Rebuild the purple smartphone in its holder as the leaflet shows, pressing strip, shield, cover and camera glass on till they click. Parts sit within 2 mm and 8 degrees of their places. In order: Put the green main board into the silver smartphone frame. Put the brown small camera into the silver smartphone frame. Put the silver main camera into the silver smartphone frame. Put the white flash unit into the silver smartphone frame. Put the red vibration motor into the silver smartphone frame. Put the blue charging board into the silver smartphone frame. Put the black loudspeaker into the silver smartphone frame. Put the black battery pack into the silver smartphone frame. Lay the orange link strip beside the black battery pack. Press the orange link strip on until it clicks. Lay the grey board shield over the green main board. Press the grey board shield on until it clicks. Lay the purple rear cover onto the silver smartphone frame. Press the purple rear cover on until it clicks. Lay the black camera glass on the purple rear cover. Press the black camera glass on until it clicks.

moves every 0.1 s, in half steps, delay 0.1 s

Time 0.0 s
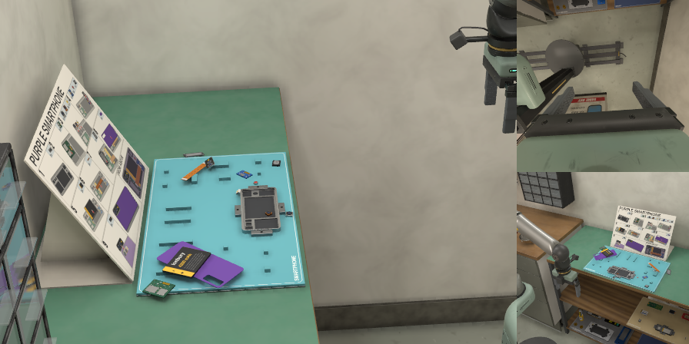C529 R603679613500600500495500600110e610585530

hold
R492502491
R479502478
R458504459
R438508440
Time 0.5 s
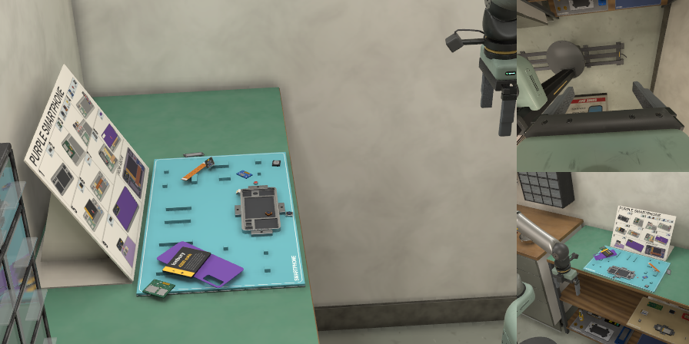C529 R600679610500600500495500600110e610585528

R425508430
R423508426
R423510426
R423510426
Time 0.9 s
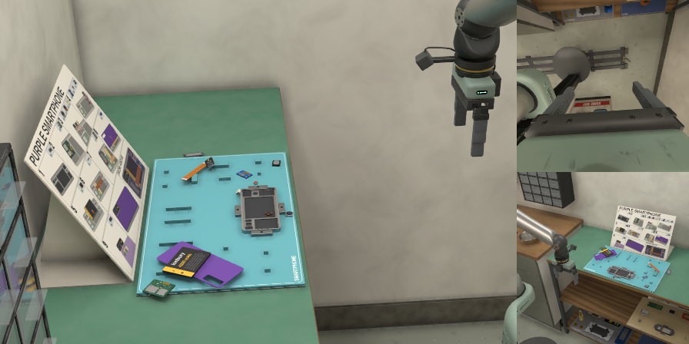C529 R582682592500600500495500600110e610583516

R423508426
R423508426
R423508426
R423510426
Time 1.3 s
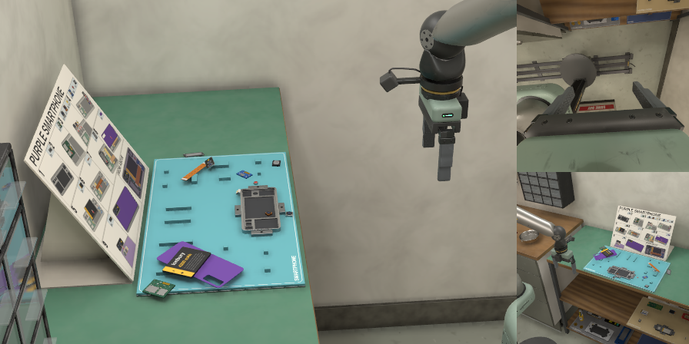C529 R564684576500600500495500600110e610583510

R424510429
R424508429
R423508426
R423510426
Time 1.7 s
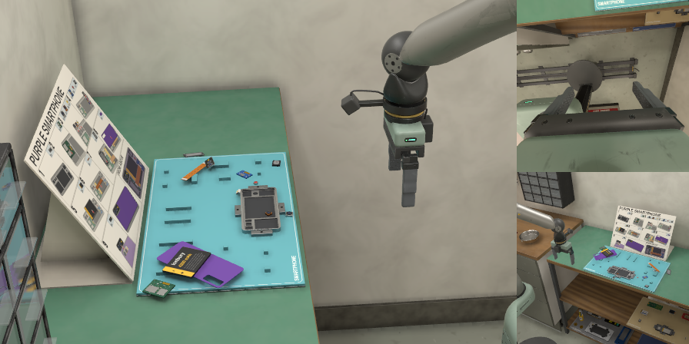C529 R549685562500600500495500600110e609583509

R425510427
R425508427
R423508426
R422510428
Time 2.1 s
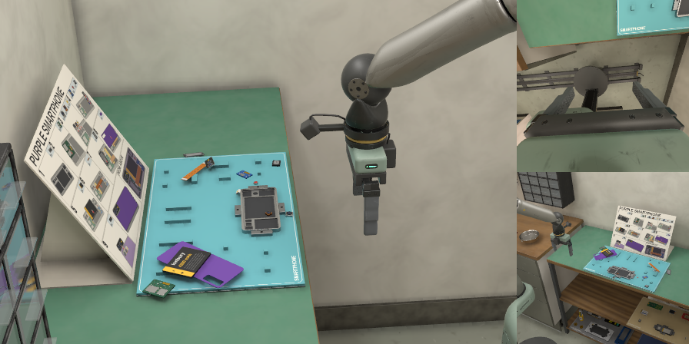C529 R532687545500600500495500600110e604583512

R422510428
R423508426
R425508427e446514529
R425510427
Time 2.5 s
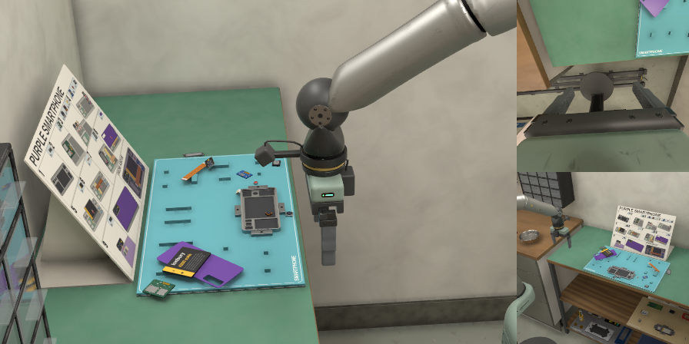C529 R513690526501600500495500600110e591586519

R424510429499502502500
R423508426
R428508430
R435508438
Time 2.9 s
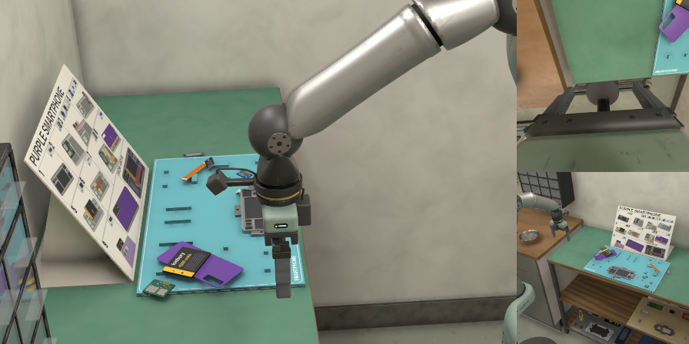C529 R498691512500600500496500600110e579590521

R451506453
R470504471
R486502486
R494502495
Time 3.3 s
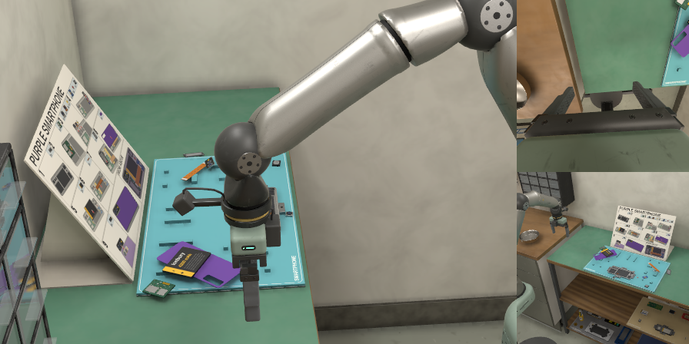C529 R489693503500600500496500600110e569595521

R498500499
hold
R500500500
hold
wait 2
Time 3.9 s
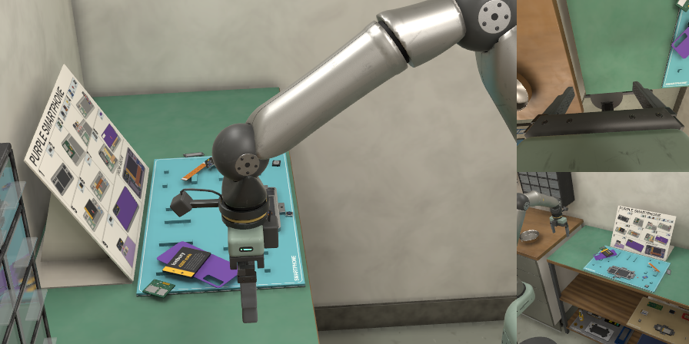C529 R488693503500600500496500600110e568595521

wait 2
B500495500
B500486500
B500477500
B500469500
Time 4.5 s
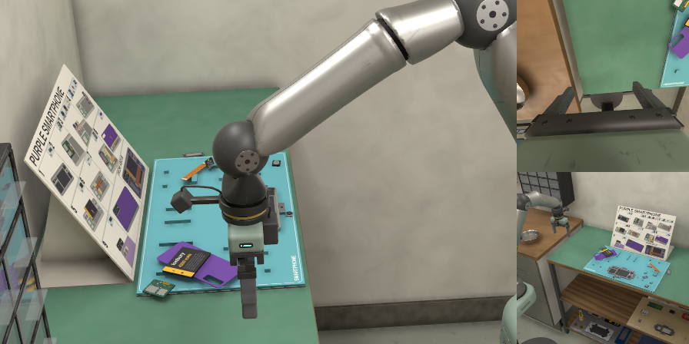C529 R488693507500600500496500600110e568595523

B500462500
B500454500
B500448499
B500443499
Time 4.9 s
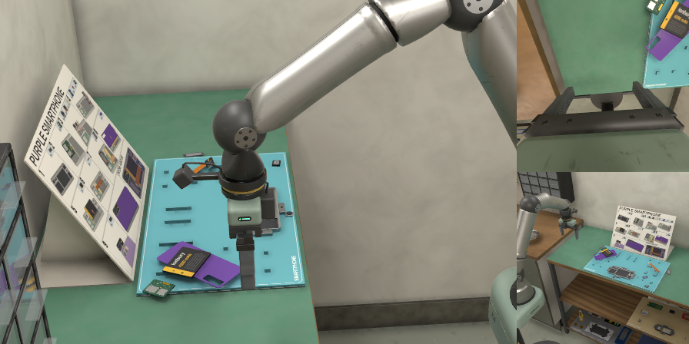C529 R487693525500600500496500600110e567595540

B500439500
B500435500
R500500500 B500433500
B500432500
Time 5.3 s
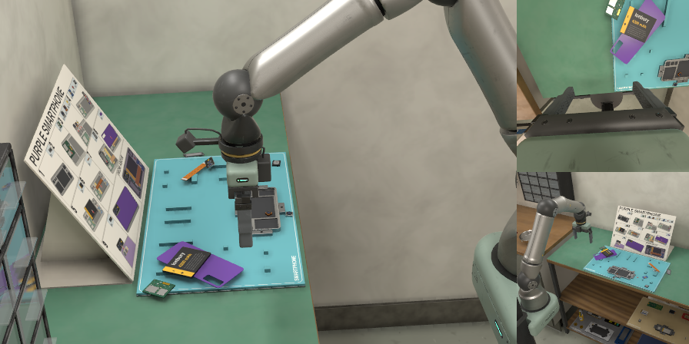C529 R486693553500600500496500600110e566595567

B500432500
B500434499
B500437499
B500440500
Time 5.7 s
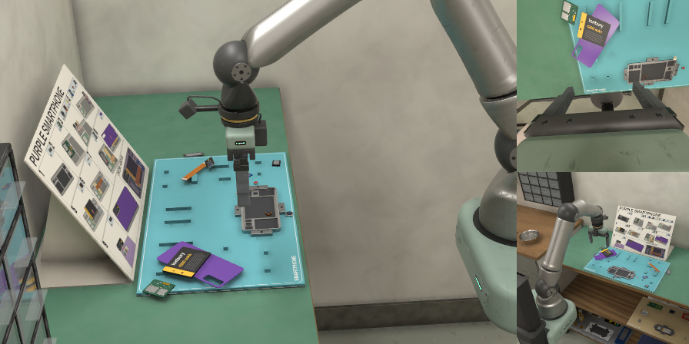C529 R484693583500600500496500600110e564595597

B500444500
B500450500
B500457500
B500464500
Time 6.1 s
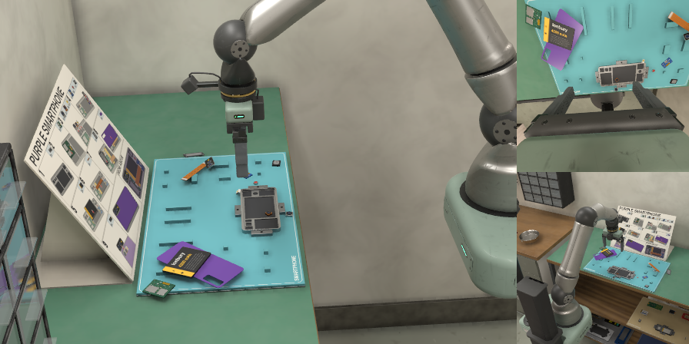C529 R483693607500600500496500600110e563595623

B500472500
B500480500
B500489500
hold
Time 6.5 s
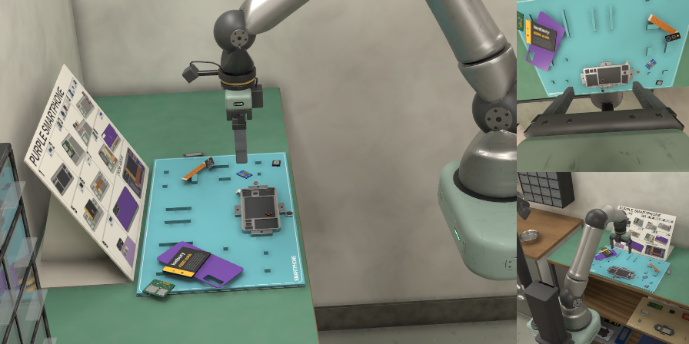C529 R483693619500600500496500600110e563595636

hold
hold
hold
hold
R491508485500492500460
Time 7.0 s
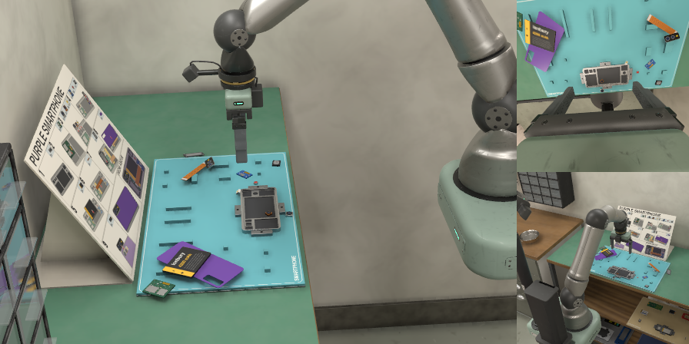C529 R483693619500600500496500600110e563595636

R481518467500482500460
R465530444500472500460
R453538427500462500472
R448544418500458500500
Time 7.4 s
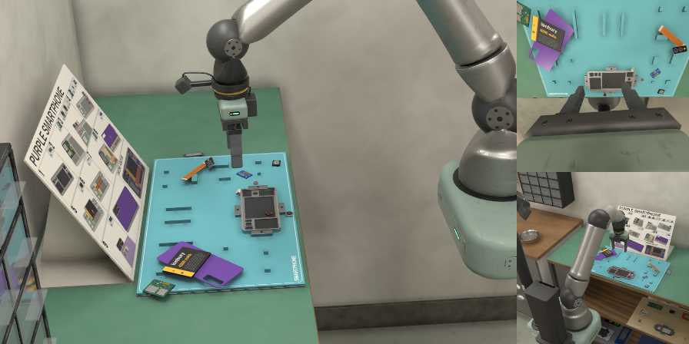C529 R479696612500600500484500599070e557598636

R449544416500458500500
R451544417500456503500
R448544418500456503500
R448544418500458500500
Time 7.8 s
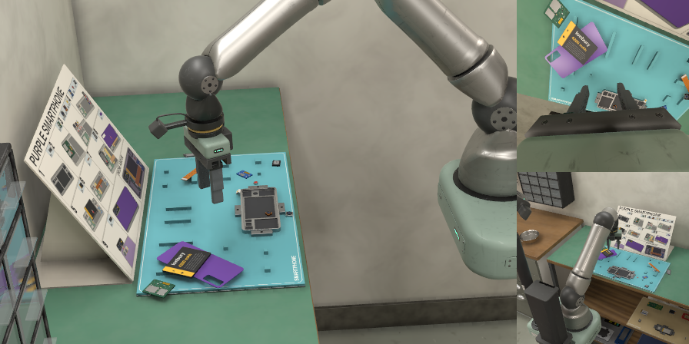C529 R467706593500600500452500588052e541610630

R450544419500458500500
R451544417499458502500
R451542417499458502500
R453540424499460502500
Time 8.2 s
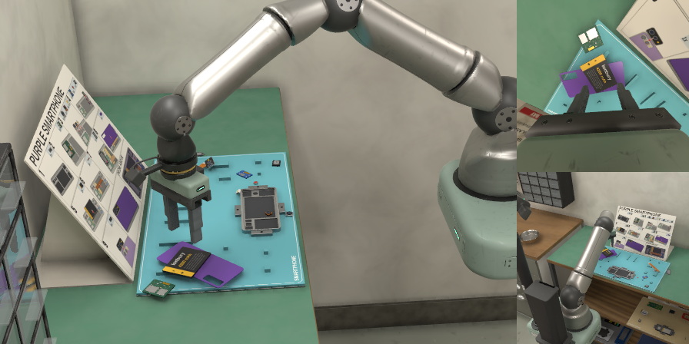C529 R456716575501600500426500568052e528626620

R460534435500466503500
R471524456500478503500
R484514475500486500500
R493506489
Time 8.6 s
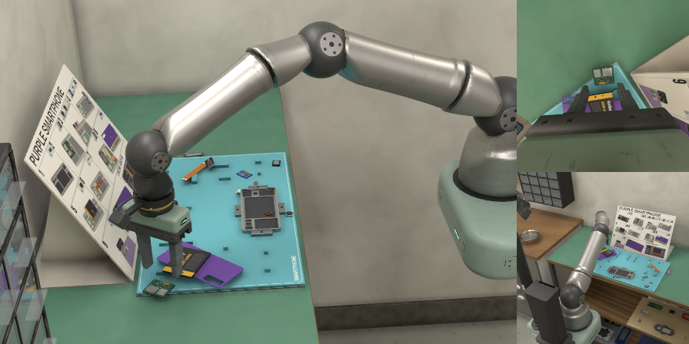C529 R447723561500600500412500547052e521642609

R497502495
hold
hold
hold
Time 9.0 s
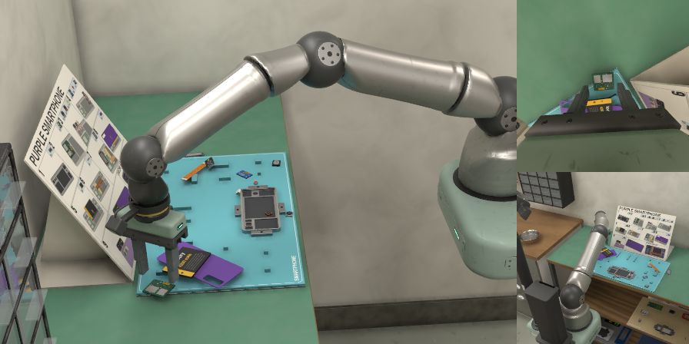C529 R446724560500600500411500545052e520644607

hold
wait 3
R497518498500498500500
R495532496
R497532498
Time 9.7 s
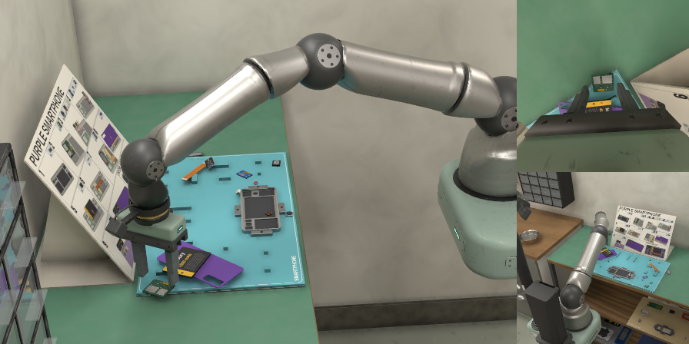C529 R446727559500600500410500544052e520645607

R500520500
R500510500e497508508
R500506500
hold
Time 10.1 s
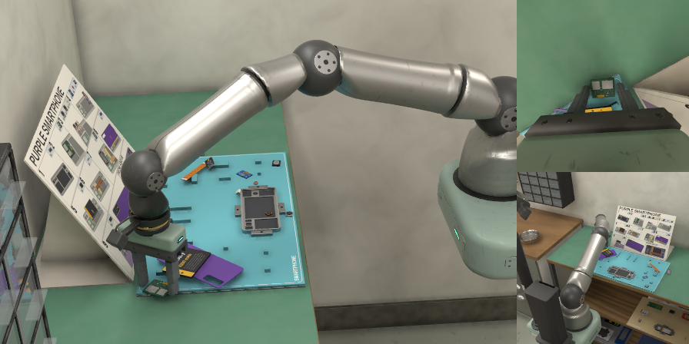C529 R446731559500600500410500544052e519648607

hold
hold
R500500500500500500493
hold
hold
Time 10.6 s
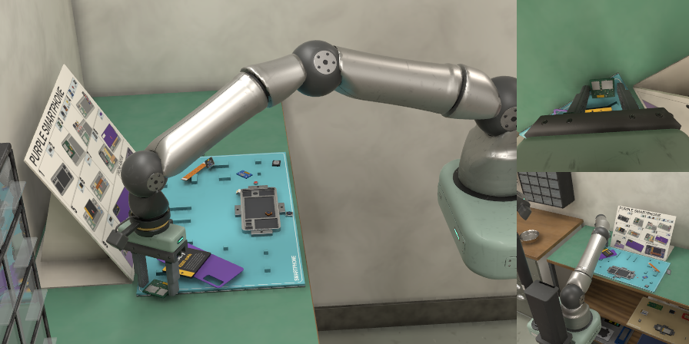C529 R446731559500600500410500544045e518648607

hold
R500500500500500500497
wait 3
R502482501
R507464508500498500500
R529458531500490500500
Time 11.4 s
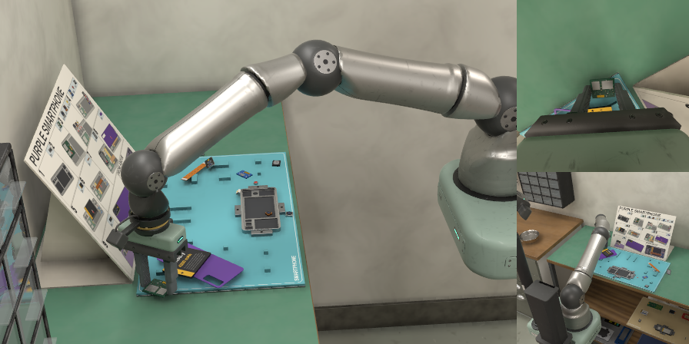C529 R446730559500600500410500544045e519647607

R554462554500484500500
R568474569500480500500
R571488572500478500500
R572496573500478500500
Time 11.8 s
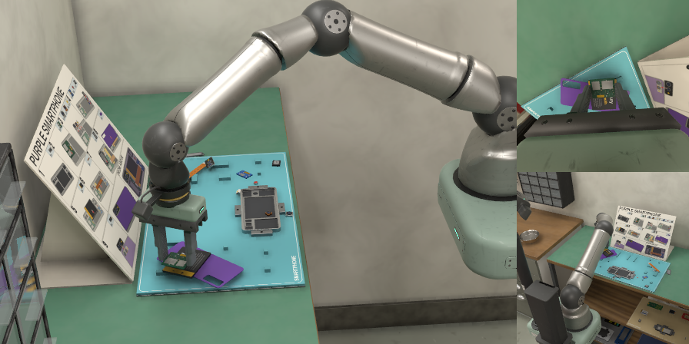C529 R456722570500600500406500534045e525631619

R574498574500478500500
R572500573500478497500
R572504573500478497500e544458561
R572506573500478500500e546462557
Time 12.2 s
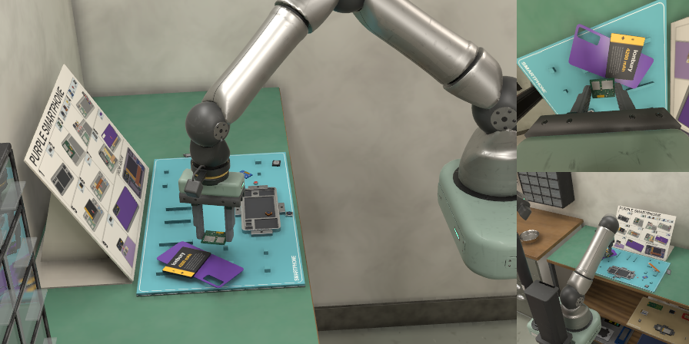C529 R472721586499600500402499518045e535617633

R571508572500480500500
R564512564501482498500
R555512556501484498500
R540510540501488498500
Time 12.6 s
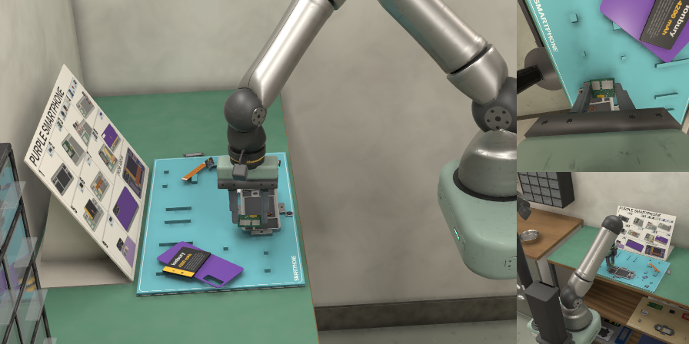C529 R488723601499600500400499502045e545609644

R524506524498492499500
R510504510
R503500505
hold
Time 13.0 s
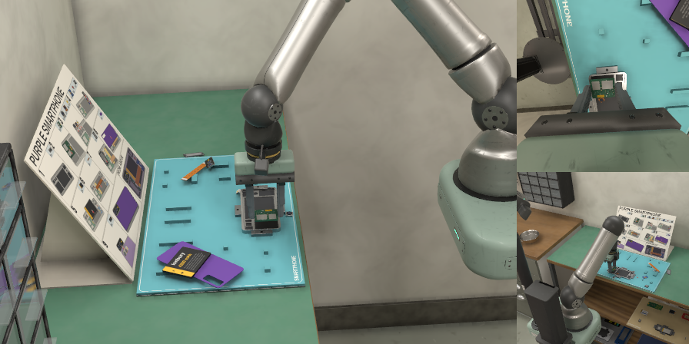C529 R494725608500600499400500495045e549607648

hold
hold
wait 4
R497506500
R497512500
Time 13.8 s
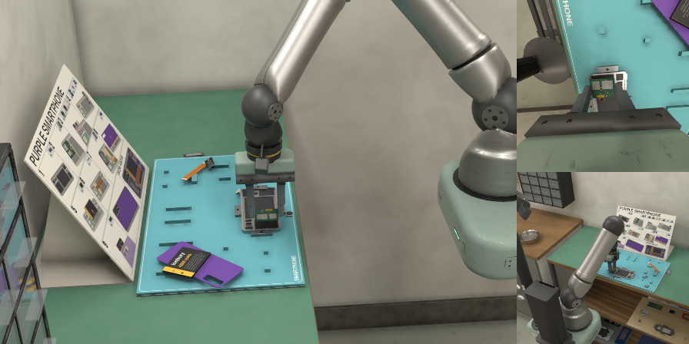C529 R494725608500600500400500495045e549607648

R498514499
R500514500
R500510500
R500506500
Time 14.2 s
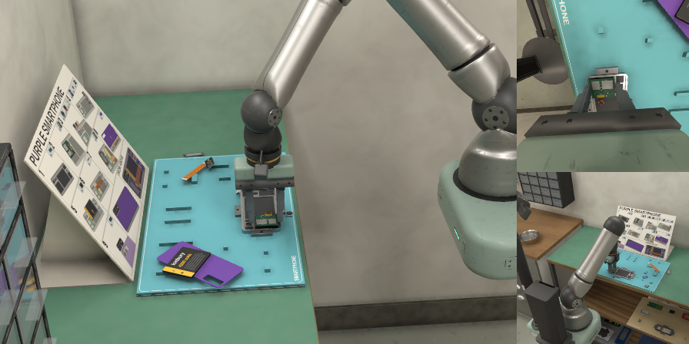C529 R493728608500600500400500495045e548609648

hold
hold
hold
R500500500500500500505
hold
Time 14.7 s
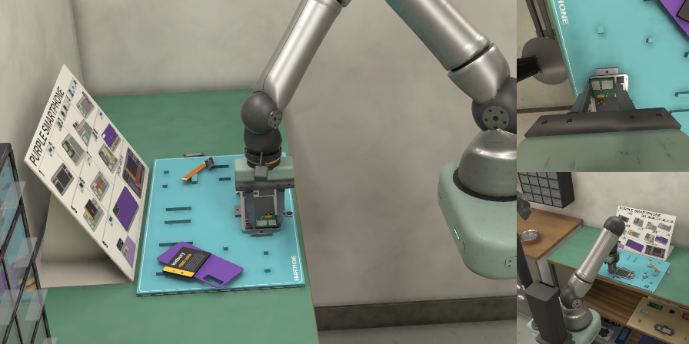C529 R493729608500600500400500495045e547609648

hold
hold
R502492501500498500500
R500476503500494500500
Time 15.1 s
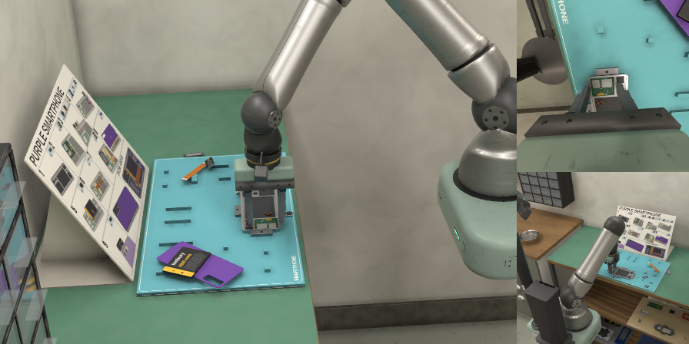C529 R493728608500600500400500495050e547609648

R499472514500478500466
R499482533500450500500
R499492543500434500500
R499500540500436500500e509516550
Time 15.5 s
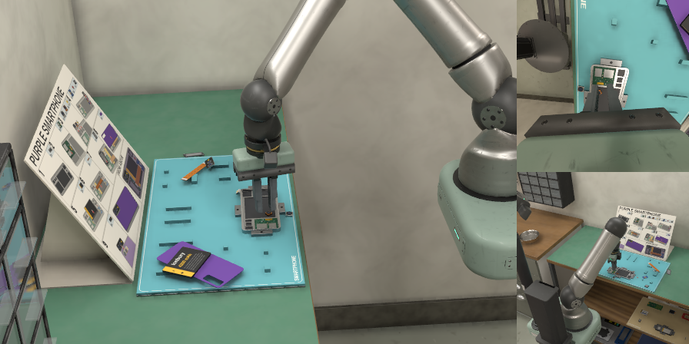C529 R493724613500600500405500469016e551608652

R499504530500450500500e503516541
R499504520500468500500e504510524
R501502511502482501500e501506511
R501500506502492501500e501502506
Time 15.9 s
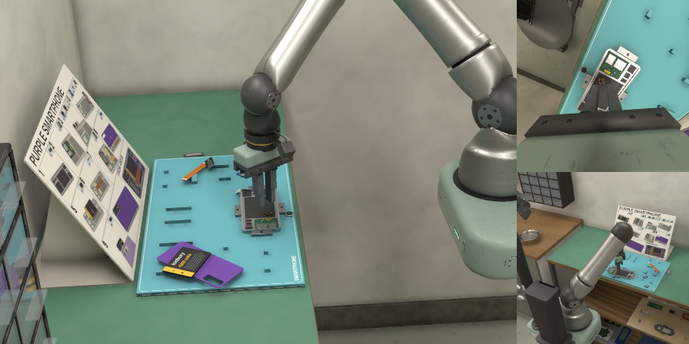C529 R493724619500600500420500439016e552611660

hold
R500502500
hold
hold
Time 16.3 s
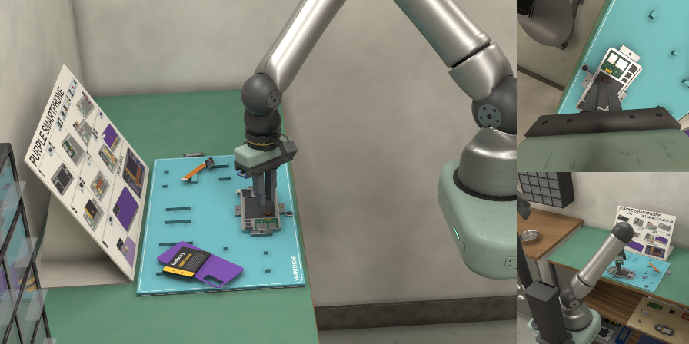C529 R493724619500600500422500438016e552611661

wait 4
R500512500
R500526500
R500526500
R500516500
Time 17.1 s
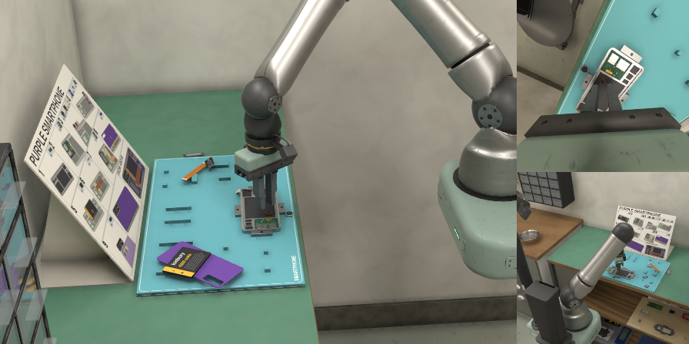C529 R493727619500600500422500438016e550612661

R500510500
R500508500
hold
hold
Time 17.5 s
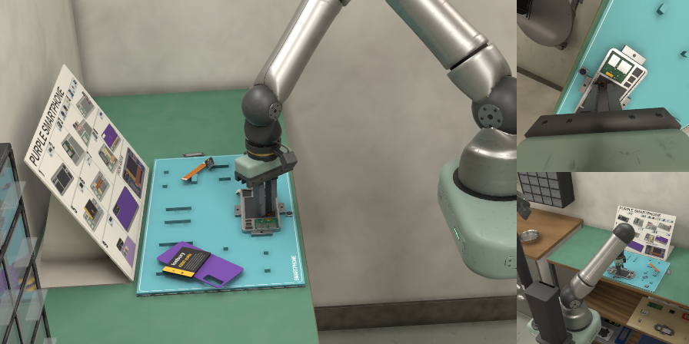C529 R493730619500600500422500438016e549613661

R500500500500500500496
hold
hold
hold
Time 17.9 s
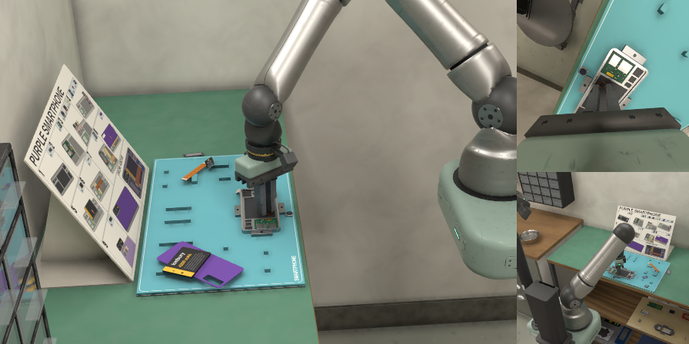C529 R493730619500600500422500438011e549613661

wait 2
R500500500500500500503
R500500500500500500503
R500500500500500500503
R500500500500500500503
R500500500500500500494
hold
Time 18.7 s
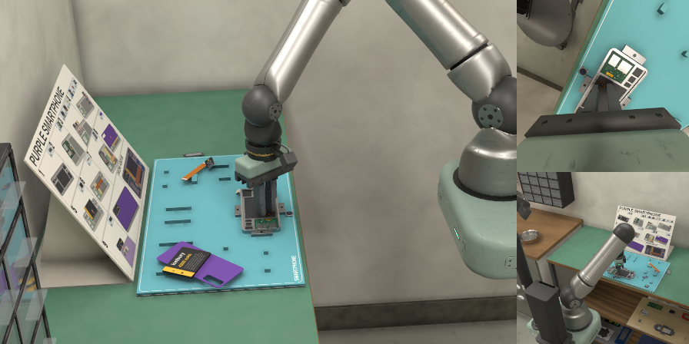C529 R493730619500600500422500438014e549613661

hold
R500486497500508500500
R498472496498518499500
R495474493500542500500
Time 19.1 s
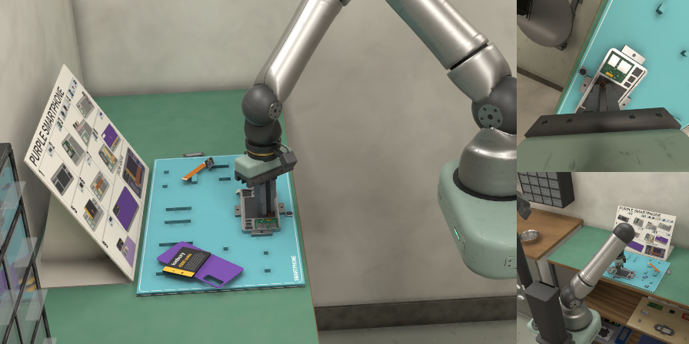C529 R493729619500600500420500440010e550613661

R493482489501566498500
R494488485501576498500
R493494487500578500500
R492498488500578500500
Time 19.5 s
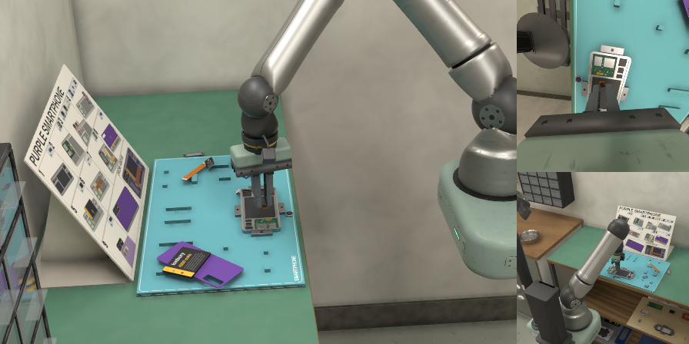C529 R492724617500600500402500480010e551608654

R493500487500578500500
R493500487500576500500
R493500487500578500500e495496471
R491502485500578500500e495496471
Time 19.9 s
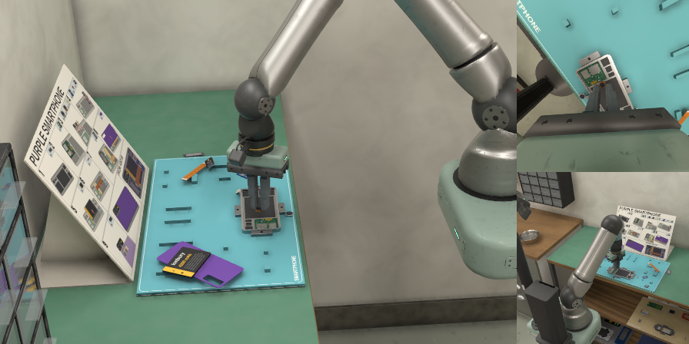C529 R490724613500600500411500546010e550605645

R493502487500578500500e495496468
R493502487500578500500
R493504487500576500500
R493504487500570500500
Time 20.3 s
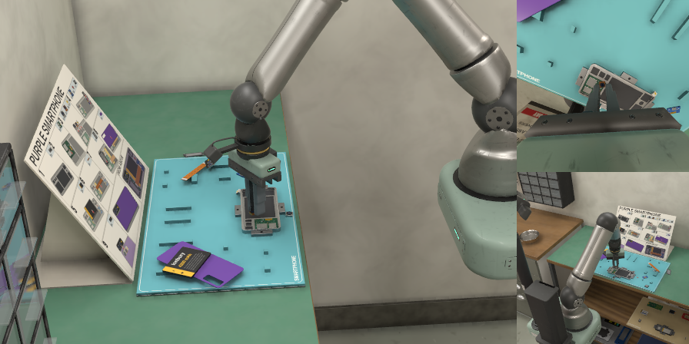C529 R489725611500600500447500585010e549605639

R493504489500560500500
R497504495500542500500
R498502496500526500500
R500500497500512500500
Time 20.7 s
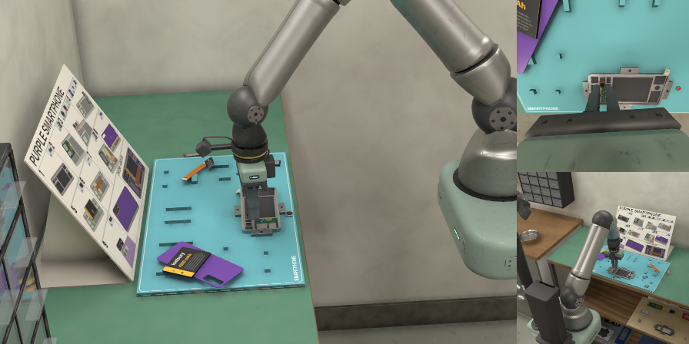C529 R487726608500600500489500599010e548604633

R498500499500504500500
hold
hold
hold
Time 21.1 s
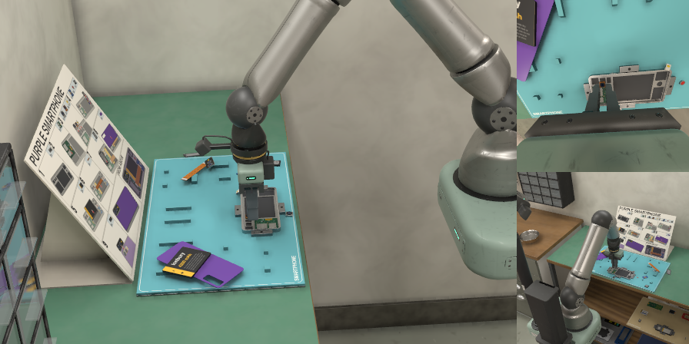C529 R487726608500600500495500600010e548604632

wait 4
R502506501501500498500
R502512501
R500514500
R500514500
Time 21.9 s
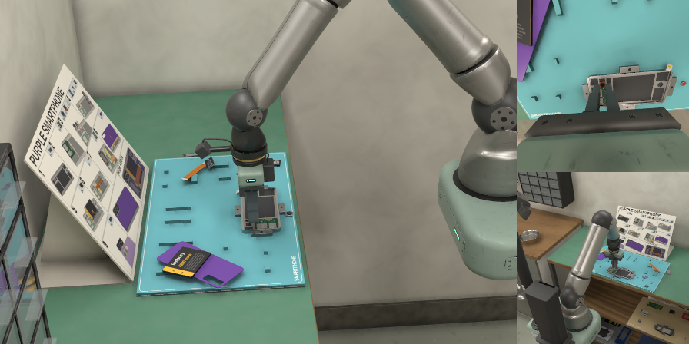C529 R487727608501600500495500600010e547605632

R500510500
R500506497
hold
R500502500
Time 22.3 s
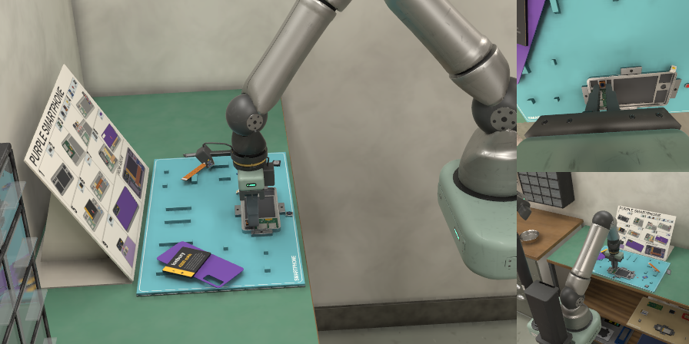C529 R487729608501600500495500600010e546606632

hold
hold
R500500500500500500505
hold
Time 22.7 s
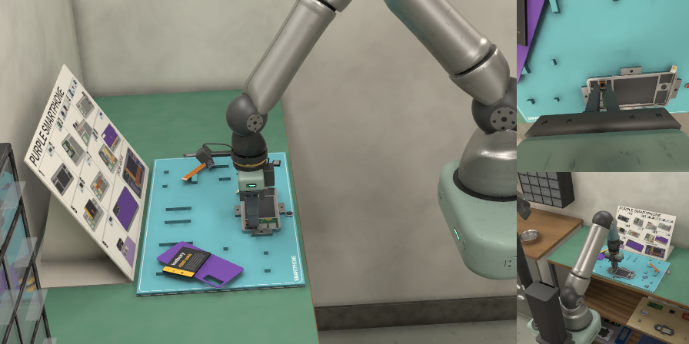C529 R487729608501600500495500600010e546606632

hold
hold
R500496500
R500482500
R506470502500502500506
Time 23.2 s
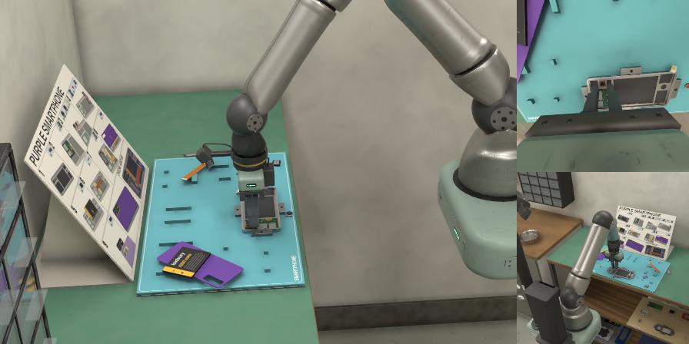C529 R487729608501600500495500600015e546606632

R534470515500508500500
R563478530500514500500
R572490535499518502500
R565502531500516500500
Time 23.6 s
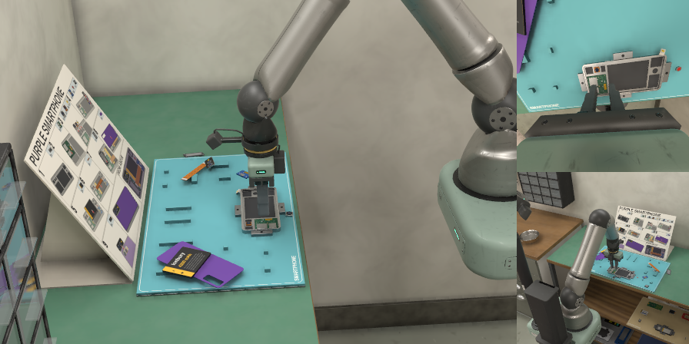C529 R495723611501600500501500600021e554600633

R547506522500510500500
R527506511500506500500
R512504507
hold
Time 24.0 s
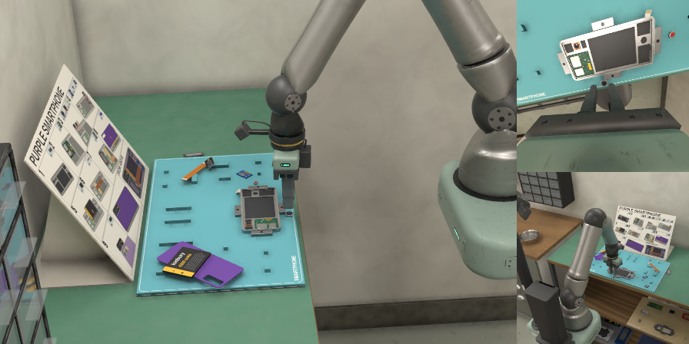C529 R505724616500600500510500599021e561596633

hold
hold
hold
R500500500500502500500
hold
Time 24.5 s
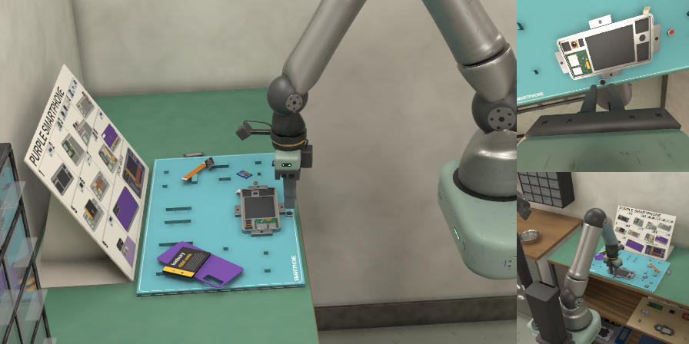C529 R506724617500600500511500599021e561596633

hold
hold
R500516500e487508507
R501530498
R500528500
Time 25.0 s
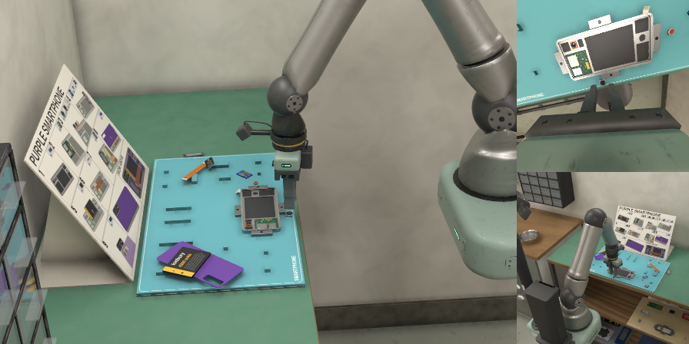C529 R506725617500600500511500599021e560596634

R501518498
R500512500
R500508500
hold
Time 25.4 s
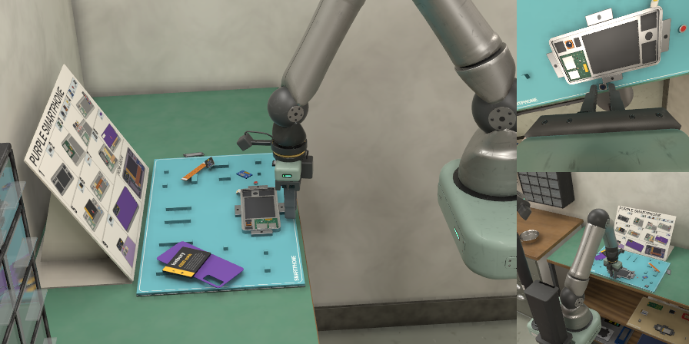C529 R506730617500600500511500599021e556598634

hold
hold
hold
R500500500500502500493
hold
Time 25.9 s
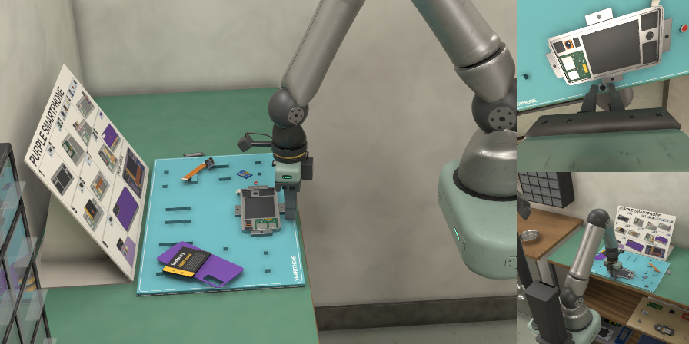C529 R506731617500600500511500599021e556598634

hold
hold
R500500500500498500497
hold
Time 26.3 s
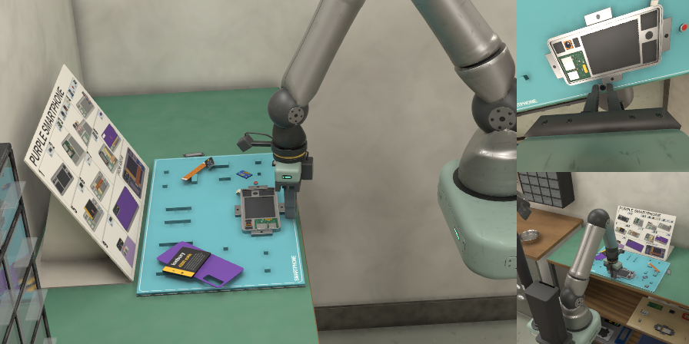C529 R506731617500600500512500599013e556598634

hold
hold
R498480499
R492464497
R465464477500492500500
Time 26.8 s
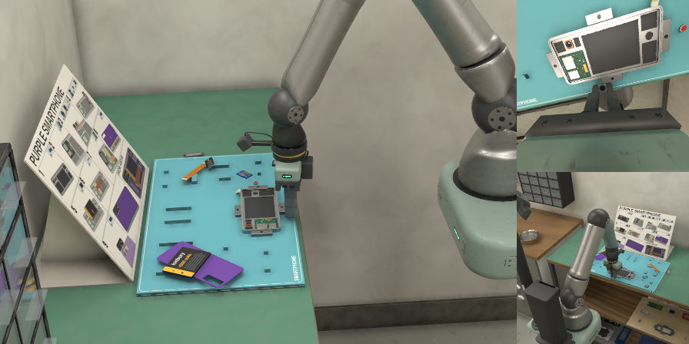C529 R506729617500600500511500599014e557598634

R433476459500484500500
R422492450500482500500
R431504455500484500500
R451508469500490500500
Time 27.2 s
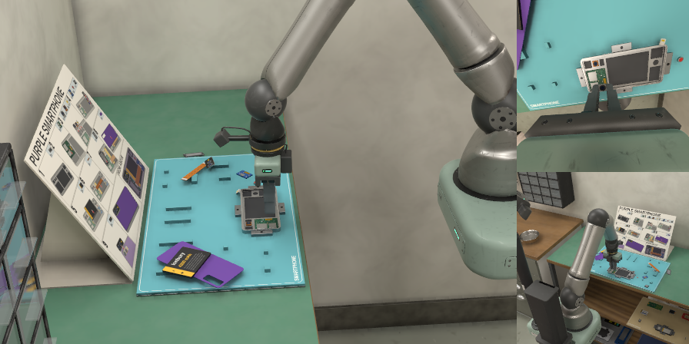C529 R494723609500600500502500600014e553600632

R472506483500494500500
R488504493
R492502497
hold
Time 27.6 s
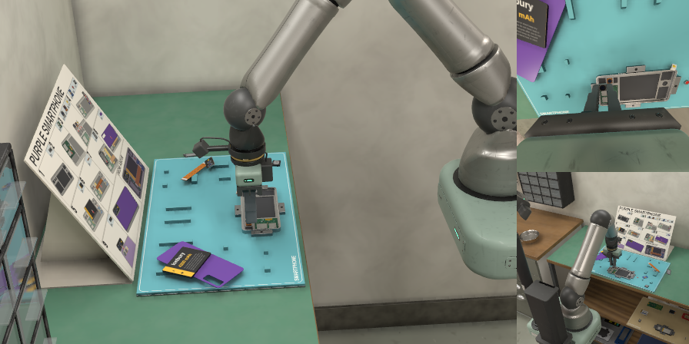C529 R486725604501600500496500600014e547605630

hold
hold
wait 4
R500506500
R502512501500498500500
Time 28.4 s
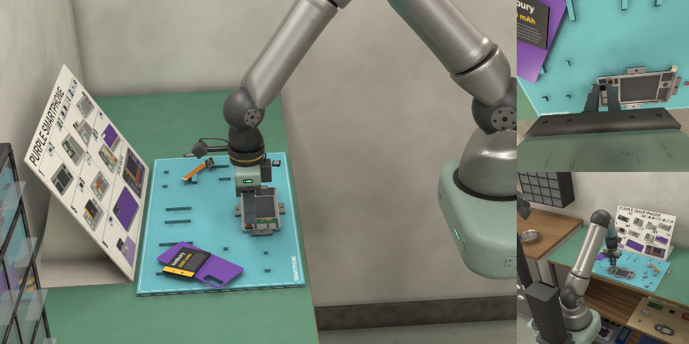C529 R486725604500600500496500600014e547605630

R502514501
R500514500
R500510500
R500506500
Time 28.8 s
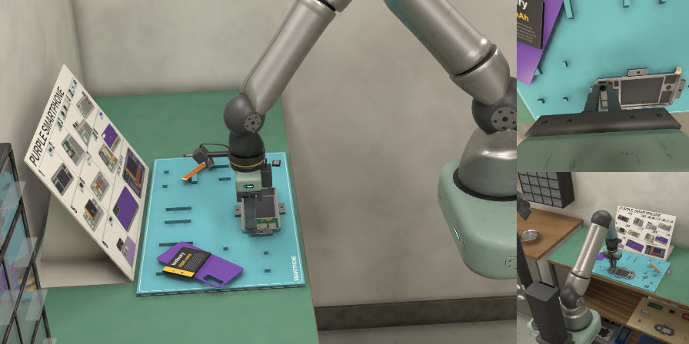C529 R486728604501600500495500600014e545606630

hold
hold
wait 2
R500500500500500500505
hold
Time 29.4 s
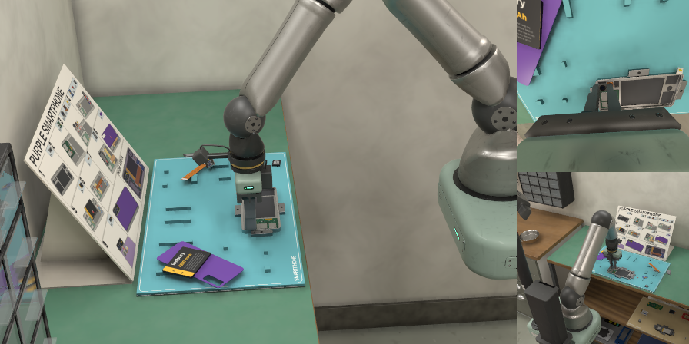C529 R486728604500600500495500600014e545606630

hold
hold
R500498500
R498484503501502498500
R494470513507504498495
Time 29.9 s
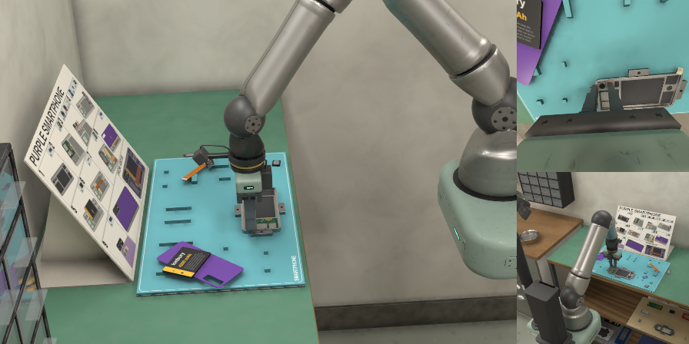C529 R486728604500600500495500600019e545606630

R488470544518514497500e507494495
R480480576529522495500
R475492592535526495500
R475498590535526495500
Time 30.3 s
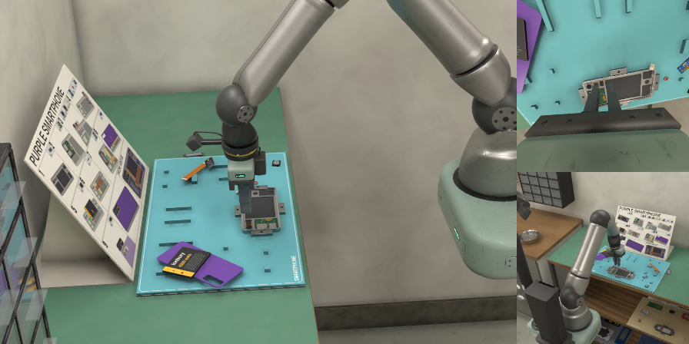C529 R483723614504599513505487599014e546605629

R477504584534524496500
R480508573531520499500
R486508550523514500500
R492506529513508500500
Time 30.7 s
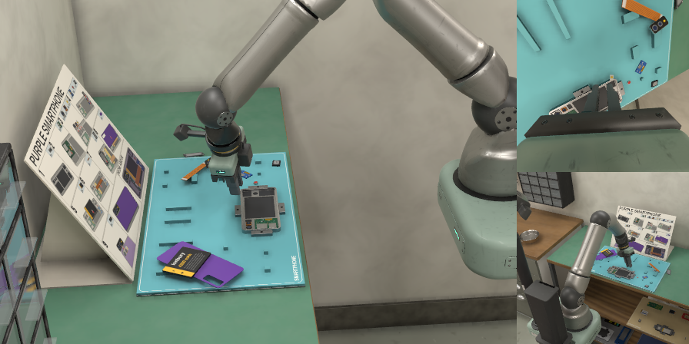C529 R478723632511593535522463590014e540610624

R496502515507504501500
R498502506
hold
hold
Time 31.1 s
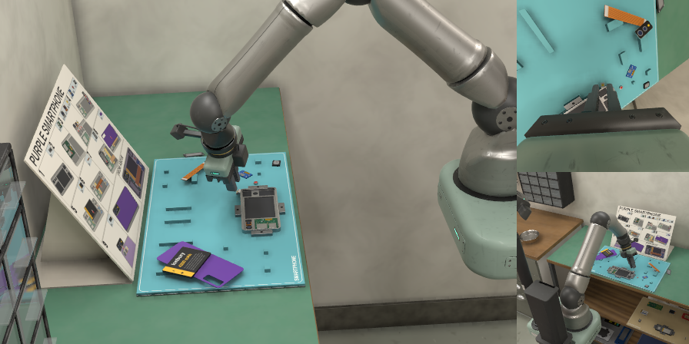C529 R477724637512590541526457587014e538613623

hold
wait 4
R502510504
R504520508
R503522510
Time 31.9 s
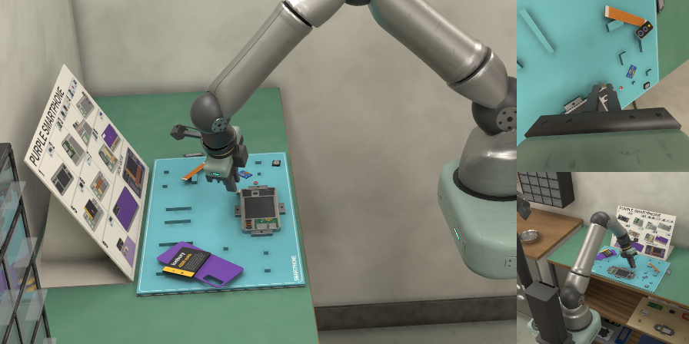C529 R477725637512590541525457587014e538613623

R502516507
R501512506
hold
R500502503
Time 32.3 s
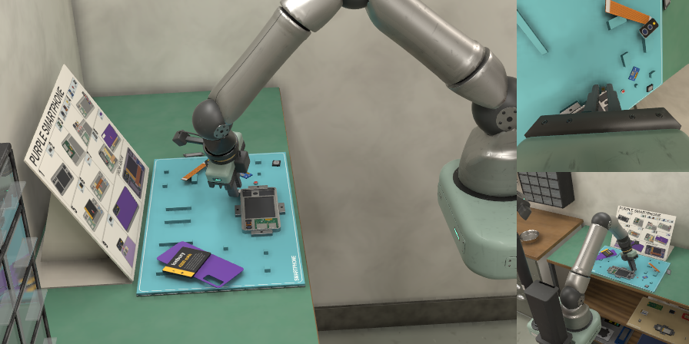C529 R478729638512590541525457587014e537614624

hold
hold
hold
R500500500500500500496
hold
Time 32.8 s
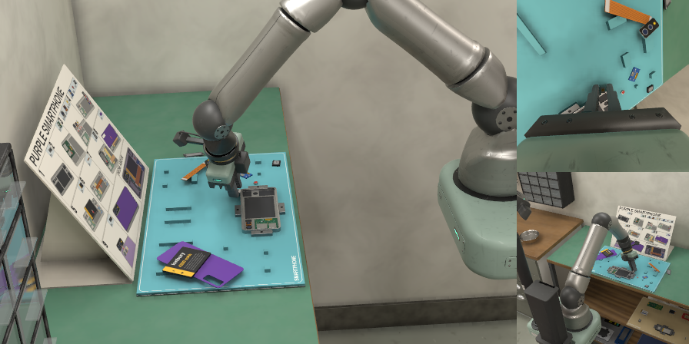C529 R478729639512590541525457587014e537614624

hold
hold
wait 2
R500500500500500500503
R500500500500500500503
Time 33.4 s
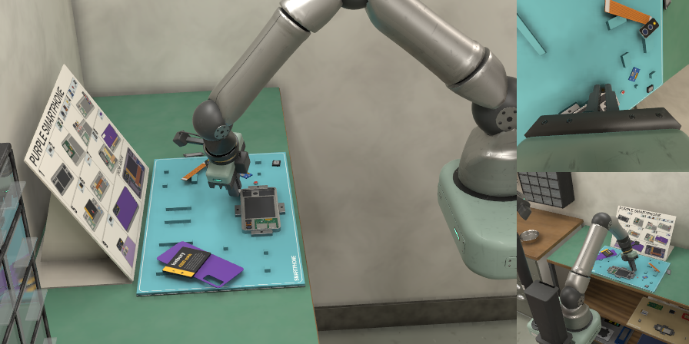C529 R478729639512590541525457587009e537614624

R500500500500500500496
hold
hold
hold
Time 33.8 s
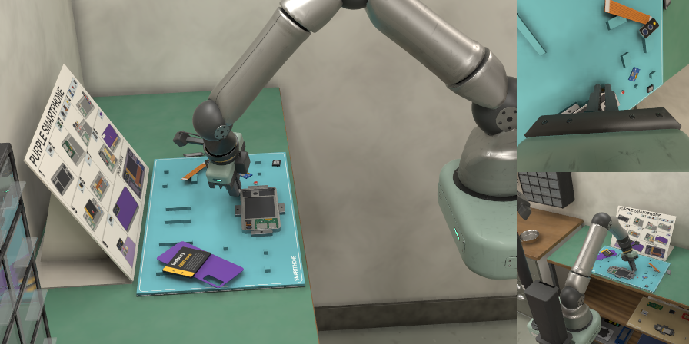C529 R478729639512590541525457587008e537614624

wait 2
R498484499499498502500
R498470496494494501500
R494474488482478503500
R487488482470464509500
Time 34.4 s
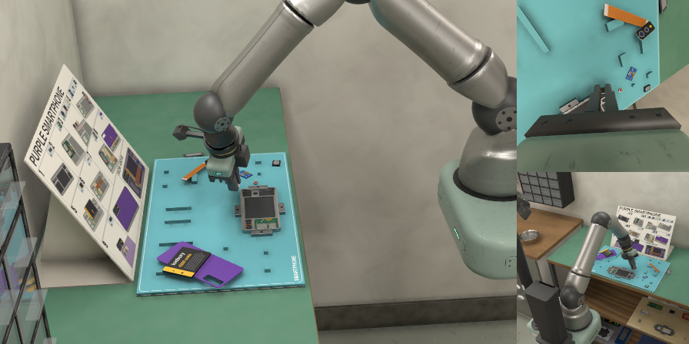C529 R477725638510592538522461589008e539612625

R486496479466458514500
R485500478466456517500
R483502476469456519500
R485502478471456520500e525494568
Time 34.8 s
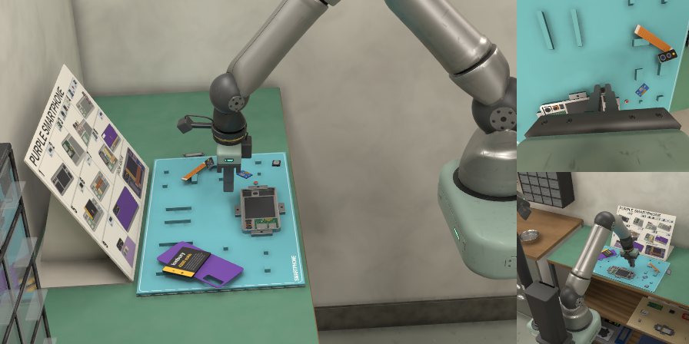C529 R474724633491599514493485599008e546607635

R486502479475458521500e522500569
R488504483480464522500e517506562
R491504485485476516500
R496502492491486508500
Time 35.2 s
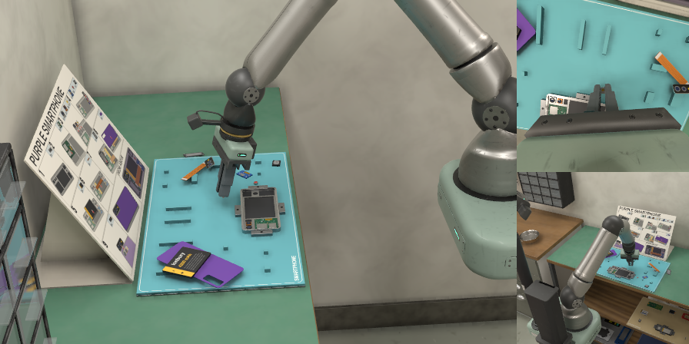C529 R471725629474596492466498594008e550606648

R498502496496494505500
R500502497499498502500
hold
hold
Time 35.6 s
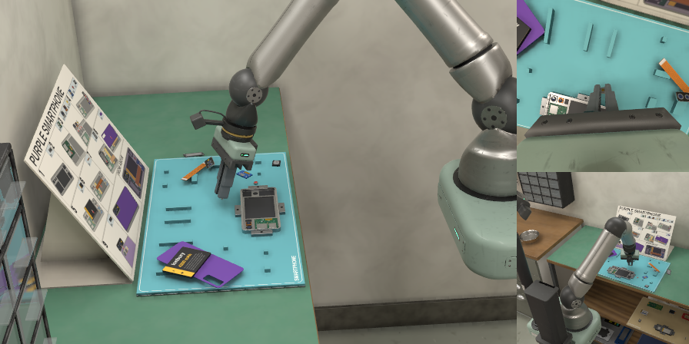C529 R471725628472595489462500592008e551607652

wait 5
R500506500
R500512500
R500514500
R500514500
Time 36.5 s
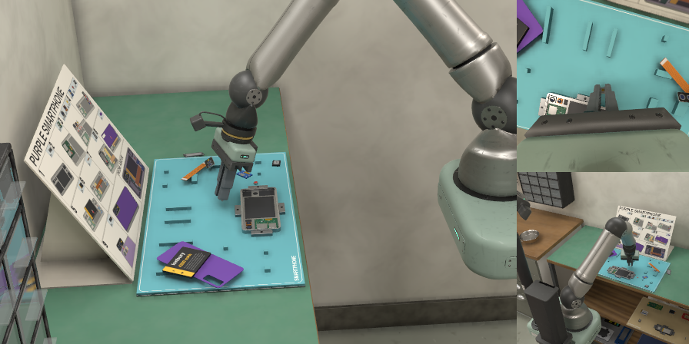C529 R471727628472595489462500592008e550608652

R500510500
R500506500
R500504500
hold
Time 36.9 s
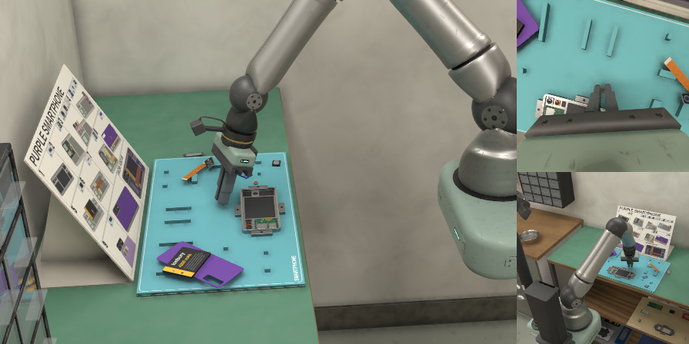C529 R471729628472595489462500592008e549609652

hold
hold
R499500502500500500505
hold
hold
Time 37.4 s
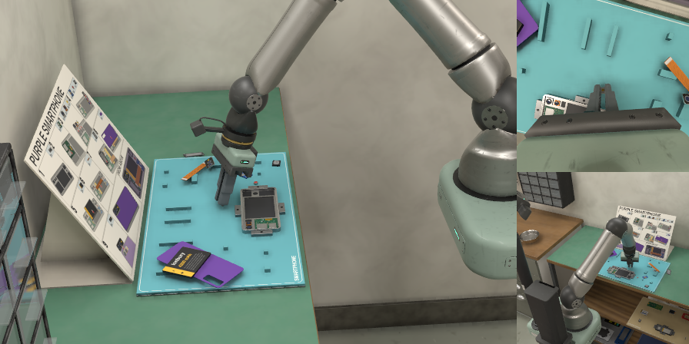C529 R470729628472595489462500592013e549609652

hold
R500492500
R500478500
R503474500503500492500
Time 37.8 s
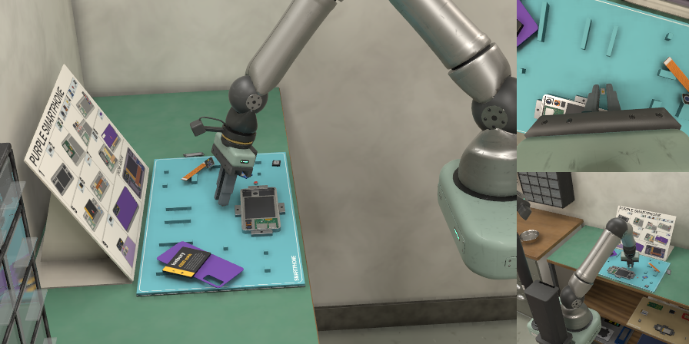C529 R470728628472595489462500592013e549609652

R506482502509500479503
R504490501512500469500
R506496502513500467500
R504500501510500475500
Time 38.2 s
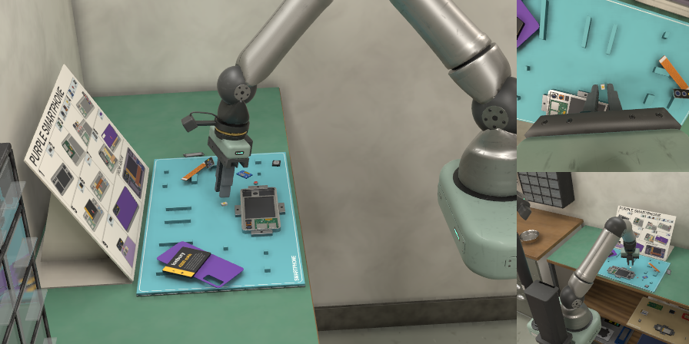C529 R471724628485599494462500592016e548609650

R502502501507500485500
R502502501505500491500
hold
hold
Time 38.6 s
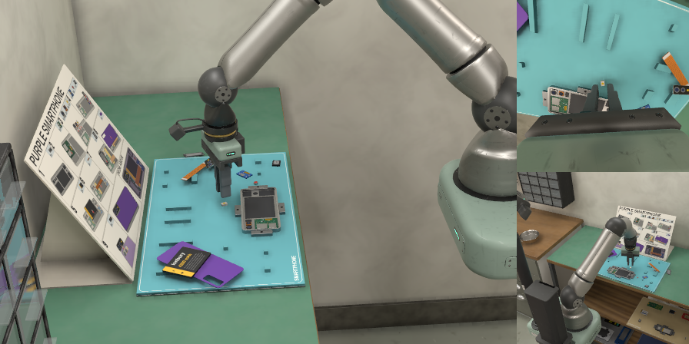C529 R472724629499600500462500592016e543612648

hold
R500500500
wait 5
R502516501
R502532501
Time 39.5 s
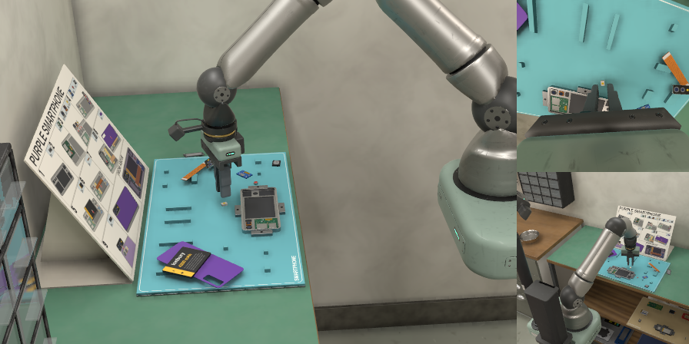C529 R472724629499600500462500592016e543612647

R500530500
R500518500
R502510501
R500506500
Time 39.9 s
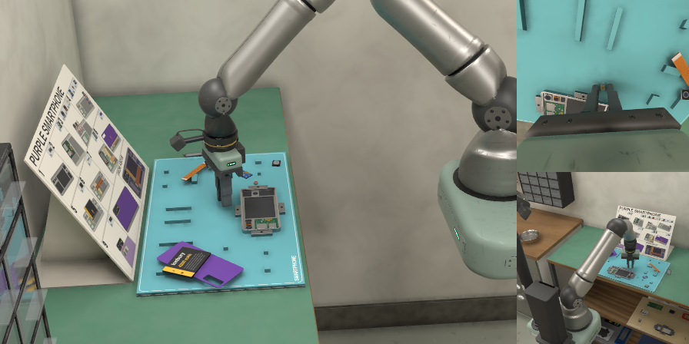C529 R472730629500600500462500592016e541615648

hold
hold
R500500500500498500494
hold
hold
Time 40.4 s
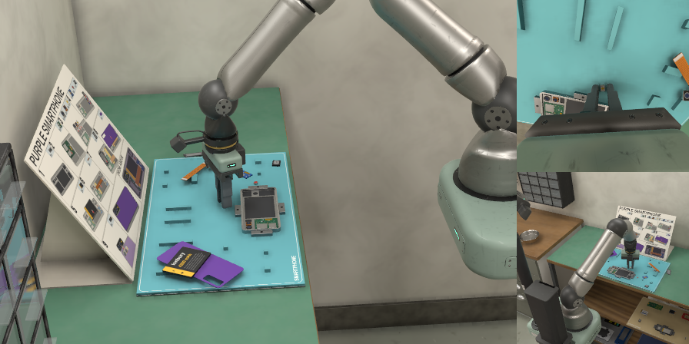C529 R472730629499600500461500592009e541615648

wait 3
R500500500500502500503
R500500500500502500503
R500500500500500500495
hold
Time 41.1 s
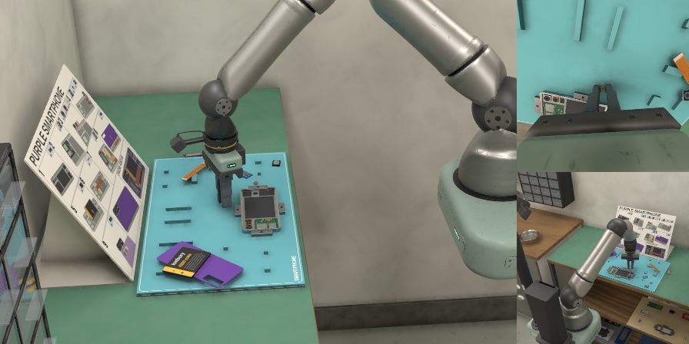C529 R472731629500600500462500592012e541615647

hold
hold
R501482498
R505466494500504500500
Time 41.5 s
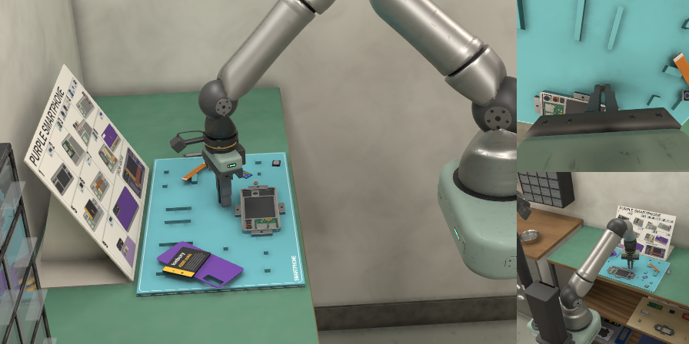C529 R472730629500600500462500592007e541615648

R525466469500518500500
R545480441500534500500
R549492432500538500500
R543502440498534499500
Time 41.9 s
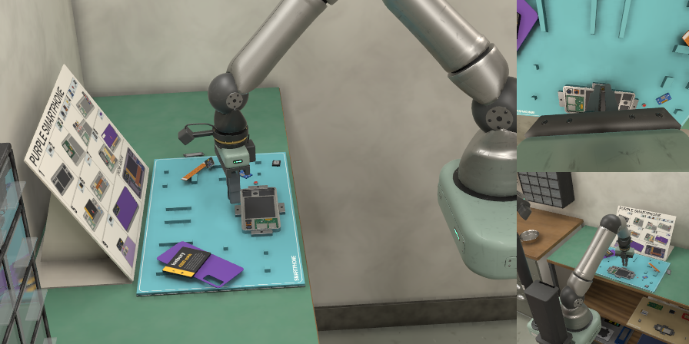C529 R479724620499600500478500598007e545608642

R531506458498526499500
R518506474500514500500e503496487
R509504489500506500500e500500497
R504502495
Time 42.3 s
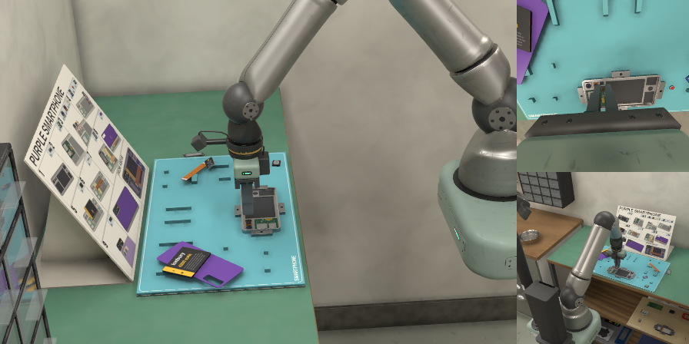C529 R485725611499600500494500600007e548605636

hold
hold
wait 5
R500506500
R502512501502502501500
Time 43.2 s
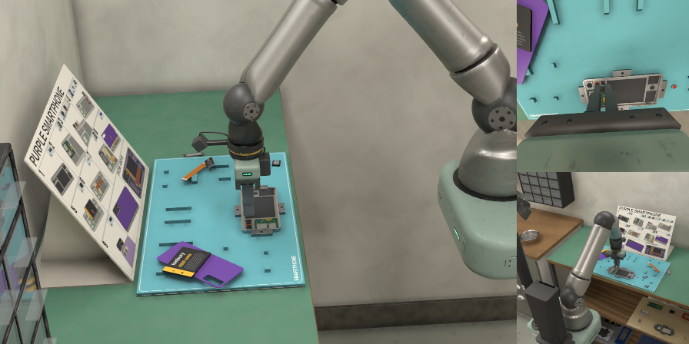C529 R485725611500600500495500600007e547605636

R502514501
R500514500
R499512502499500502500
R500506500
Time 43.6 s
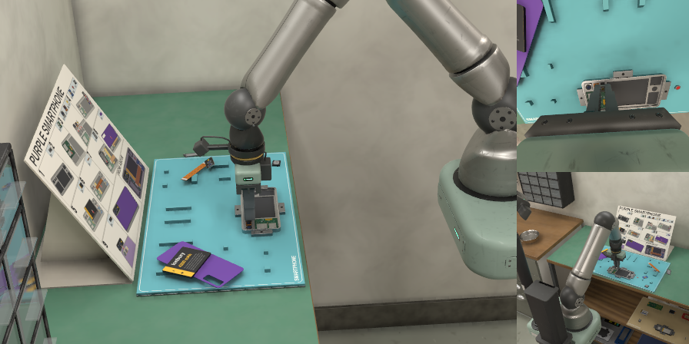C529 R485728611499600500496500600007e546606635

hold
hold
hold
R500500500500500500505
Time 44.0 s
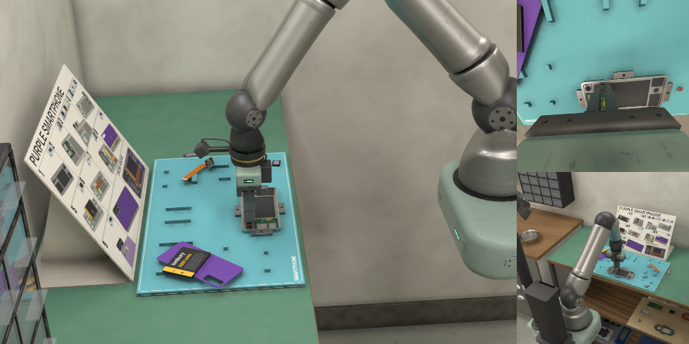C529 R485729611498600500496500600007e546606635

hold
hold
hold
R499490502500498500500
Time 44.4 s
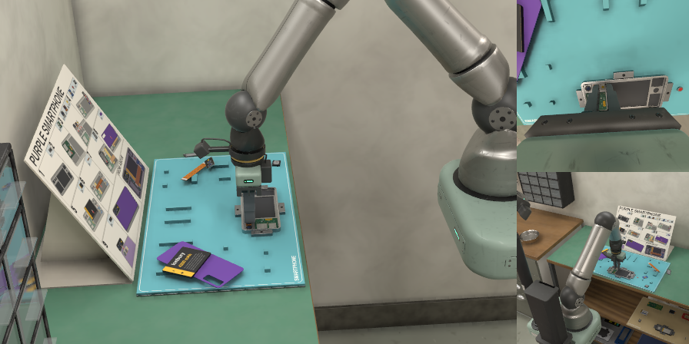C529 R485729611498600500496500600012e546606635

R499474504500494500500
R501466521500476500505
R504470544501446498500
R505480561501428498500
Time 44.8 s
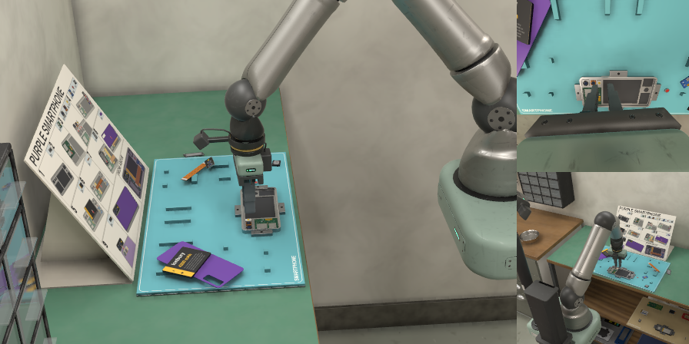C529 R485723615499600500481500598017e549604637

R504490565500422500500
R505498568501420498500e514510562
R504502565501422498500e514514562
R504502565500422500500e514514560
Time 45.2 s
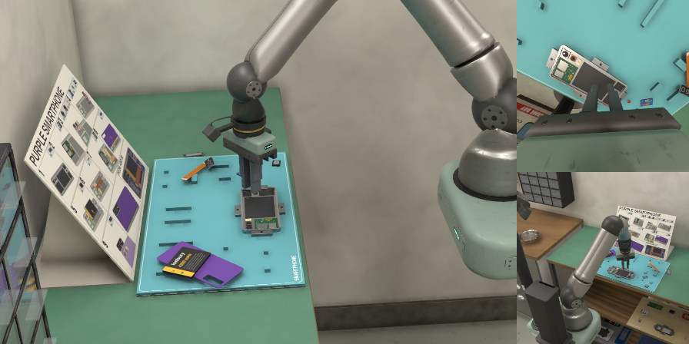C529 R487722629500600500429500570017e553605649

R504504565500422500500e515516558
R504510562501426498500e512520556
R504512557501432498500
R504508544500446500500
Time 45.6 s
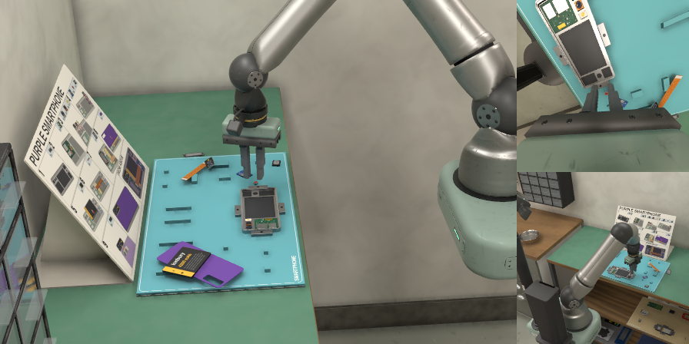C529 R488723643500600500402500520017e556609663

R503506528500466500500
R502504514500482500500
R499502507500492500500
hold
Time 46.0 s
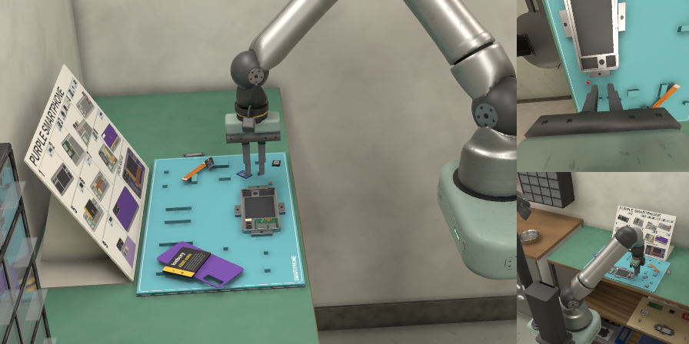C529 R488724649500600500400500496017e558611669

hold
hold
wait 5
R512496497
R528494494
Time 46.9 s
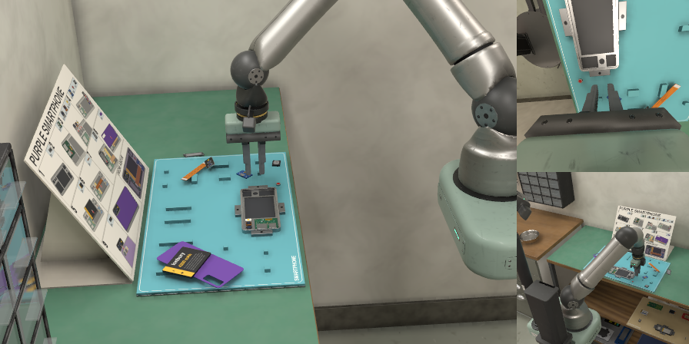C529 R488724649500600500400500496017e558611669

R542496492
R550502491500498500500
R542504492
R524504496
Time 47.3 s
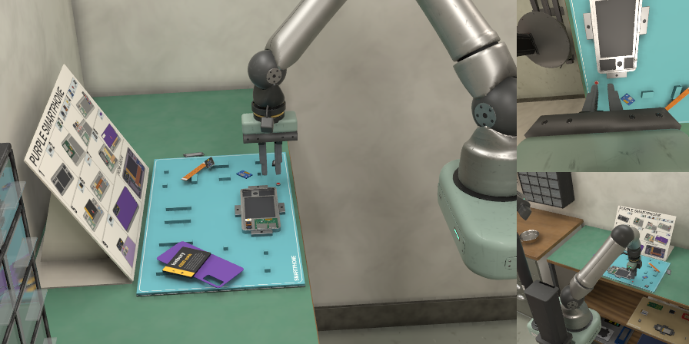C529 R498724647500600500400500495017e563607667

R510502497
R504500498
hold
hold
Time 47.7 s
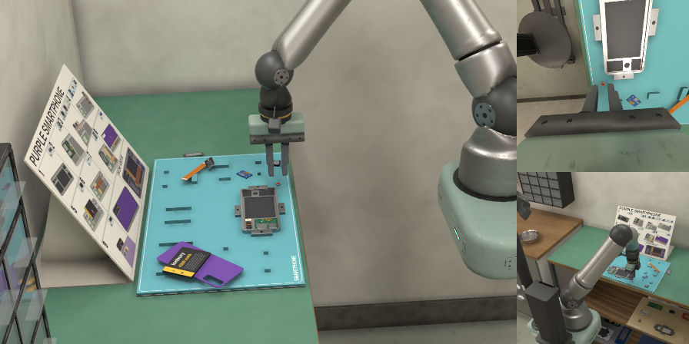C529 R500724647500600500400500495017e565605667

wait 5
R500518500500502500500
R500532500500504500500
R500530500500504500500
R502518501
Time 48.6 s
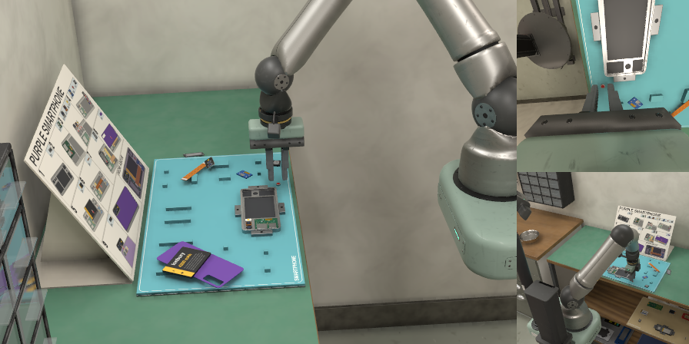C529 R500728647500600500400500496017e562607667

R502512501
hold
R500502500
R500500500500500500493
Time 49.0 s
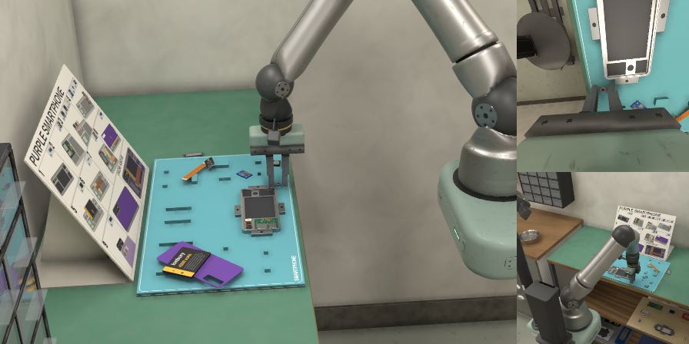C529 R500731647500600500400500497017e561608667

hold
hold
hold
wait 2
R500500500500500500503
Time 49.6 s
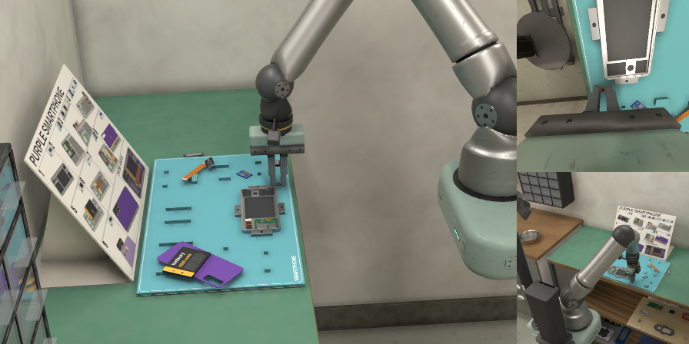C529 R500731647500600500400500497010e561608667

hold
R500500500500500500495
hold
hold
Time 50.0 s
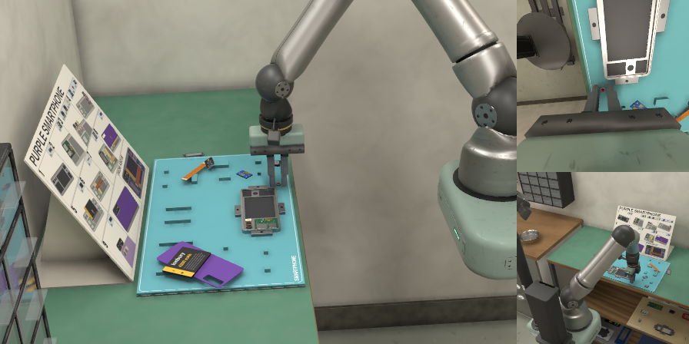C529 R500731647500600500400500497008e561608667

hold
hold
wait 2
R500488500
R497474498
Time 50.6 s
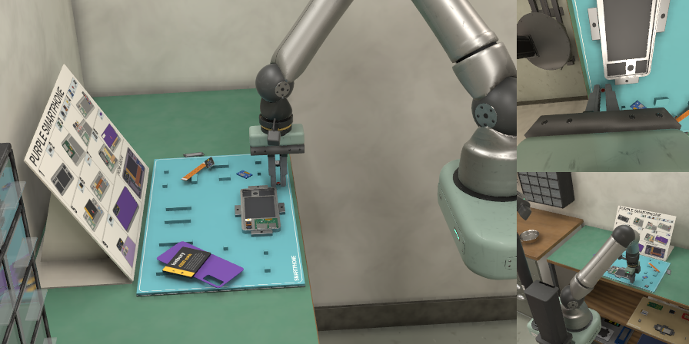C529 R500730647500600500400500497009e561608667

R480472484
R461478469500498500500e481506492
R452490461e468516492
R456500465e465520490
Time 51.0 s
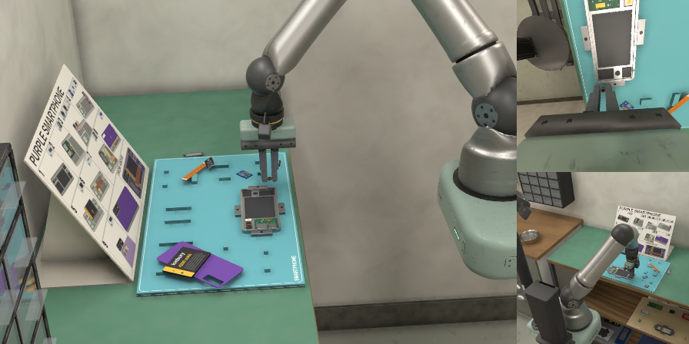C529 R494725642500600500400500496009e560607666

R469506475500498500500e473516492
R481504485e484510495
R491502493e491504498
Re497502500
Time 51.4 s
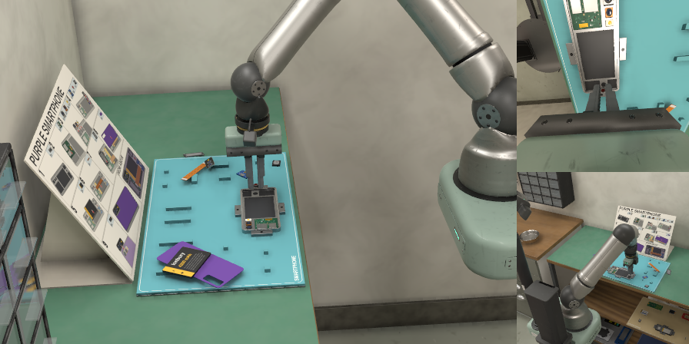C529 R488726637500600500400500496009e554611664

hold
hold
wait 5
R500506500502500501500
R499512502
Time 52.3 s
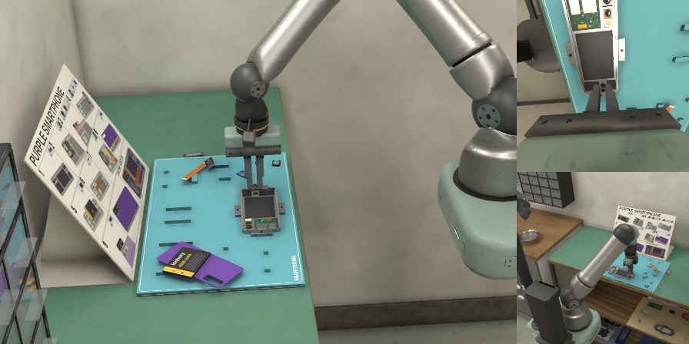C529 R488726637500600500400500496009e554611664

R500516500
R500514500
R500510500
R500506500
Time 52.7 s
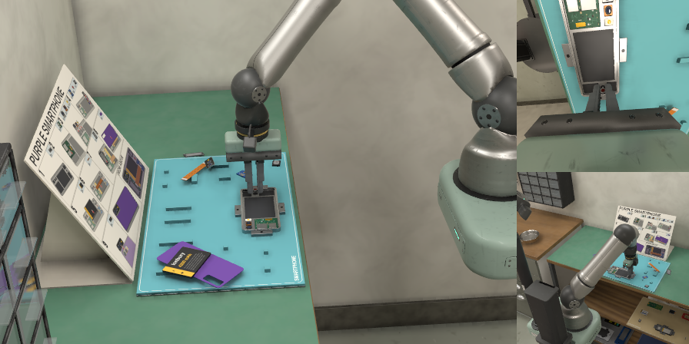C529 R488729637500600501400500495009e552612664

R500504500
hold
hold
hold
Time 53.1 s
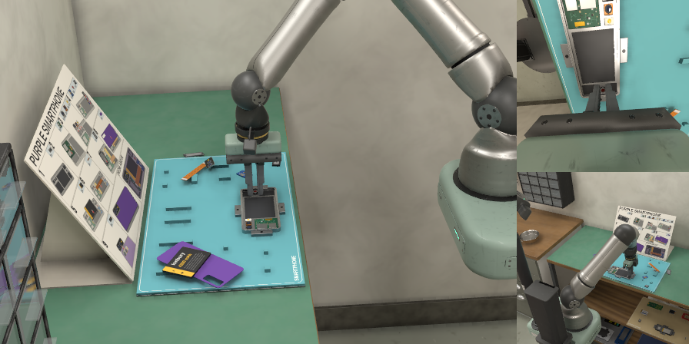C529 R488730637500600501400500496009e552613664

R500500500500500500505
hold
hold
hold
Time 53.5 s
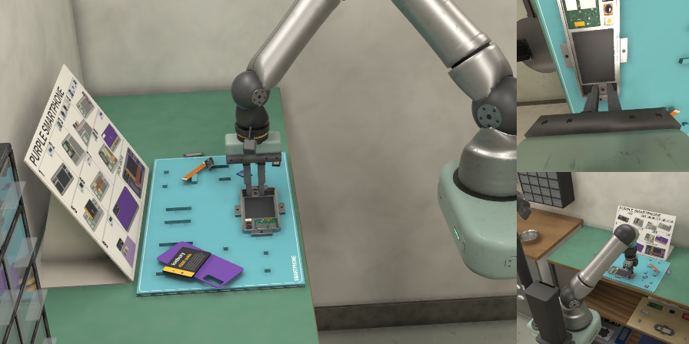C529 R488730637500600501400500496014e552613664

R499490502
R500474503500502500500
R498466516500518500524
R489470540500542500500
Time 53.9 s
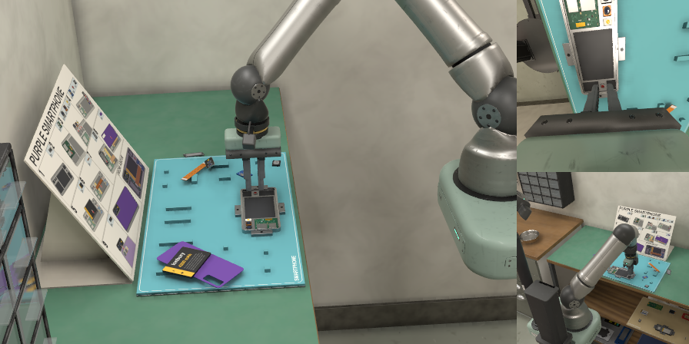C529 R488726638500600501400500498015e553611664

R482480557500560500500
R482492565498566499500
R484502562498564499500
R485508557500560500500
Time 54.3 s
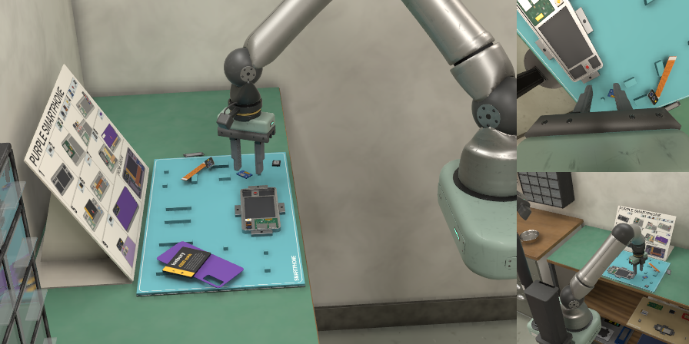C529 R484723652500600500412500547038e555610664

R488508544502548501500e495510509
R492506527500530500500e498508509
R496504515500514500500
R498500506500506500500
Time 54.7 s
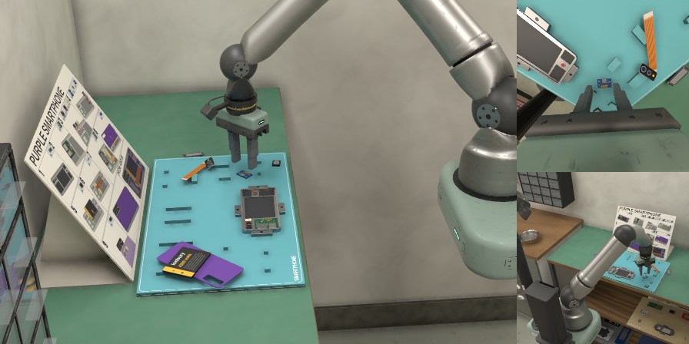C529 R482724659500600500427500568038e555611666

hold
hold
hold
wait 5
R499518502
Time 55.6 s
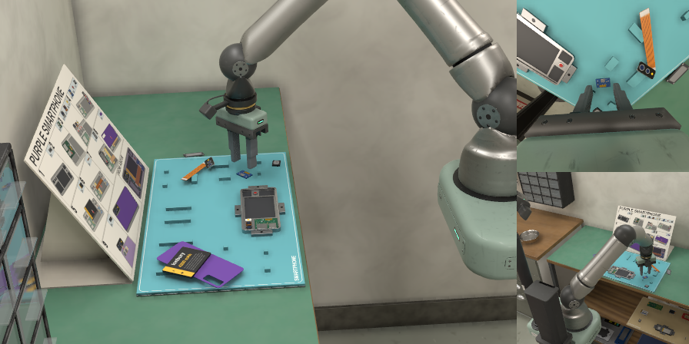C529 R482724659500600500428500569038e554612665

R499534502
R500530500
R501518498
R500512500
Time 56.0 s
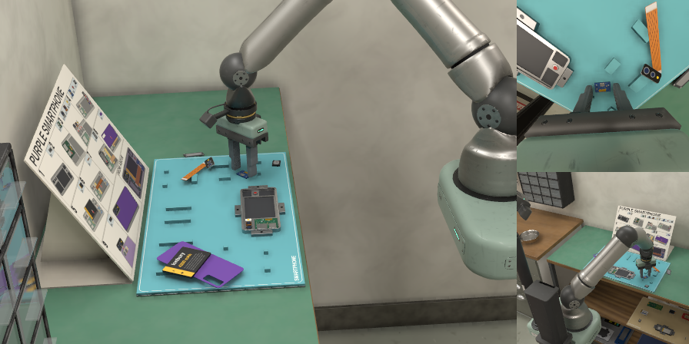C529 R482730659500600500428500569038e552614666

hold
R500502500
hold
hold
hold
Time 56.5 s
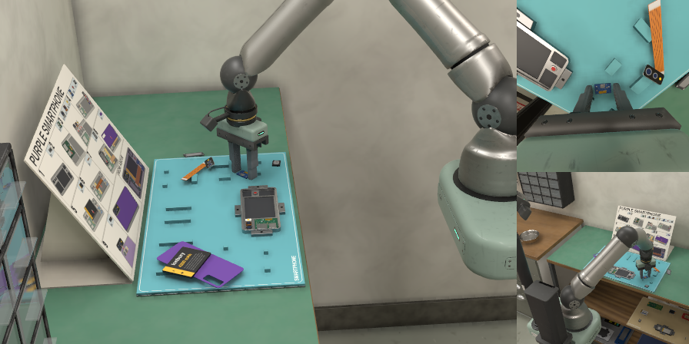C529 R482731659500600500428500569038e551615666

R500500500502500501493
hold
hold
hold
R500500500498500499497
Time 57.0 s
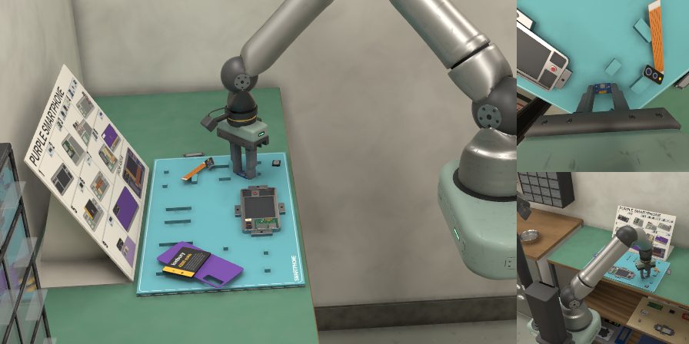C529 R482731659500600501428499569031e551614666

hold
hold
hold
R501482498502506501500
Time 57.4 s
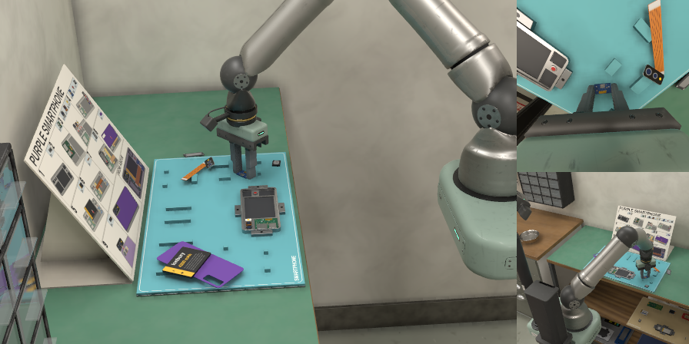C529 R482731659500600500428500569031e551615666

R501466496502516501500
R507464485500542500500
R513474477498570499500
R517484472500582500500
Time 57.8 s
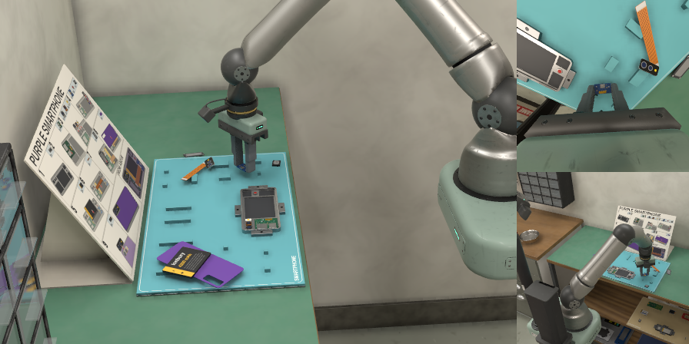C529 R483725658500600500440499580031e554611663

R514494473500584500500
R514498473500584500500e502482466
R516498474500582500500
R516500474500582500500
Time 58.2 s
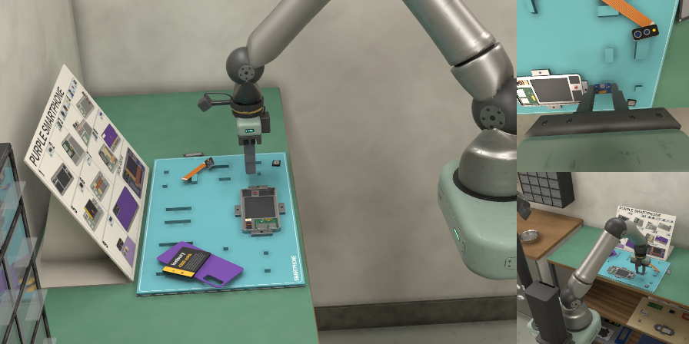C529 R486723652500600500500500600031e554605653

R514500473500584500500
R514502473500584500500
R516502474500582500500
R517504472500584500500
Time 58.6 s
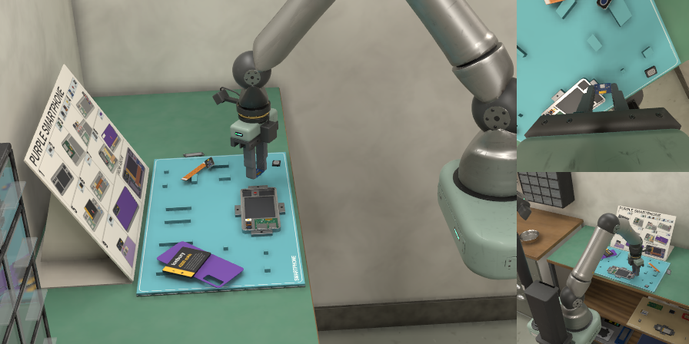C529 R489723646500600501560500580031e555602644

R514504473499582502500
R513504474499576502500
R512506479500566500500
R508504486500546500500
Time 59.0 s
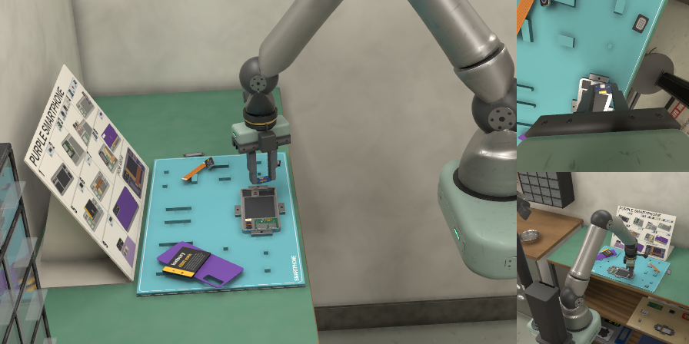C529 R492724640499600500596500529031e555600636

R503502492500526500500
R502500497500512500500
R501500498500506500500
hold
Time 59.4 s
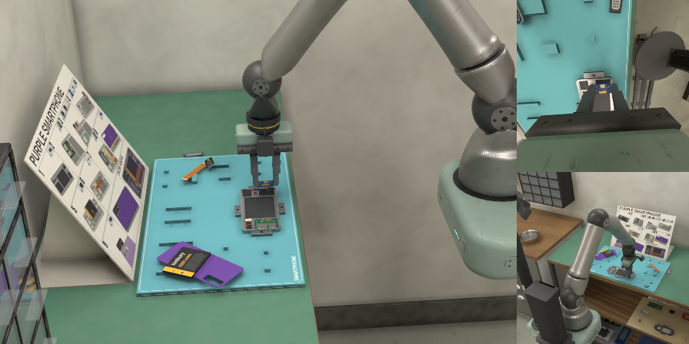C529 R494725638500600500600500505031e555599632

hold
hold
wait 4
R500506500
R501512498503500500500
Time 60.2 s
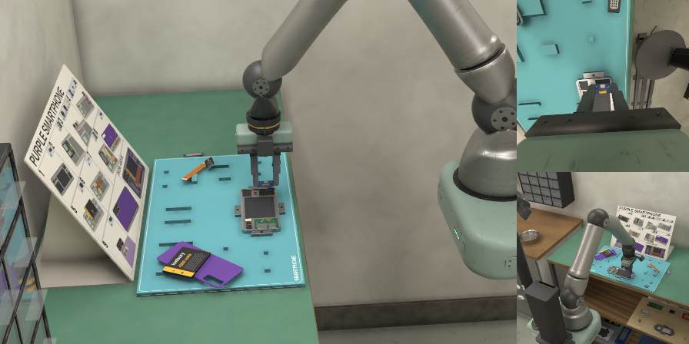C529 R494725638500600500600500504031e555599632

R501516498
R500514500
R499512502
hold
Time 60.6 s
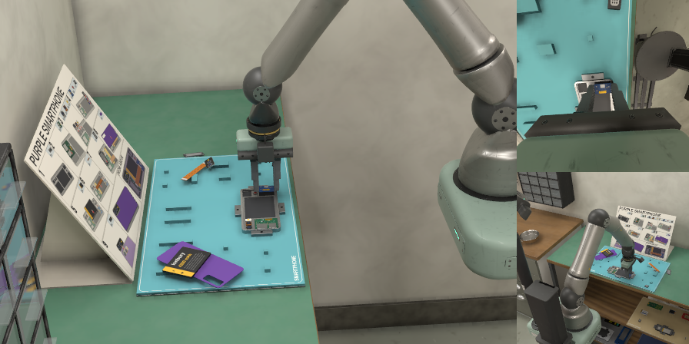C529 R494728637500600502600500504031e553601632

R500502500
hold
hold
R500500500500500500505
hold
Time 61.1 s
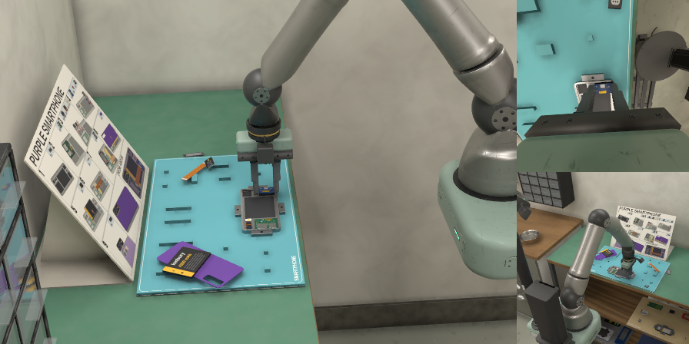C529 R494729637500600502600500504031e552601632

hold
hold
R502492501e507496508
R502476504
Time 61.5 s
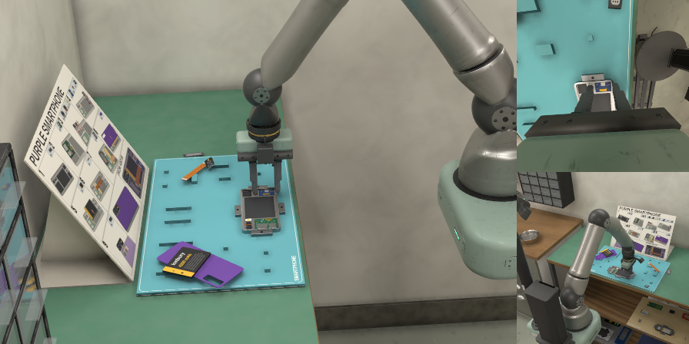C529 R494729637500600502600500504036e552601632

R504468524500504500489
R509472559500508500500
R514482588498512499500
R515494596497514500500
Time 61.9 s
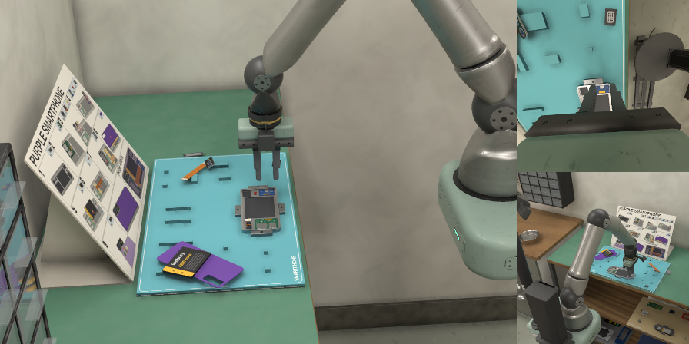C529 R495723644500600502600500501025e557598635

R515504591497512500500
R514510582500510500500
R513510564500508500500
R507508539500506500500
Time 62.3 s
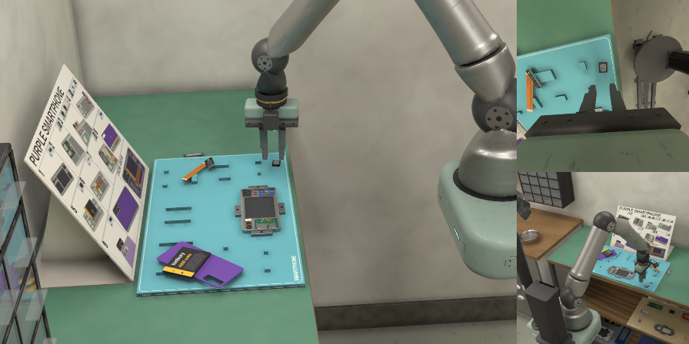C529 R498723664500600500600500492025e558599643

R504504521
R501502508
hold
hold
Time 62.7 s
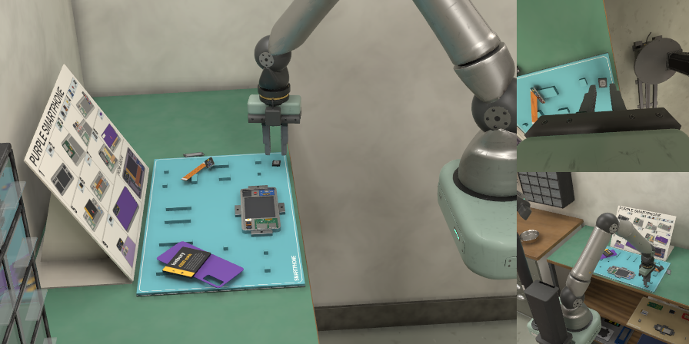C529 R500724670500600500599500489025e558600646

hold
R500500500
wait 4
R500516500
R500532500500502500500
R499530502
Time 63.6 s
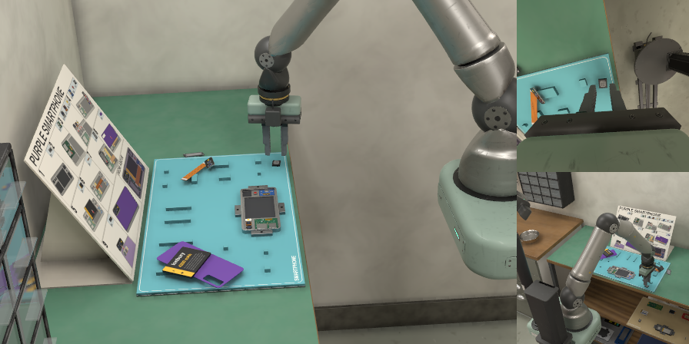C529 R500725670500600500599500489025e557601646

R499518502
R500510500
hold
R500502500
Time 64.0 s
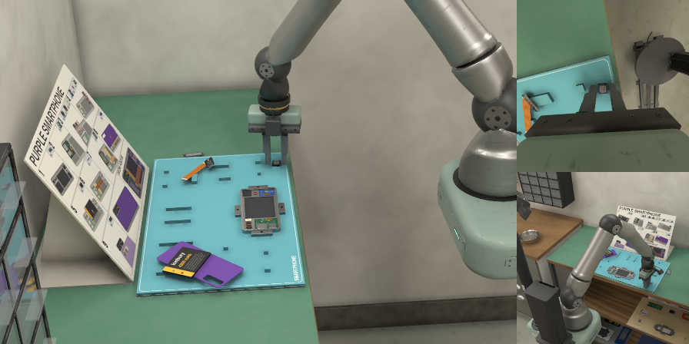C529 R499730670500600500599500488025e554603647

R500502500500500500494
R500500500
hold
hold
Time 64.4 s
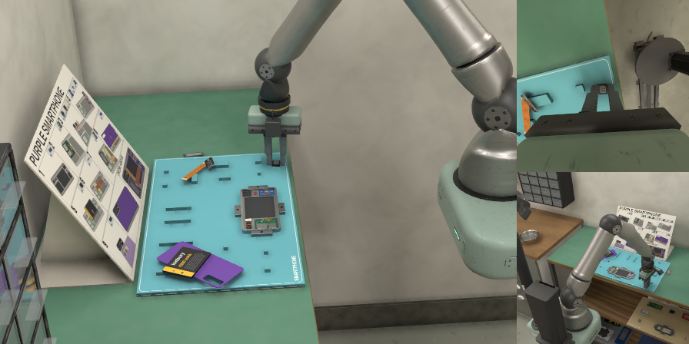C529 R499731670500600500599500488019e554603647

R500500500500500500496
hold
hold
hold
R498480499
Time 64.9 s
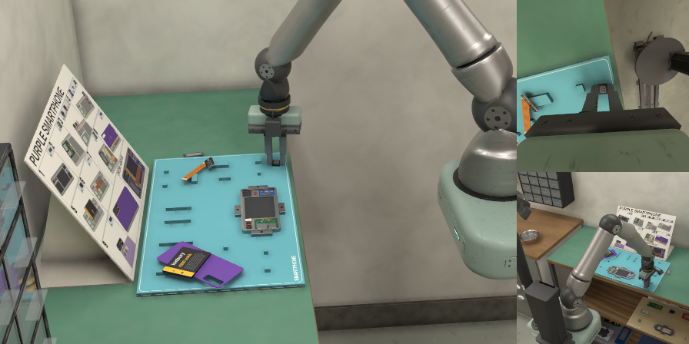C529 R499731670500600500599500488017e554603647

R495462491500498500500
R481462459500494500500e515484481
R465472426500490500500
R457484407500488500500
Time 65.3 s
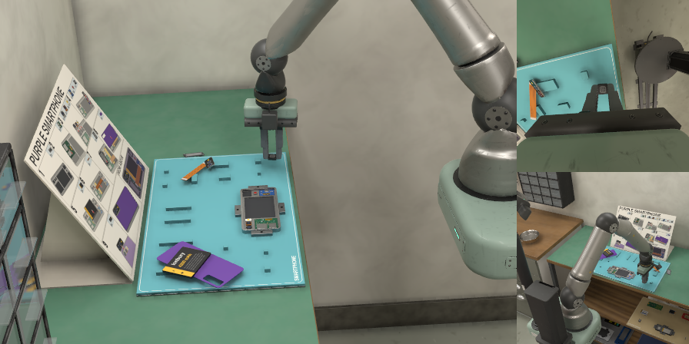C529 R496724664500600500600500492017e557601645

R455498403500486500500
R457508409500488500500
R463512422500490500500
R474510446500492500500
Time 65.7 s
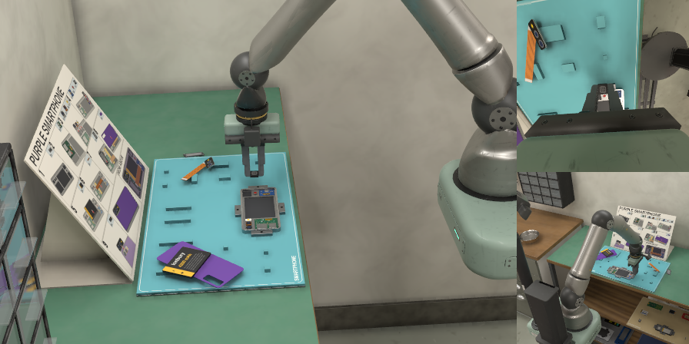C529 R487723643500600501600500501017e552602636

R485508470
R493502487499498502500
R497502495
hold
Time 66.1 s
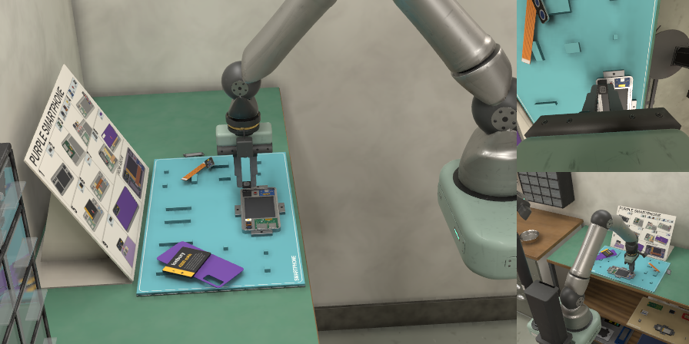C529 R484725637500600500600500504017e549603633

R500500500
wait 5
R500506500
R500512500
R500516500
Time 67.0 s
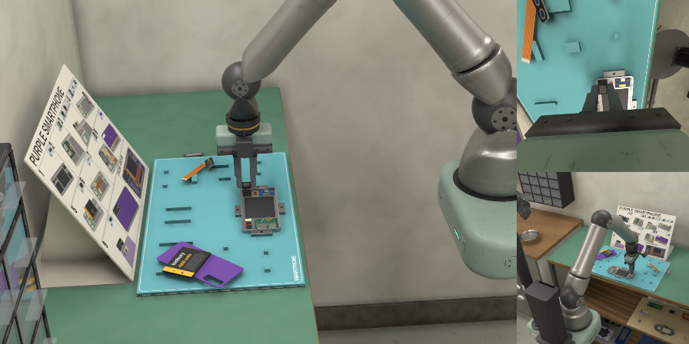C529 R484725637499600500600501504017e549604633

R500514500
R500510500
R500506500
hold
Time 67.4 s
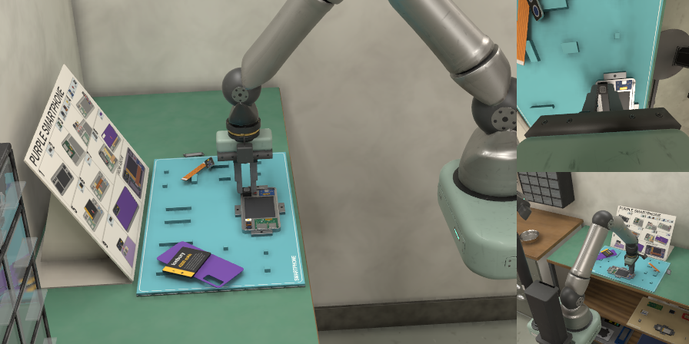C529 R484728637500600500600500504017e547605633

hold
hold
R500500500501500498505
hold
hold
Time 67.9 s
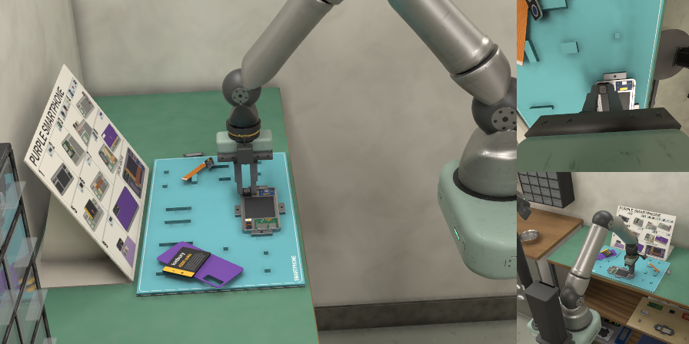C529 R484729637500600501600500504021e547605633

R500500500
R500490497
R498474496500498500500
R489464476499486502540
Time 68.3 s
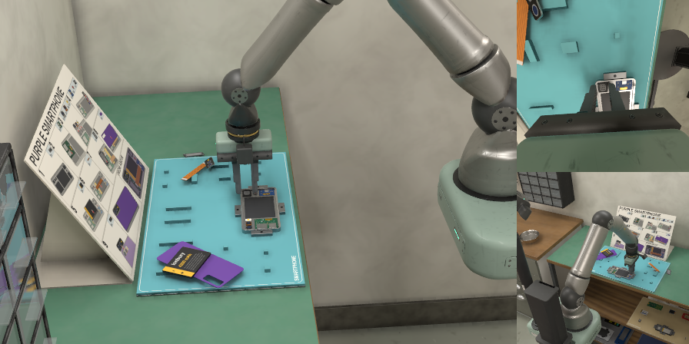C529 R484727637500600501600500505022e548604632

R475462442498470499540
R466472417501458498540e491504483
R463486409500452500533e482514481
R463494409500452500500e475520477
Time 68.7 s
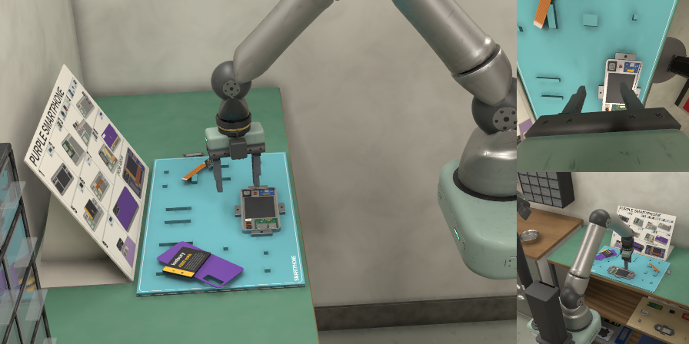C529 R479720625500600501597500525064e548604629

R460498406500452500500e470524473
R461500408498452499500
R461502408498454499500
R461506408499454502500
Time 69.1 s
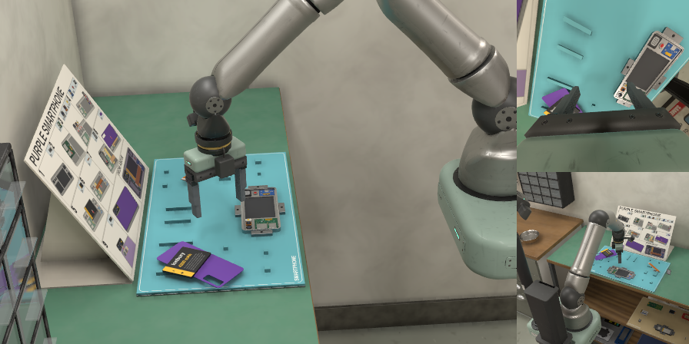C529 R469720603501600500578499562088e540611622

R461508408499452502500
R462510413500454500500
R467512420500460500500
R476512437499468502500
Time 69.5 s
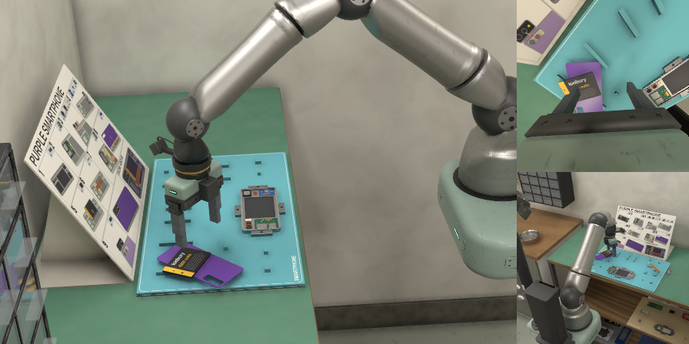C529 R461721585501600500555499584088e533618616

R484508462499480502500
R489504481499490502500
R495502491500496500500
R498500496500498500500
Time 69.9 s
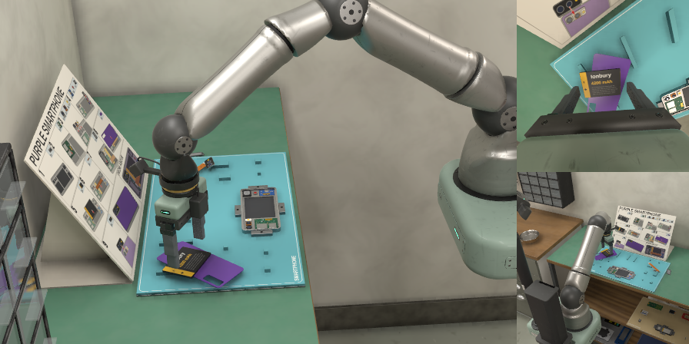C529 R457723575500600500540500592088e530624612

hold
hold
hold
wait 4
R500510500
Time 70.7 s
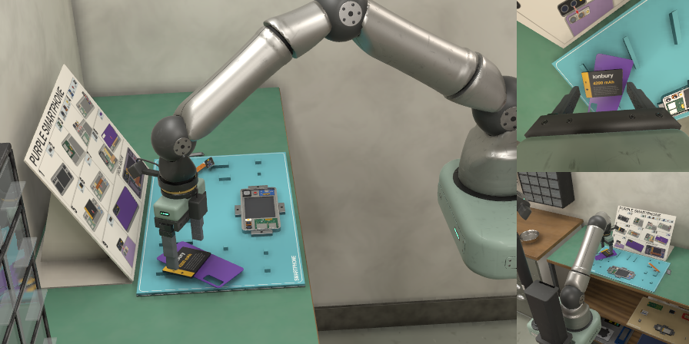C529 R457723575500600500539500592088e529625611

R500520500
R500522500
R503518500
R502512501
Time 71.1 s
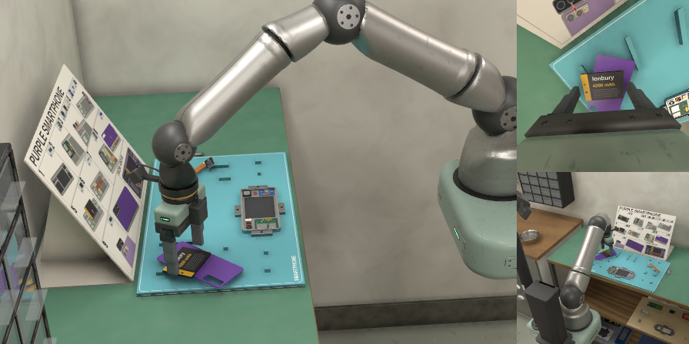C529 R457726575500600500539500592088e528626611

R500506500
hold
hold
R499500502500500500493
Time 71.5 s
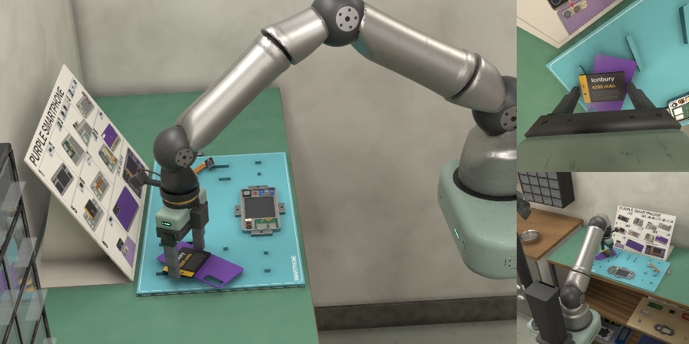C529 R457728575500600500539500592088e528627611

hold
hold
R500500500500500500496
hold
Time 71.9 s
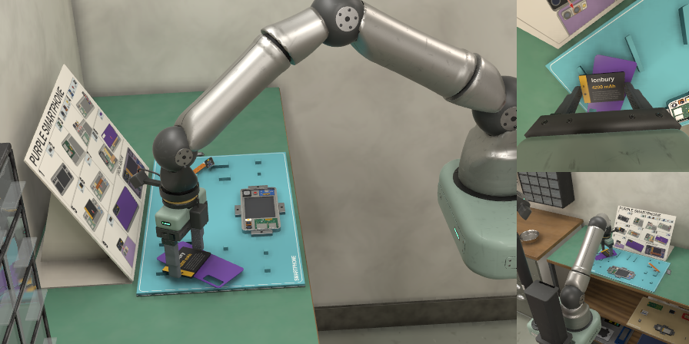C529 R457728575500600500539500592081e528627611

hold
hold
R502482501
R507464511500498500500
R527460540500490500500
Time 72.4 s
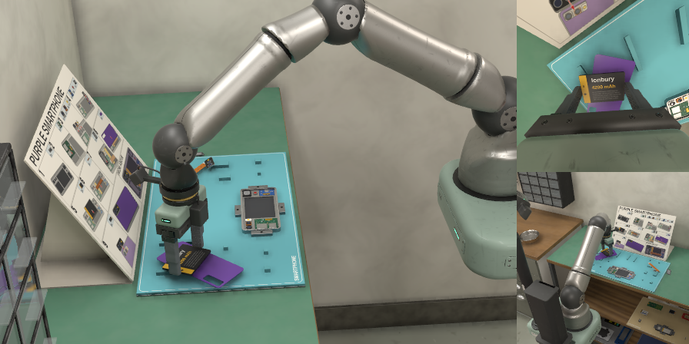C529 R457725575500600500539500592080e529626611

R548468569500482500500e538444556
R556480583500478500500
R558492587500478500500
R560498589501478498500
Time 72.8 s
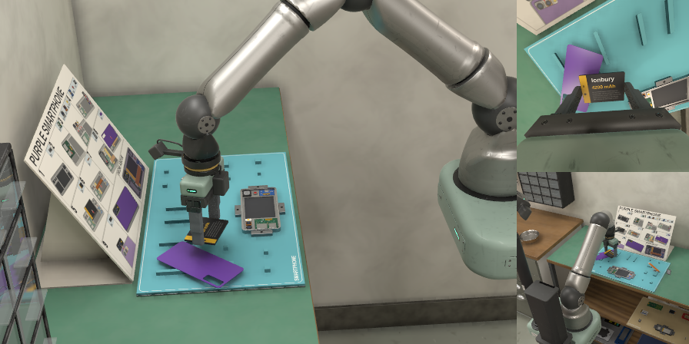C529 R468720590500600500525500597080e536615621

R560502589500478497500
R558508587500478497500
R557514586500478500500
R553520578500480500500
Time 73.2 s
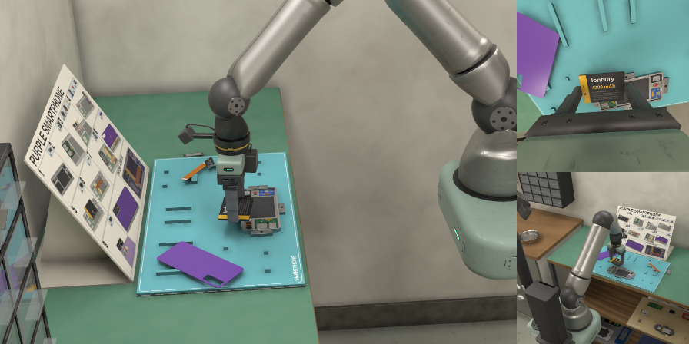C529 R481721610500600500508500600080e546606633

R546522565501482498500
R531516545501488498500
R517510527500494500500
R507506513
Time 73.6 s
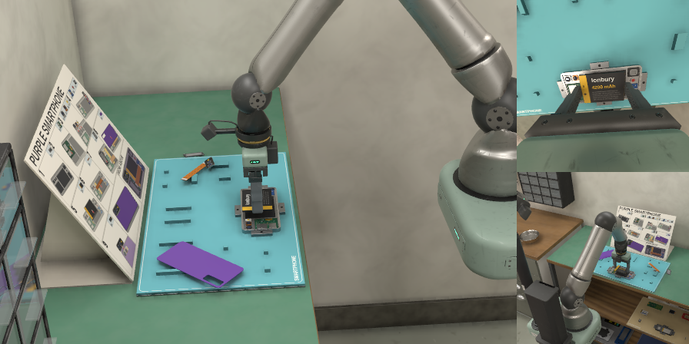C529 R490725622500600500497500600080e551603640

R503502505500498500500
hold
hold
hold
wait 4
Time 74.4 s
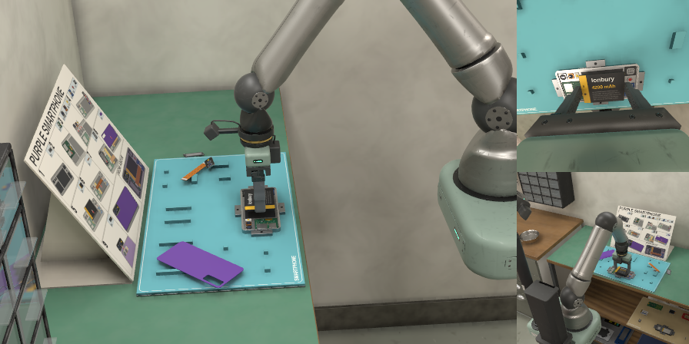C529 R490725624500600500496500600080e552603641

R500506500
R500512500
R500514500
R500514500
R500512500
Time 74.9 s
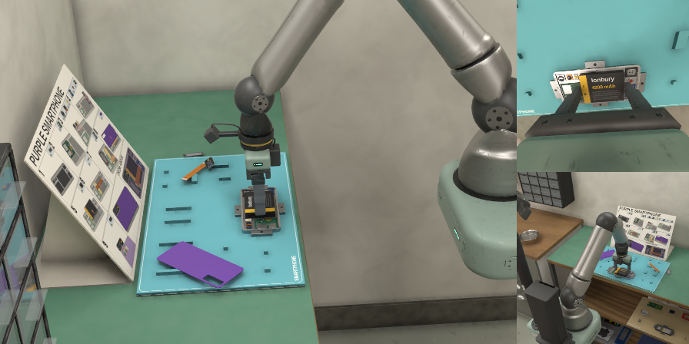C529 R490728624500600500496500600080e551604641

hold
R501502498
hold
R500500500
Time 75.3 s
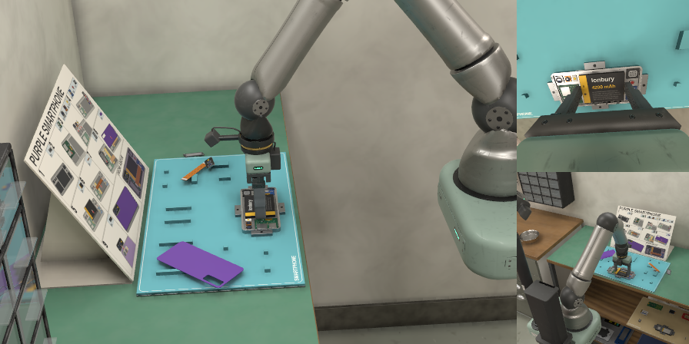C529 R490729624500600500496500600080e550604641

hold
R500500500500500500510
R500500500500500500505
hold
hold
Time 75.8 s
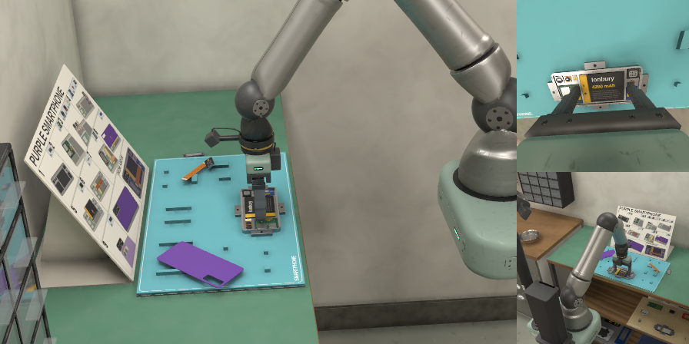C529 R490729624500600500496500600086e550604641

R500496500
R499482502e511494506
R495466509501500498465e515490510
R480462535502496488500
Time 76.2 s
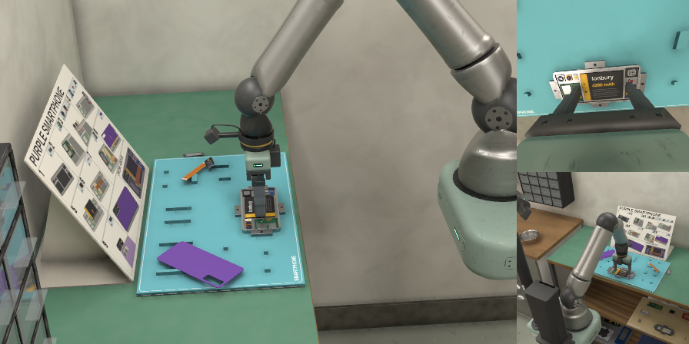C529 R490727624500600500496500600071e551604641

R463466563501492480500
R455480579499490476500
R454492583498490473500
R451500584500490472500
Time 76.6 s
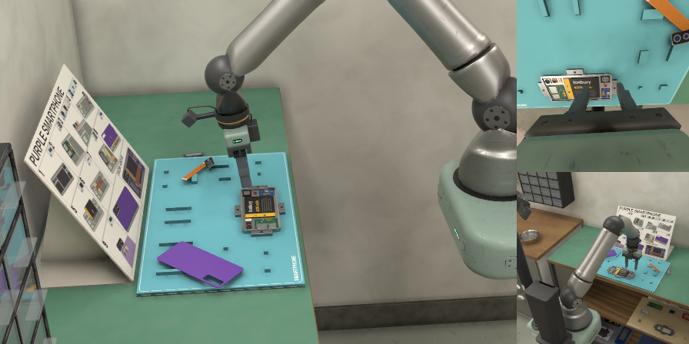C529 R482720638515599500490501599050e548608648

R451502584500490474500
R452504582500492474500
R452508582500492474500
R456512575497490478500
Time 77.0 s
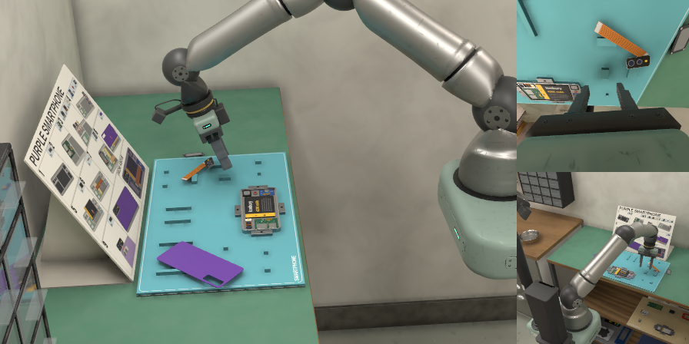C529 R471720657536593501483505598050e535625654

R463512565498492480500
R474510546500496484500
R483508525502496491500
R493504512
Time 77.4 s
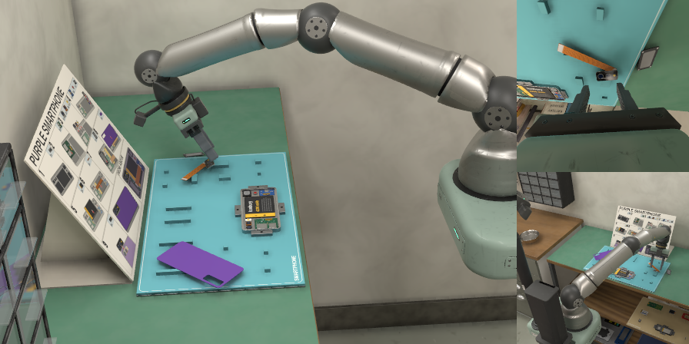C529 R464723669548588501480510597050e524647655

R498502503500500500500
R499502502500500500500
hold
hold
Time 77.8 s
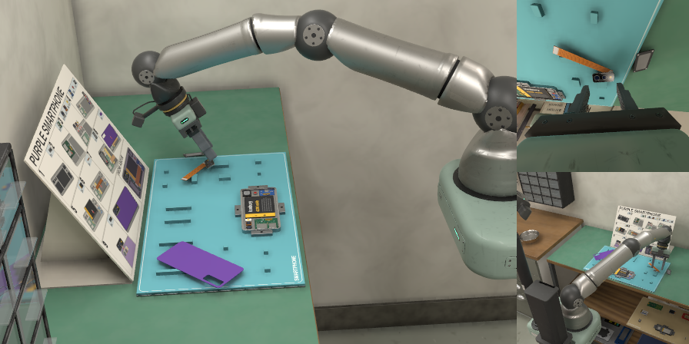C529 R464723670549587502479510597050e522651655

hold
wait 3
R500512500
R498526499503502500500
R498526499
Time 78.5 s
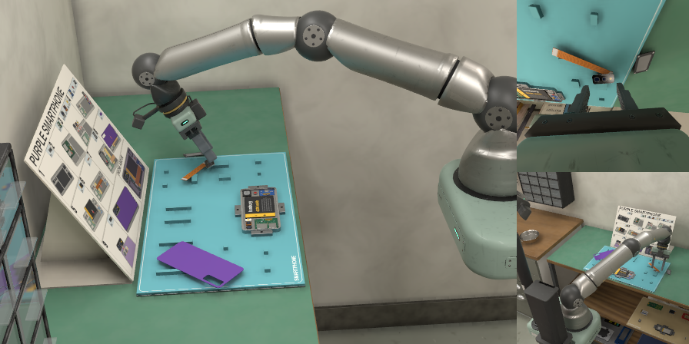C529 R464725670548587502479509597050e522651655

R500518500500500500500
R502510501
R500506500
R500504500
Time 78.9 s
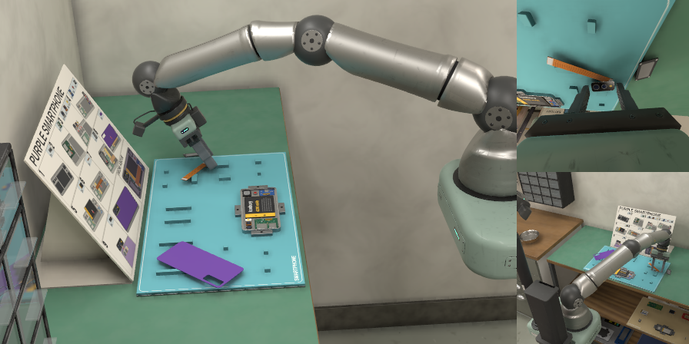C529 R464728670549587502480509598050e521653655

hold
hold
R500498500500500500493
hold
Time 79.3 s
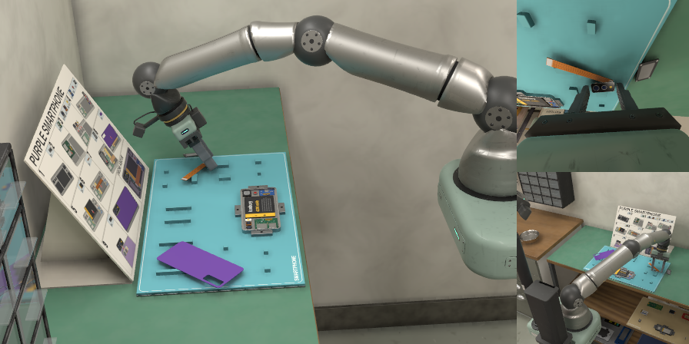C529 R464729670549587502480509598043e521654655

R500500500500500500497
hold
hold
hold
R500482500
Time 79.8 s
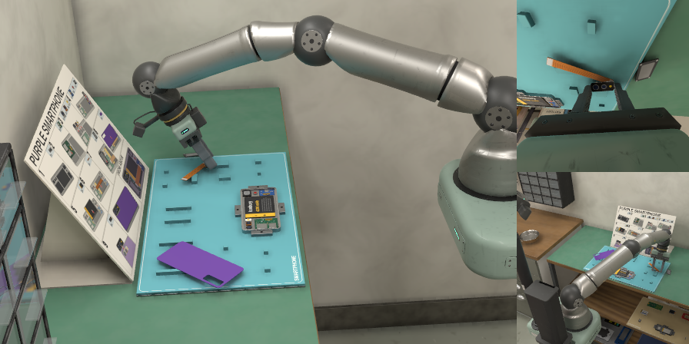C529 R464729670549587502480509598043e521654655

R501466493499500504500
R502468466499500520500e533418511
R504480437499500533500
R508490422499500540500
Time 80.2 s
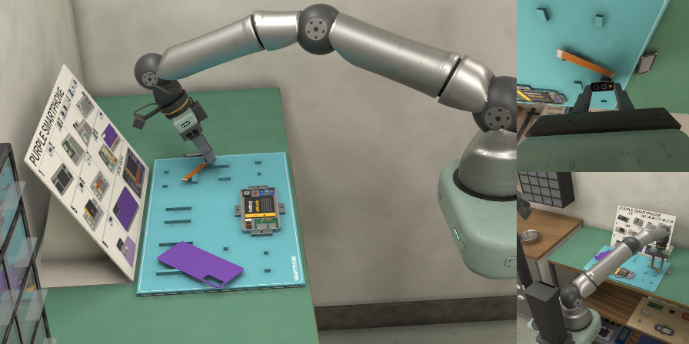C529 R464724667543590502479508597043e525645656

R506502418498500542500
R507512424496500540500
R505520433495500535500
R505518453497500523500
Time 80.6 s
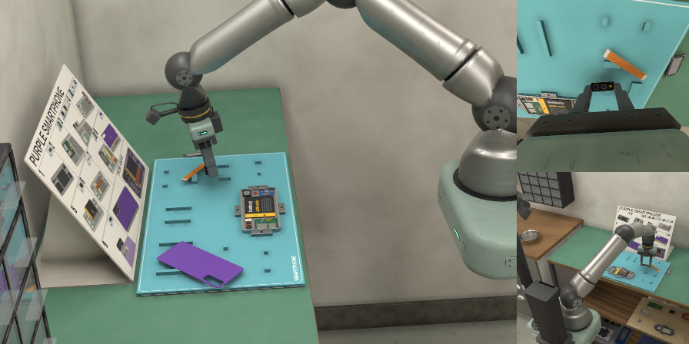C529 R465724650513599501477502597043e537622654

R501512473499500514500
R500506487
R499502494500500503500
R498502499499500502500
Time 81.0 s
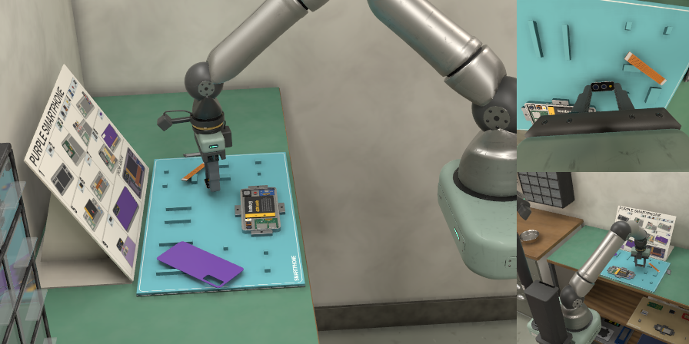C529 R466727643501600500477500597043e540618652

hold
hold
hold
hold
hold
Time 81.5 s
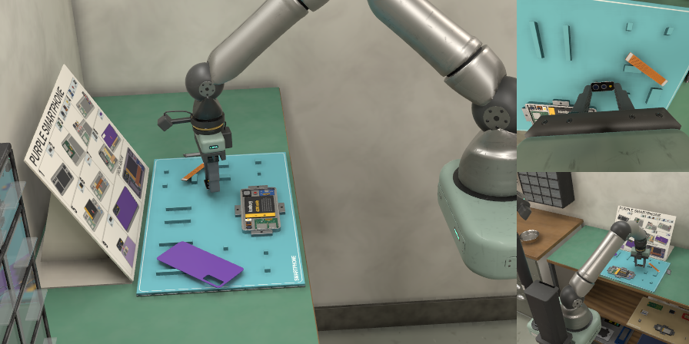C529 R466727642500600500477500597043e540618652

hold
R503502500502500494500
R503506500503500490500
R500514500
R502518501
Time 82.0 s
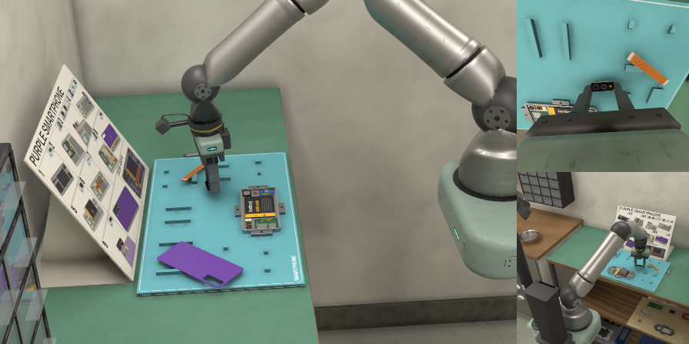C529 R466728642505600501477500597043e538619651

R502512501
R500508500
hold
hold
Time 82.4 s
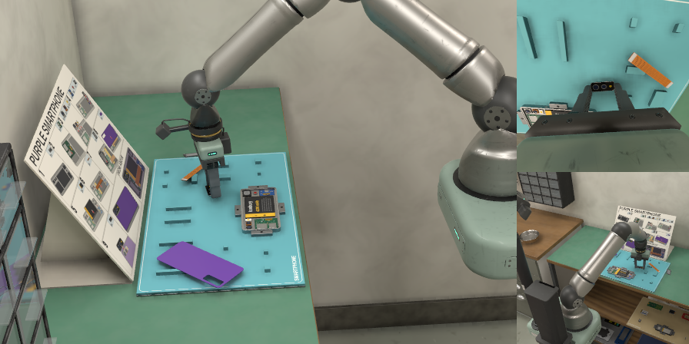C529 R466731642505600501477500597043e537620651

hold
R500500500500500500505
hold
hold
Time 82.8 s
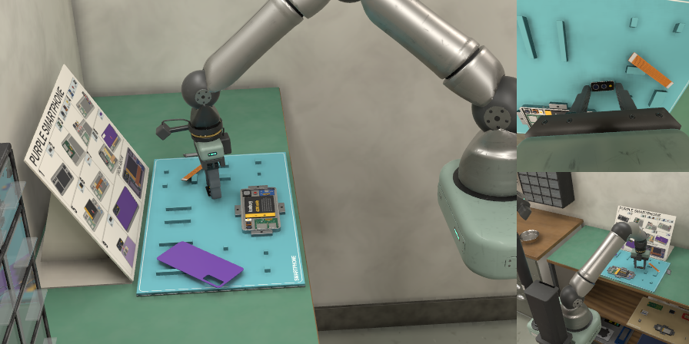C529 R466731642505600501477500597048e537620651

hold
R499490502
R499470502
R493460515497482500474
R480466538492450501500e512510546
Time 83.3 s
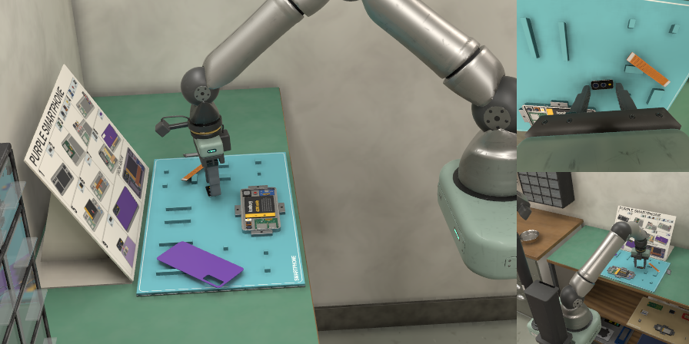C529 R466728643505600501477500597048e538619651

R472478554486430504500e507530565
R470492560485424506500e503540567
R471500556488426508500e498546560
R472508552490432510500
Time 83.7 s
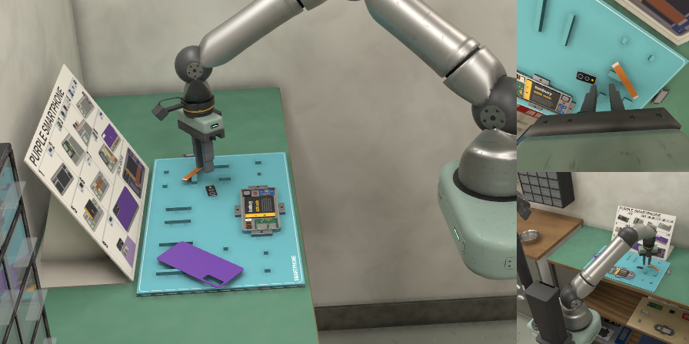C529 R461722653503600494435506576022e540624663

R478508541491446508500
R484506526493466505500
R492504514498482503500
hold
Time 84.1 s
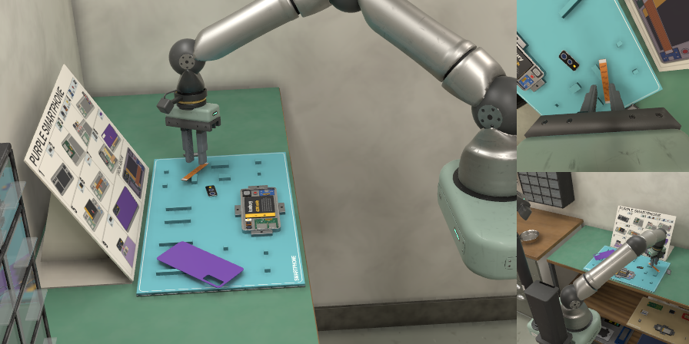C529 R456724662501599488410506542022e540633672

R500500503502498501500
R500500500
R500500500500500500500
hold
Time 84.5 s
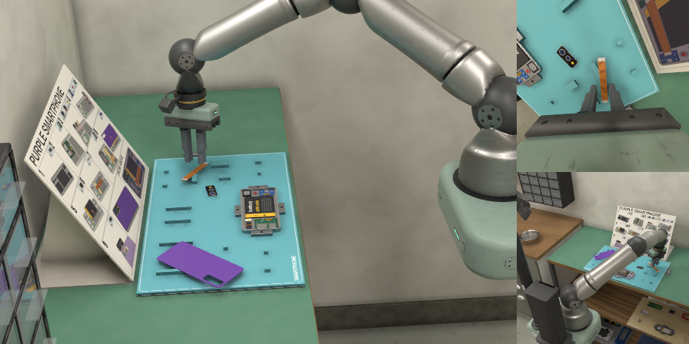C529 R455724663501599488409505540022e540633672

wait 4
R500514500
R500526500500502497500
R498526499
R498518499
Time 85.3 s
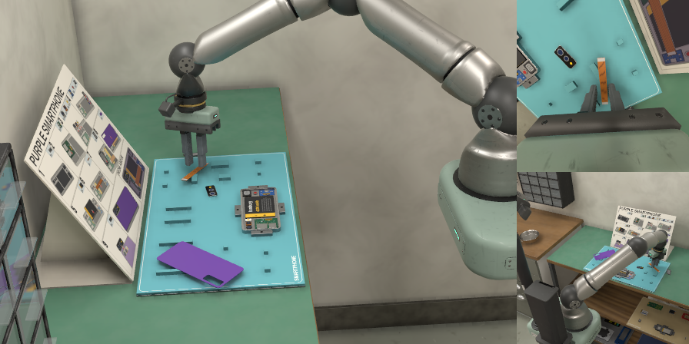C529 R456727663502599488409506541022e539635672

R500510500
R500506500
hold
hold
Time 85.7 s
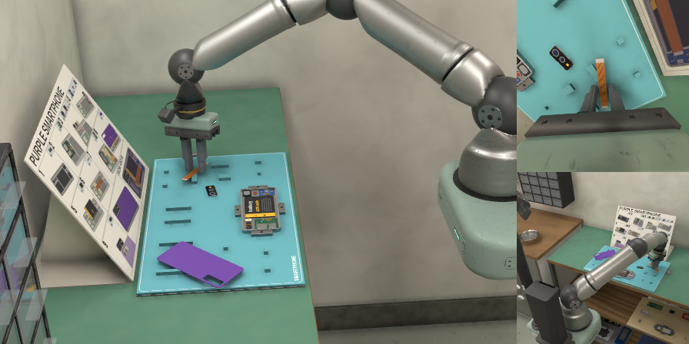C529 R455730663502599488409507541022e538636672

R500500500500500500493
hold
hold
hold
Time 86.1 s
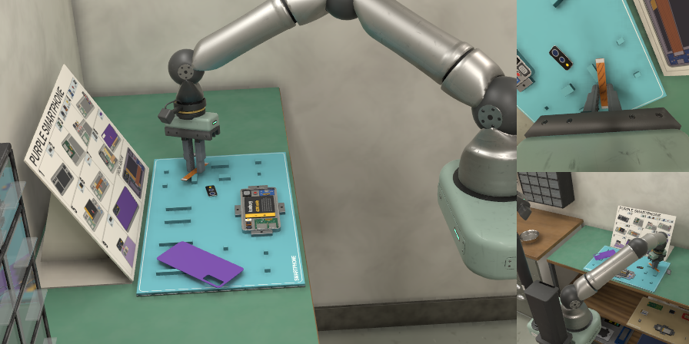C529 R455730663502599488409507541015e538637672

hold
hold
R500500500500500500497
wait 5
R502482497
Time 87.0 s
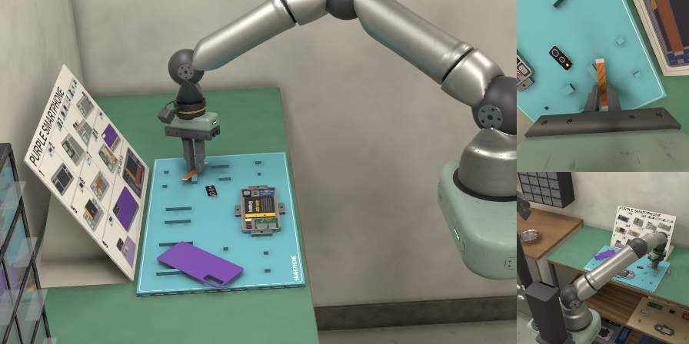C529 R455730663502599488409507541014e538637672

R509466492502498501500
R531462471503490502500
R551468449503482502500
R565478437506476502500
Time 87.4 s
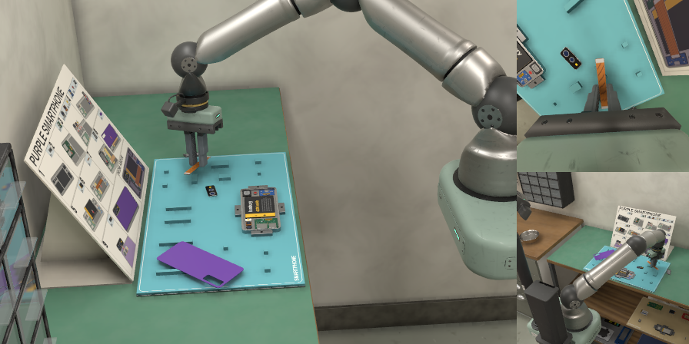C529 R459724660501599489408505538014e541630671

R569492432506476502500
R570500431506476502500e532452482
R571502434506476502500
R569504432504476501500
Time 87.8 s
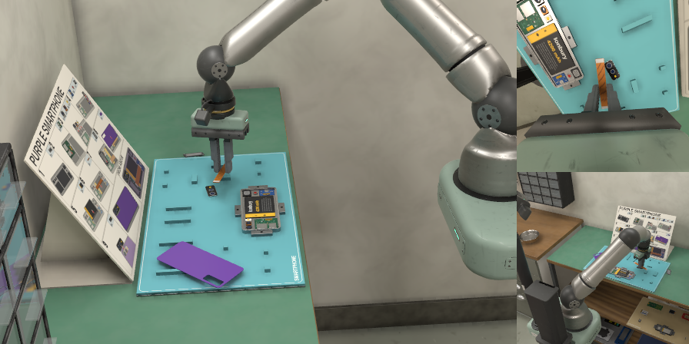C529 R473722645500600494402502521014e549617667

R566508433506476499500
R561512439506478499500
R555514447504480501500
R537512463503486500500
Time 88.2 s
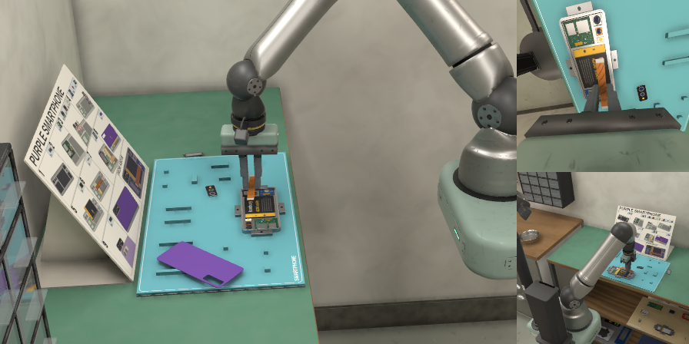C529 R488723631500600499400500503014e554609660

R522506479501492498500
R510504490
hold
hold
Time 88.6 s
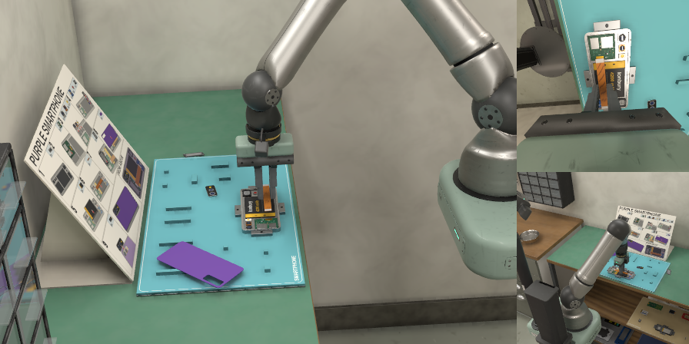C529 R494725625500600500400500496014e554607657

R500500500
hold
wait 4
R500506500
R500512500
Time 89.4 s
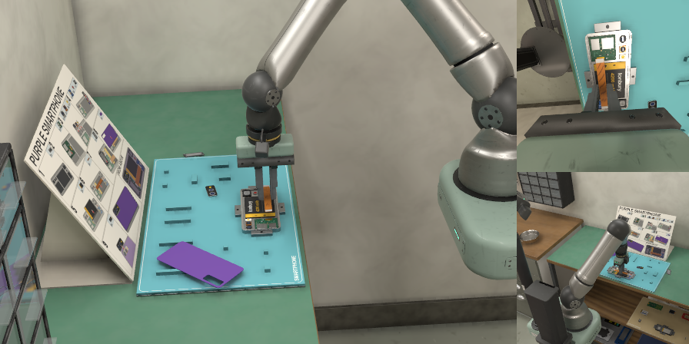C529 R494725625500600500400500496014e554607657

R500514500
R500514500499500502500
R500510500
R500506500
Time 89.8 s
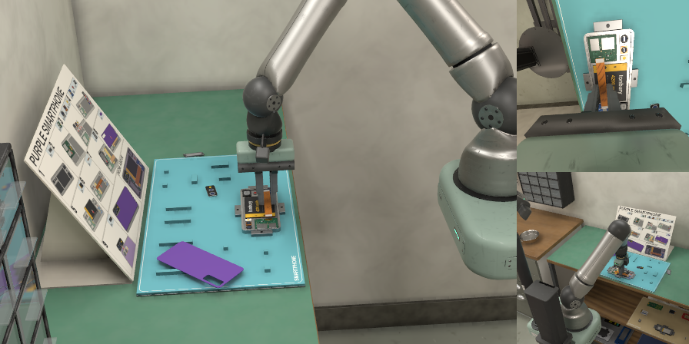C529 R494728625500600500400500496014e553608657

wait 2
R499500502
hold
R500500500500500500505
hold
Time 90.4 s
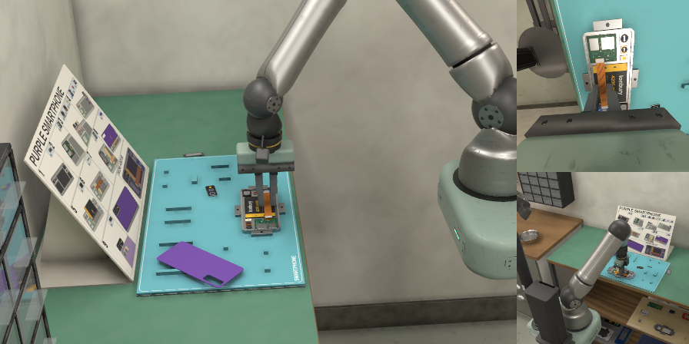C529 R494729625500600500400500496014e552609657

hold
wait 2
R500492500
R500486500500500500481
R500488497
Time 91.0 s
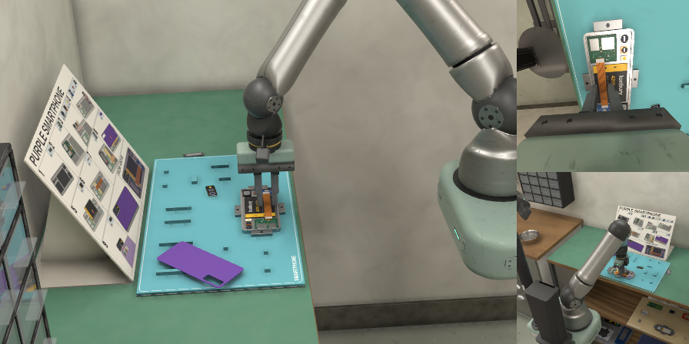C529 R494728625500600500400500496019e553608657

R501498493
R499506494
R501514498
R500516500
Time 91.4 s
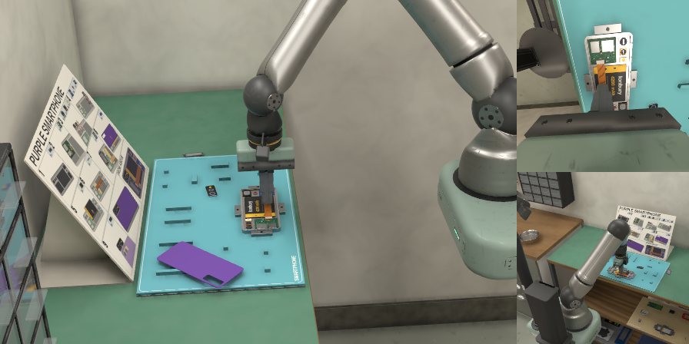C529 R494727624500600500400500496000e553608657

R500516500
R500514500
R500518500
R500518500
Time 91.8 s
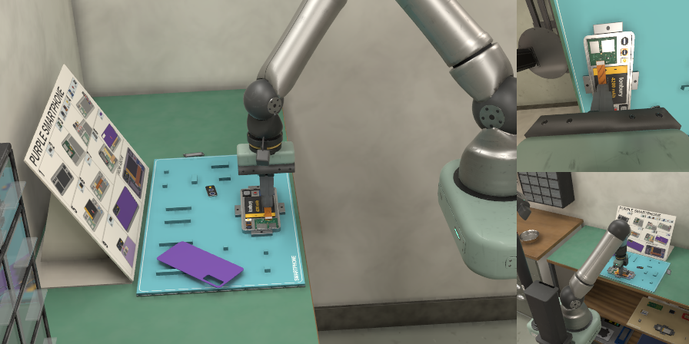C529 R494729624500600500400500496000e552609657

hold
hold
R500504500
R499490502e505498507
R496476505e512494507
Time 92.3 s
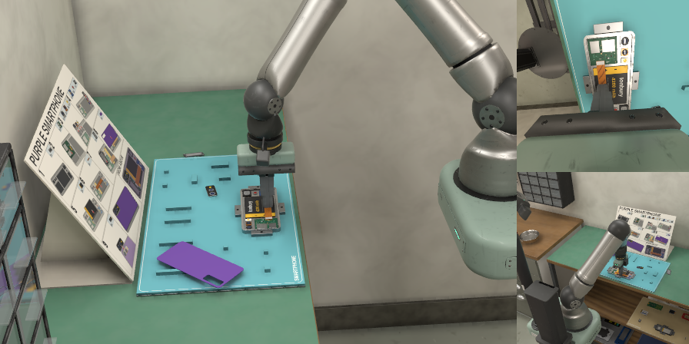C529 R494729624500600500400500496000e552609657

R492466514502498501540e517490508
R473468537502494501540e515498520
R456474565499492502540
R449484577499492502500
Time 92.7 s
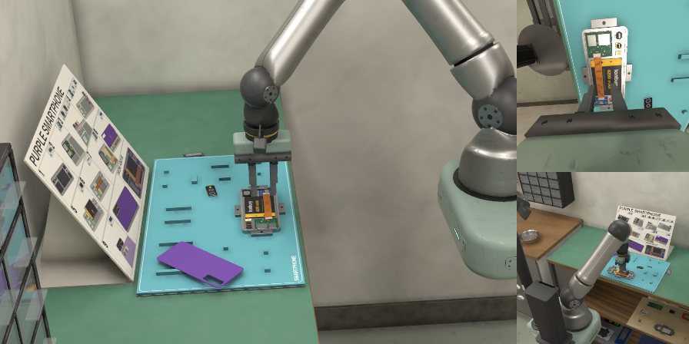C529 R491723628499600501400499493041e555608659

R446492580499492502500
R446498580499490502500
R446500580500490503500
R448500578500492503500
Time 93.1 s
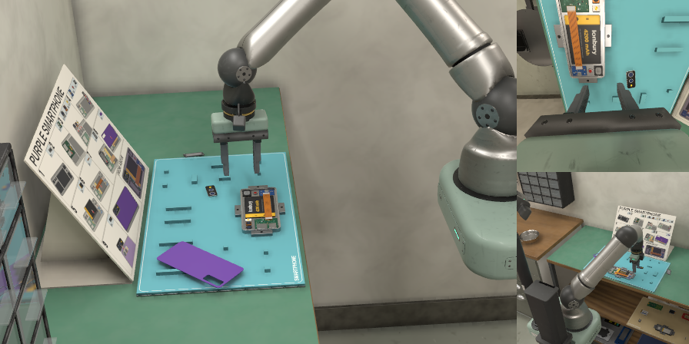C529 R480721646498600499401498487052e554614668

R446500580500492503500
R446504580500490503500
R448506578500490503500
R446508580500492503500e479554529
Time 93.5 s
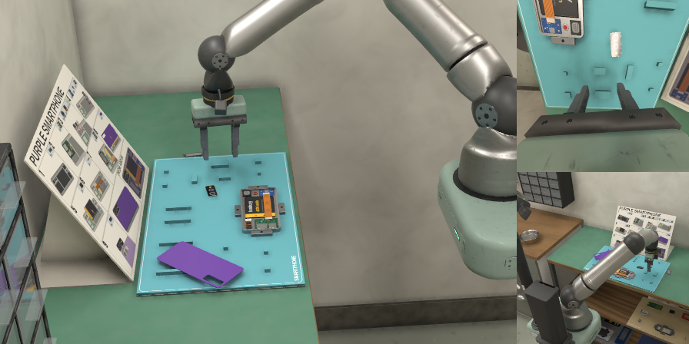C529 R468721663497600499402497480052e550623675

R448508578502492504500
R451512571500492503500
R458512559500492503500
R471510543
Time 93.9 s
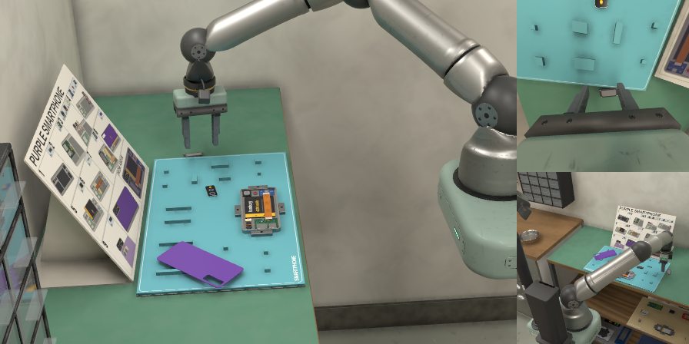C529 R457723680495600498404495473052e545635680

R484504526
R491502511502498501500
hold
R499500502
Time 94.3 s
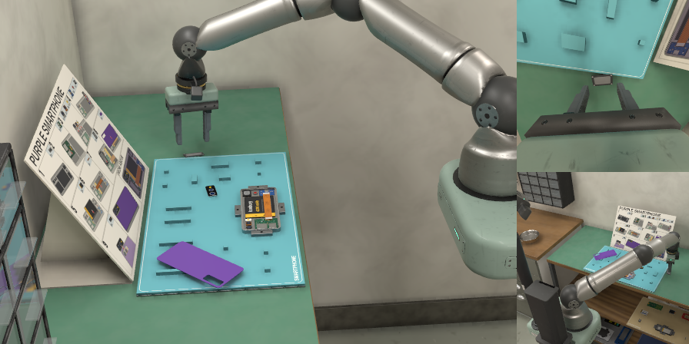C529 R452724687494600498405494471052e542641681

hold
R500500500
hold
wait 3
R499522502
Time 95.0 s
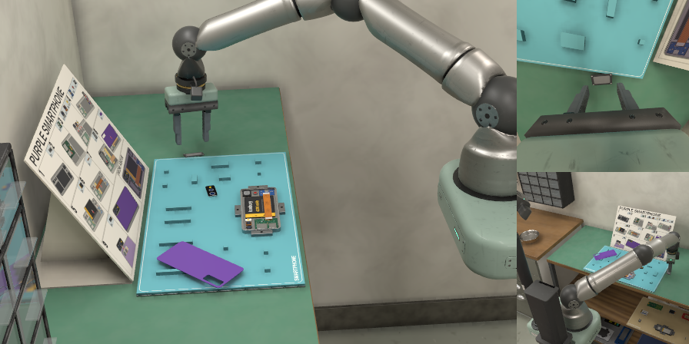C529 R452724687494600499405494470052e542641681

R499542502
R499538502
R500522500
R500510500
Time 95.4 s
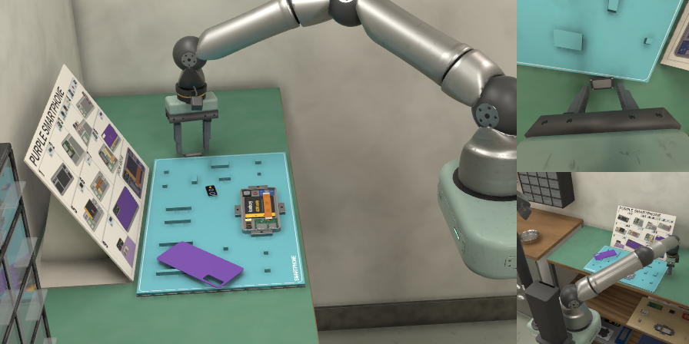C529 R452730688494600499405494470052e541644681

R500506500
R500504500
R500502500500500500493
hold
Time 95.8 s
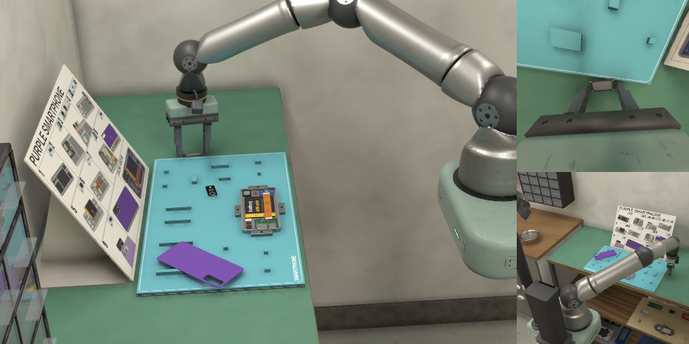C529 R452732688494600499405494470052e541644682

hold
hold
R500500500500500500497
hold
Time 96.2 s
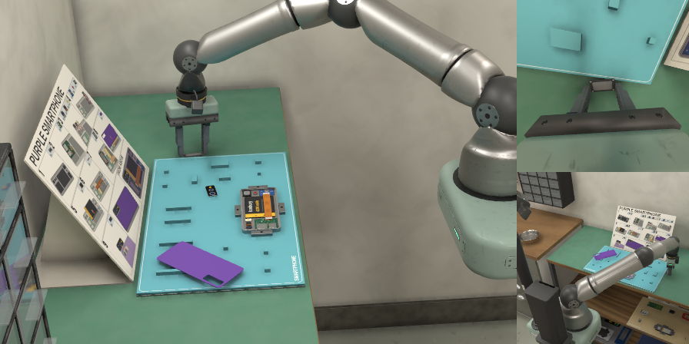C529 R452732688494600499405494470045e541644682

hold
hold
R501482498
R506464492500502500500
R520454465503504500500
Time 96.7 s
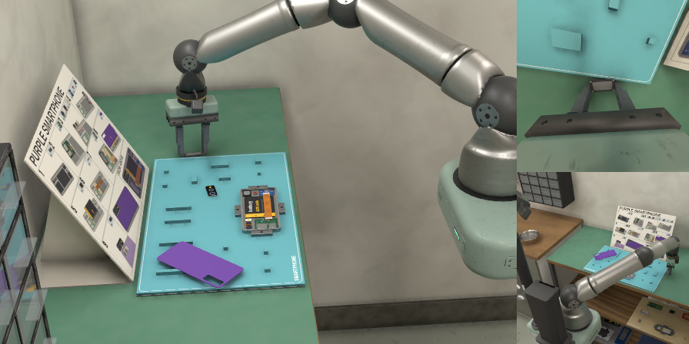C529 R452731687494600499405494470045e541644681

R534456435506506499500e525436484
R542468418507508498500
R546484414507508498500
R547494409507508498500
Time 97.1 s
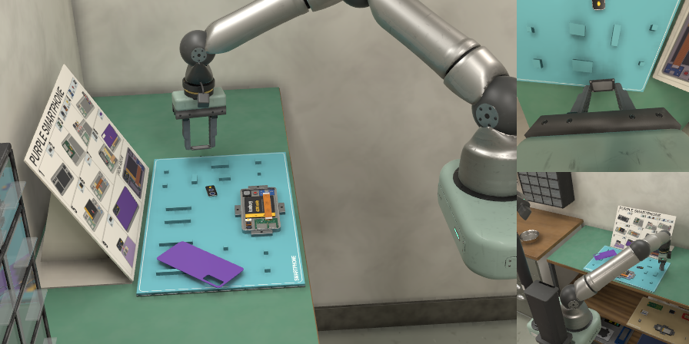C529 R458722675495600503403495475045e546631678

R548496408507508498500
R547498412507508498500
R547500412507508498500
R548500411507508498500e505464453
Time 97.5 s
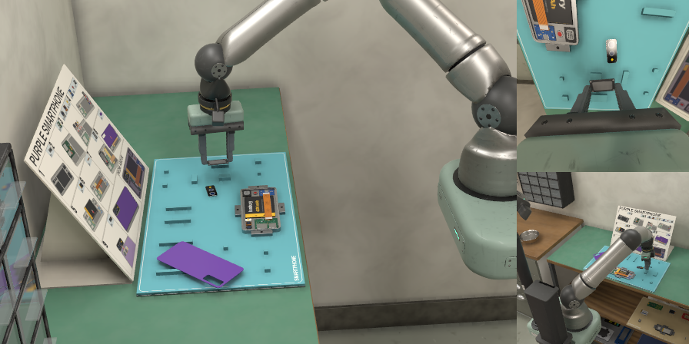C529 R469721655496600509402498481045e548618668

R547500409508508499500e503468451
R547502409507508501500
R547504409506508499500
R547508412507508498500
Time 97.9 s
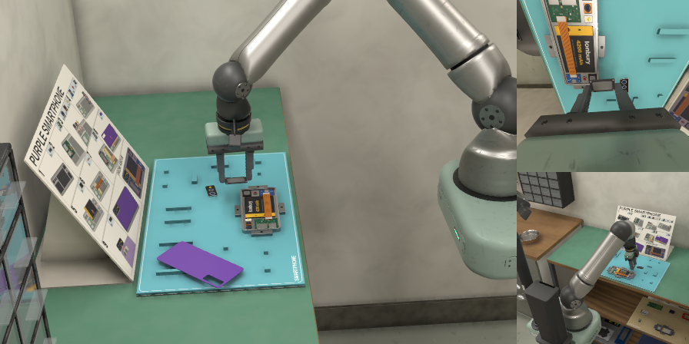C529 R479721635497599515401499487045e549611656

R546510414508508499500
R544510420507508501500
R539508429506508499500
R526506452504504498500
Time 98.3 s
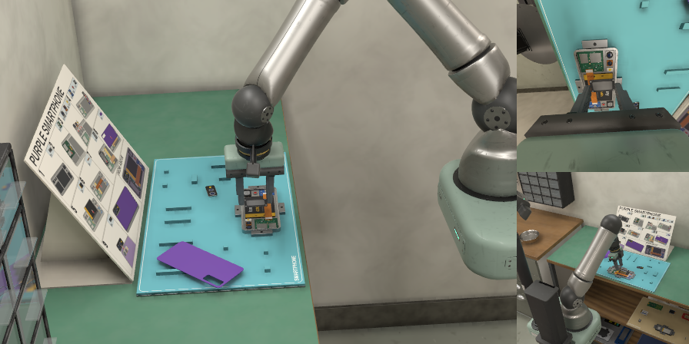C529 R490723616498598521400499493045e547607643

R515506471501502498500e492504488
R507504488e496504499
R501500496e497502500
R500500497500500500500
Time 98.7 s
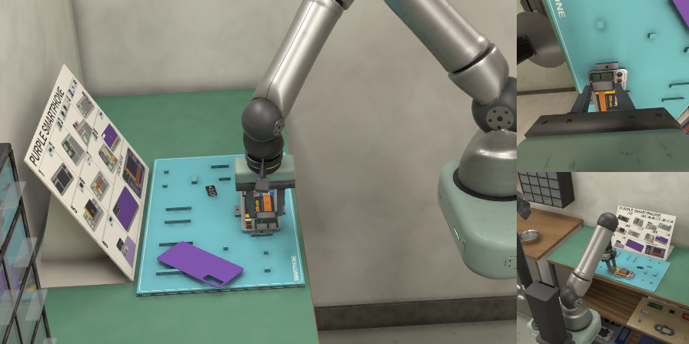C529 R494724608499597523400500496045e546607639

R500500500
hold
hold
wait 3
R500506500
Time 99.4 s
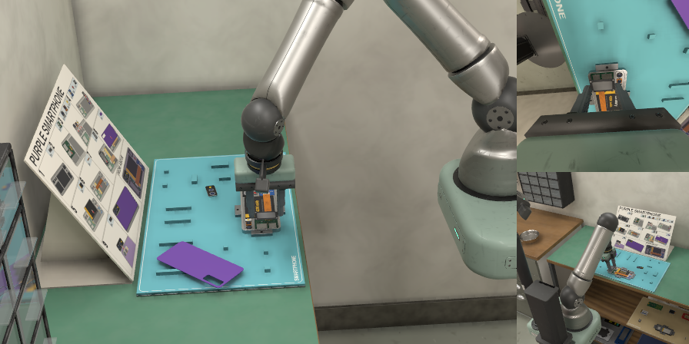C529 R494724608499597523400500496045e546607639

R500512500
R500516500
R500514500
R500510500
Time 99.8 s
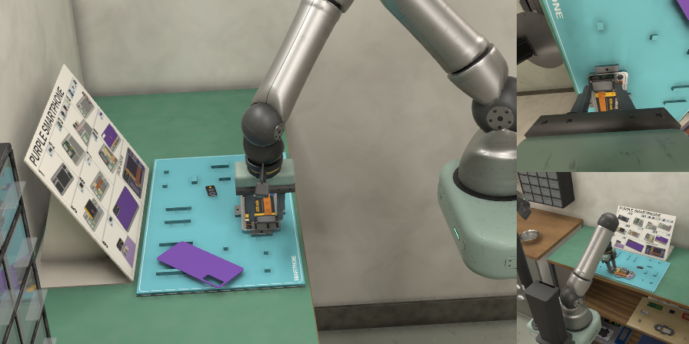C529 R494727608499597523400500496045e545608638

R500506500
hold
hold
hold
R500500500500500500505
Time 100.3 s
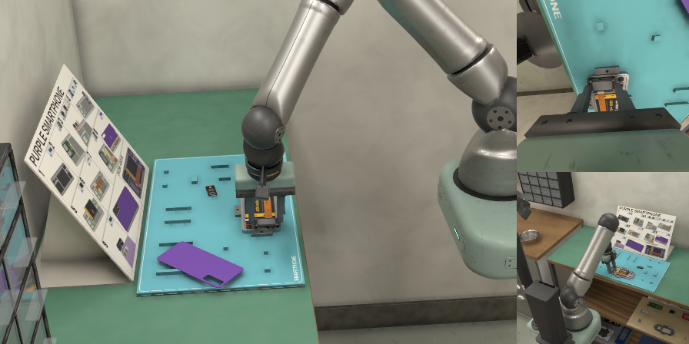C529 R494728608499597523400500496045e544609638

hold
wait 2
R500498500
R500492500
R500490497493500499460
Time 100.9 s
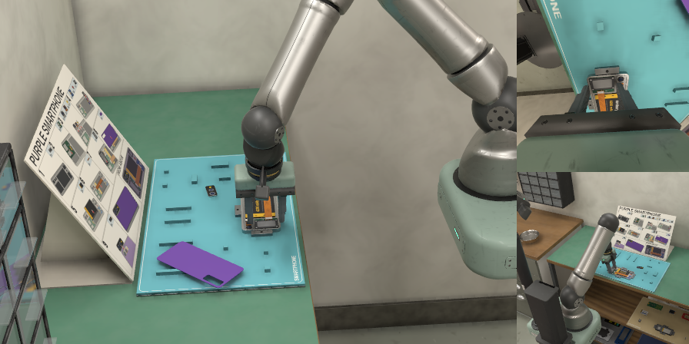C529 R494728608499597523400500496050e544609638

R501496493480500499460
R501500493473500499465
R501502493471500498500
R499506494477500500500
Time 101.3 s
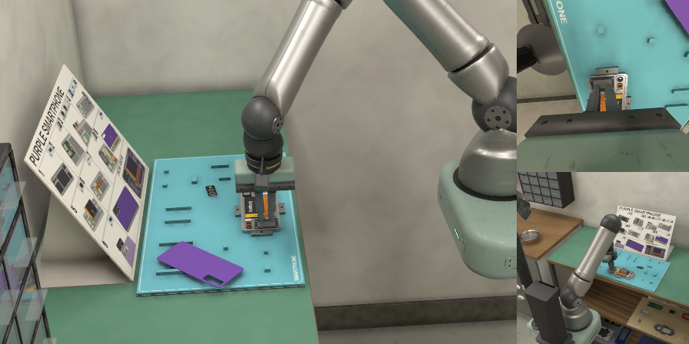C529 R494727607500599510400500496004e546608644

R500510497
R500514497
R500516500
R500514500
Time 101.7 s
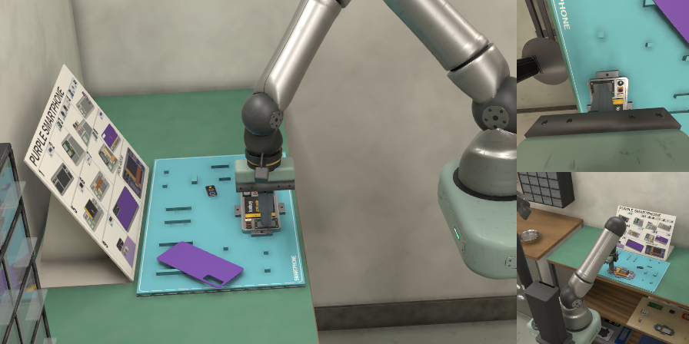C529 R494729606500600500400500496000e546610649

R500518500
R500520500
hold
hold
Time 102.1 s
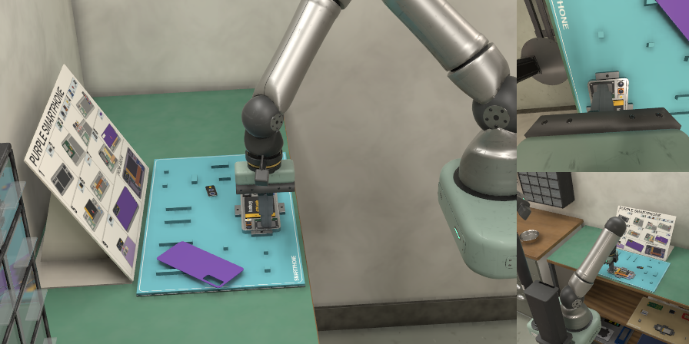C529 R494729606499600500400499496000e546610649

hold
R502504501
R500490500
R497474498500498500500
R490462490500492500540e509494507
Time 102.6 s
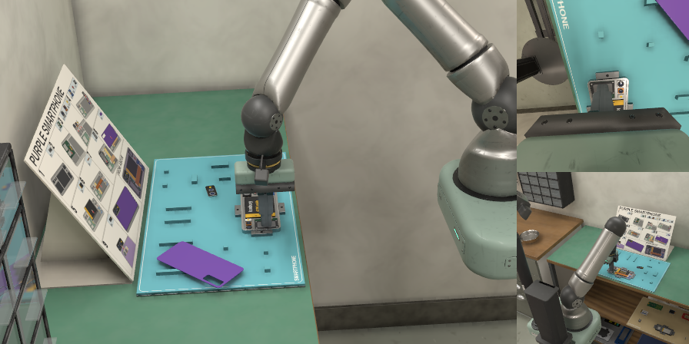C529 R494729606500600500400500496000e546610649

R469466468500474500540
R447474445500458500540
R435488430501450498540
R432498431500446500536
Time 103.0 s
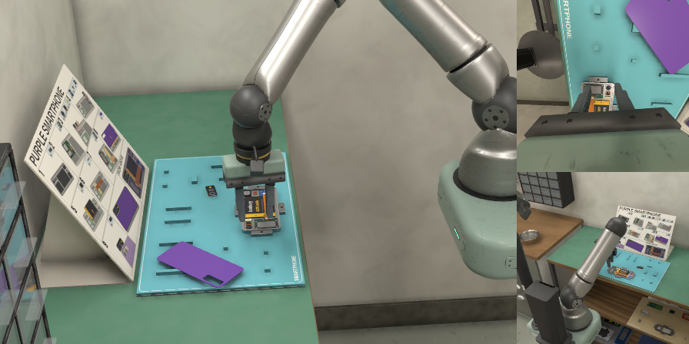C529 R487721599500600500403500477043e544612648

R432502431500446500500
R434506432500448500500
R439512436499452502500
R448514446499458502500
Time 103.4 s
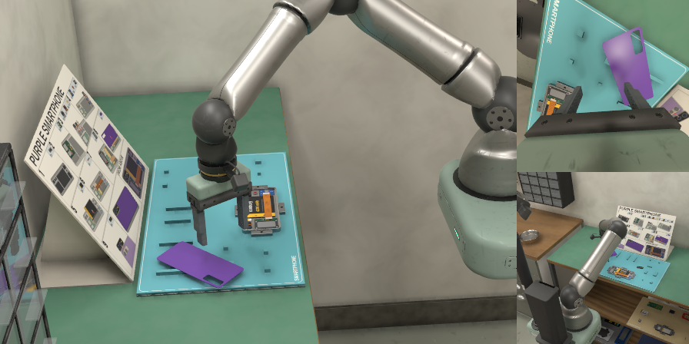C529 R470722582501600500423501436079e528628639

R464510461499472502500
R479508478499484502500
R490504490502492501500
hold
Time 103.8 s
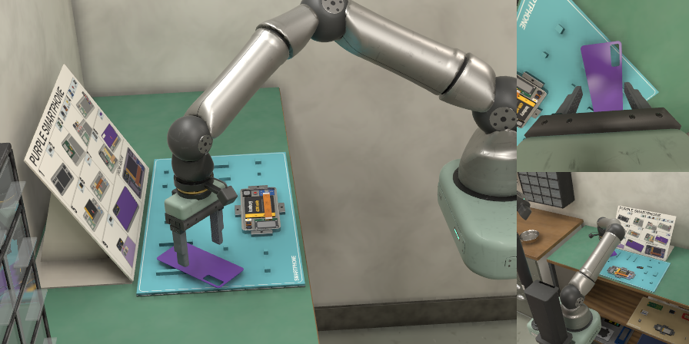C529 R463724575500600500436500423079e524634634

R498500499
R499498502499500502500
R500500500
hold
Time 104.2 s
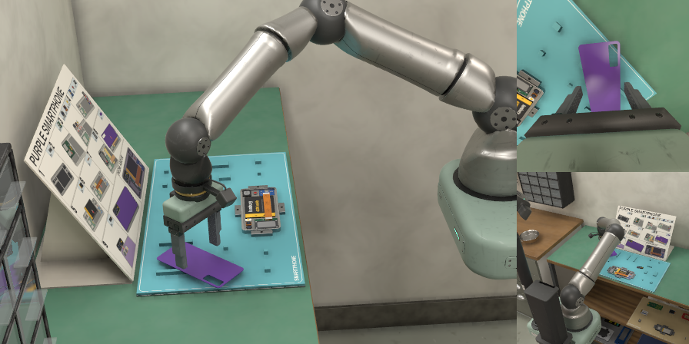C529 R463724574500600500437500422079e524634634

hold
hold
hold
R500512500
R500522500
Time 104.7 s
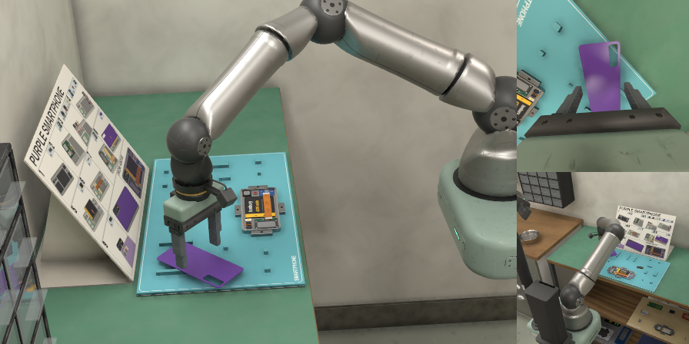C529 R463724574500600500437500422079e524634634

R501522498
R501516498
R500512500
R499508502
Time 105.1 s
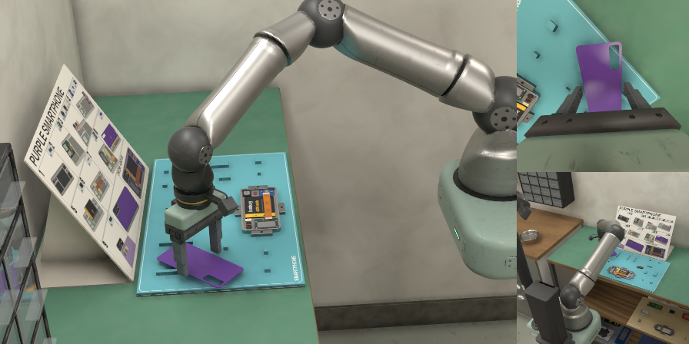C529 R463729574500600500437500422079e523636633

hold
hold
R500500500500500500494
hold
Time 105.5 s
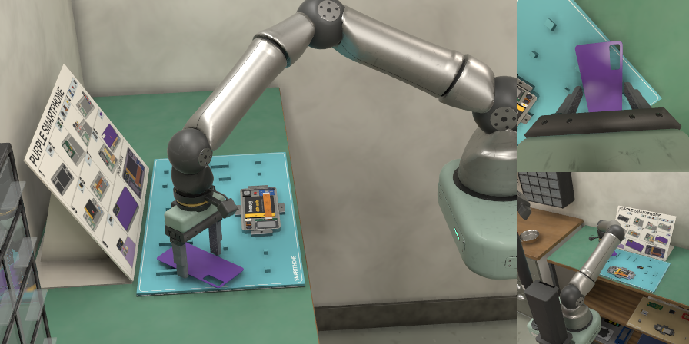C529 R463729574500600500437500422073e523636633

hold
hold
R500500500500500500496
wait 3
R502484501e502498507
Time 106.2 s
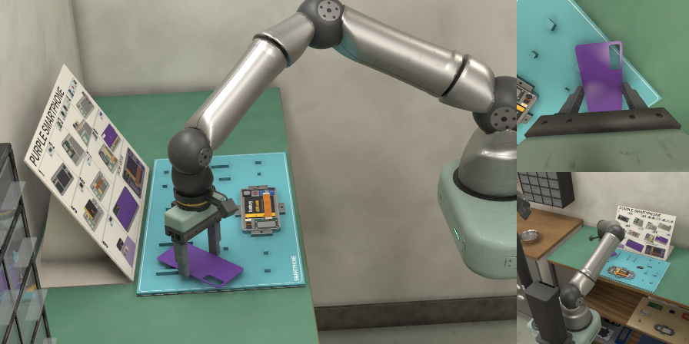C529 R463729574500600500437500422072e523636633

R505466509500504500500
R521460537500520500500
R537466566500534500500
R546480580500540497500
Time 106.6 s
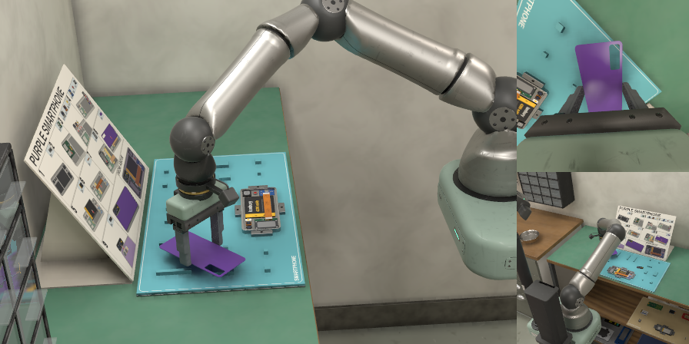C529 R465723578499600500432500427072e526632637

R549492583500542497500
R549500583500544500500
R548500584500544500500
R548506584501544498500e549464541
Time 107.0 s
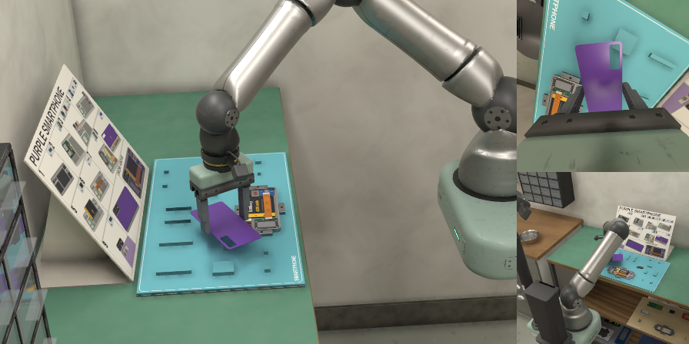C529 R476721596499600500412499452072e537619648

R548510584501542498500
R544514576500538500500
R537514563500534500500
R525512546501524498500
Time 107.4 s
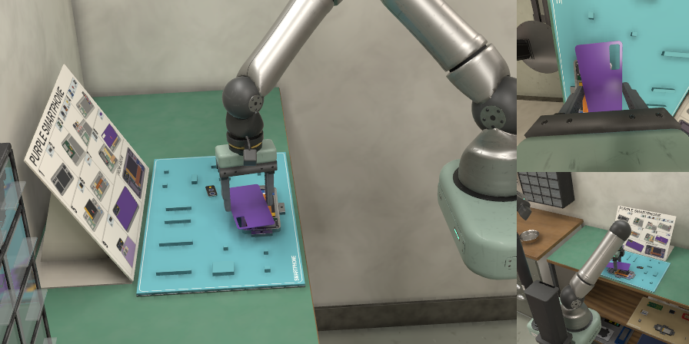C529 R486723614499600500402500483072e548612656

R514508527501514498500
R508504512
R502502504500502500500
hold
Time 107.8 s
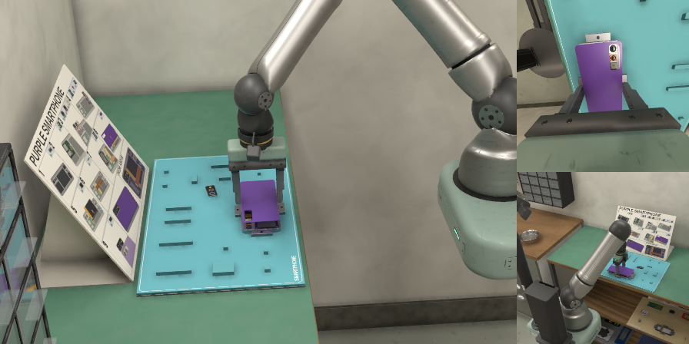C529 R490725621500600501400500496072e551610657

hold
hold
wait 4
R500506500
R501512498
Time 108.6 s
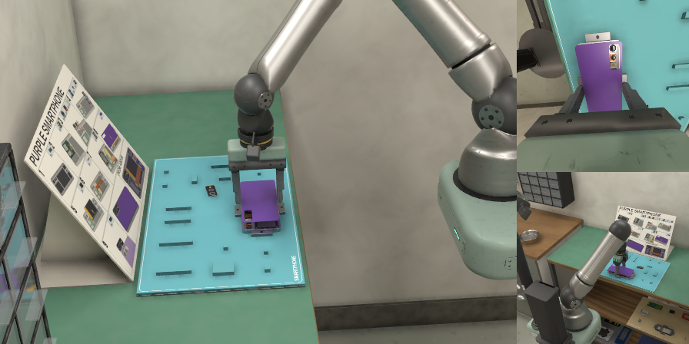C529 R490725621500600501400500496072e551610657

R501514498
R500514500
R499510502
R499506502
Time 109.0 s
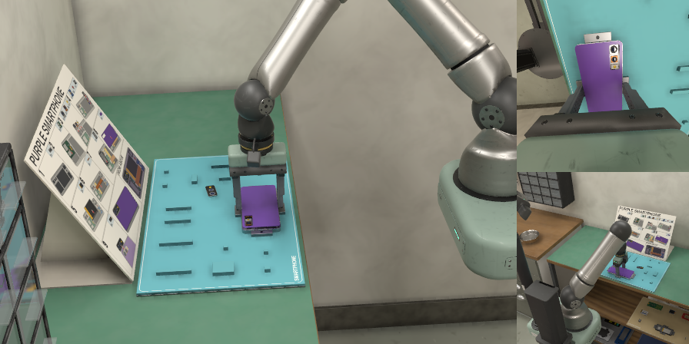C529 R490728621500600501400500496072e549611657

R502502501499500502500
hold
hold
hold
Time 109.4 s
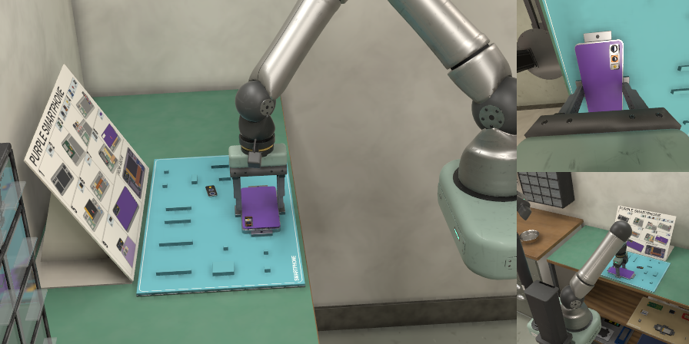C529 R490729621500600500400500496072e549611658

R500500500500500500510
R500500500500500500505
hold
hold
R500498500
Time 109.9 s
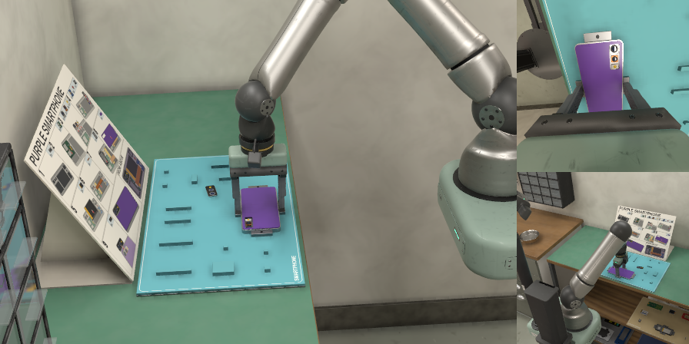C529 R490729621500600500400500496077e549611658

R500492500
R500484500500500500460
R500488500500500500460
R498496499500500500460
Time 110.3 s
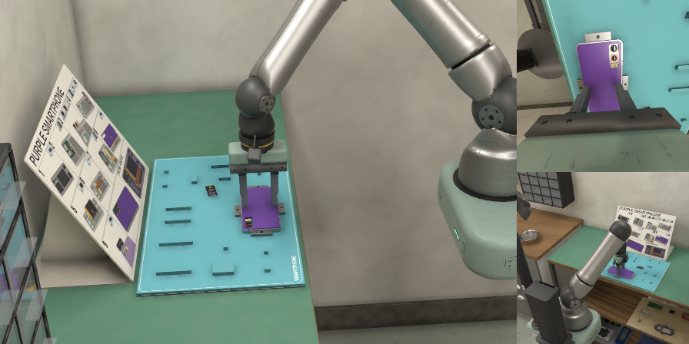C529 R490726621499600500400499496037e550610657

R498500499498500499463
R500502500
R500508500
R500514500
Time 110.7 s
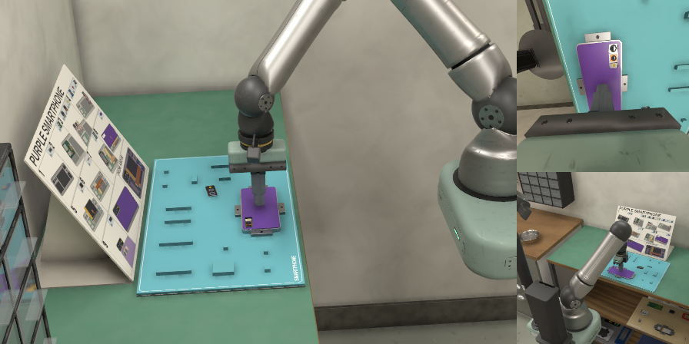C529 R490727621500600499400500496000e550610658

R500516500
R500516500
R500518500
R500522500
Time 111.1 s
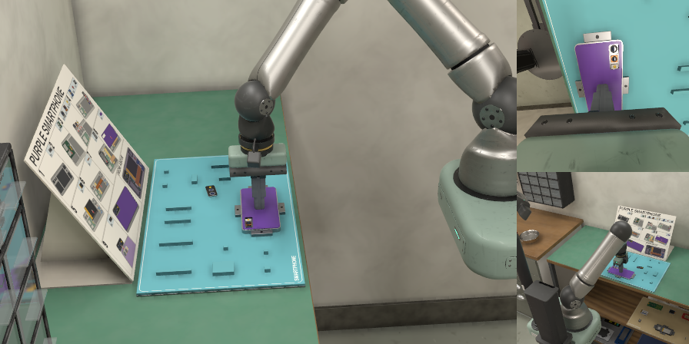C529 R490729621500600500400500496000e549611658

R500522500
hold
hold
R500506500
R500492500
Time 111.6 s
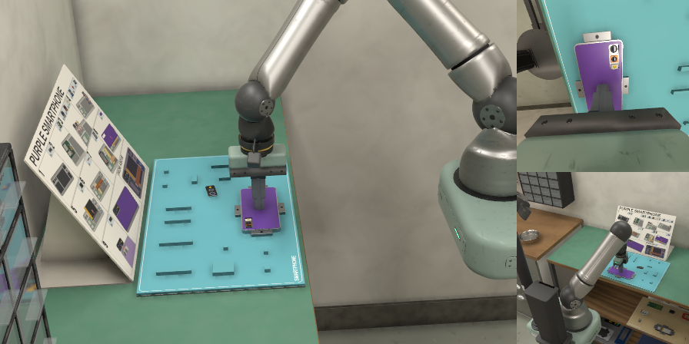C529 R490729621500600500400500496000e549612657

R498476503
R490464510500498500527
R465470528500492500500
R440482547500488500500e485528532
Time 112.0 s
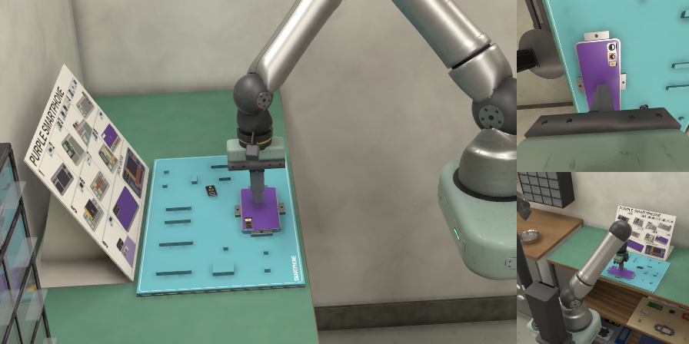C529 R489724622500600500400500495000e551610658

R428494558500486500500e476542537
R427502559500486500500
R434506554500488500500
R443510546502490501500
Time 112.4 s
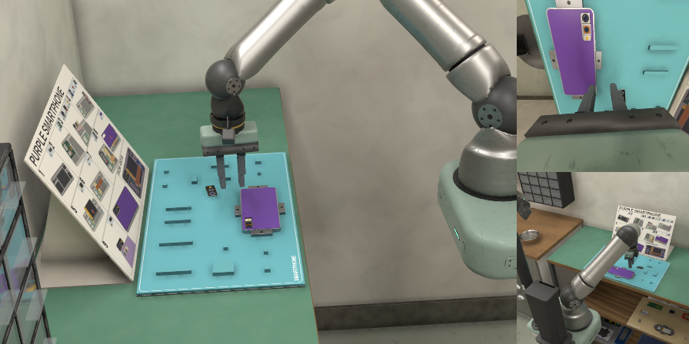C529 R475722634500600500401500485027e547618665

R461510533502492501500
R477508520
R488504508500498500500
hold
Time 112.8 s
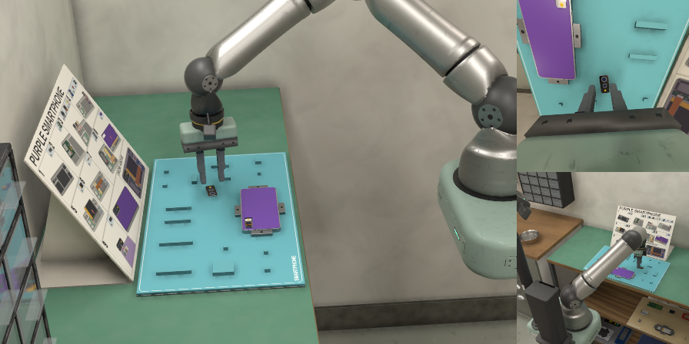C529 R465724642501600500402500479027e542625667

hold
R500500500
hold
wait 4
R500518500
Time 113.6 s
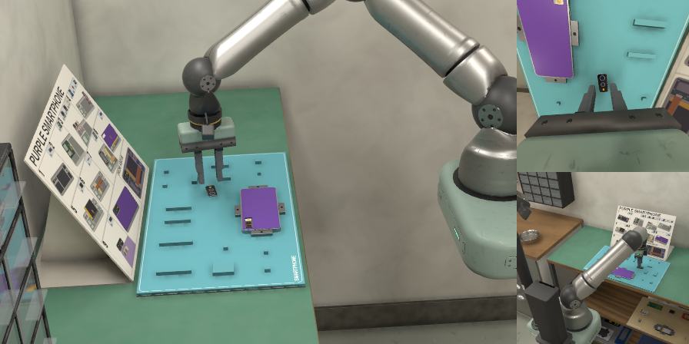C529 R465724642501600500402500479027e542625667

R500534500502498501500
R500530500
R500518500
R500512503
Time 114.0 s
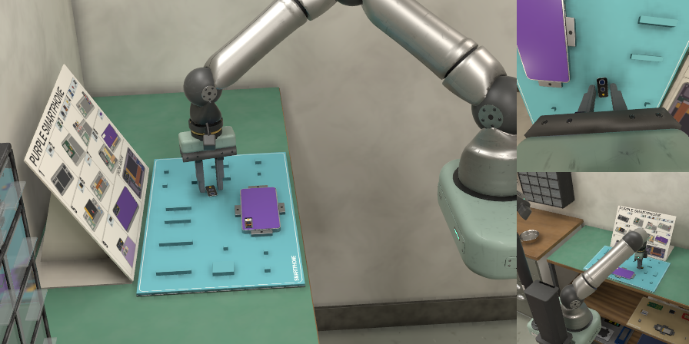C529 R465730642500600500402500478027e540627667

R500508500
hold
R500500500
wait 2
R500500500500500500493
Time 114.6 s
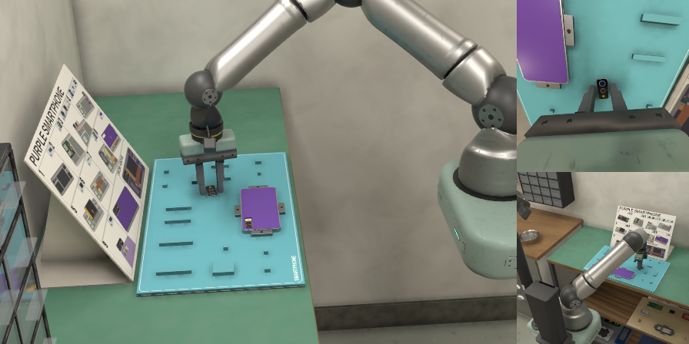C529 R465731642500600500402500478027e540628667

hold
hold
hold
R500500500500500500497
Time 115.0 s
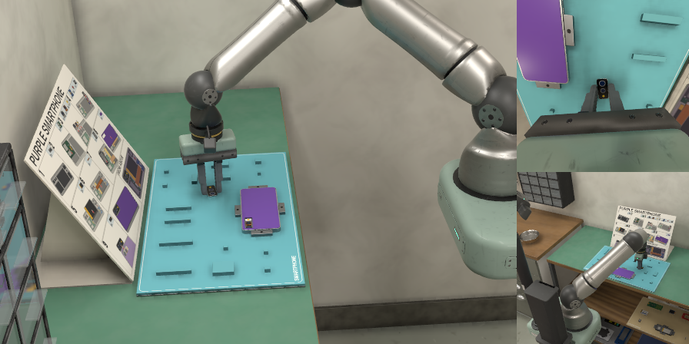C529 R465731642500600500402500478020e540628667

hold
hold
hold
R500484500
R504468495
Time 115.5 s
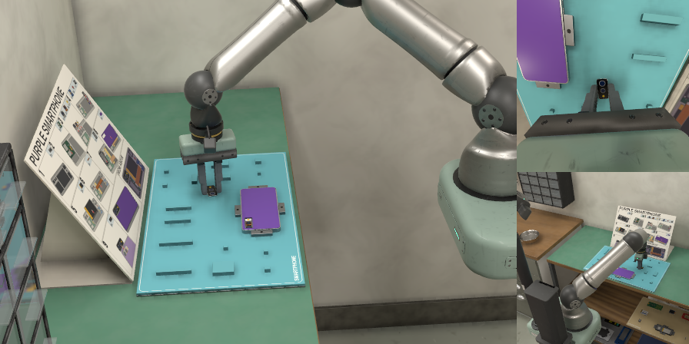C529 R465730642500600500402500478020e540628667

R517458472500504500500
R531460445500508500500e519464482
R540476427500510500500
R547494422498512499500
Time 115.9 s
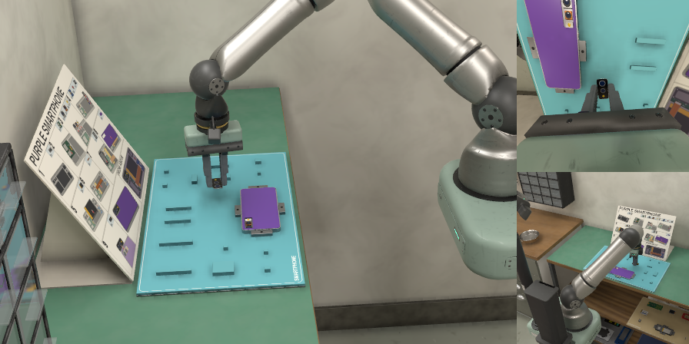C529 R469722634500600500402500482020e543622665

R546502419498512499500
R545504421500512500500
R542508428500512500500
R537512437500510500500
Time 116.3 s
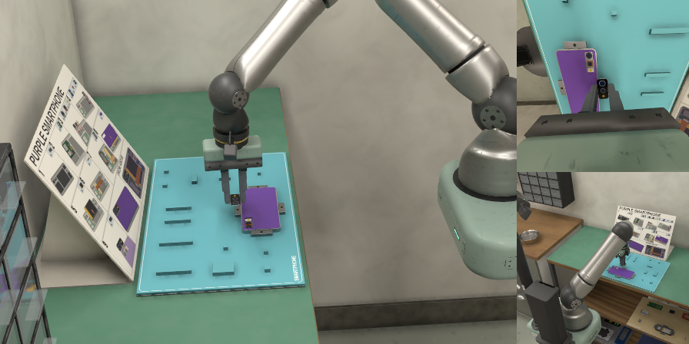C529 R480723616500600500400500491020e545615656

R526510457500506500500
R516506474
R507504488498502499500
hold
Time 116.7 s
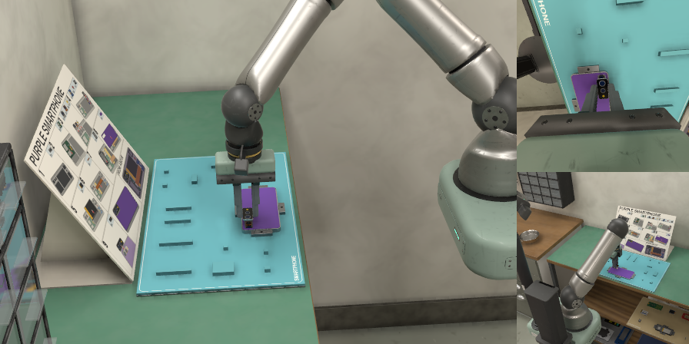C529 R485725607500600500400500496020e544613650

R500500500
hold
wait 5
R500506500
R500512500
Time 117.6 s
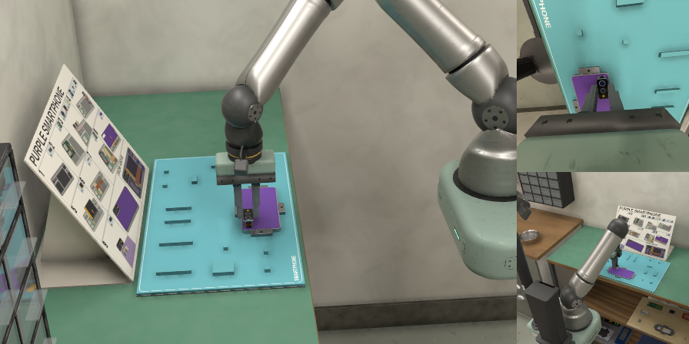C529 R485725607500600500400500496020e544613651

R500514500
R500514500
R500512500
hold
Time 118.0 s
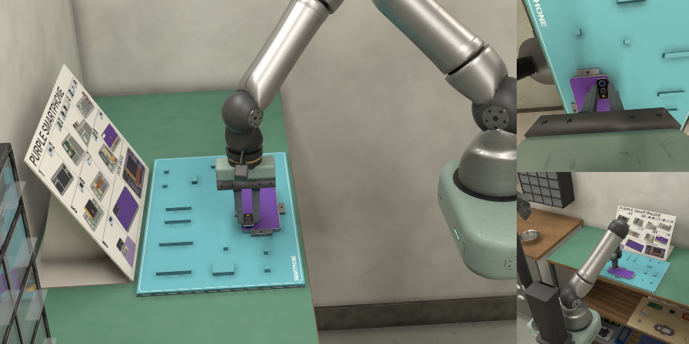C529 R485728607500600500400500496020e543614650

R501502498
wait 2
R500500500
R500500500500500500505
hold
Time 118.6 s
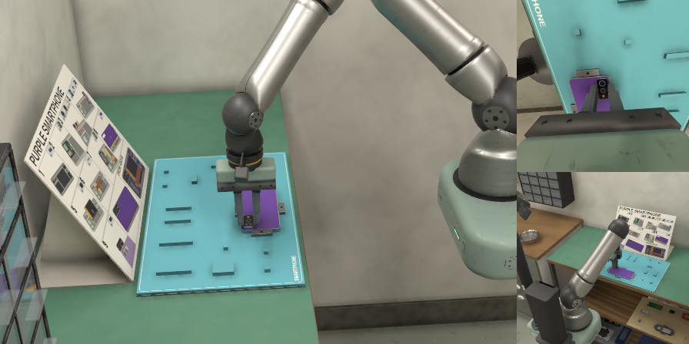C529 R485728607500600500400500496020e542614650

hold
hold
R500498500
R500490500
R500482500
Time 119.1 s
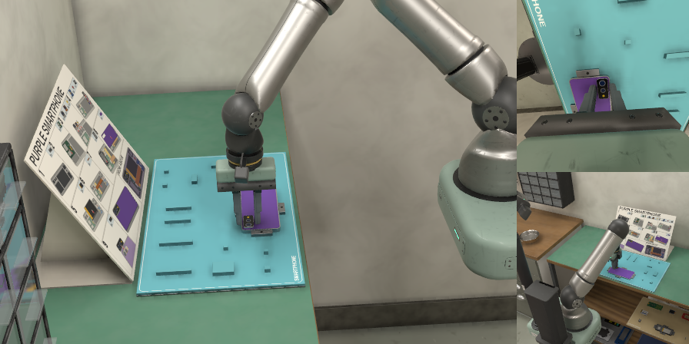C529 R485728607500600500400500496025e542614650

R500486500
hold
hold
R500500500500500500476
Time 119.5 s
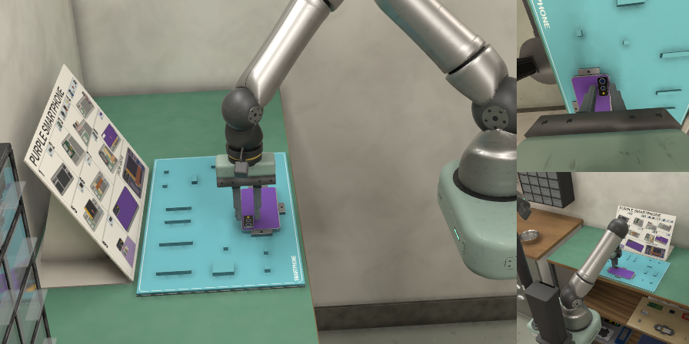C529 R485726607500600500400500496025e544613650

hold
hold
hold
hold
R499506502
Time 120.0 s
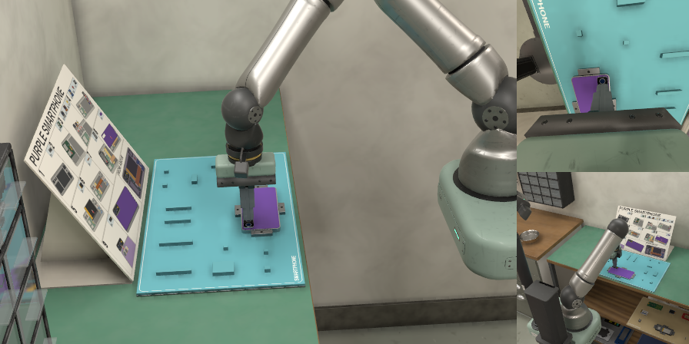C529 R485726607500600500400500496000e544613650

R499512502
R500514500
R501514498
R501512498e493508505
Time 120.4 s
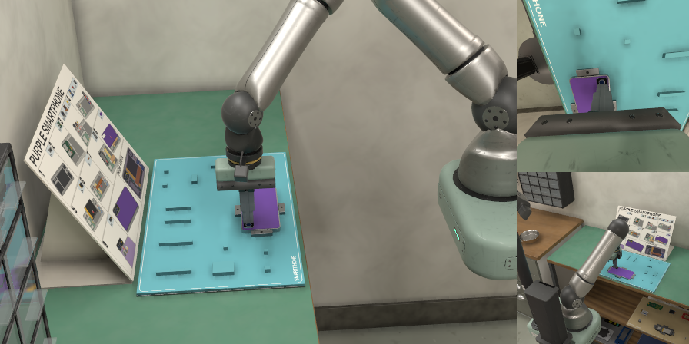C529 R485728607500600500400500496000e543614650

R501514498
hold
hold
hold
R500518500
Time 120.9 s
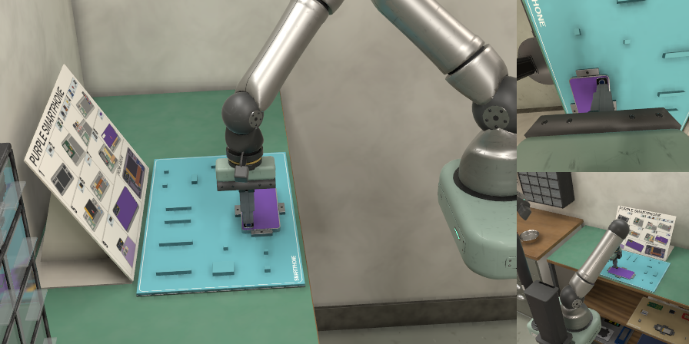C529 R485728607500600500400500496000e542614651

R500522500
R501520498
hold
hold
R501506498
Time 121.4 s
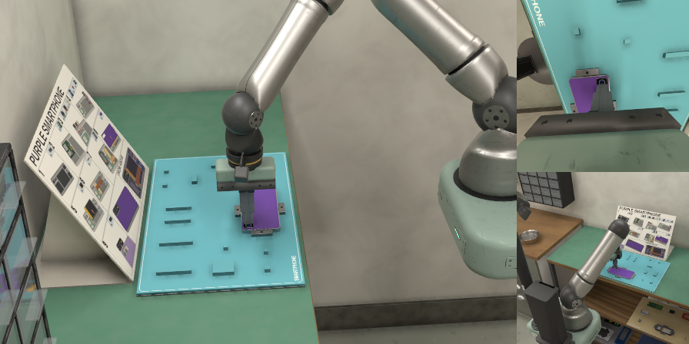C529 R485728608500600500400500496000e542615651

R501490498
R501474498
R502458501500500500540
R500436500500500500540
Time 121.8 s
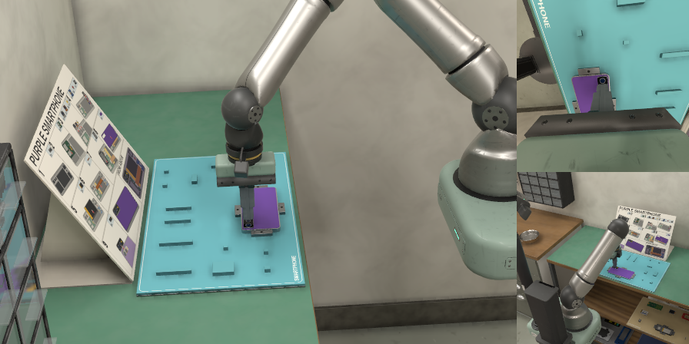C529 R485724607500600500400500496000e544613651

R500414500500498500540
R505406504500500500540
R514414508500500500540e549464503
R533444519500500500529e552466508
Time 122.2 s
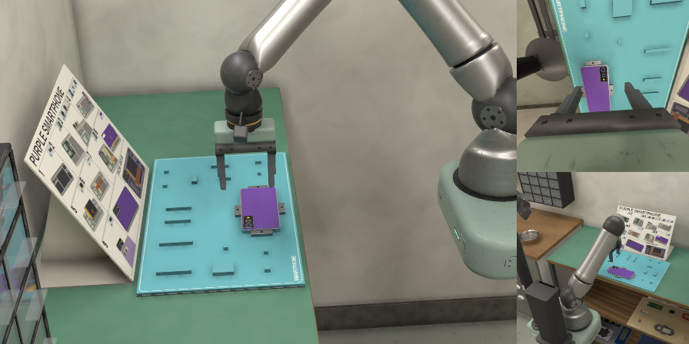C529 R486706608500600500400500495094e552605650

R552478528e554468510
R544496525
R526502516
R511504506
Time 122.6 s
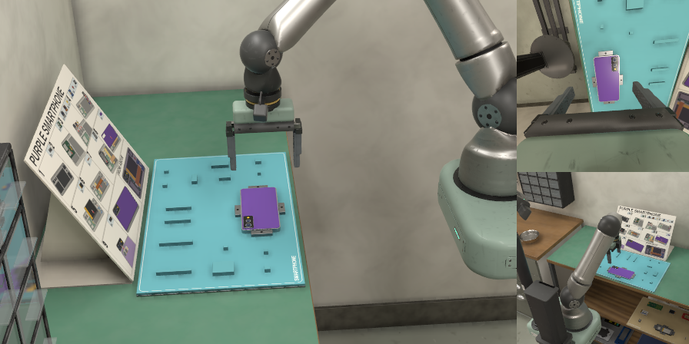C529 R495701613499600500400499495110e563599652

R506502502
hold
hold
hold
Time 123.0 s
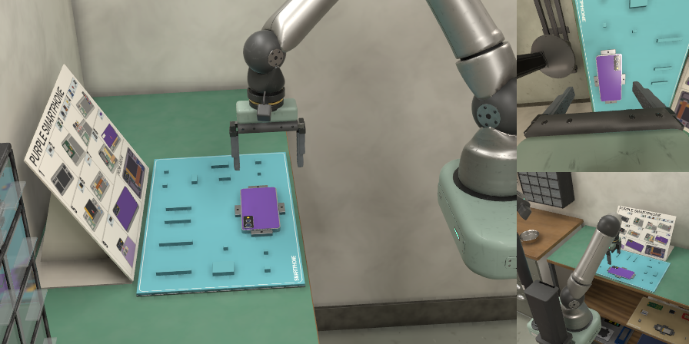C529 R496701613500600500400500495110e565598652

hold
hold
hold
hold
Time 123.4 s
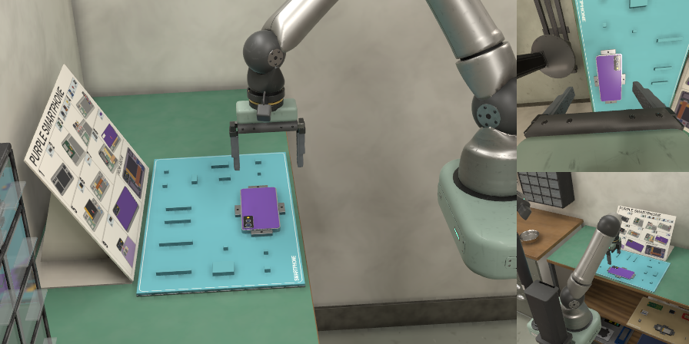C529 R496701613500600500400500495110e565598652

hold
hold
hold
hold
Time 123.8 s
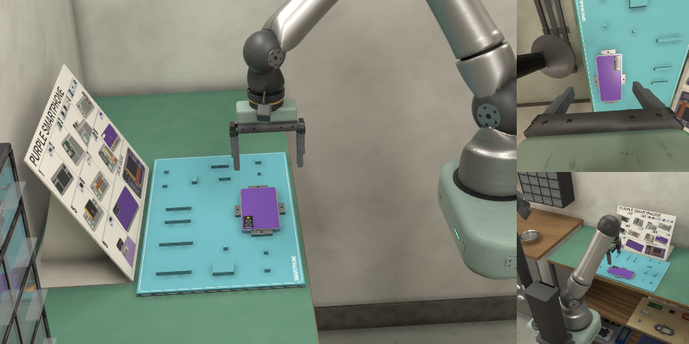C529 R496701613500600500400500495110e565598652

done
